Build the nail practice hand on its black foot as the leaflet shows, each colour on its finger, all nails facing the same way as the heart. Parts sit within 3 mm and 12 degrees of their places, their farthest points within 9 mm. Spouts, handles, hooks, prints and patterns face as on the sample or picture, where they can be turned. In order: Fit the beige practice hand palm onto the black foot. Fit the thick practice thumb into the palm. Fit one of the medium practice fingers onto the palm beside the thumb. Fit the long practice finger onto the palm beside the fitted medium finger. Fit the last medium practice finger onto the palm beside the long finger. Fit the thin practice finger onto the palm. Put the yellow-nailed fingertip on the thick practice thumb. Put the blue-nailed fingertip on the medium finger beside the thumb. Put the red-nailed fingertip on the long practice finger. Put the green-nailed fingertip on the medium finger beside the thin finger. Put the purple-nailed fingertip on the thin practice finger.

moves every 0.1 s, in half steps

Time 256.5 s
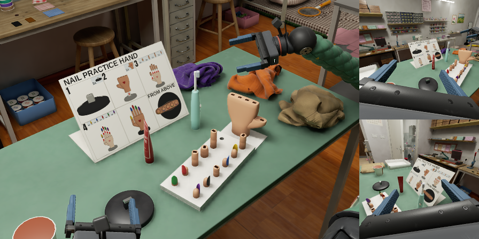C538 R537648526402519495489469595110e687708568 L453654385482507598594530516110e483772313

R504498499 L504496499
R503504497501496496500
R506512494500488487500
R506518492500482481500
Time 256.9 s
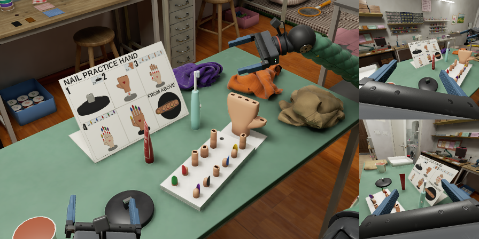C538 R537650526404525490482470594110e687707568 L453653384482507598594530515110e483772313

R506518492499478477460
R506516492501476475460
R508512491502476474460 L502498499
R510512491503476476460
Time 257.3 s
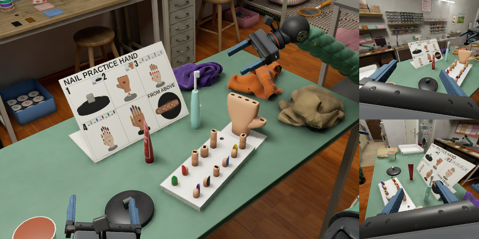C538 R538654524411540476464474590080e684703569 L453654385482507598594530515110e483772313

R510512491504476478480
R508512493506476477500
R509510495506474477500
R510510493506474479500
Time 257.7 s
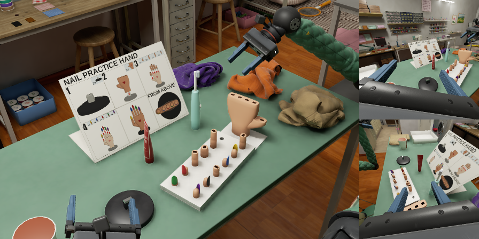C538 R539657523427556461442479579060e678701570 L453654385482507598594530515110e483772313

R510512493508474479500
R511512495509474481500
R511510495509474481500
R511510495509474482500
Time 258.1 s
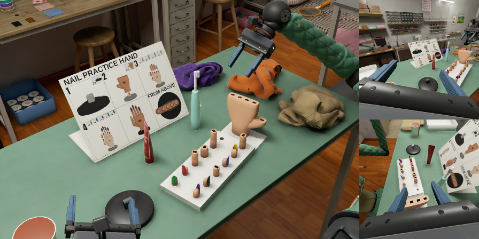C538 R541659522442567453427484567060e670698571 L453654385482507598594530515110e483772313

R509510495511474482500
R510510497511474482500
R511510496510474484500
R511510496510474486500
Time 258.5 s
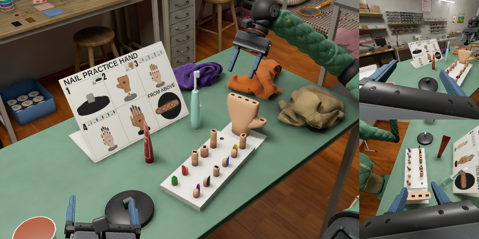C538 R542662521461577449414489550060e662695572 L453654384482507598594530515110e483772313

R512510498513472488500 L504496501
R510510499513472488500
R510510499514472490500e471476501
R510508497514472490500e480458502
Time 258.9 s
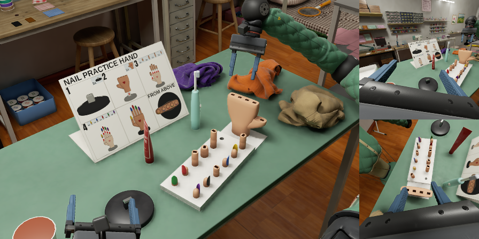C538 R544665520481585451404494527060e655691572 L453654385482507598594530515110e483772313

R510508499514472491500e490450503
R510508499514472491500e492450502
R511506501513472494500e492450502
R509508501513472496500e491452499 Le501500502
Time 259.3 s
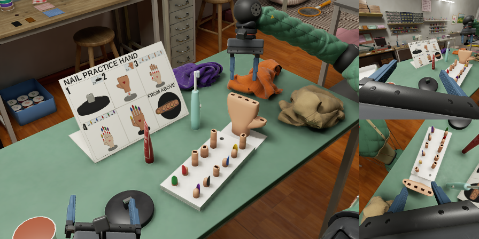C538 R545667520495590457400498506060e654680573 L453654385482507598594530515110e483772313

R507508502513472496500e491452499
R509508501513470496500e489452497
R508508500514470498500e491454497
R506508500515472500500e492458496
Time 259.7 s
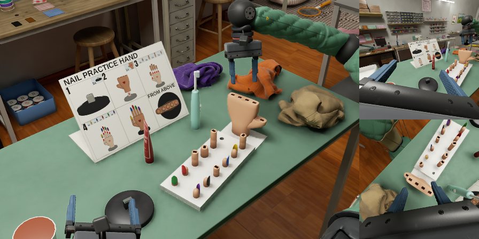C538 R546670520506594466401501485060e654669572 L453654385482507598594530515110e483772313

R507506502515470502500e494456495
R507508502513470502500e496458495
R505508503513470502500e498456494
R504508501512470505500e500458494
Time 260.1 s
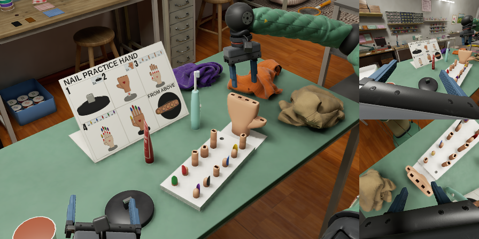C538 R547672521511597478407502463060e654659571 L453654385482507598594530515110e483772313

R504506501512470505500e502458493
R505506503513470507500e504460492
R503508501511470507500e504464492
R503506501511470509500e508466493
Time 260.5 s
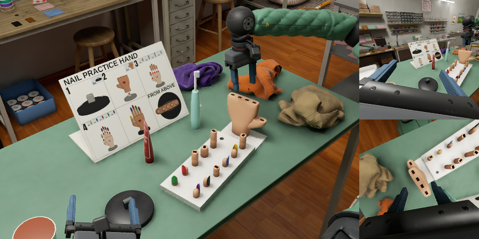C538 R547674521511599487416502446060e656650570 L453654385482507598594530515110e483772313

R503506501511470509500e505476494
R502506499509472510500
R502510499508470512500
R502512499508472512500
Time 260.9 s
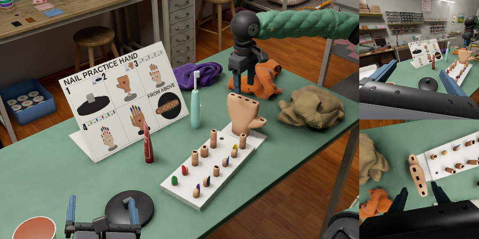C538 R547676521504600497432501427060e658648569 L453654385482507598594530515110e483772313

R504514499507476510500
R503510497504484507500
hold
hold
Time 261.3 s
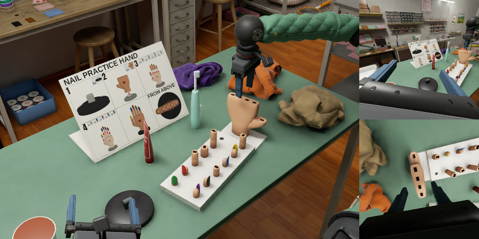C538 R547678521500600500439500421060e660650570 L453654385482507598594530515110e483772313

hold
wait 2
R506496500
hold
hold
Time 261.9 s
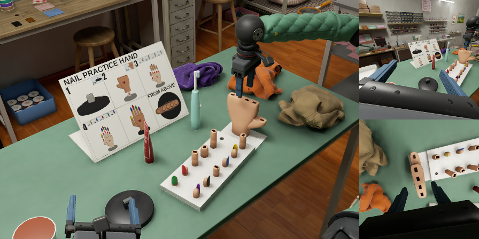C538 R547678521500600500439500421060e660650570 L453654385482507598594530515110e483772313

hold
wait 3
R504510501
R503524501e499510503
R503540501
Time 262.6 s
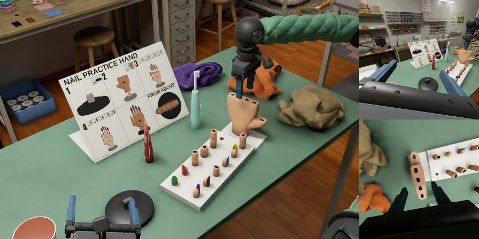C538 R547681521500600500439500421060e661651570 L453654385482507598594530515110e483772313

R503548501
R503552501
R502544499
R504532499
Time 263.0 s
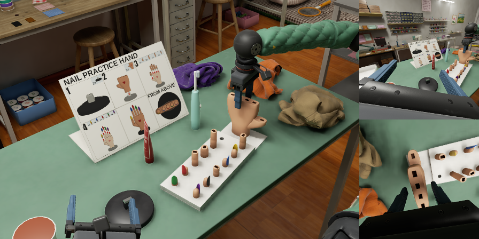C538 R547691521500600500439500421060e661656571 L453654385482507598594530515110e483772313

R504522499
R504510499
hold
hold
R503498501501500502460
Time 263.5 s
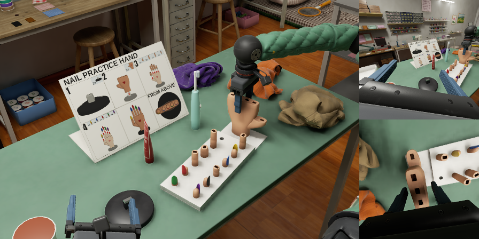C538 R547695521500600500439500421060e661658571 L453654385482507598594530515110e483772313

R503498501501500502460
R502496499500500500460
R502496499500500500460
R502498499500500500464
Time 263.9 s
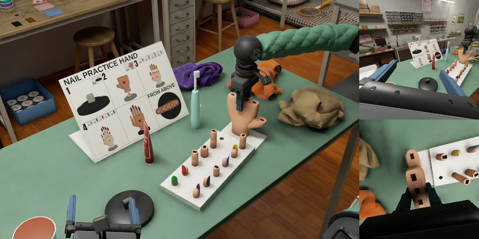C538 R547695521500600500439500421035e661658571 L453654385482507598594530515110e483772313

hold
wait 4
R504482501e497490499
R504464501
R501446497
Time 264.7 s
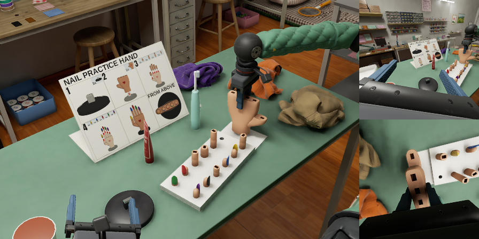C538 R547692521500600500439500421035e662656571 L453654385482507598594530515110e483772313

R498436492500502500500
R489428476500510500500
R477430459500518500500e450454488
R468442445500528500500e439452485
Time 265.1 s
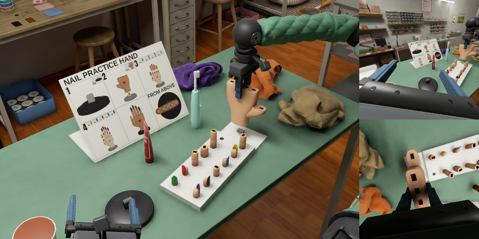C538 R544678517500600500433500425035e656648569 L453654385482507598594530515110e483772313

R464456438500534500500e435458485
R462470436500536500500e432464483
R462478436501538502500e433466481
R462484436501536502500e435470480
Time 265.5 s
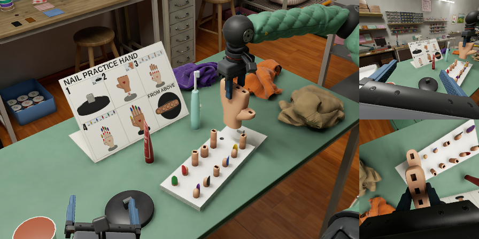C538 R535671503500600500416500445035e643638565 L453654385482507598594530515110e483772313

R462486436498536501500e432470477
R460488437498536501500e432470475
R460492437501536502500e433472473
R459494435501536502500e430472469
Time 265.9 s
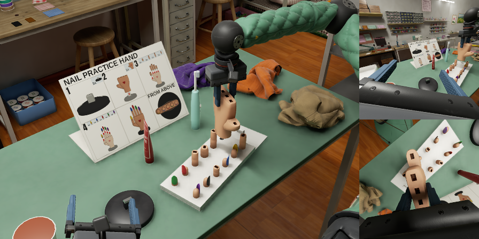C538 R526670490500600500405500470035e629631560 L453654385482507598594530515110e483772313

R459494435500536500500e432474469
R459496433498538501500e431474465
R459498435500538500500e432474462
R459498435501536502500e431476460
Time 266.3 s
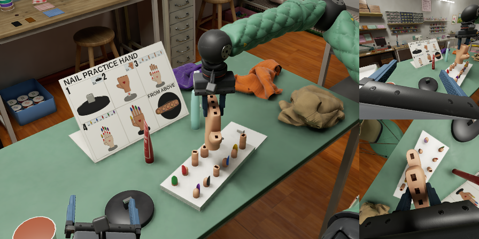C538 R517669476501600500400501497035e616624552 L453654385482507598594530515110e483771313

R458498438501536502500e433478460
R458500440499536503500e436478457
R458500440498536501500
R456502438500536500500
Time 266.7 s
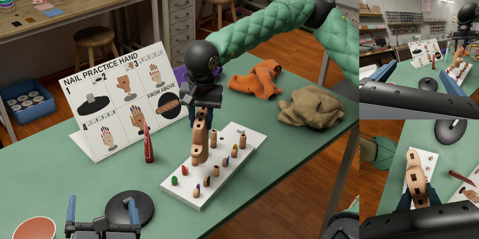C538 R507670463500600500403500524035e604618544 L453654385482507598594530515110e482771313

R455504436500536500500
R456504438501536502500
R456504440501536502500e442482447
R455504443501536502500e441482443
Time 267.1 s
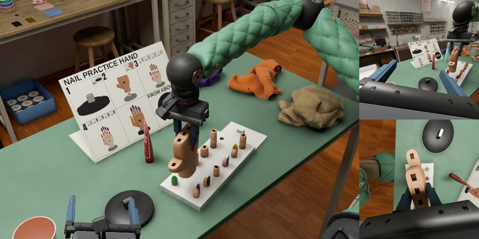C538 R497672449500600500413500549035e591613533 L453654385482507598594530515110e482771313

R453504441500538500500e440486441
R451506442500538500500e439490439
R449508444499536503500e441494439
R447508445499536503500
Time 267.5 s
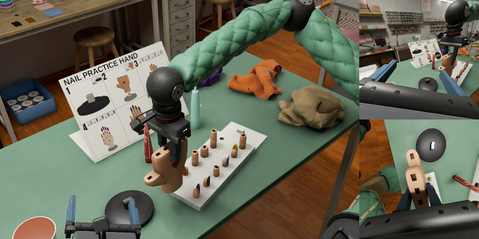C538 R485674437500600500430500571035e580609520 L453654385482507598594530515110e482771313

R446508448501534502500
R439510452500530500500
R434510462500524500500
R446508481501514502500
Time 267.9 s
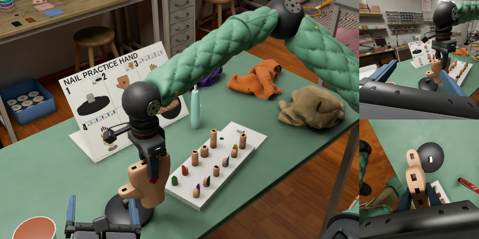C538 R472677427501600500447500585035e569610507 L453654384482507598594530515110e482771313

R463504497501506502500
R485498505
R497496505
hold
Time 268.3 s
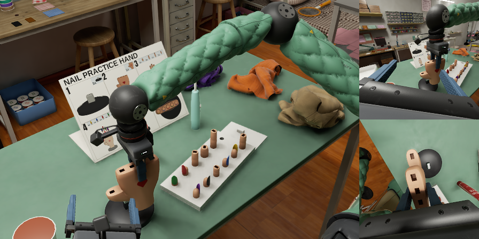C538 R466678427500600500450500586035e566611504 L453654385482507598594530515110e482771313

hold
hold
hold
hold
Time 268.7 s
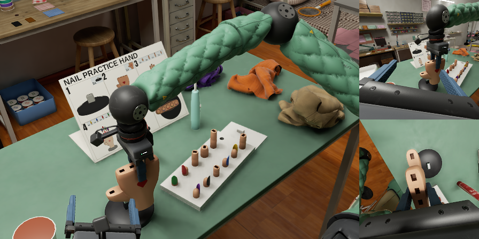C538 R466678427500600500450500586035e566611504 L453654384482507598594530515110e482771313

R488496510
R473496521498498501500
R457498530
R452502534e470528484
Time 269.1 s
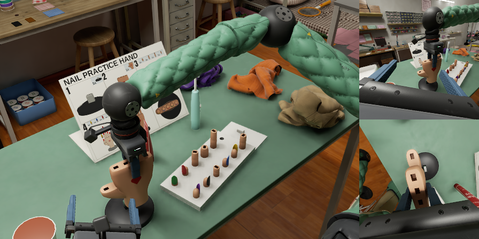C538 R461678431500600499449501586035e564614504 L453654385482507598594530515110e482771313

R464510526501498502500e474522485
R487516512
R499520504
R503520501
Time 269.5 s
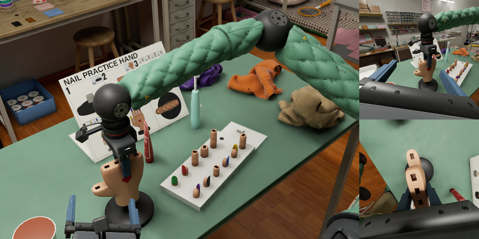C538 R455682434500600500448500586035e562616504 L453654385482507598594530515110e482771313

R502522499
R502520499
R502512499
R504504499
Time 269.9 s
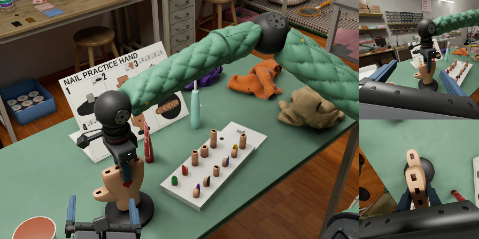C538 R455686434500600500448500586035e561618504 L453654385482507598594530515110e482771313

hold
hold
R502506499
R502516499
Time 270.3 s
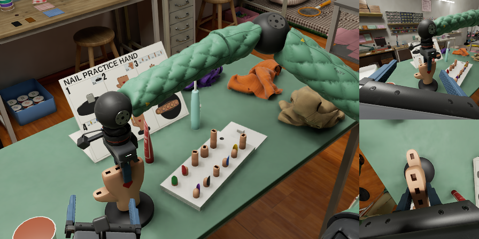C538 R455687434500600500448500586035e561619504 L453654385482507598594530515110e482771313

R502522499
R502520499
R502512499
hold
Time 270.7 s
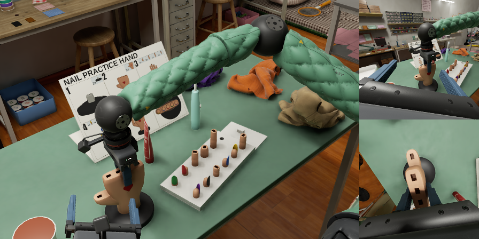C538 R455690434500600500448500586035e560620505 L453654385482507598594530515110e482771313

R502504499
R502502499
R504500499
hold
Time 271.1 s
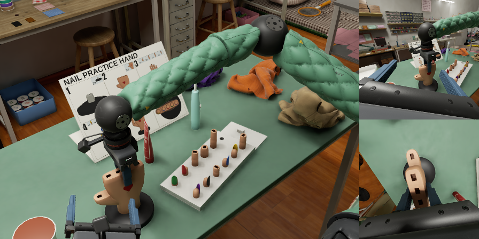C538 R455690434500600500448500586035e560620505 L453654385482507598594530515110e482771313

hold
R502500499500500500515
hold
hold
R504500499
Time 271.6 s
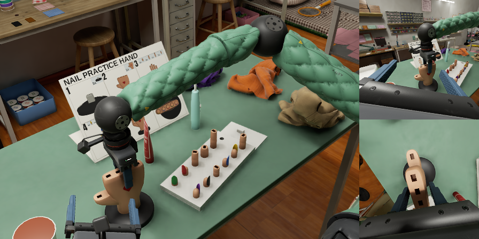C538 R455690434500600500448500586050e560620505 L453654385482507598594530515110e482771313

hold
hold
hold
R503480501
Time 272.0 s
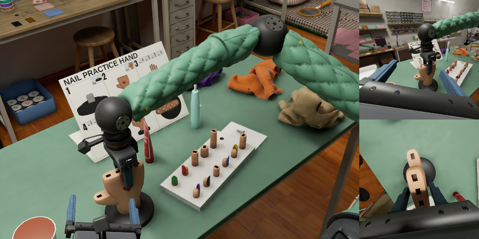C538 R455690434500600500448500586050e560620505 L453654385482507598594530515110e482771313

R503462501500500500487
R507444502
R515438508501498502500
R530446529499492503500
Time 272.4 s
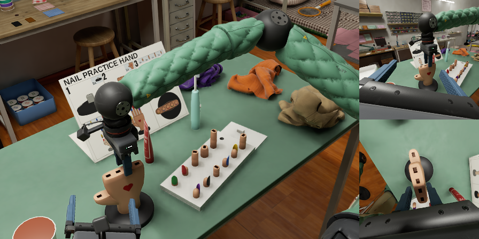C538 R457679436499600500447500585037e563616505 L453654384482507598594530515110e482771313

R548464548497484503500
R566484564495476506500e551504570
R574500569495472506500
R576512571495472506500
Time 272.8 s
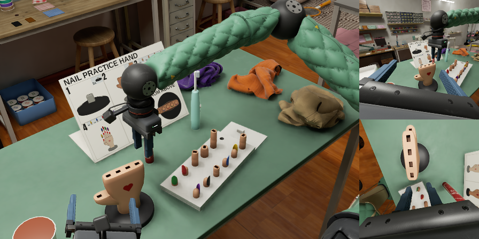C538 R470677449496600496433500574037e576615520 L453653385482507598594530515110e482771313

R576520569495470504500
R573524567495470504500
R574530569493470504500e566546578
R573532566493470504500
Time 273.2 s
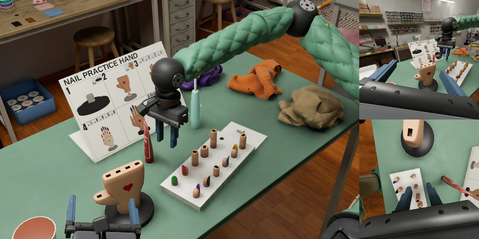C538 R485684464494599491418500558037e591622538 L453654385482507598594530515110e482771313

R573534566493470504500
R573538566493470504500
R570542564494470502500e566558559
R573548566494470502500e570560556
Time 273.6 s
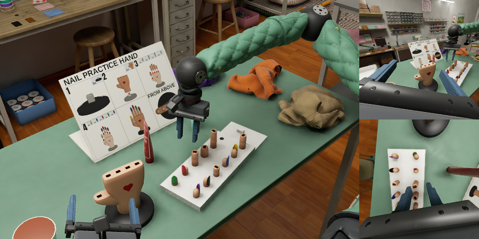C538 R500693478494599485407500538037e608634553 L453654385482507598594530515110e482771313

R567548561494472502500e565562549
R563552556494474502500e559562542
R551552545494480500500e545556532
R534544529496488499500
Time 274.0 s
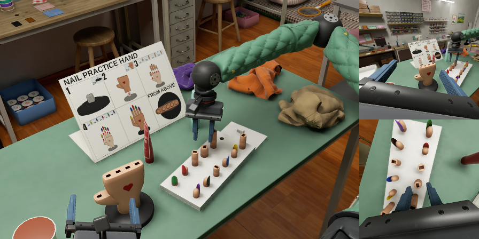C538 R512704489495598479402500522037e623645563 L453654385482507598594530515110e483771313

R519532515
R508514504
hold
R503498501
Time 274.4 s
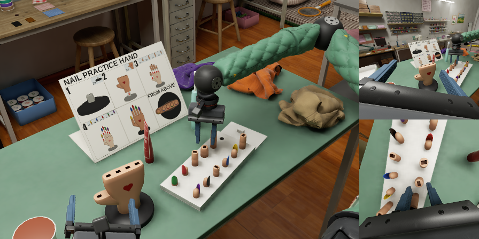C538 R513708490496598479402500521037e625649564 L453654384482507598594530515110e483772313

hold
hold
hold
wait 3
R501506496
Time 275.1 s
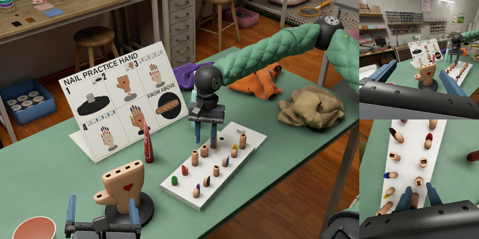C538 R513708490496598479402500521037e625649564 L453654385482507598594530515110e483771313

R499516490
R500526487503500501500
R501528489
R501526491
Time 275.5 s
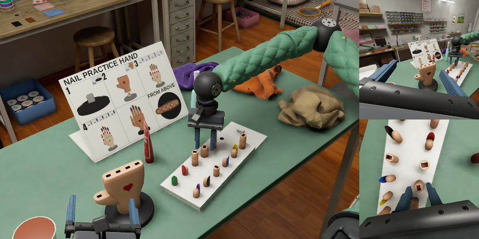C538 R513713488495598480402500521037e623651564 L453654385482507598594530515110e483771313

R501518496
R501508497
hold
R504498499
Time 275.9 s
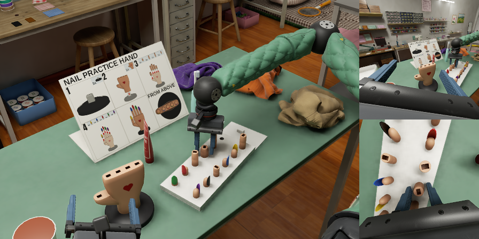C538 R512716487495598480402500521037e622652564 L453654385482507598594530515110e483771313

R504498499500500500463
hold
hold
hold
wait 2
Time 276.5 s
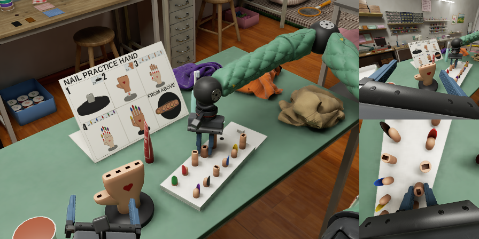C538 R512716487496598480402500521025e622652564 L453654385482507598594530515110e483771313

R503480501e495494497
R502462499e496482495
R496440493500502500500e491476492
R486424483500504500500e479468486
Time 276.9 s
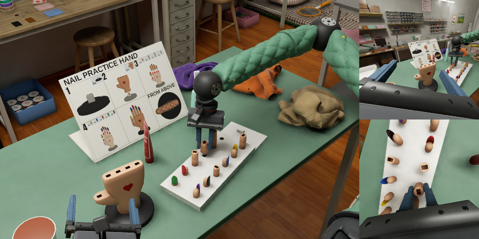C538 R512709487495598480402500521025e622648563 L453654385482507598594530515110e483772313

R472416469500510500500e463456476
R459414454500516500500e448452468
R451422444500520500500e438454461
R446428439500522500500e434454455
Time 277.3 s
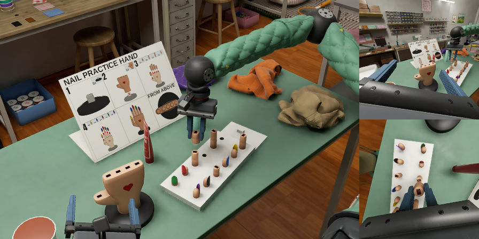C538 R504692478494598481405500531025e613637557 L453654384482507598594530516110e483771313

R441434437501524502500e428458451
R440442435501524502500e428462449
R439446431499524503500e426462443
R436450430498522501500e424464438
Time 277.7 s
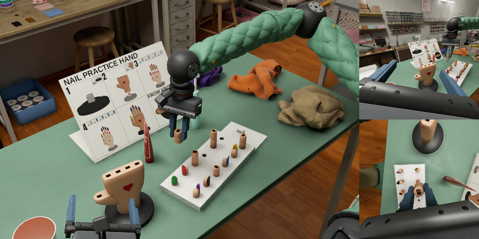C538 R490680464490598482412500547025e600627546 L453654385482507598594530515110e483771313

R433452426500522500500e422464432
R434458428501522502500e424470429
R433460426501522502500e427474426
R433466426499524503500e426478422
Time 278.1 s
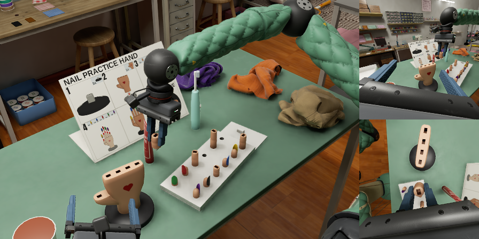C538 R477672451488598484420500560025e585619531 L453654385482507598594530515110e482771313

R433472424499524503500e427482420
R430480423501522502500e423486413
R428490422501522502500e422494409
R430500423501522502500e427502412
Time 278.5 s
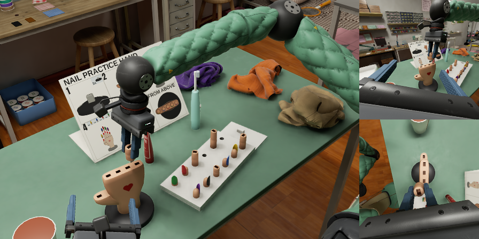C538 R459667432485598486433500574025e571614513 L453654385482507598594530515110e482771313

R434518428501522502500e430512415
R440536433501522502500e433520418
R455554449499518503500e444530440
R471566467498512501500e455536462
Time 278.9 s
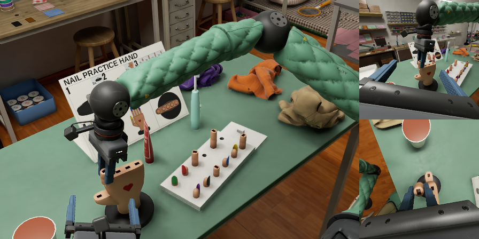C538 R446675418483598489445500583025e559616498 L453654384482507598594530515110e482771313

R487556485498506501500e466534479
R496540495e477528488
R502518499501502502500e483522493
R504504499
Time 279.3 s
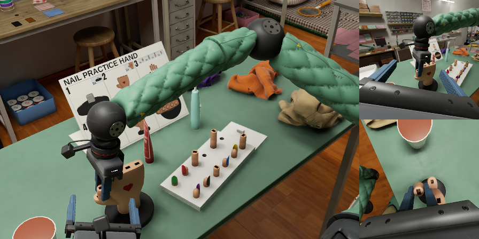C538 R444684416482598489447500585025e556619497 L453654385482507598594530515110e482771313

hold
hold
hold
hold
hold
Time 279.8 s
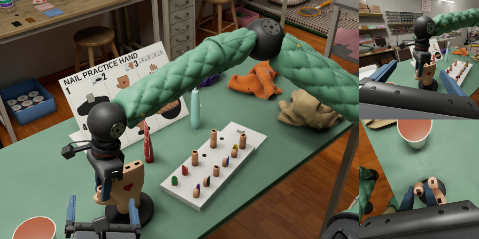C538 R444684416482598489447500585025e556619497 L453654385482507598594530515110e482771313

R497496511
R489498524
R480500538
R478502543
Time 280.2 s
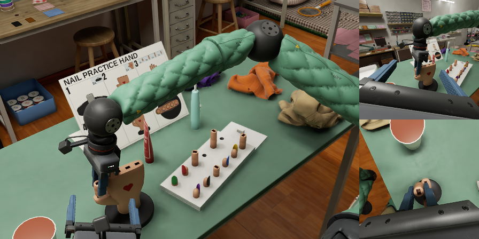C538 R440685422482598489447500585025e556621498 L453654385482507598594530515110e482771313

R487510531
R496516514
R501518502
R502518499
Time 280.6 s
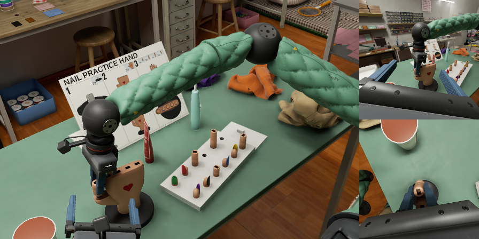C538 R438689424482598489447500585025e555624499 L453654385482507598594530515110e482771313

R503518501
R504518501
hold
R502504499
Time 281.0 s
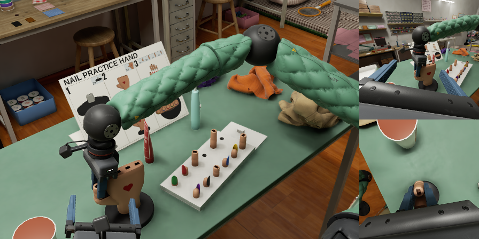C538 R438692425482598489447500585025e554625500 L453654385482507598594530515110e482771313

hold
hold
R504504499
R504510499
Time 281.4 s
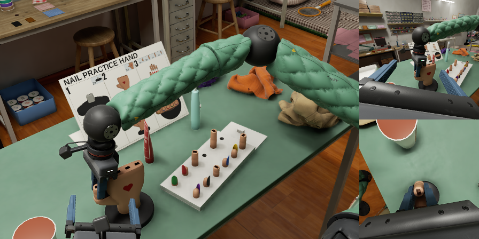C538 R438692424482598489447500585025e554626500 L453654385482507598594530515110e482771313

R504510499
hold
R504506499
R504502499
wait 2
R504502501500500500510
R504502501500500500507
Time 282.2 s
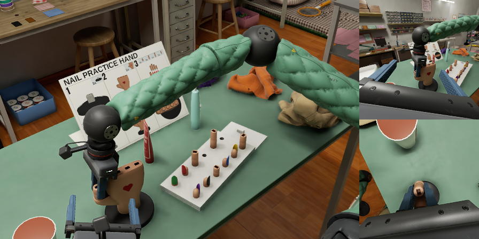C538 R438692424482598489447500585025e554626500 L453654385482507598594530515110e482771313

hold
hold
hold
R504494499
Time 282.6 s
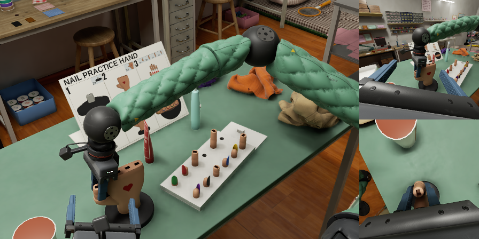C538 R438693425482598489447500585032e554626500 L453654385482507598594530515110e482771313

hold
hold
hold
R504482501
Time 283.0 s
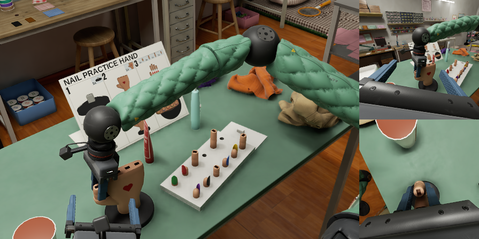C538 R438693424482598489447500585032e554626500 L453654385482507598594530515110e482771313

R507462502
R513438507499502503500
R520426511499506503500
R537420524497510505500e533462519
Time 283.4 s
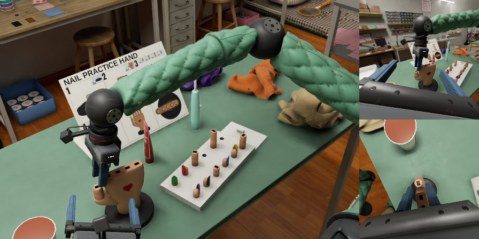C538 R440682426481598489449500586032e558620501 L453654385482507598594530515110e482771313

R552426534495516510500e552456539
R567442548493520513500e566462557
R578464556493520513500e575470567
R583486558495518512500
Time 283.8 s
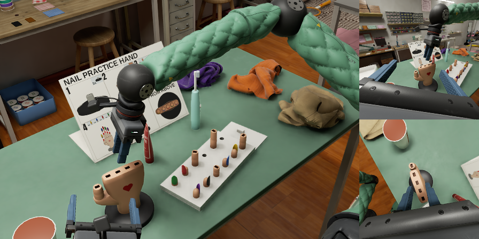C538 R456670437470595488463499593032e574610514 L453654385482507598594530515110e482771313

R583500560495520512500
R582512556495520512500
R580522557495520512500
R580526557495520512500e576490550
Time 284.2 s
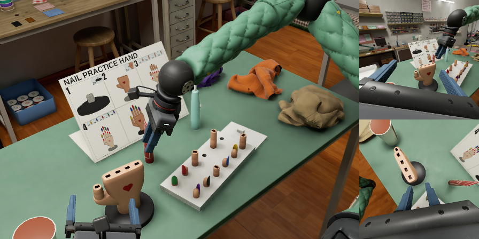C538 R473674449459591490477500597032e593605528 L453654385482507598594530515110e482771313

R578530557497520511500e576488544
R578536556498520513500e573492540
R575540554498518513500e568498536
R576546556500520513500
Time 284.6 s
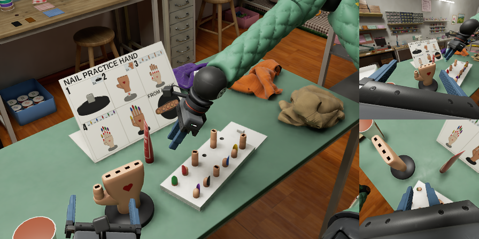C538 R489682461450586495491500600032e612602537 L453654385482507598594530515110e483771313

R573548555500520513500
R570552552500520513500
R568558552500520513500e549518529
R560558544501516510500e536524529
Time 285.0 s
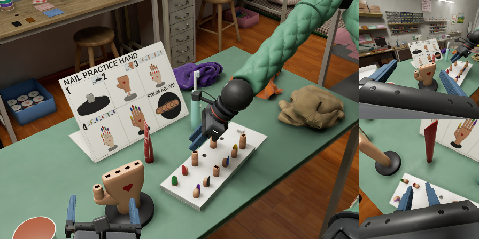C538 R503694472441581503506500600032e626603543 L453654385482507598594530515110e483771313

R551556537500512506500e521532529
R534546523501506504500e507530523
R519534513e494524514
R508516504500502500500
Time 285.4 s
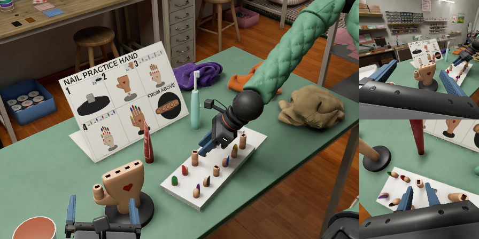C538 R509703477440579506510500600032e630608548 L453654385482507598594530515110e483772313

R504504501500502500500
hold
hold
hold
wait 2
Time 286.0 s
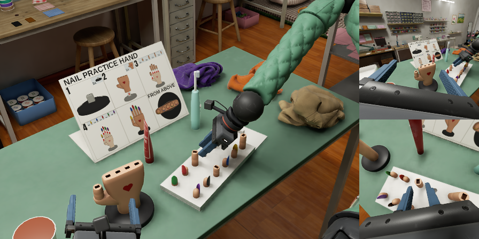C538 R509704477440580506510500599032e630608548 L453654385482507598594530515110e483771313

R496508499
R488520502
R484532503
R484536501e464528505
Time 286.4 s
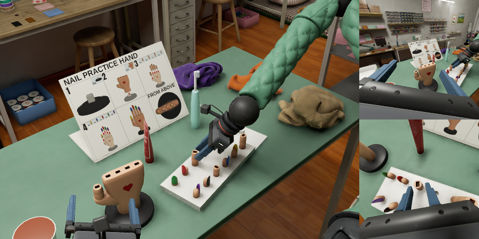C538 R506708477440580506510500599032e626611549 L453654385482507598594530515110e483771313

R487532500e467522502
R494520500e478518503
R498508501e487514504
Re490508503
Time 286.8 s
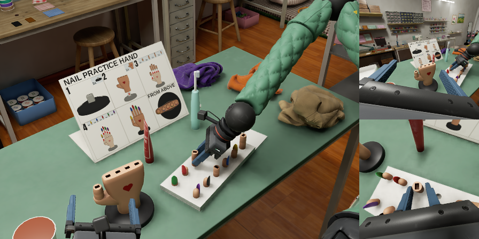C538 R504713477440580506510500599032e622615550 L453654385482507598594530515110e483771313

hold
R504498499500500500468
hold
hold
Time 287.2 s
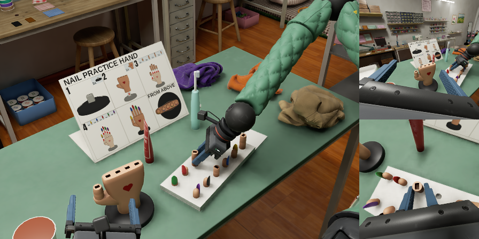C538 R504714477440580506510500599021e622615550 L453654385482507598594530515110e483771313

hold
hold
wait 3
R502480499
R500460500e510480491
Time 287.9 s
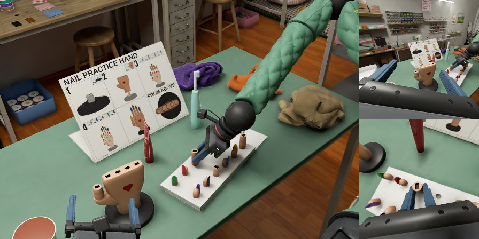C538 R504711477440580506510500599020e622614550 L453654385482507598594530515110e483771313

R494436494500494500500e514466483
R482420483501488502500e508462479
R465412467501478502500e495464476
R450416455500470500500e478478477
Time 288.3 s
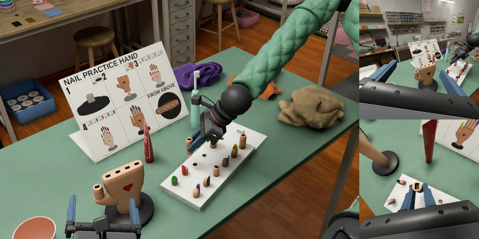C538 R498695472439579499498500600020e625606545 L453653384482507598594530516110e483771313

R440420447500466500500e464492480
R435426445498466501500e452508486
R431430440498464501500e439522492
R431434438499464503500e429534493
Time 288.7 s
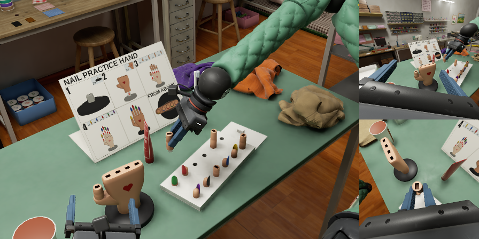C538 R483680460442580484473500596020e617605541 L453654385482507598594530515110e482771313

R428438436499464503500e420544491
R426442437501464502500e412550487
R426448435501464502500e404554481
R425456433499466503500e400556474
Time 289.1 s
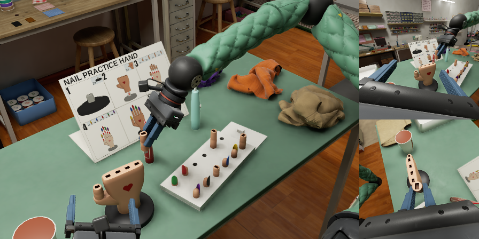C538 R467669446448580469449500586020e600613538 L453654385482507598594530515110e482771313

R428466436498470501500
R434478443500474500500
R454494458501484502500
R476510476499494503500
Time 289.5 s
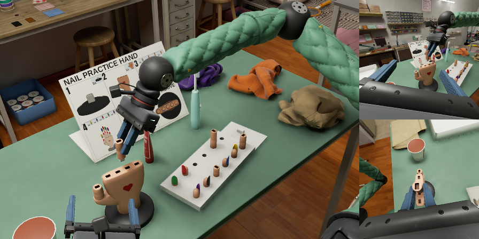C538 R454666436454580461436500577020e584621532 L453654385482507598594530515110e483771313

R493508492499498503500
hold
hold
R502498499
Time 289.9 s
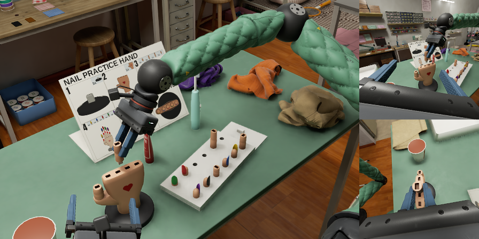C538 R453667435453579460436500576020e582623531 L453654385482507598594530515110e482771313

hold
hold
hold
hold
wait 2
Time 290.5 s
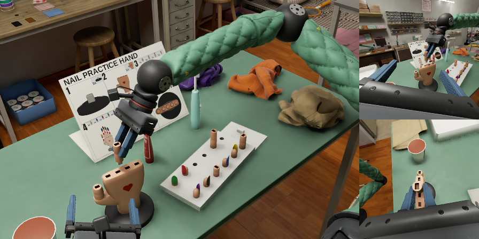C538 R453668435453579461436500577020e582623531 L453654385482507598594530515110e482771313

R493496490
R481498481
R470502471
R468504470500502500500
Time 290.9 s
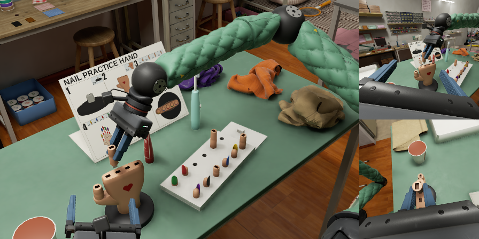C538 R449668432454579460436500576020e578623528 L453654385482507598594530515110e483771313

R479508479
R495514489
R502516499
R504518501
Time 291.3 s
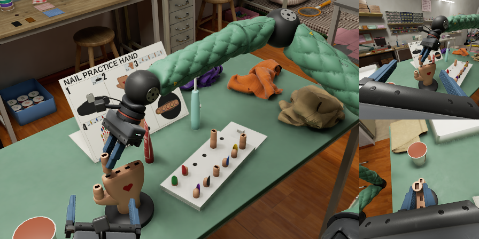C538 R446671429453579461436501577020e574624525 L453654385482507598594530515110e482771313

R504518499
R502518499e487512493
R502514499e487510493
Re488512495
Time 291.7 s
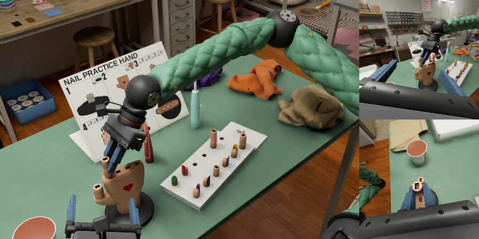C538 R446675429453579461436500577020e574625525 L453654384482507598594530515110e482771313

hold
hold
R503510497502500499500
R503518495503500497500
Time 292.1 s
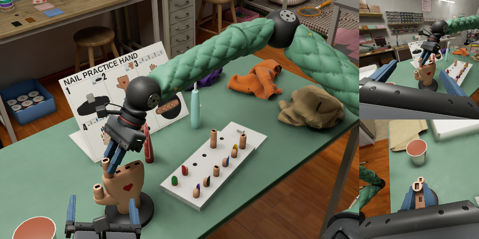C538 R446676429453579461436500577020e574625525 L453654385482507598594530515110e482771313

R501516496
R501512497
R504508499500500500500
R504502499
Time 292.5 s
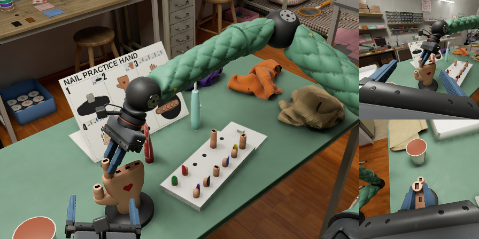C538 R446676429453579461437500577020e574625525 L453654385482507598594530515110e483771313

hold
hold
hold
R504502499500500500510
R504502499500500500507
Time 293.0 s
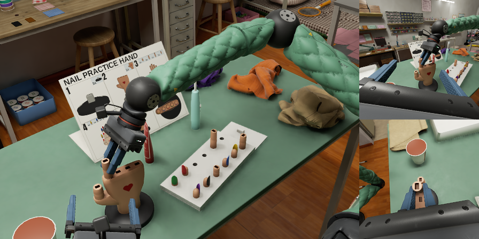C538 R446676429453579461437500577020e574625525 L453654385482507598594530515110e482771313

hold
hold
hold
hold
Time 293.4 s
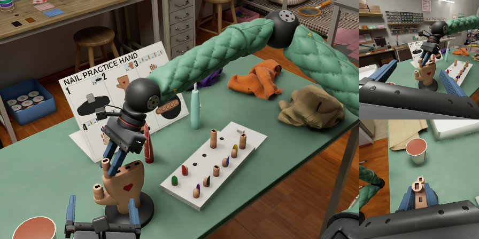C538 R446676429453580462437500577027e574625525 L453654385482507598594530515110e482771313

hold
hold
R510484505
R519470513500500500505
R536458529500504500500
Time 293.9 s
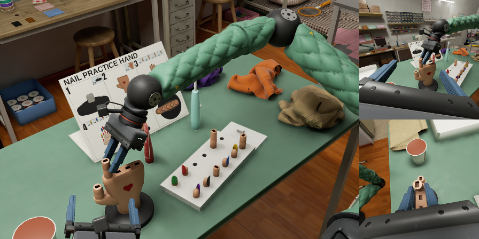C538 R447675430453580462437500577027e576624526 L453654385482507598594530515110e482771313

R553456542500510500500
R568462557500520500500
R574476563500528500500
R579490566500534500500e582444523
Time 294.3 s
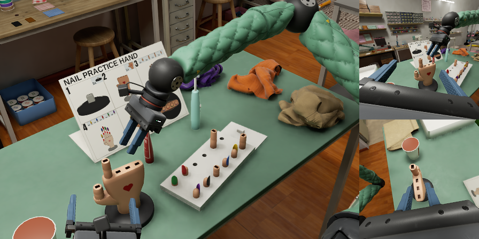C538 R460667441448579468448500585032e591614533 L453653385482507598594530515110e482771313

R579500568500536500500e584442516
R579508568499536498500e583446510
R579514568501536497500e576454508
R579518568502536499500e573460505
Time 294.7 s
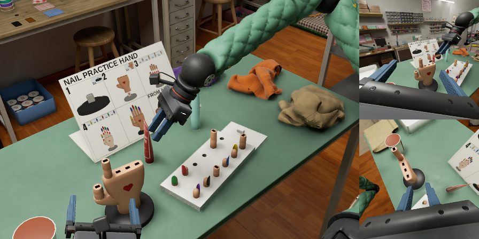C538 R477668456442580483472500596032e611601536 L453654384482507598594530515110e482771313

R579522568502536499500e570464504
R579526568499536498500e566470503
R581528565499536498500e561474502
R578532564501536497500e555480502
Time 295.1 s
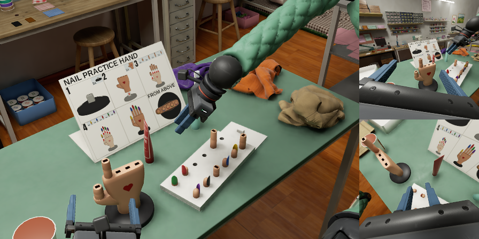C538 R493674470440580499498501600032e628593536 L453654385482507598594530515110e483771313

R578536564502536499500e549486502
R576538562500536500500e544492505
R576542562499536498500e538498509
R576548562499536498500e532504509
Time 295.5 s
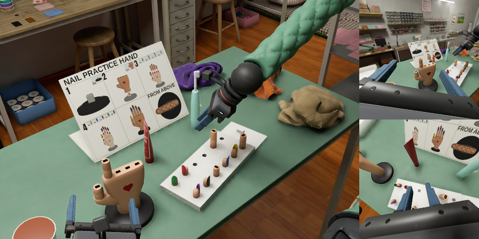C538 R509683483442580514525501597032e640590538 L453654385482507598594530515110e483771313

R573552559501536497500e525508513
R563554550502530499500e514516517
R554554540502522499500e506522519
R535546527500512500500e497522518
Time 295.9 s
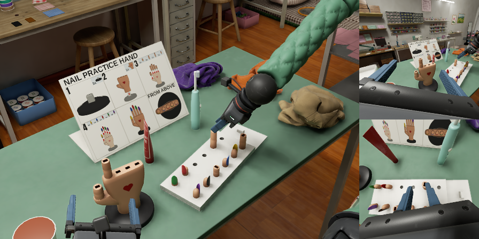C538 R523695494446580527545500589032e646593541 L453654385482507598594530515110e483772313

R519534513e487518512
R508518504e485512507
Re488506502
R504496499
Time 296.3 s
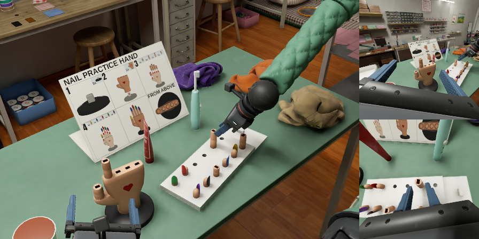C538 R524700496447580528547500588032e646595542 L453654385482507598594530515110e483772313

hold
hold
hold
hold
hold
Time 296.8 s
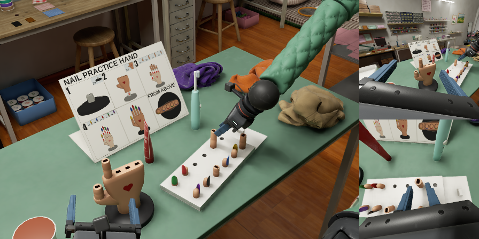C538 R525700496447580528547500588032e646595543 L453654385482507598594530515110e483772313

R497510503500502500500
R490522507
R484532509
R484536509e459524510
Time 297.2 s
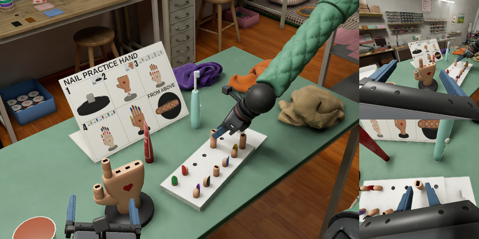C538 R522704497448580528548500588032e642598544 L453654385482507598594530515110e483772313

R490532507e466518506
R497522503e475516506
R501510502e483514505
Re488508502
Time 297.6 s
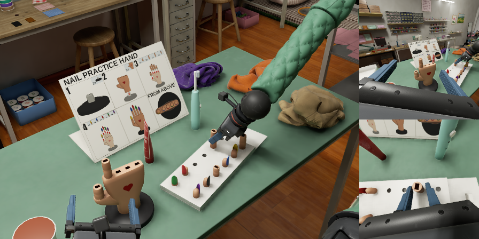C538 R520710498448580528548500588032e638600545 L453654385482507598594530515110e483771313

hold
R502496499500500500468
hold
hold
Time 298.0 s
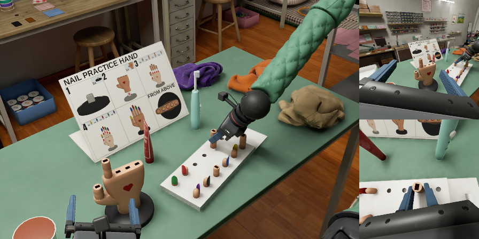C538 R520710499448580528548500588021e638600545 L453654385482507598594530515110e483771313

R504498499
hold
hold
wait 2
R502482499
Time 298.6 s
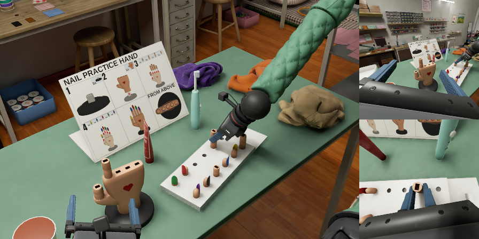C538 R520710498448580528548500588020e638600545 L453654385482507598594530515110e483771313

R502464499
R499438498500496500500e522474485
R496422495500490500500e532468482
R489414485500480500500e533474486
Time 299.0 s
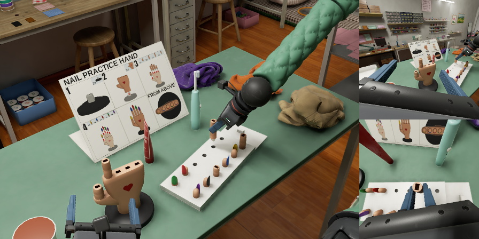C538 R519696498446580526543500590020e644595542 L453654384482507598594530515110e483771313

R478414475500470500500e527484492
R470422470500464500500e513494496
R462430466500464500500e498502501
R455436457500462500500e482506503
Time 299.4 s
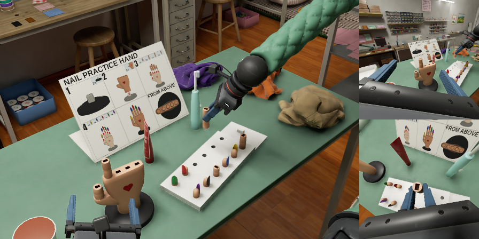C538 R512681491442581511519499598020e649592540 L453654385482507598594530515110e483772313

R452444452499462503500e468512506
R449452449499464503500
R446458446500464500500
R445464444500462500500
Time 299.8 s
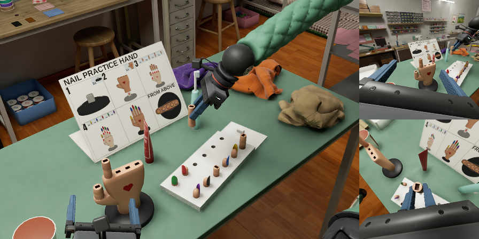C538 R500671479441581495491500600020e641595541 L453654385482507598594530515110e483772313

R442468442499462503500
R442474442499462503500e426540510
R442476442500464500500
R441478439500464500500
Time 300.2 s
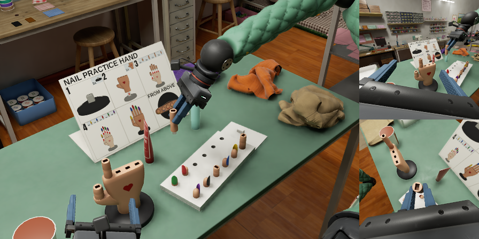C538 R487666467445581479465500594020e627602543 L453654385482507598594530515110e483771313

R442484440499464503500
R442488442499462503500
R442488442500462500500
R442490440500462500500e401558484
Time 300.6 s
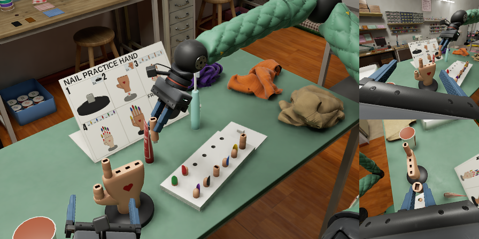C538 R474664455453581465440500580020e608613543 L453654385482507598594530515110e483771313

R442492440499466503500
R442496442499470503500
R446498446501474502500
R457498457500484500500
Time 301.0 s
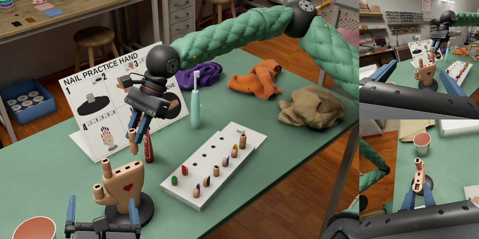C538 R461664443461581455425500566020e590623537 L453654385482507598594530515110e482771313

R472498471500494500500
R490494486
hold
R503496503
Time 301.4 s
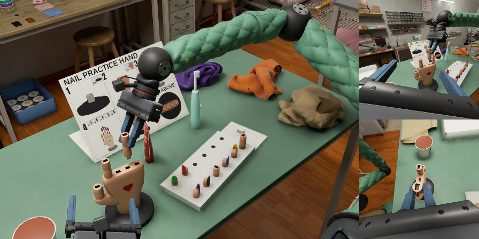C538 R458664440462581455424500565020e585624535 L453654385482507598594530515110e482771313

R503498501
hold
hold
hold
hold
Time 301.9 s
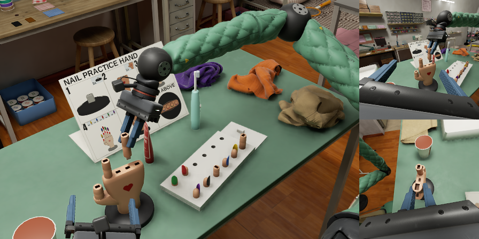C538 R458664440462581455424500565020e585624534 L453654385482507598594530515110e482771313

hold
hold
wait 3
R495496489
R485498478
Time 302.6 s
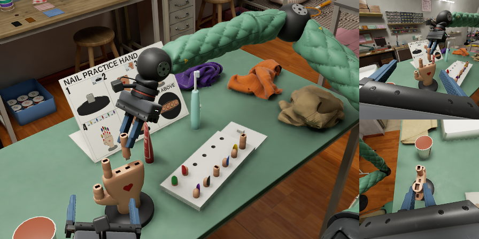C538 R457664439462581455424500565020e584624534 L453654385482507598594530515110e482771313

R475500466501498502500
R472504463e456508467
R481510472e465510475
R494514487e477514488
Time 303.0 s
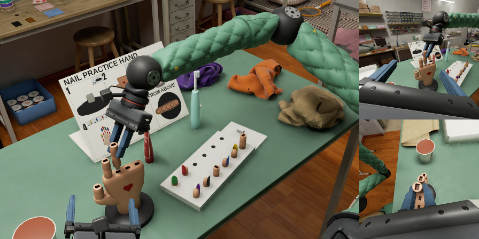C538 R452666432462581455423500564020e578624528 L453654384482507598594530515110e483771313

R504516499e487520498
R504518501e487520500
R503520501e485520498
R502518499e485520498
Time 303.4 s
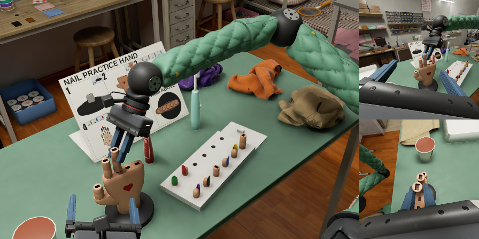C538 R452670432462580455423499564020e578626529 L453654385482507598594530515110e482771313

Re486516496
hold
hold
hold
R501508497
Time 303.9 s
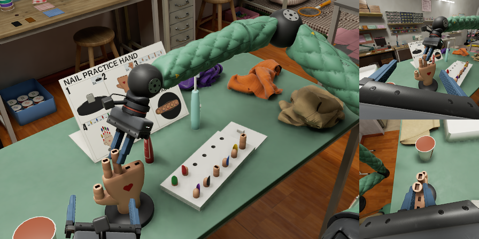C538 R452671432462580455423500564020e577626529 L453654385482507598594530515110e482771313

R501514497501500497500
R501512497
hold
R502506499
R502502499500500500510
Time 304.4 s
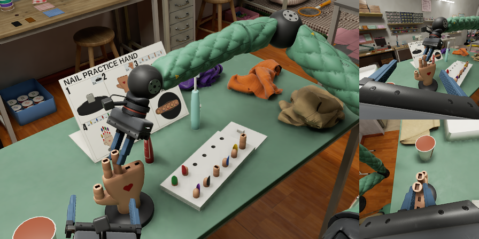C538 R452672432462580454423500564020e577627529 L453654385482507598594530515110e483771313

R504502499500500500508
hold
R504494499
hold
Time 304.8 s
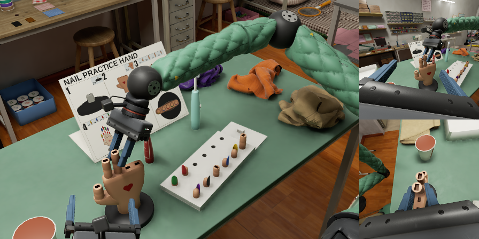C538 R451673432462580454423500564028e577627529 L453654385482507598594530515110e482771313

hold
hold
hold
R509484508
R519472515500500500504
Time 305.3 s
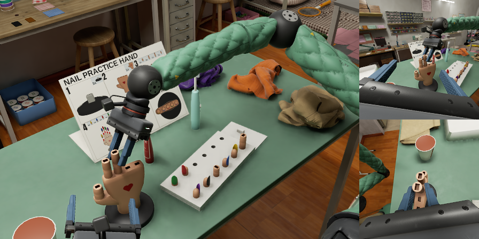C538 R452671433462580454423500564028e578627530 L453654385482507598594530515110e482771313

R538472528
R557482541500502500500
R573492553500504500500e560494544
R585502558500508500500
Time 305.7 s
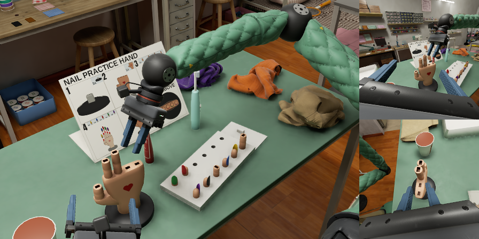C538 R462668441461580455424500565032e589624537 L453654385482507598594530515110e482771313

R589508558500510500500
R592512560502510499500
R589516558502510499500
R589518558499510498500e584504543
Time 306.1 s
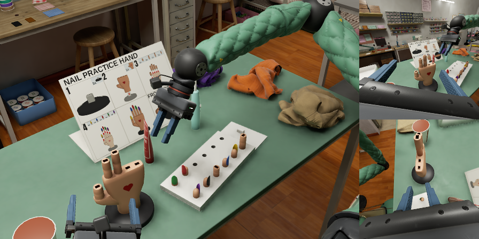C538 R481671453457581459430499571032e608622548 L453654385482507598594530515110e483771313

R589520558499510498500
R589520558500510500500
R589524556500510500500
R589524556501510497500e592516532
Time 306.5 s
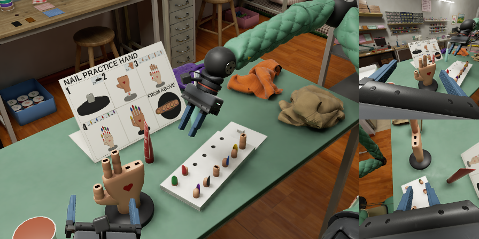C538 R500676466454580462435500576032e630624557 L453654385482507598594530515110e483771313

R589526556501510497500e592516526
R589526556500510500500e596522525
R587528557500510500500e595528523
R586532555499510498500e594532521
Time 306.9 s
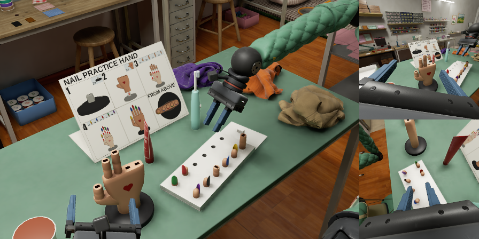C538 R518682478452580465441500581032e652627562 L453653385482507598594530515110e483771313

R586534555501510497500e598534518
R584536554502510499500e596536512
R583540552500510500500e597544510
R580546551500510500500e594548507
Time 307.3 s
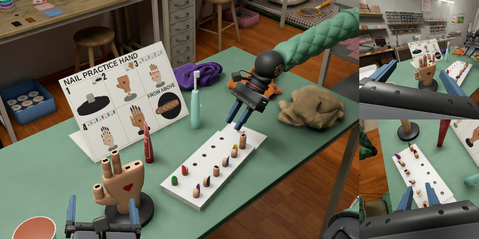C538 R536691490449581469448500585032e675635565 L453654385482507598594530515110e483772313

R570550545500508500500e580546502
R560554540
R539544524499502498500
R523534512
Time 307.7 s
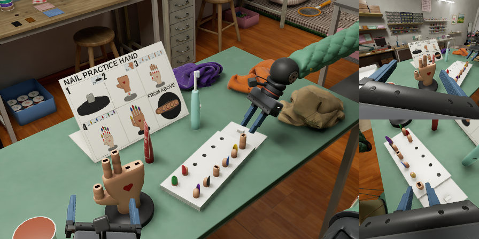C538 R548701498448581471451500587032e691644565 L453653385482507598594530515110e483772313

R509516503
hold
R502498499
hold
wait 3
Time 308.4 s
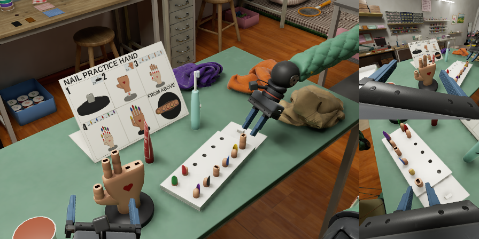C538 R549704498449581471451500587032e692645565 L453654385482507598594530515110e483772313

hold
R497508497
R489522493
R484534490503502501500
R484536490e463502507
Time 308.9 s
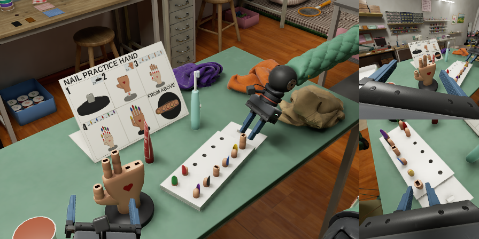C538 R547708497449581472452500588032e688646566 L453654385482507598594530515110e483772313

R489530491e471504507
R494522495e478506505
R499510498
hold
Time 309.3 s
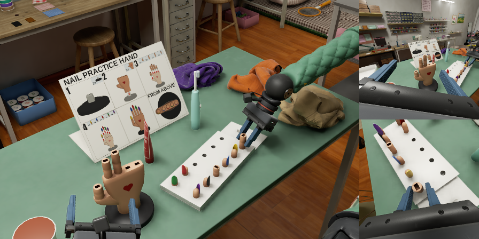C538 R544714496448581473452499588032e684646567 L453654385482507598594530515110e483772313

hold
R504498499500500500468
hold
hold
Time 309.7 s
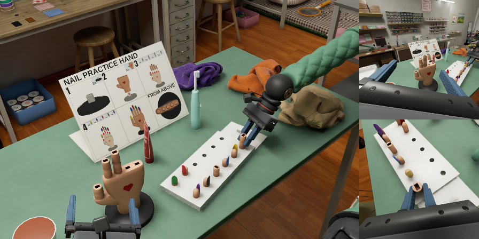C538 R545714496448581473452499588021e684646567 L453654385482507598594530515110e483772313

hold
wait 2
R502482499
R501464497
R496442495
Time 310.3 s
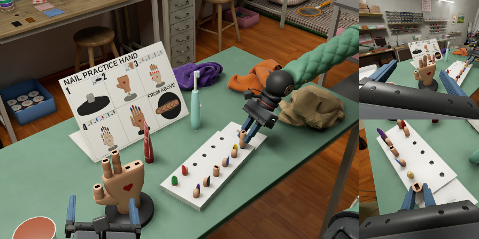C538 R544709496448581473452499588020e684645567 L453654385482507598594530515110e483772313

R486430488500502500500e479466494
R467422475500504500500e456450493
R450426461498508501500e429440488
R439436450500510500500
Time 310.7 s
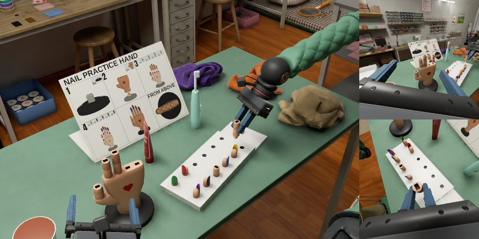C538 R536694490447581474456500590020e676635565 L453654385482507598594530516110e483772313

R431442446500510500500
R428450443501510502500e399442479
R426454443499510503500e398442473
R427458441501510502500e396444467
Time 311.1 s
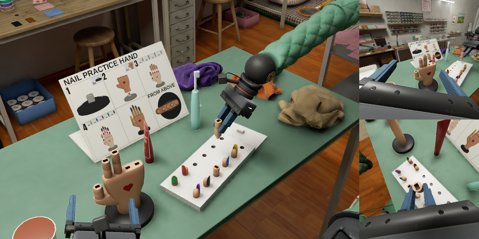C538 R522685479446581478462500592020e656621560 L453654385482507598594530515110e483772313

R425462441500510500500e395450463
R425466441500510500500e397454458
R423466440499510503500e398458454
R425468439499510503500e401462451
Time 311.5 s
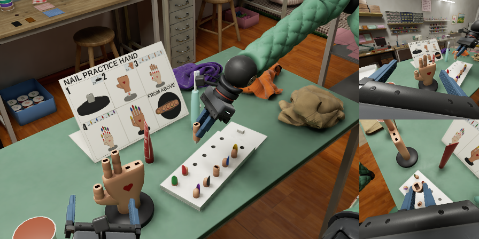C538 R503677465444581482470500595020e635610551 L453654385482507598594530515110e483772313

R425470439501510502500e400464447
R423472440501510502500e401470445
R423474440501510502500e405474442
R422476438500510500500e405478437
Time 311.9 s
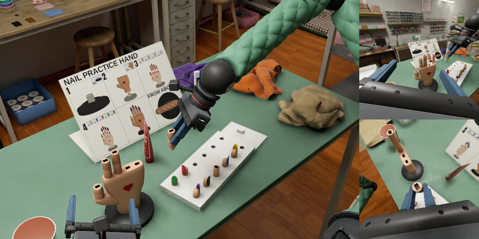C538 R485672452443581487477500597020e615602538 L453654385482507598594530515110e483771313

R425476439500510500500e412482437
R430478444499508503500e419488441
R439482450e427494447
R455486464501502502500e442502461
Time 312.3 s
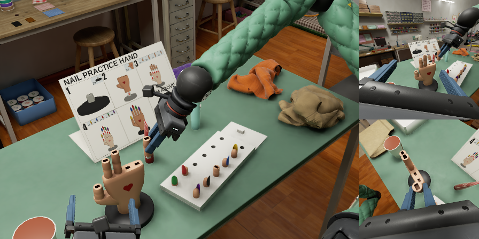C538 R470668440443581489481500598020e600597526 L453654385482507598594530515110e482771313

R471490475e456508474
R488494487
hold
hold
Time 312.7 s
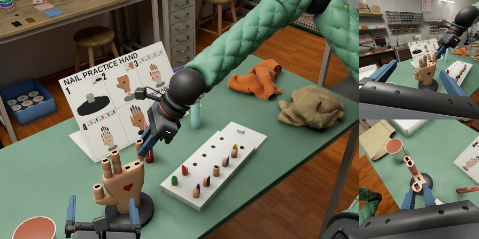C538 R467668438442581490482499598020e595597522 L453654385482507598594530515110e482771313

hold
hold
hold
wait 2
R489496497
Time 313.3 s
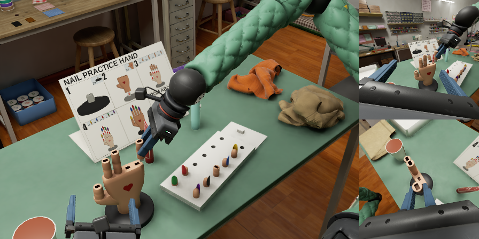C538 R467668438442581490482499598020e595597522 L453654385482507598594530515110e482771313

R475498495
R462502491
R455502491
R469508493
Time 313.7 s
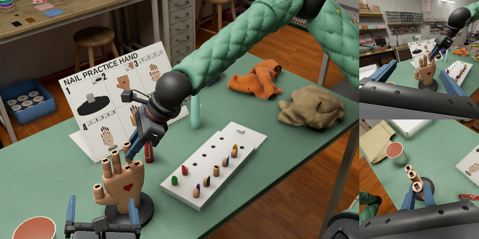C538 R458669436443581490482500598020e589600519 L453654385482507598594530515110e482771313

R491514497
R503516501
R504518501
R502520499
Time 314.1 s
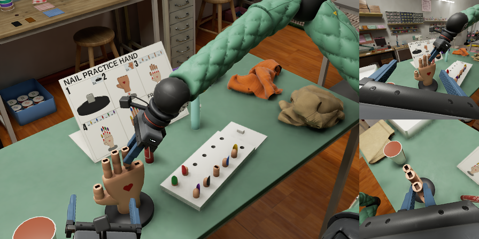C538 R458673436442581490482499598020e587601519 L453653385482507598594530515110e482771313

R502518499
R504512499
hold
hold
hold
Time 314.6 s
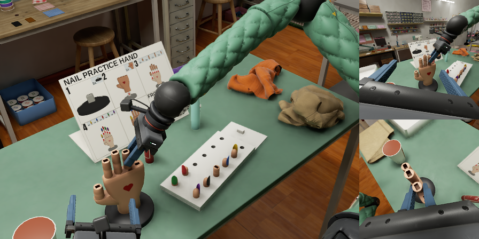C538 R458675436442581490482499598020e586602519 L453654385482507598594530515110e482771313

R501510497499502498500e483508493
R499516498e481510491
R499514496499500498500
hold
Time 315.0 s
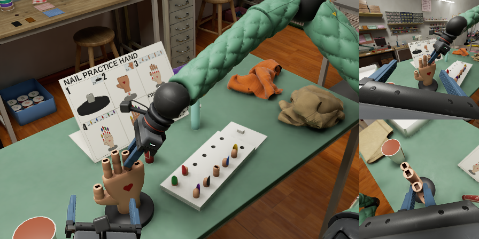C538 R458676436442581490483499598020e586601518 L453654385482507598594530515110e483771313

R501506497
R502502499500500500510
R501500497500500500507
hold
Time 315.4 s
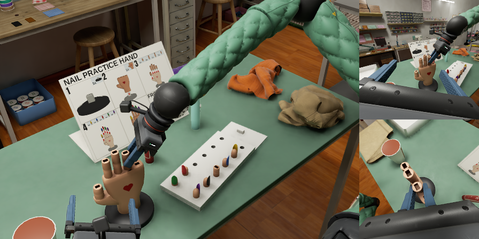C538 R458676436442581490483499598022e586601518 L453654385482507598594530515110e483771313

hold
hold
hold
R506496500
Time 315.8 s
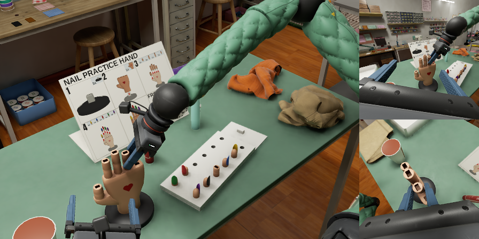C538 R457676436442581490483500598027e586601518 L453654385482507598594530515110e482771313

hold
hold
hold
R513484502
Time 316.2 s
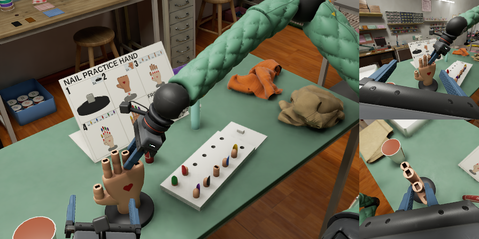C538 R458676436442581490483500598027e586601518 L453654385482507598594530515110e482771313

R525474505500500500503
R543478512
R561494521500504500500
R579510532500510500500e549482523
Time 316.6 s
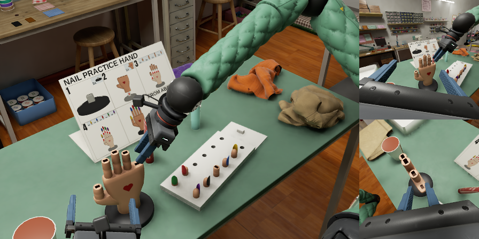C538 R467674439442581491485500599030e593599522 L453654385482507598594530515110e482771313

R591524539500516500500e557476522
R596534541500516500500e557480522
R596538541500518500500
R592542541500518500500
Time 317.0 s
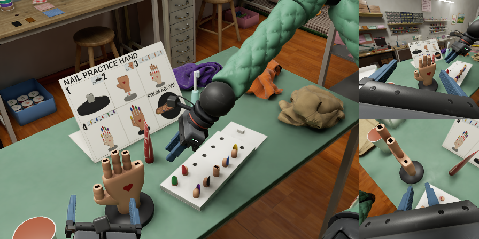C538 R487681448441581499497500600030e607593526 L453654385482507598594530515110e483771313

R591544539500518500500e547498523
R591546539500516500500e545500524
R592548541499518498500e541504525
R590552539499518498500e535510527
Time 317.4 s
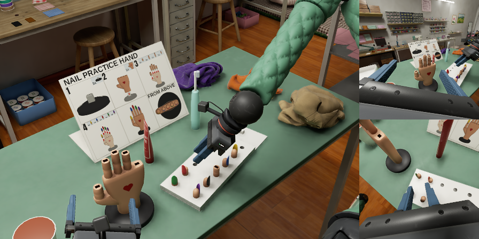C538 R506692457441581506510500599030e619592532 L453654385482507598594530515110e483771313

R585556539500518500500e530518529
R578558535500514500500e521524529
R567556527502512499500
R546548519501508497500
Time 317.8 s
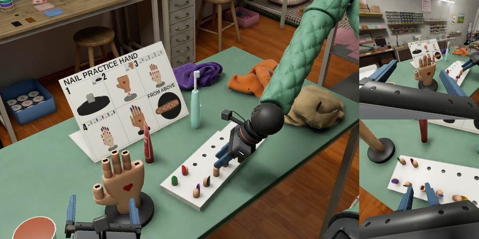C538 R521704463442581512520500598030e626596538 L453654385482507598594530515110e483771313

R524534509499504498500
R511520503
hold
hold
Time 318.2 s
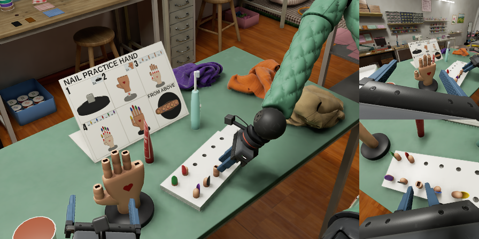C538 R523708464443581512521500598030e625599540 L453654385482507598594530515110e483771313

hold
hold
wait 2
R498512501e481508500
R492526502e469518501
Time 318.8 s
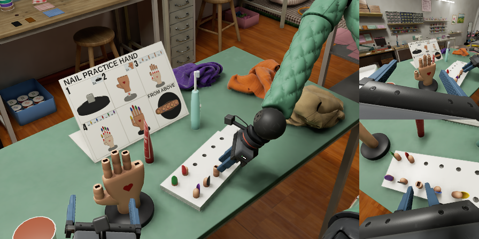C538 R523709464443581512521500598030e624600540 L453654385482507598594530515110e483771313

R490530501
R494524500
R498510501
R503502501
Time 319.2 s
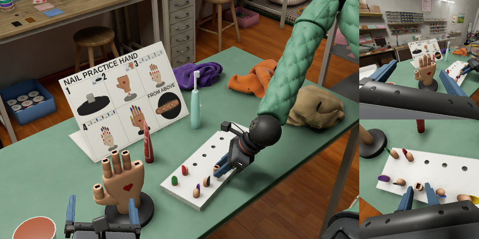C538 R521714464443581512521500598030e619603541 L453654385482507598594530515110e483771313

hold
R504498499501500502470
hold
hold
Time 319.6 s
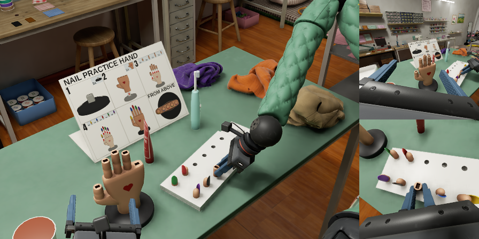C538 R521715464442581512521500598018e619604542 L453654385482507598594530515110e483771313

hold
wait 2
R503482501
R502464499e515476487
R499442498500494500500e530464482
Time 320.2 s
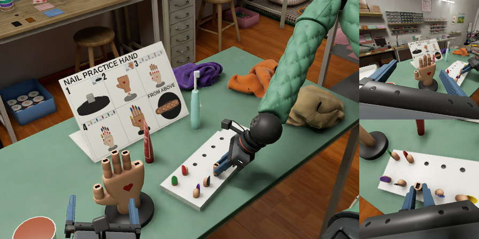C538 R521711465442581512521500598018e621601541 L453654385482507598594530515110e483771313

R496426495502486499500e541462485
R489424493500476500500e546472494
R482432491500468500500e537484499
R474440489500466500500e524496503
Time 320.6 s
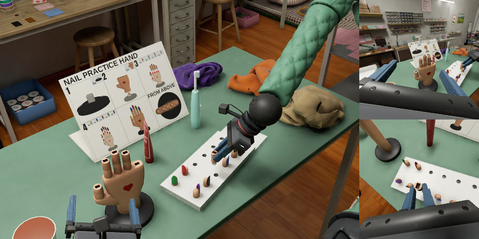C538 R518697463441581503505499600018e632594538 L453654384482507598594530515110e483771313

R468442485498464501500e513504507
R464446484498464501500
R461450483500464500500
R459456481500464500500
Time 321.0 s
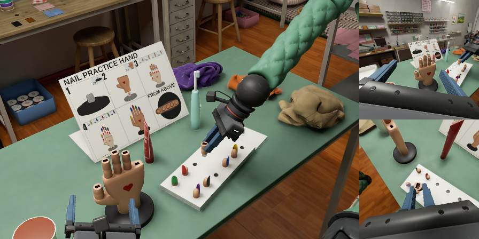C538 R510685460443581488479500598018e634595540 L453654385482507598594530515110e483771313

R456460480501462502500
R452462479501462502500
R452466479500464500500
R450468480498464501500
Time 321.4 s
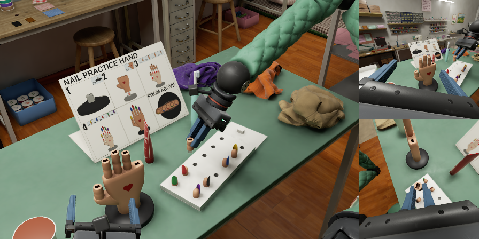C538 R499678456448581473453500588018e626606545 L453654385482507598594530515110e483771313

R448470480498464501500
R448474480501464502500
R447478479501464502500e426562504
R447478479501464502500e422564497
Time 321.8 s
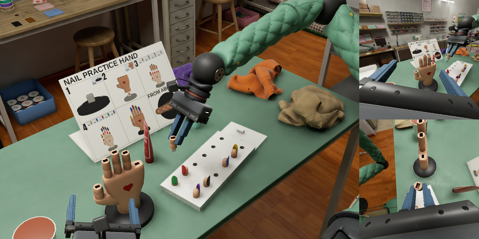C538 R488673452457581460432500573018e613618548 L453654385482507598594530515110e483771313

R445480477500462500500e419566494
R443484478500464500500e414562485
R444484480498470501500e418552477
R455488484499482503500
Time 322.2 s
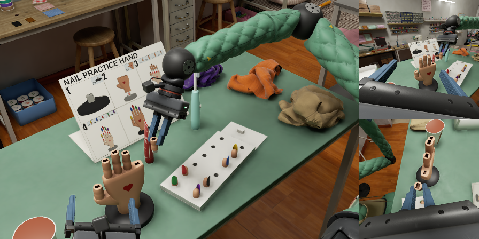C538 R475670447469581450415500553018e597629545 L453654385482507598594530515110e483771313

R467490489501492502500
R483492493
hold
hold
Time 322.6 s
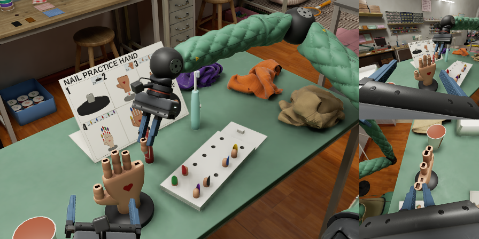C538 R470669445471581449413500550018e592631543 L453654385482507598594530515110e482771313

R504498501
hold
R504498499500498500500
hold
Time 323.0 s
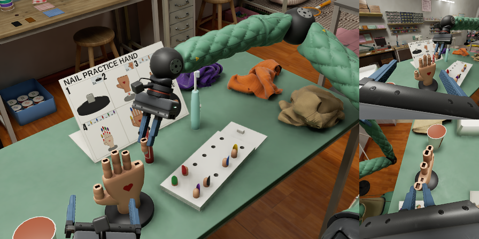C538 R470669445471581449413500549018e592631543 L453654385482507598594530515110e482771313

hold
hold
R490496488
R478498477
R475506472
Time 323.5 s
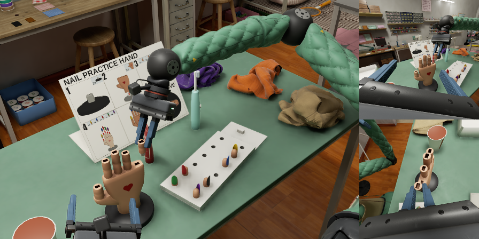C538 R467669443471581449413500549018e589631541 L453654385482507598594530515110e482771313

R479514479
R491520490
R502520499
R504522501
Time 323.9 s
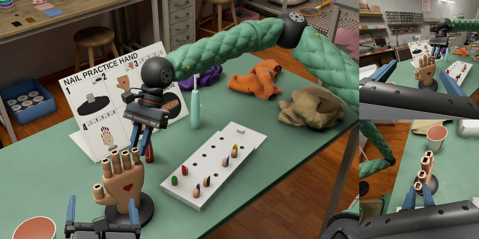C538 R464673440471581449413500549018e585633539 L453654385482507598594530515110e482771313

R504520499
R504514499
hold
hold
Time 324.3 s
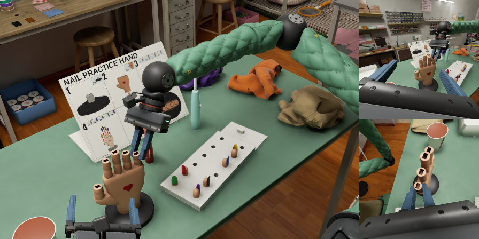C538 R464676440471581449413500549018e585635540 L453654385482507598594530515110e482771313

hold
R501506497
R501512497502500499500
R501510497
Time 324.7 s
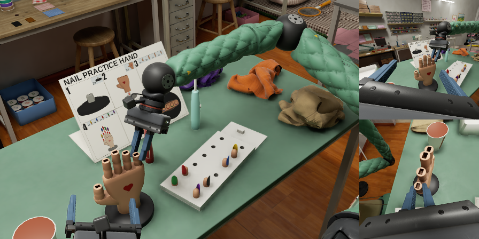C538 R464677440471581449413500549018e585635540 L453653385482507598594530515110e482771313

hold
R501506497
R502502499502500499510
R502500499500500500507
hold
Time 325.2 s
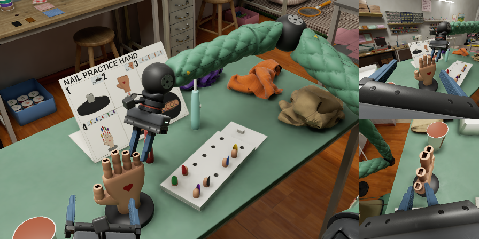C538 R464677440471581448413500549028e585635540 L453654385482507598594530515110e482771313

hold
hold
hold
hold
hold
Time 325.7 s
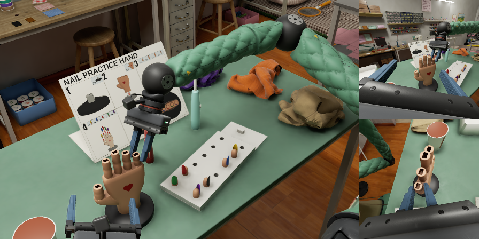C538 R464677440471581449413500549025e585635540 L453654385482507598594530515110e482771313

hold
hold
R509484508
R516470518502500499506e507492502
R531466532504494499500e518494511
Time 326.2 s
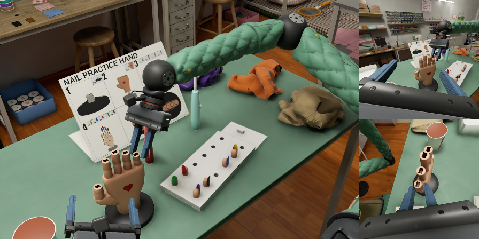C538 R465674442471581449413500549025e587634541 L453654385482507598594530515110e482771313

R545470543506484498500e522506518
R551484545507474496500e517518520
R553498542511468495500
R553512536513466494500
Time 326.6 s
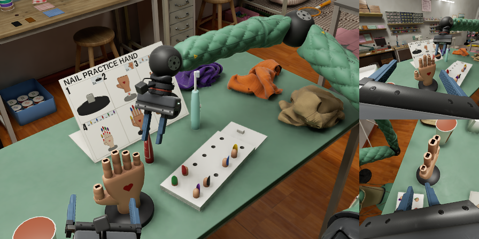C538 R475671451481585450406499534031e592634545 L453653385482507598594530515110e483771313

R552518534513466496500
R554518534514464498500
R552520534514464498500
R550524533514466498500
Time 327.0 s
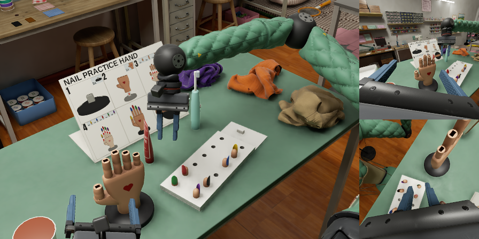C538 R486676458495590456400499509031e596638548 L453654385482507598594530515110e483771313

R550526533514466498500e507512508
R550526533515466500500e509510508
R549526531513466502500e511510509
R547528531513466502500
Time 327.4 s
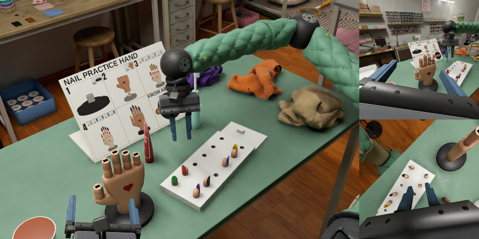C538 R496682465505594465401500484031e600640551 L453654385482507598594530515110e482771313

R547528531513466502500
R547532530514464504500
R545530530514466504500
R545530530514466504500
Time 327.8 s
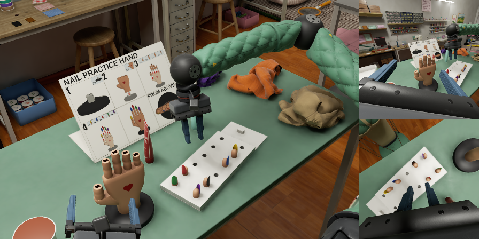C538 R505689472510597476409500459031e605642555 L453654385482507598594530515110e483771313

R545532530513464507500
R542532529511466507500e524516516
R542532529511466507500e526514515
R542528527511466509500
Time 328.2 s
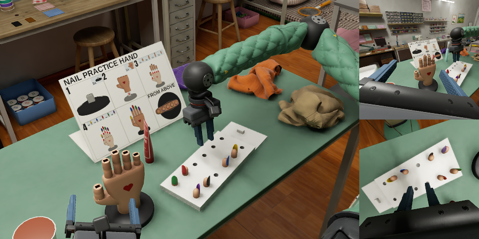C538 R514696478510599487422500438031e611645558 L453654385482507598594530515110e483771313

R542532529511464509500
R542532529509466510500
R540534527507468510500
R542538529507468510500
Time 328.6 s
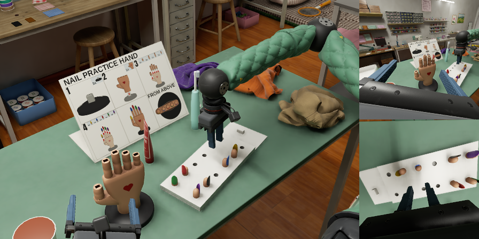C538 R522704484504600496440499420031e620650563 L453654385482507598594530515110e482771313

R544538526507470508500e544524520
R541532523504480507500
R530520516503492503500
R517512507
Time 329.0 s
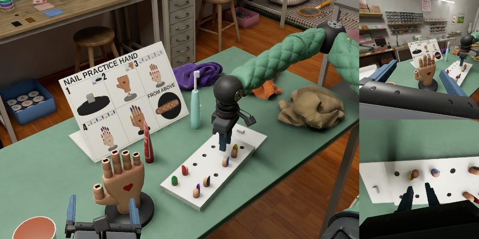C538 R530711489500600500453500412031e629653566 L453654385482507598594530515110e483772313

R505502503500500500500
R502498499
hold
hold
hold
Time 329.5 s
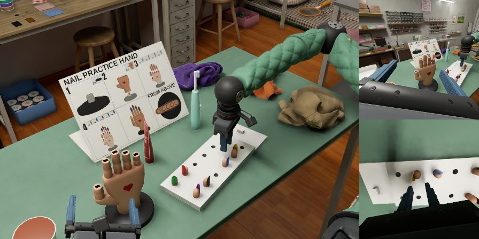C538 R530712489500600500453500412031e630654567 L453654385482507598594530515110e483772313

hold
hold
R513502494
R524510489
R531516486
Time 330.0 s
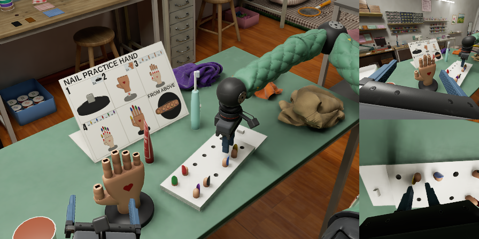C538 R532713488500600500453500412031e631654567 L453654385482507598594530515110e483772313

R531520486
R524520489
R513518494
R505510496
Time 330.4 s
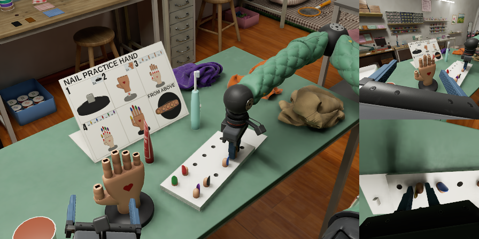C538 R537717486500600500453500412031e632657568 L453654385482507598594530515110e483772313

hold
hold
R504498501500500500469
hold
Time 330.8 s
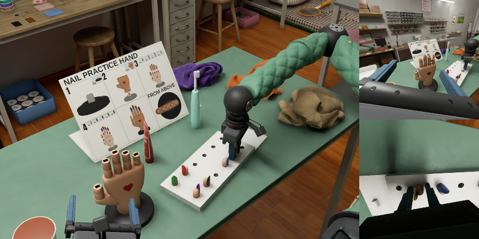C538 R537718486500600500453500412029e632657568 L453654385482507598594530515110e483772313

hold
hold
hold
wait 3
R502482499
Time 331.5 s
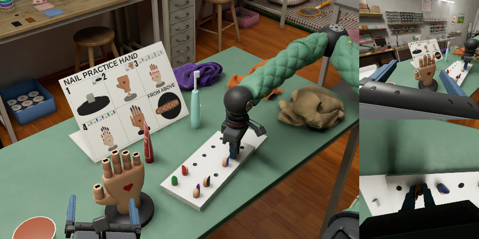C538 R537718486500600500453500412019e632657568 L453654385482507598594530515110e483772313

R502464499
R502452499e498474494
R502446499e500468494
R502432499
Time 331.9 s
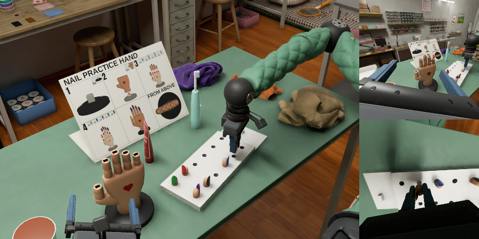C538 R537710486500600500453500412019e633652567 L453654385482507598594530515110e483772313

R501422496
R494410481500506500500
R485406465500514500500e463446476
R476410449500524500500e450436467
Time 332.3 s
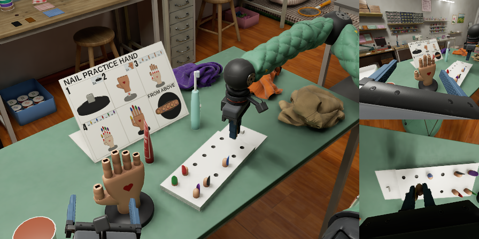C538 R535694483500600500451500413019e630642564 L453654385482507598594530515110e483772313

R469416440500532500500e442434461
R468428437500536500500e441440459
R466432437500538500500e440442456
R465438435500538500500e440446454
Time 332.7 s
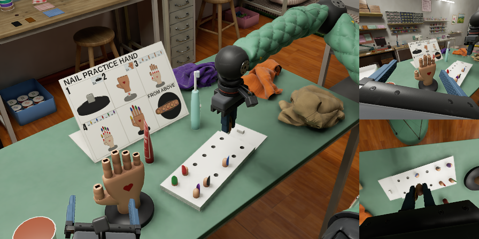C538 R527676469501600500429501430019e619627555 L453654385482507598594530515110e483772313

R464440431499538503500e440444449
R462442430499538503500e441446445
R460446433500538500500e442448442
R457448429500538500500e441450437
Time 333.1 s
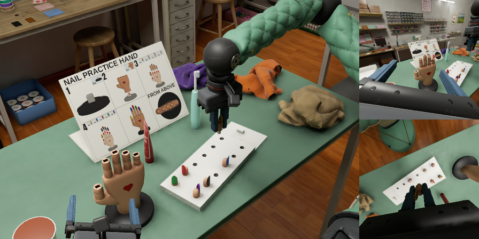C538 R519664454501600500412501453019e608614543 L453654385482507598594530515110e483771313

R455450428501538502500e442450434
R453452429501538502500e443454432
R454456431498538501500e447456429
R452460431498538501500
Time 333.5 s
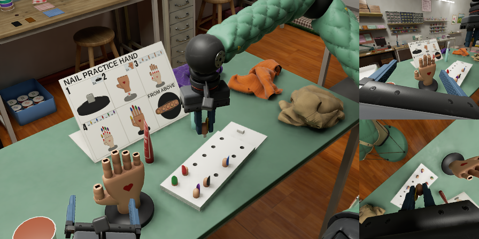C538 R508654439501600500402501480019e597603528 L453654384482507598594530515110e482771313

R448460432501538502500
R445464431501538502500
R441468432501538502500e445470416
R438472433501538502500e444474413
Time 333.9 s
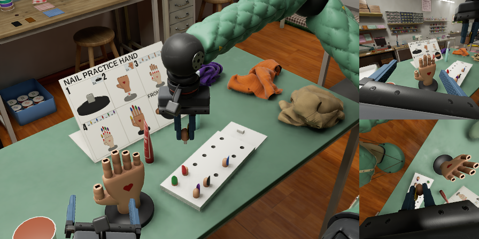C538 R495647424501600500400501508019e587594511 L453654385482507598594530515110e482771313

R436476436501538502500e444482413
R431482440498538501500e441490411
R427490445498538501500
R421502455501536502500
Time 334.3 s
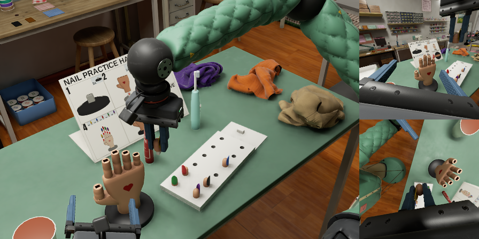C538 R480644411501600500407501536019e576590493 L453654384482507598594530515110e482771313

R418512465501536502500
R418526479501538502500
R420538493501538502500
R426548510501538502500
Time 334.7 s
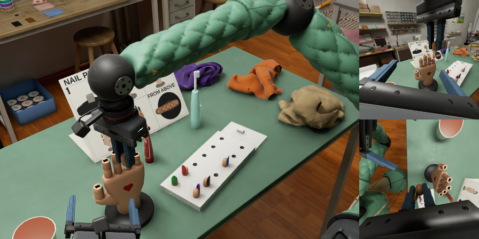C538 R461649406501600500420501560019e565594480 L453654385482507598594530515110e482771313

R430556526501538502500e451540463
R438564538501538502500e450558488
R445566544501536502500e447574506
R453568552501528502500
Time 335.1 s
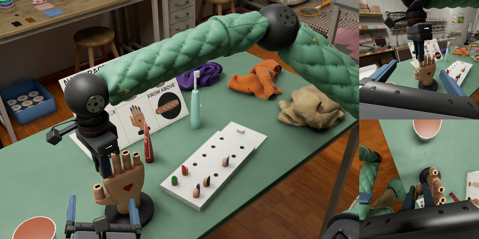C538 R447663413501600500440500580019e557604478 L453654385482507598594530515110e482771313

R461564552501520502500
R474548539501512502500
R487528525
R496514514
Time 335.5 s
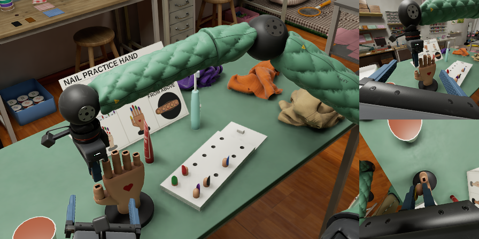C538 R440674421500600500448500586019e553610481 L453654385482507598594530515110e482771313

hold
hold
hold
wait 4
R499506509503500501500
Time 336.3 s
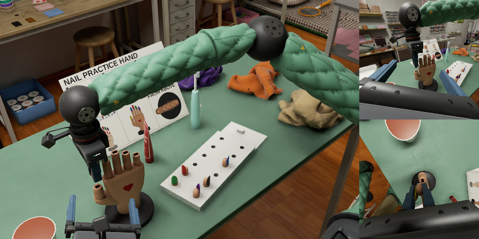C538 R440675422500600500448500585019e553611481 L453654385482507598594530515110e482771313

R495516516
R496524514503500501500
R500526508
R504524501
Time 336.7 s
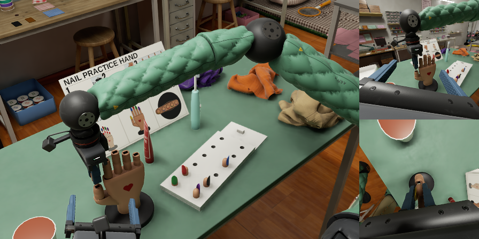C538 R439680425499600502448498585019e552613482 L453654385482507598594530515110e482771313

R504522501
R504518499
R504516499
R504512499
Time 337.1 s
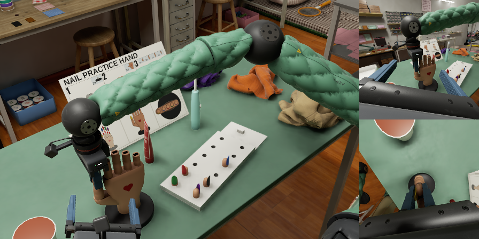C538 R439684425499600502448498585018e552615483 L453654385482507598594530515110e482771313

hold
hold
hold
R504506499
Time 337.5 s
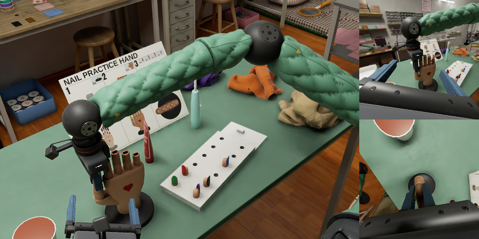C538 R439685425499600502448498585018e552615483 L453654385482507598594530515110e482771313

R504512499
R504510499
hold
R504504501
R504500501500500500510
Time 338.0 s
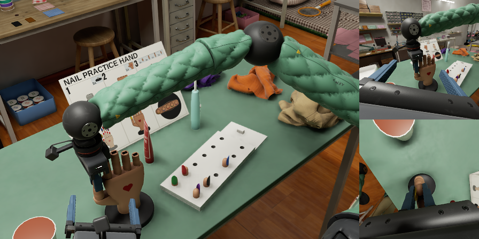C538 R439686424499600502448497585018e551615483 L453654385482507598594530515110e482771313

R504498501500500500507
hold
hold
hold
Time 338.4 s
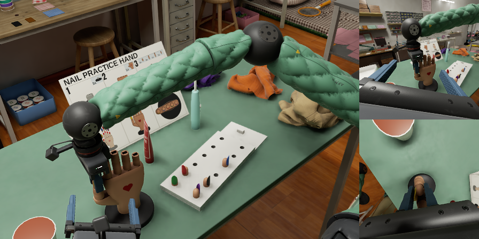C538 R439686425499600502448498585025e551615483 L453654385482507598594530515110e482771313

hold
hold
hold
R504482499
R504462499500500500505
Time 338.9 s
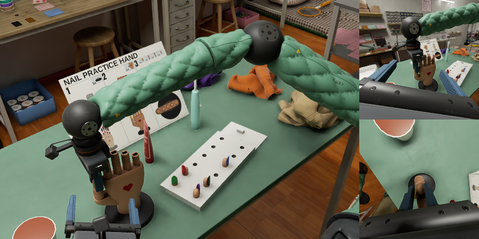C538 R439684424499600502448498585025e552615483 L453654385482507598594530515110e482771313

R506434498e497490478
R509414501498500501500e504480480
R519402507497496503500
R533404517496494508500
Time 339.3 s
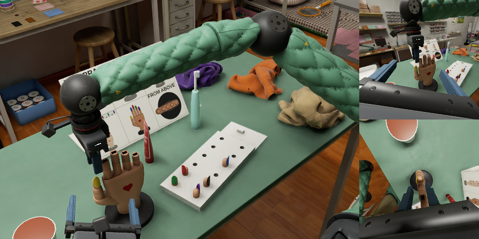C538 R441666425497600501446498584030e555608482 L453654384482507598594530515110e482771313

R554418532493494511500
R573438540491492511500
R584466549491490511500
R589486552491490511500e573490593
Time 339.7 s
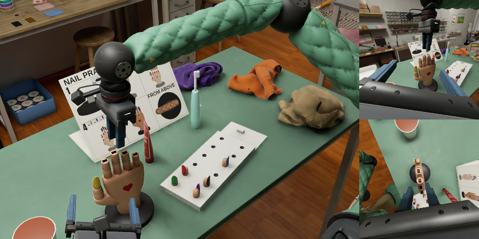C538 R456655434488599494442498581030e571600499 L453654385482507598594530515110e482771313

R589506552491490511500e573502595
R589516552490490509500e571514595
R589526552488490510500e572524597
R587532551488490510500
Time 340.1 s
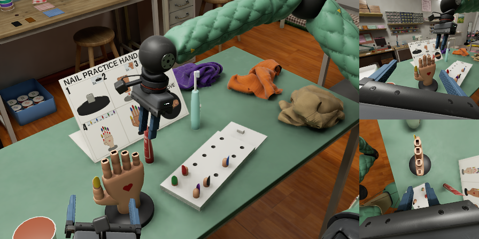C538 R475660445481597486436499577030e589600520 L453654385482507598594530515110e482771313

R587538553488490510500
R585542551488490510500
R582544548490490509500
R581548546490490509500e576552577
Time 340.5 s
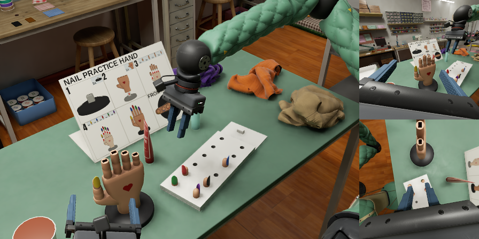C538 R492670456475594477431499572030e607608539 L453654385482507598594530515110e482771313

R581550546488490510500e579556572
R581552546488490510500
R577554545488492510500
R577558545488490510500
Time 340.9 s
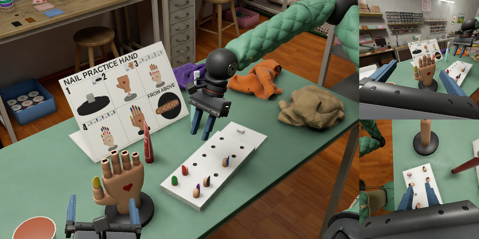C538 R509681466469589467426499567030e626621554 L453654385482507598594530515110e482771313

R576560544488490508500
R574562542488490508500e580582551
R571566541488490508500e583586546
R569568540488492508500e580584536
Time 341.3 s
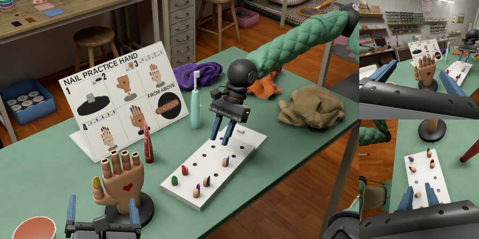C538 R524696475467584457421500562030e645637565 L453654385482507598594530515110e483771313

R561570536490494507500e571582528
R549564529493494504500e554562519
R533556519e531548513
R517538507
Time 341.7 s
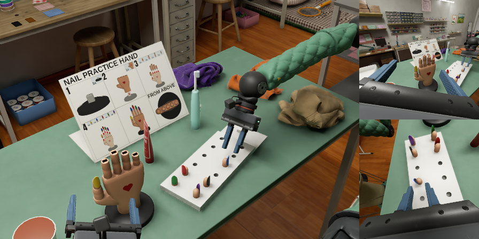C538 R532709480466581452419501559030e659651570 L453654385482507598594530515110e483772313

R509518501
R504504501
hold
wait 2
R502498499501500502500
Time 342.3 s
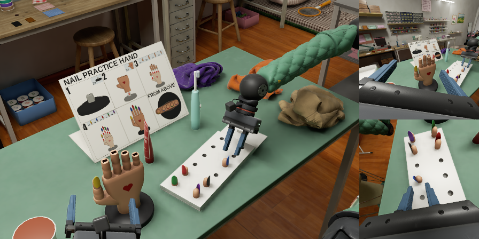C538 R533710481466581453419501559030e660652570 L453654385482507598594530515110e483772313

hold
hold
hold
R496502493
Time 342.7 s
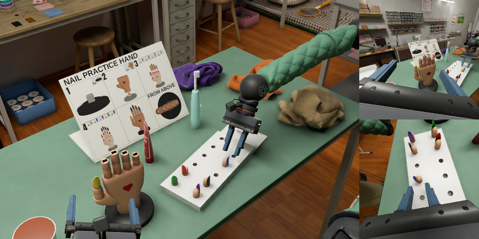C538 R533710480465581453419500559030e660652570 L453654385482507598594530515110e483772313

R488508483
R484516476
R484520476
R488520481
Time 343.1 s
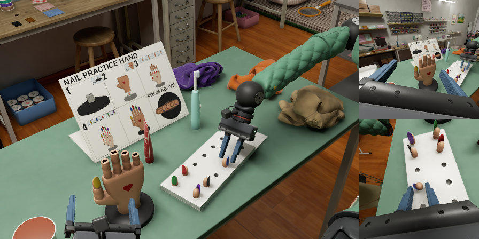C538 R529714476466581453419500559030e653653570 L453654385482507598594530515110e483772313

R495516489
R500508494
hold
R502498499
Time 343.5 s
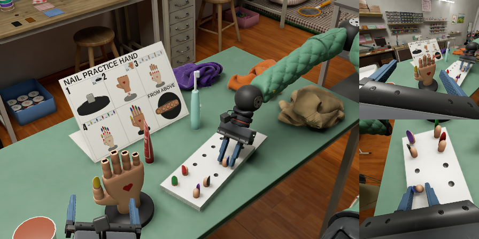C538 R528716475465581453419500559030e651654570 L453654385482507598594530515110e483772313

R502498499500500500469
hold
hold
hold
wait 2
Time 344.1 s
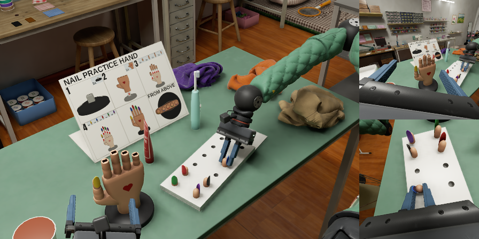C538 R528716475466581453419500559019e651654570 L453654385482507598594530515110e483772313

R503482501e500494500
R502464499e499482496
R496442495500502500500
R488428489500504500500
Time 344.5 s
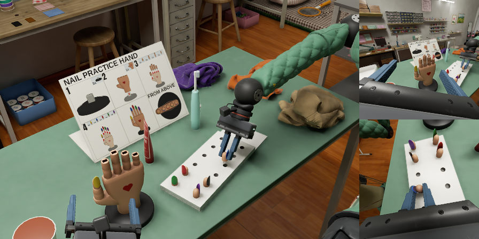C538 R528710474465581453420500560019e651650569 L453654385482507598594530515110e483772313

R472420477500508500500
R455420468501514502500e450444480
R441424459501516502500e435436472
R436428455498518501500e427436466
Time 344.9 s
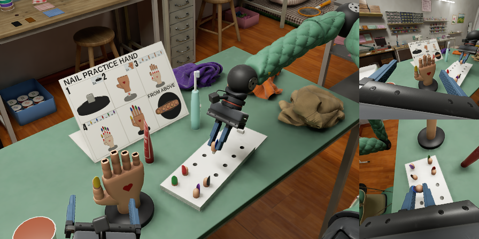C538 R516692467460581457426500567019e642637565 L453654385482507598594530516110e483772313

R433438452498518501500e424440463
R433442452501518502500
R430444448501518502500
R428448449501518502500
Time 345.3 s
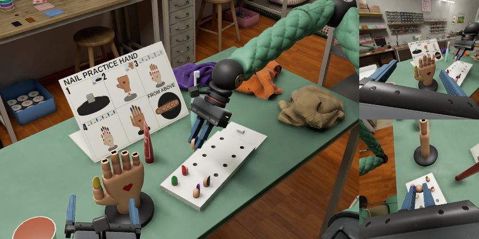C538 R501680456455581462436500577019e626623556 L453654385482507598594530515110e483771313

R425452448500518500500e420446443
R425452446500518500500e420444437
R425454446501518502500e421448434
R425454446499518503500e424454431
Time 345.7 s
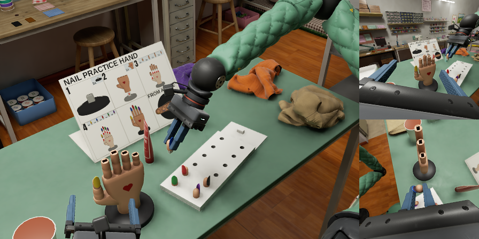C538 R484671445451581469446500584019e611610542 L453654384482507598594530515110e483771313

R425456446499518503500e426458429
R423458446501518502500
R425460446501518502500
R422462444501518502500
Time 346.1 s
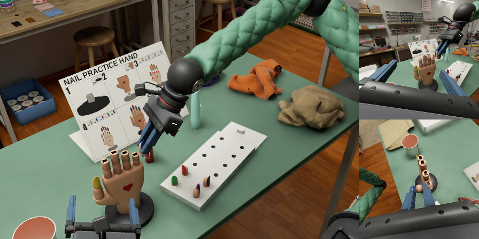C538 R467663433447581475458500591019e596601527 L453654385482507598594530515110e483771313

R428464449501516502500
R438470456501510502500
R456476467501506502500
R473484479
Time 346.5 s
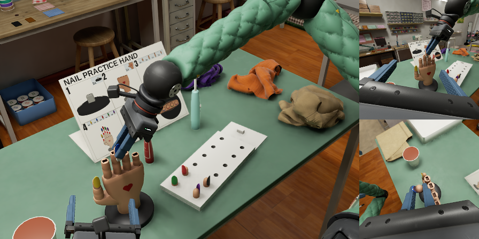C538 R454658425445581480465499594019e585597513 L453654385482507598594530515110e482771313

R488488489
R499494496498500501500
hold
hold
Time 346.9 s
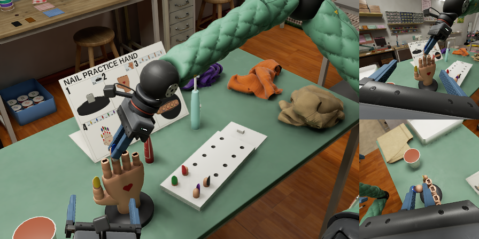C538 R453657424445581479465500594019e584597512 L453654385482507598594530515110e482771313

R504498499
hold
hold
hold
R492496509502500499500
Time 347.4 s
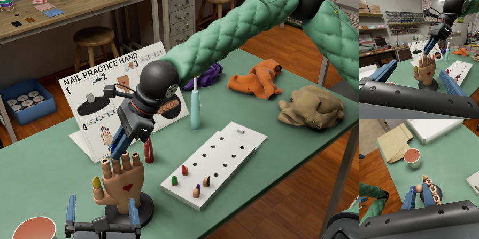C538 R453657424445581479465500594019e584597512 L453654385482507598594530515110e482771313

R479498515e477516493
R469502520
R465504523
R478510515
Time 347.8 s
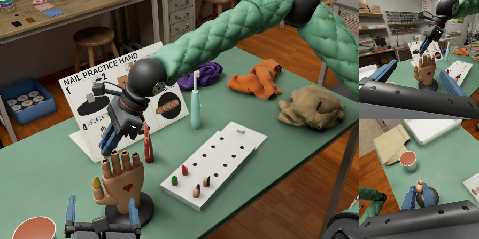C538 R446658428445581480465500594019e580600511 L453654385482507598594530515110e482771313

R494514506
R503516501
R504516499
R504518499
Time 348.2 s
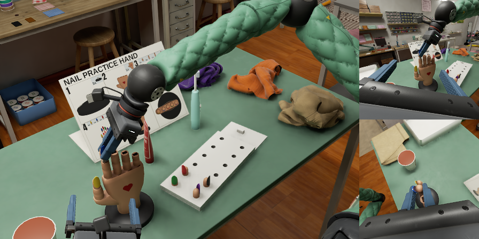C538 R445662428445581480465500594019e579602512 L453654385482507598594530515110e482771313

R504518499
R504512501
hold
hold
hold
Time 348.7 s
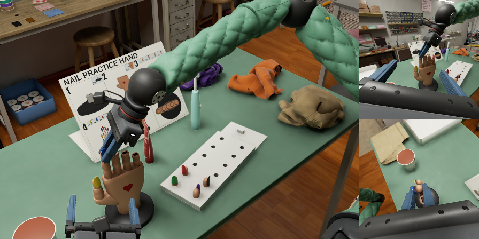C538 R445664429445581480465499594019e579602512 L453654385482507598594530515110e483771313

R502510499
R502516499501500497500
hold
hold
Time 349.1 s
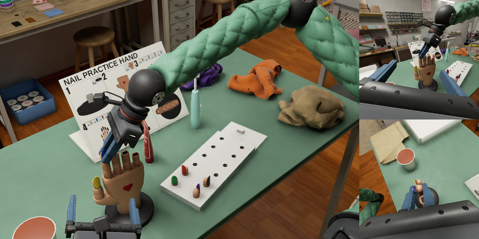C538 R445665429445581480465499594019e578603512 L453654385482507598594530515110e483771313

R504506499
R504502499500500500510
R504502499500500500507
hold
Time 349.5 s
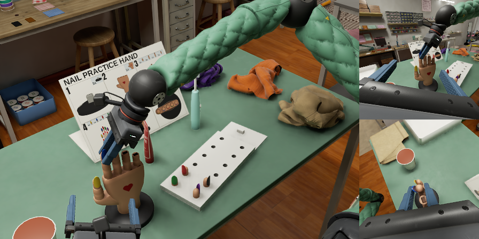C538 R445665429445581480465499594027e579603512 L453654385482507598594530515110e483771313

hold
hold
hold
R504494501
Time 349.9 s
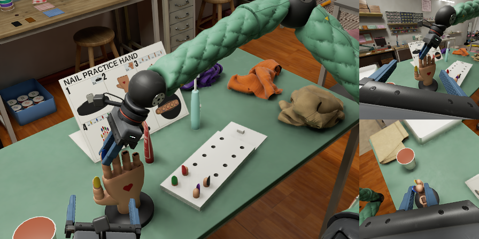C538 R445666428445581480465499594026e578603512 L453654385482507598594530515110e482771313

hold
hold
hold
R511484503
R523472507500500500505
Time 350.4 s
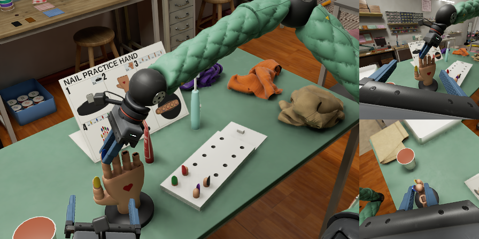C538 R446664429445581480465499594026e579602512 L453654385482507598594530515110e482771313

R538466515
R553476523500502500500
R566498536500508500500e548480525
R574522544498514501500
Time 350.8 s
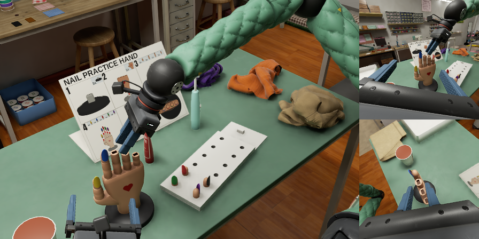C538 R458662435444581482468499595031e589598517 L453654385482507598594530515110e482771313

R577540547499516503500
R575554548501516502500
R571562547500516500500
R569564546500518500500e536484510
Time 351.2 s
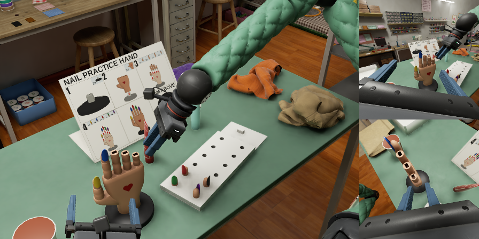C538 R473674445441580488480500598031e602592522 L453654385482507598594530515110e482771313

R566566545500518500500e531484505
R566568545500518500500e527490506
R562570544500516500500e518500509
R562572546501516502500e515506514
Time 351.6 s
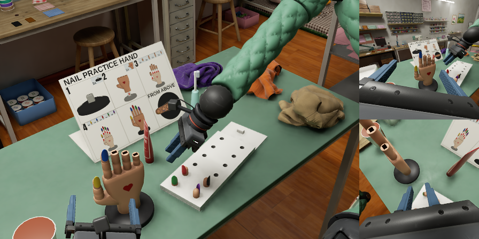C538 R486689455439580496493500600031e610588523 L453654385482507598594530515110e482771313

R560570544501516502500e508514520
R559572542500518500500e503526529
R554568538500516500500e500534534
R547560531500510500500e498538534
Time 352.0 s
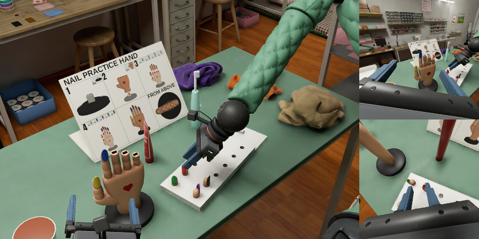C538 R497704463439579503504500600031e613593529 L453654385482507598594530515110e482771313

R539546524500506500500e497532530
R526530517e496524520
R514514506
hold
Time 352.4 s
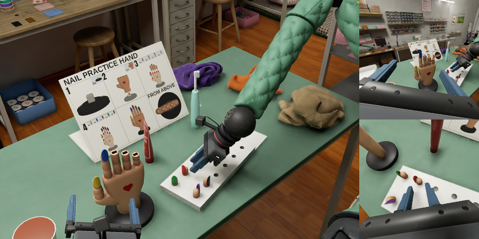C538 R502710466439579504506500600031e614597534 L453654385482507598594530515110e483771313

hold
hold
hold
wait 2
R494504502
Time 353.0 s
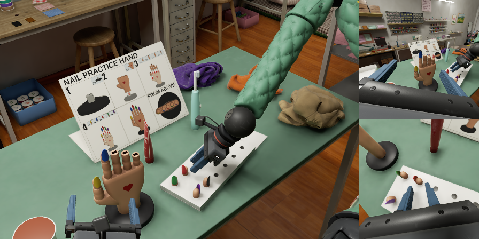C538 R502710466439579504506500600031e614597534 L453654385482507598594530515110e483771313

R486512502
R482518503
R484520503501502502500
R488518502e471522503
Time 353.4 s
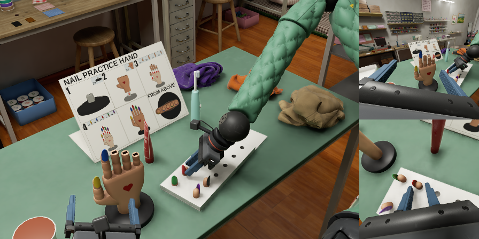C538 R498715467439579504507500600031e610601535 L453654385482507598594530515110e483771313

R494516500e477516499
hold
R502500499
hold
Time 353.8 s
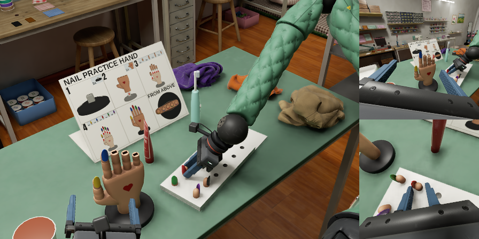C538 R497716467438579505507500600031e608602535 L453654385482507598594530515110e482771313

R502498499500500500469
hold
hold
hold
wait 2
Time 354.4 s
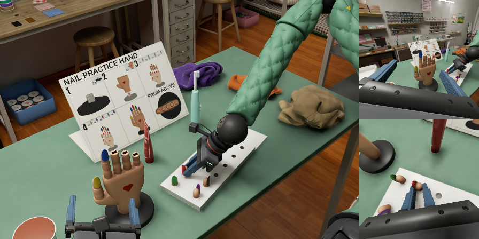C538 R497717467438579505507500600018e608602535 L453654385482507598594530515110e482771313

R502480499
R502462499
R501440497500494500500e524462482
R499424496500486500500e534450475
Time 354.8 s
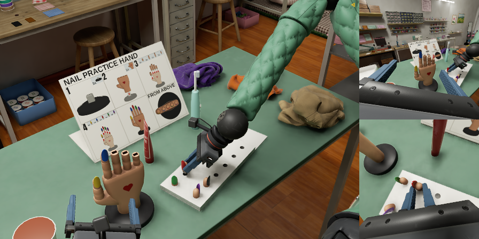C538 R496710467438579504505500600018e612598533 L453654385482507598594530515110e482771313

R493416492500476500500e537450476
R487418485498468501500e533466486
R481420481498464501500
R476424478500464500500
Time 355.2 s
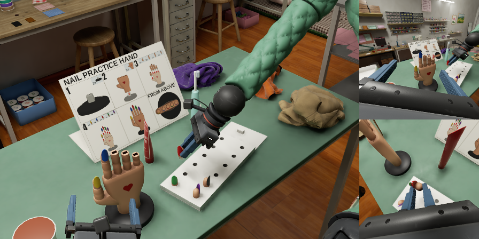C538 R493693464439579490484500599018e620589530 L453654384482507598594530515110e483771313

R471428475500462500500
R469432474498462501500
R466436471498462501500
R463438468501462502500
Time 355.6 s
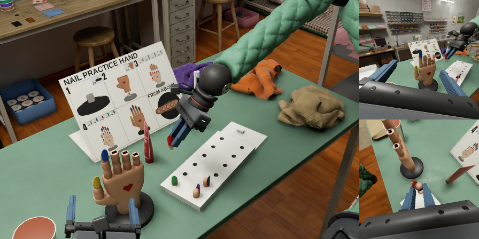C538 R486678458444579474458501591018e619600539 L453654385482507598594530515110e483771313

R458440465501462502500
R457442463500464500500
R455446464500464500500
R453450464499464503500
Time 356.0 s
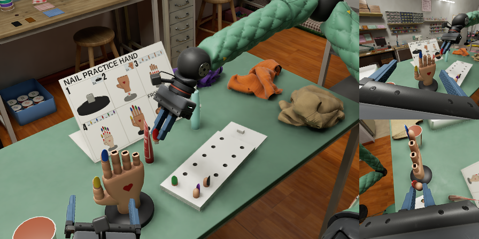C538 R476666451454579460435500576018e607613542 L453654385482507598594530515110e483771313

R453454462499462503500e417558488
R450456461500462500500
R448456460500466500500
R448462461500472500500
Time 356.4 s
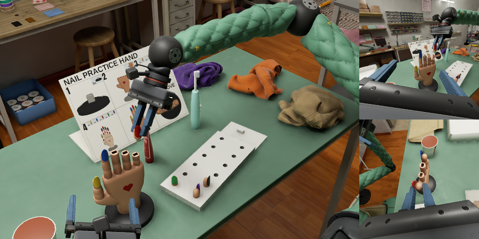C538 R465657443466579449417501556018e591623538 L453654385482507598594530515110e483771313

R460470471499482503500
R473480481499492503500
R489486491
hold
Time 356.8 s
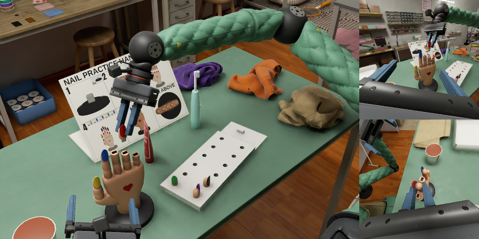C538 R458653438470578446412500548018e582625533 L453654385482507598594530515110e483771313

hold
hold
hold
hold
hold
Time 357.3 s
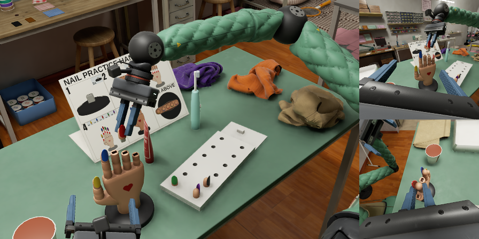C538 R458653438470578446413500548018e582625533 L453654385482507598594530515110e483771313

R490498488
R478500477503500501500
R475506474
R480514477
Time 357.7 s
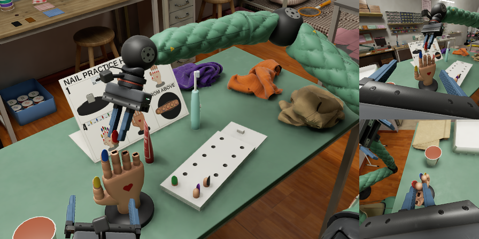C538 R453655434470579447412499548018e578625529 L453654384482507598594530515110e483771313

R491518490
R501520497e487512493
R504520501e491512497
R504520499
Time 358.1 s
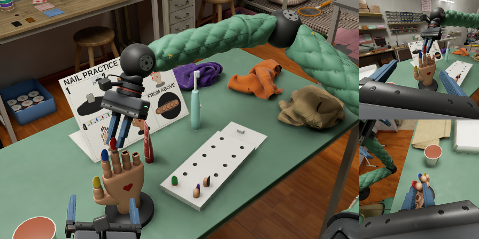C538 R452659433469579446413499548018e577626529 L453653385482507598594530515110e482771313

R504514499
hold
hold
hold
R503508497502500499500
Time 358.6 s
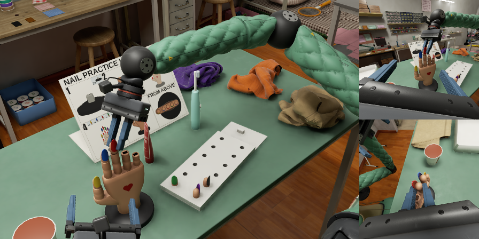C538 R452661433470579446413499548018e577627529 L453654385482507598594530515110e482771313

R503514497
R503512497502500499500
hold
R501506497
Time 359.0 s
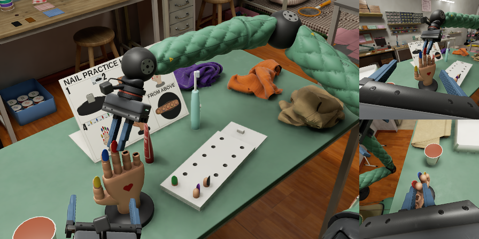C538 R452661433469579446413499549018e576627529 L453654385482507598594530515110e483771313

R502502499502500499510
R502500499502500499507
hold
R506496498500500500500
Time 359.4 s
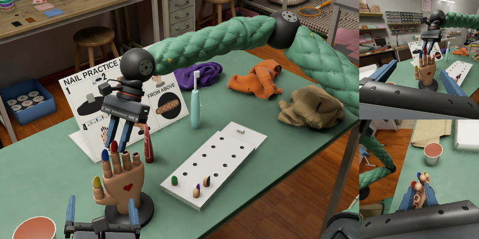C538 R452662433470579447413499549025e576627529 L453654385482507598594530515110e482771313

hold
hold
hold
R502496499
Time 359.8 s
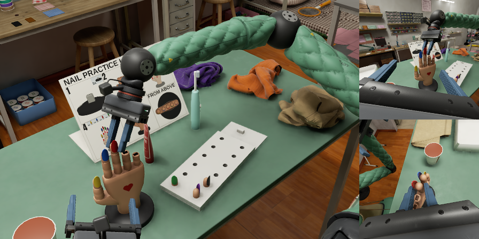C538 R452662433470579447413499549025e576627529 L453654385482507598594530515110e482771313

hold
hold
hold
R509484508
R514474519500502500505
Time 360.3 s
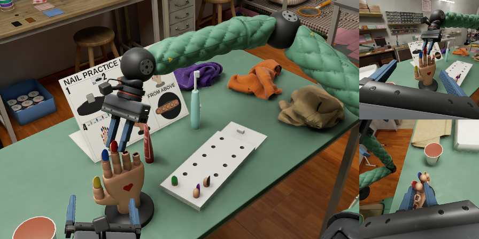C538 R452662433470579447413499549025e577627529 L453654385482507598594530515110e482771313

R525474528500506500500
R535484533500510500500
R542504533500520500500
R545526530498530501500
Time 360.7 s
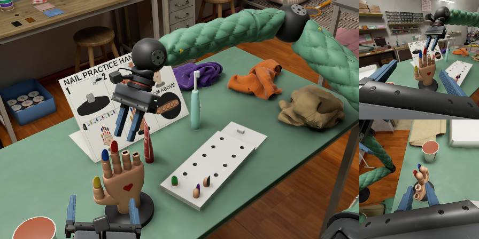C538 R459659440466579450417499556030e585623534 L453654385482507598594530515110e482771313

R545538524498534501500
R542542521500534500500e546456507
R539546519500536500500
R539546517500536500500
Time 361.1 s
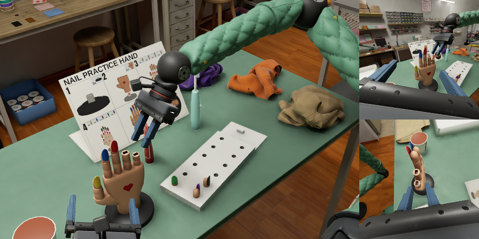C538 R466667444455579458432500573030e598613537 L453654385482507598594530515110e483771313

R539548517500536500500
R536548516500536500500
R536548516500534500500
R538550514500536500500
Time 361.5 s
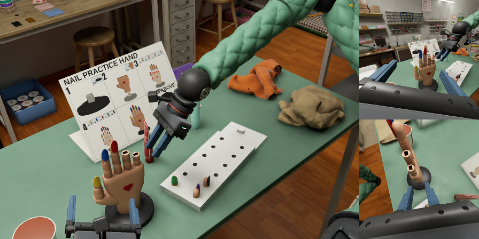C538 R474679448444578472456500590030e606598530 L453654385482507598594530515110e483771313

R538552514502536499500e506410412
R538552514502536499500e497408394
R536552516500538500500e489420390
R536552516500538500500e480446408
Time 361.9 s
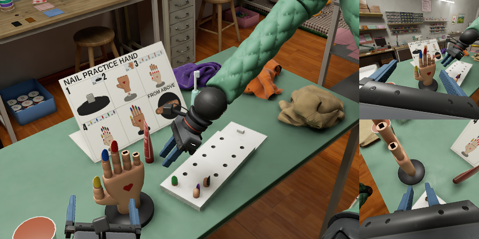C538 R482691451439578488481500598030e608577509 L453654384482507598594530515110e483771313

R538552514500536500500
R538554515500536500500
R538554514500534500500e461526510
R535554512500530500500e460532514
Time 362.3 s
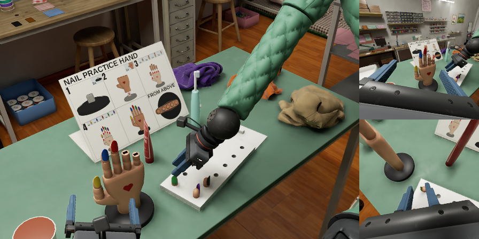C538 R488701454438578503504500600030e604577504 L453654385482507598594530515110e482771313

R530544508500520500500e466528513
R524532503500510500500e474524512
R515514502e483514507
hold
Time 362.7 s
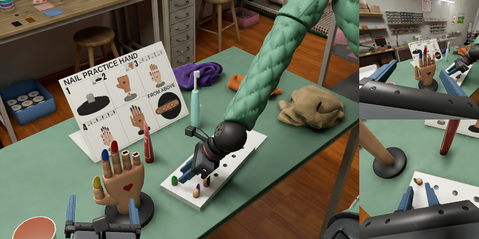C538 R494710455439578510516500599030e600581507 L453654385482507598594530515110e482771313

hold
hold
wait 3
R494504500
R486512502
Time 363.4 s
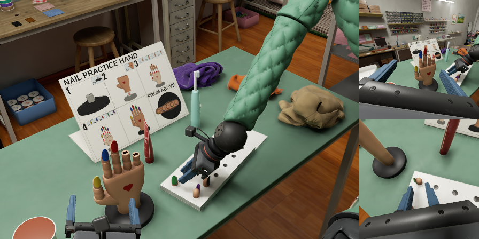C538 R493710455439578510516500599030e600581507 L453654385482507598594530515110e482771313

R480520504
R482520503501500502500e466526504
R486518502e469522501
R494514500
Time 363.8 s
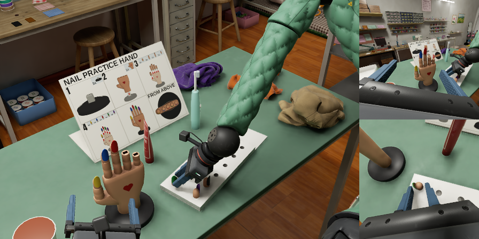C538 R489715456438578510516500599030e594585508 L453654385482507598594530515110e483771313

R500506500
hold
hold
R502498499500500500469
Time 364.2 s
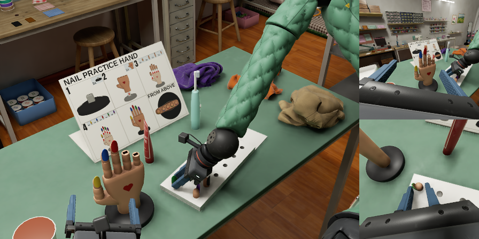C538 R488716456438578510516500599030e594586509 L453654385482507598594530515110e483771313

hold
hold
hold
hold
hold
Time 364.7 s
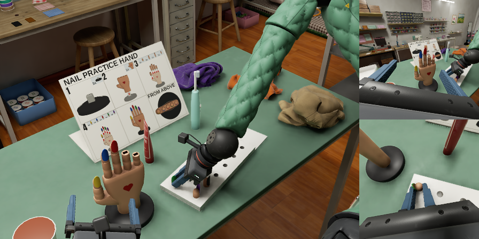C538 R488717456438578510516500599019e593586509 L453654385482507598594530515110e483771313

R503482501
R502464499e512480484
R501442497500498500500e525464473
R501424496500492500500e538454467
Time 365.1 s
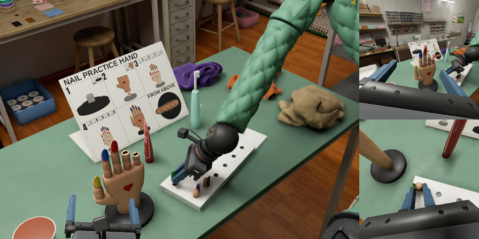C538 R488710456438578510516500599019e597582506 L453654385482507598594530515110e482771313

R493408492500484500500e547446462
R487402485498476501500e545450463
R478400477498472501500
R473404475501472502500
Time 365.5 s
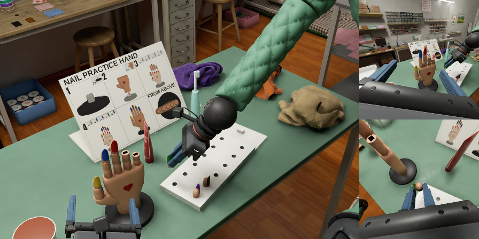C538 R485690453438578500500500600019e609571499 L453653384482507598594530515110e483771313

R468406470501472502500
R464410465500470500500
R459412462500470500500
R454418460498472501500
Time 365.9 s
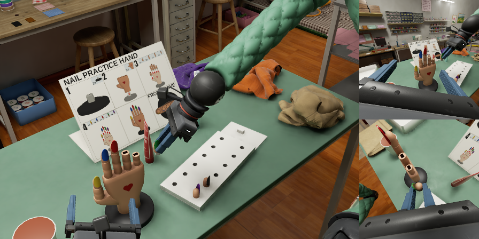C538 R477671446439578487479500598019e611578512 L453654385482507598594530515110e483771313

R455426457498474501500
R460438460500478500500
R469454468501486502500
R479470479
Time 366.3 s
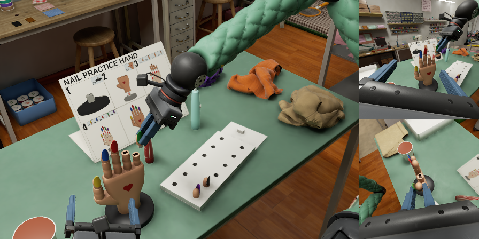C538 R467659438442578478464500593019e603587518 L453654385482507598594530515110e483771313

R491482490
hold
hold
hold
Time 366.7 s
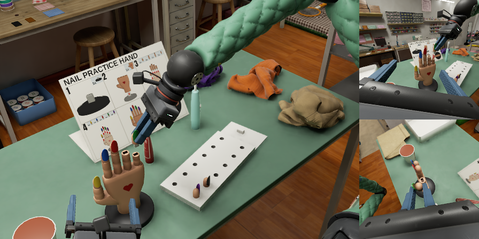C538 R466657437442578477464500593019e602587517 L453654385482507598594530515110e483771313

hold
hold
R504498499
hold
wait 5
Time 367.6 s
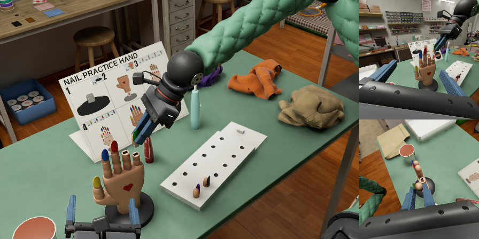C538 R466657437442578477464500593019e602587517 L453654385482507598594530515110e483771313

R485498498
R468500497
R464508499502502499500
R474514498
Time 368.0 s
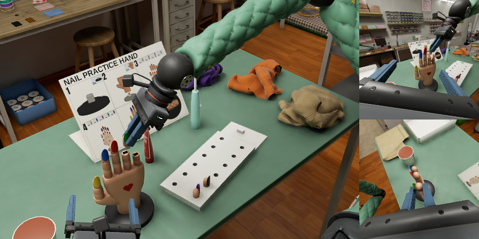C538 R459659436442578478465500594019e597589515 L453654385482507598594530515110e483771313

R489516499
R500520500e482510495
R504520501
R504520499
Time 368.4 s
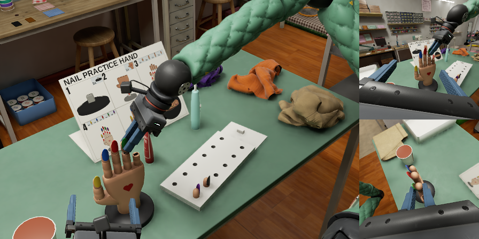C538 R458663436441578479465499594019e595589514 L453654385482507598594530515110e482771313

hold
R502506499500500500500
hold
hold
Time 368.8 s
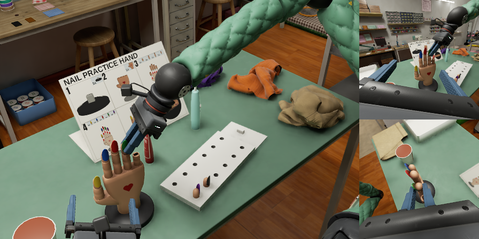C538 R458664436441578479465499594019e595590514 L453654385482507598594530515110e483771313

R502506499
R502512499499500498500
R502512499
R502510499501500497500
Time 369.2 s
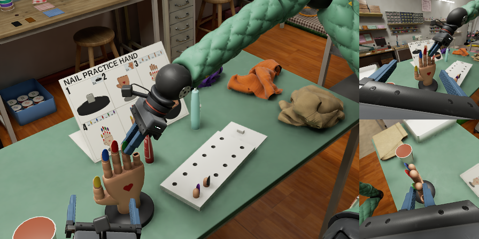C538 R458665436441578478465499594019e594590514 L453653385482507598594530515110e483771313

R502506499501500497500
R502502499499500498510
R504500499499500498507
hold
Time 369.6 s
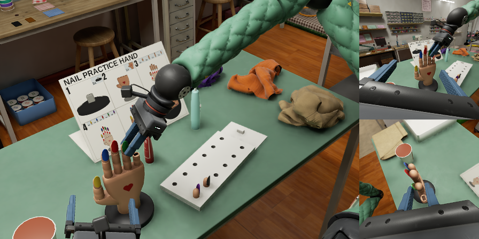C538 R458666436442578478465499594026e594590514 L453654385482507598594530515110e483771313

R504498499
hold
hold
hold
hold
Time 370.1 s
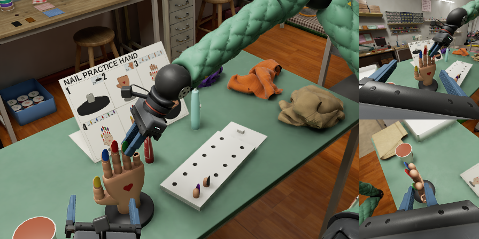C538 R458666436442578478465500594026e594590514 L453654385482507598594530515110e482771313

R512484505
R525472507500498500505
R543474512500492500500
R555490516500484500500
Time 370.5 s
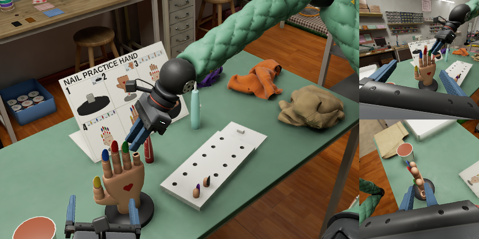C538 R463662437442578477462500593031e599590518 L453654384482507598594530515110e482771313

R557512516502472499500
R553528515501464497500
R548536512501462496500
R547542511501462497500e493592567
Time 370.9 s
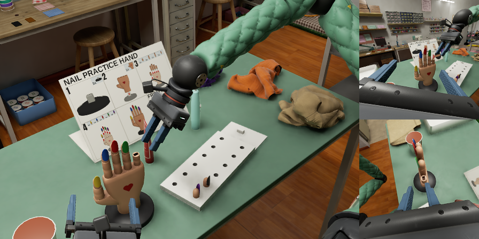C538 R474667441450579465442499581031e603604533 L453654385482507598594530515110e483771313

R546544507501462497500e493590559
R546542507501462497500e491590551
R547546509501460497500e488594548
R543548510501460497500
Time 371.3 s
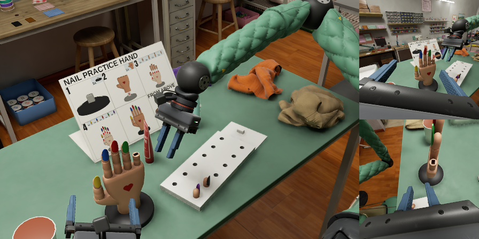C538 R483677443463581454421499562031e603621545 L453654384482507598594530515110e482771313

R541548510501462497500
R541550510503462497500
R540546509504462499500
R542548508502460499500
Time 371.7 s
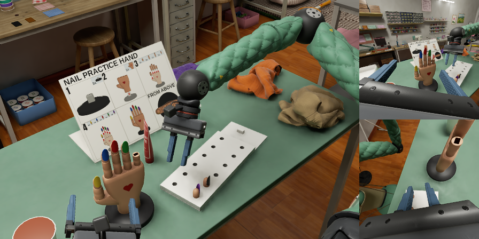C538 R490687445476582448409500541031e602637552 L453654385482507598594530515110e483771313

R541548510502462499500
R539548511504462499500e489558512
R541552510504462499500e488554508
R539552511502466499500e490552507
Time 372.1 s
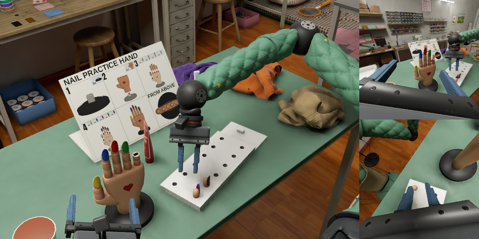C538 R499699447494583445400499510031e602649555 L453654385482507598594530515110e482771313

R533546511502476499500
R526534509502488499500
R516518504
R506502500500498500500
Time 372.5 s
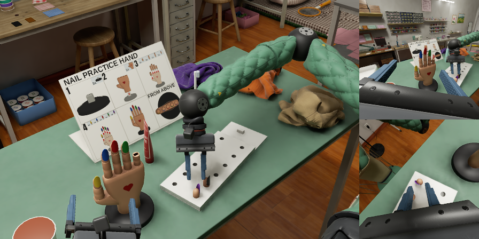C538 R504707449501584445400500498031e603655557 L453654385482507598594530515110e483771313

hold
hold
hold
hold
hold
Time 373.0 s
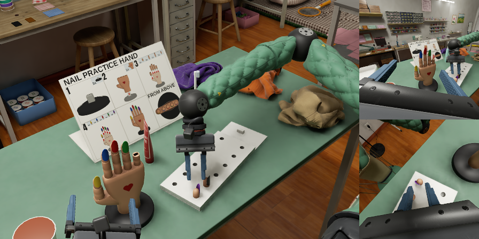C538 R504707449501584445400500498031e603655557 L453654385482507598594530515110e483771313

R502510493
R502522485
R502532480
R502536480
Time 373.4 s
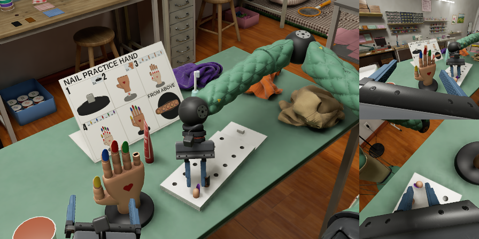C538 R504712446501584445400500498031e601657556 L453654385482507598594530515110e483771313

R502530487
R501522491
R503510497
R504502499
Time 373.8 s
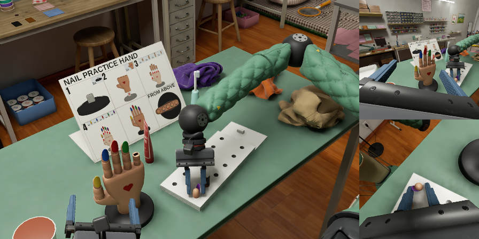C538 R504717444501584445400500498031e599660556 L453654385482507598594530515110e483771313

hold
R502496499500500500469
hold
hold
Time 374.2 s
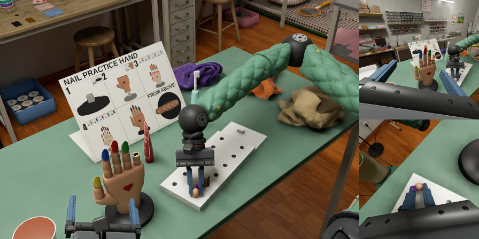C538 R504717444501584445400500498019e599660556 L453654385482507598594530515110e483771313

hold
hold
R504498499
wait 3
R503482501
R503466501500502500500e499482496
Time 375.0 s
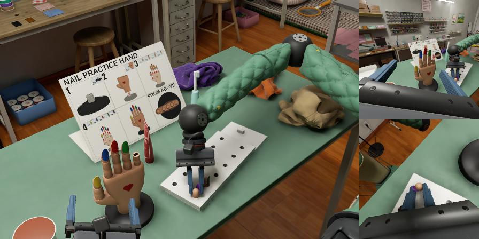C538 R504716444501584445400500498018e599659556 L453654385482507598594530515110e483771313

R502450499500506500500
R499444498500512500500
R495446497500522500500
R491450499500532500500
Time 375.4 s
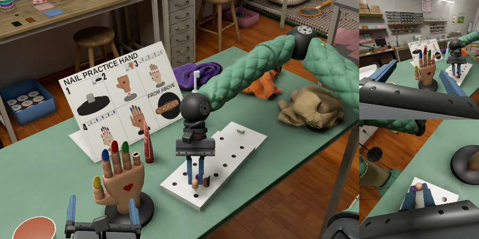C538 R503705444496584445400500507018e601651555 L453654385482507598594530515110e483771313

R489452499500536500500
R489454499500538500500
R489458497501536502500e510442486
R484458496501536502500e509436482
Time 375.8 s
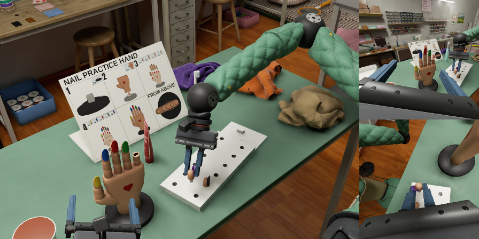C538 R500696444482584449406500534018e605639554 L453654385482507598594530515110e483771313

R482458497500536500500
R482458497500536500500
R482458497501536502500
R480458498501538502500
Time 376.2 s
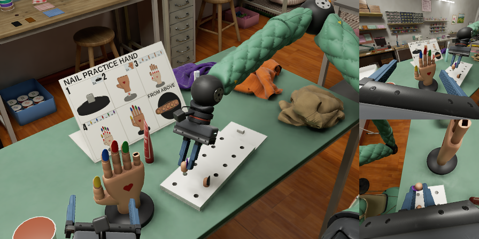C538 R496688443469584455418500558018e608624549 L453654385482507598594530515110e483771313

R479462498500538500500
R478460496500536500500
R476462497500536500500e495426449
R476464497501536502500e496426445
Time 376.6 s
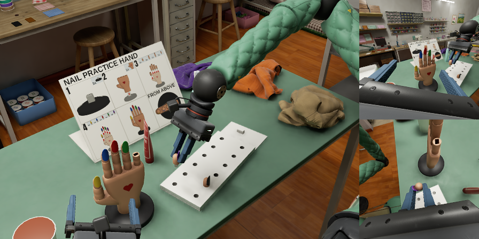C538 R490680442458584465437500578018e609608540 L453654385482507598594530515110e483771313

R476464497501538502500e492430442
R476464497500538500500e489434438
R474464498500536500500e488434433
R472466498501536502500e485440431
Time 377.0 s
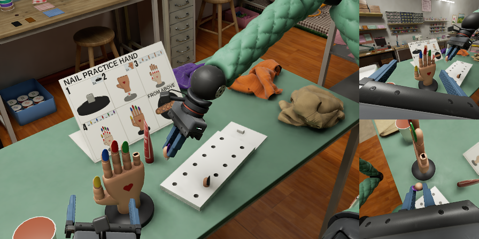C538 R484673442450584478460500592018e609592526 L453654385482507598594530515110e483771313

R472466496501538502500e482444428
R474468496500536500500e479448425
R472466496500536500500e476454424
R469468495500534500500e473462427
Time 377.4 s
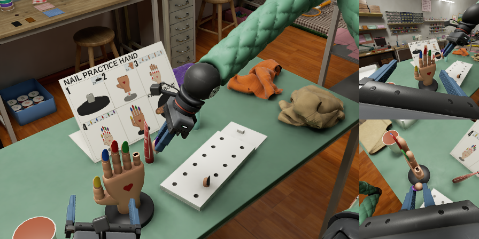C538 R477667441446584492487501599018e608579511 L453654385482507598594530515110e483771313

R471472494502524499500
R475476495502514499500
R489484497
R497492499
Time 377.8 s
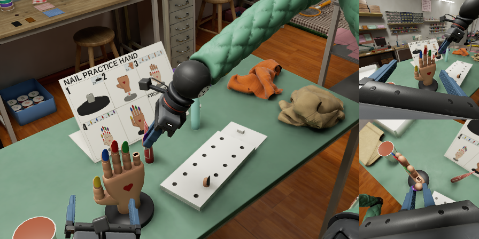C538 R472662440446584500499500600018e605575502 L453654385482507598594530515110e482771313

hold
hold
hold
hold
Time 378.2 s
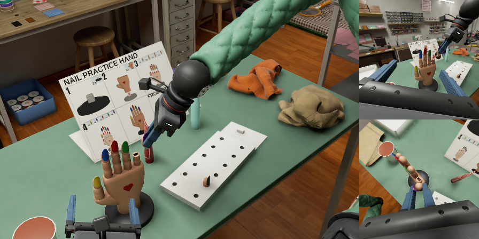C538 R472662440446584500499500600018e605575502 L453654385482507598594530515110e482771313

hold
hold
R487498500
R470500499501498502500
R468508497
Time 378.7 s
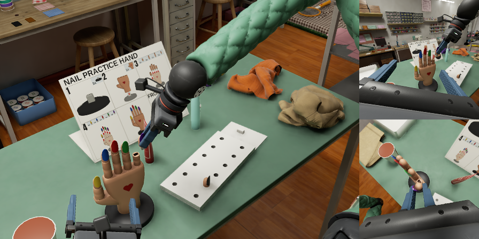C538 R468662440446584499498500600018e602576502 L453654385482507598594530515110e482771313

R476514497
R489518499
R500518500
R504520501
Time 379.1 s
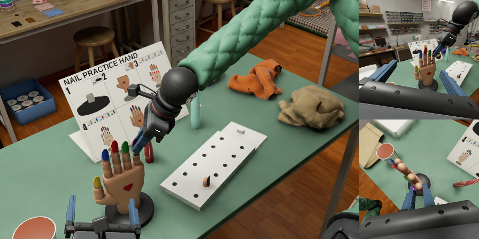C538 R465667440445584499498499600018e598578501 L453654385482507598594530515110e482771313

R504520499
R504514499
hold
hold
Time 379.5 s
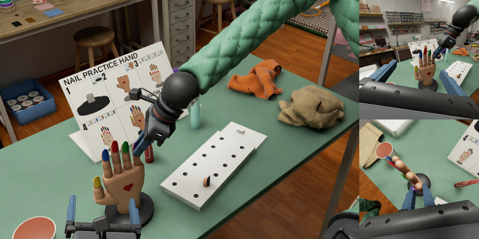C538 R465669440445583500498499600018e598578500 L453654385482507598594530515110e483771313

hold
R502514499
R499522498501500496500
R499520498
hold
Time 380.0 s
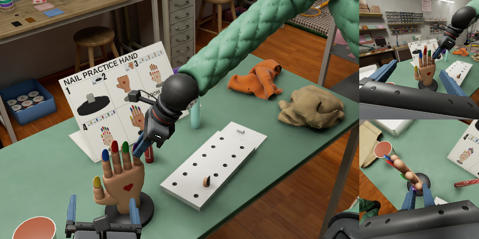C538 R464670440445584500498499600018e596578500 L453653385482507598594530515110e483771313

R502508499497500499500
R502502499
R504502499500500500500
hold
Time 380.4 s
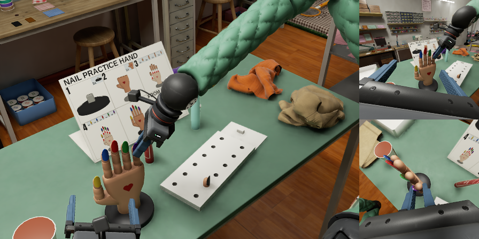C538 R464670440445584500498499600018e597579500 L453654385482507598594530515110e483771313

hold
hold
R502502499499500498510
R502502499497500499507
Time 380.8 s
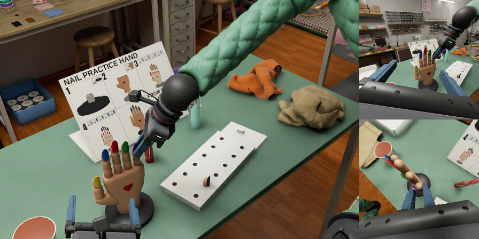C538 R464670440445584500498499600018e597578500 L453654385482507598594530515110e482771313

hold
hold
hold
hold
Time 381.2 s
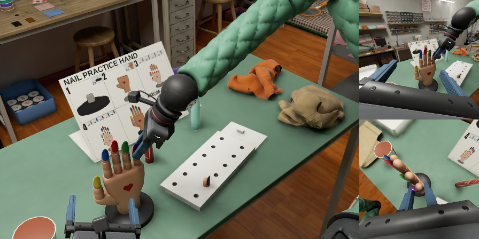C538 R464671439445584499498500600025e597579501 L453654385482507598594530515110e482771313

hold
R513484500
R521470500500500500540
R532452501500500500540
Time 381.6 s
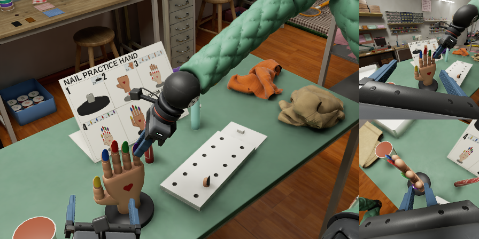C538 R466668439445584499499500600025e599578501 L453654385482507598594530515110e482771313

R542438500500498500540e532486509
R546430500500498500540e538484509
R544434501500500500540e535488510
R534450500500500500536e522496510
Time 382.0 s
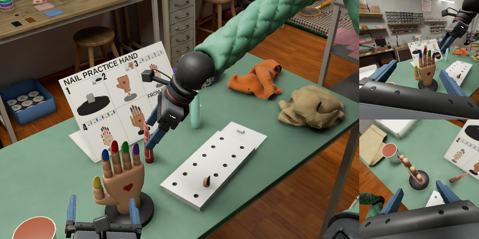C538 R475655440445584499498500600095e609573503 L454653385482507598594530515110e482771313

R523466499e511500507
R512482498e497504505
hold
hold
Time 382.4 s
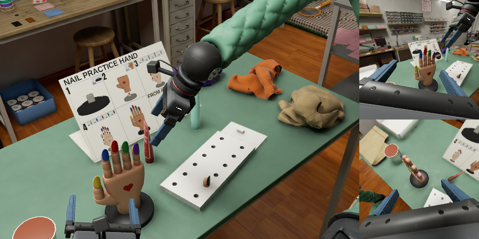C538 R477651439445584499498500600109e612572504 L453654385482507598594530515110e483771313

R504498501
hold
hold
hold
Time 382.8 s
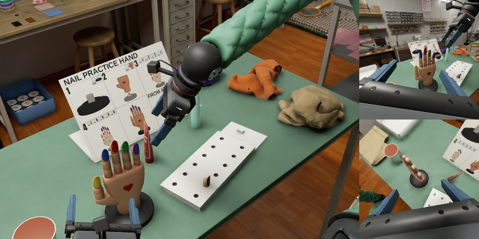C538 R477651440445584499498500600109e612572504 L453654385482507598594530515110e482771313

hold
hold
hold
hold
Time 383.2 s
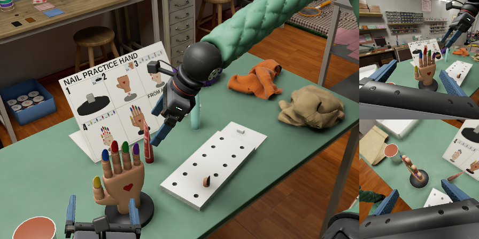C538 R477651440445584499498500600109e612572504 L453654385482507598594530515110e482771313

hold
hold
hold
hold
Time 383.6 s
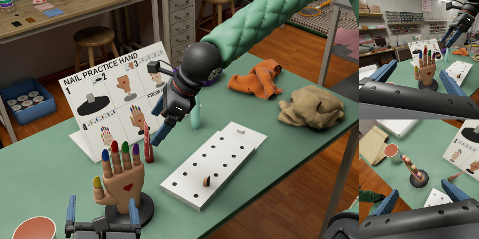C538 R477651440445584499498500600109e612572504 L453654385482507598594530515110e482771313

done
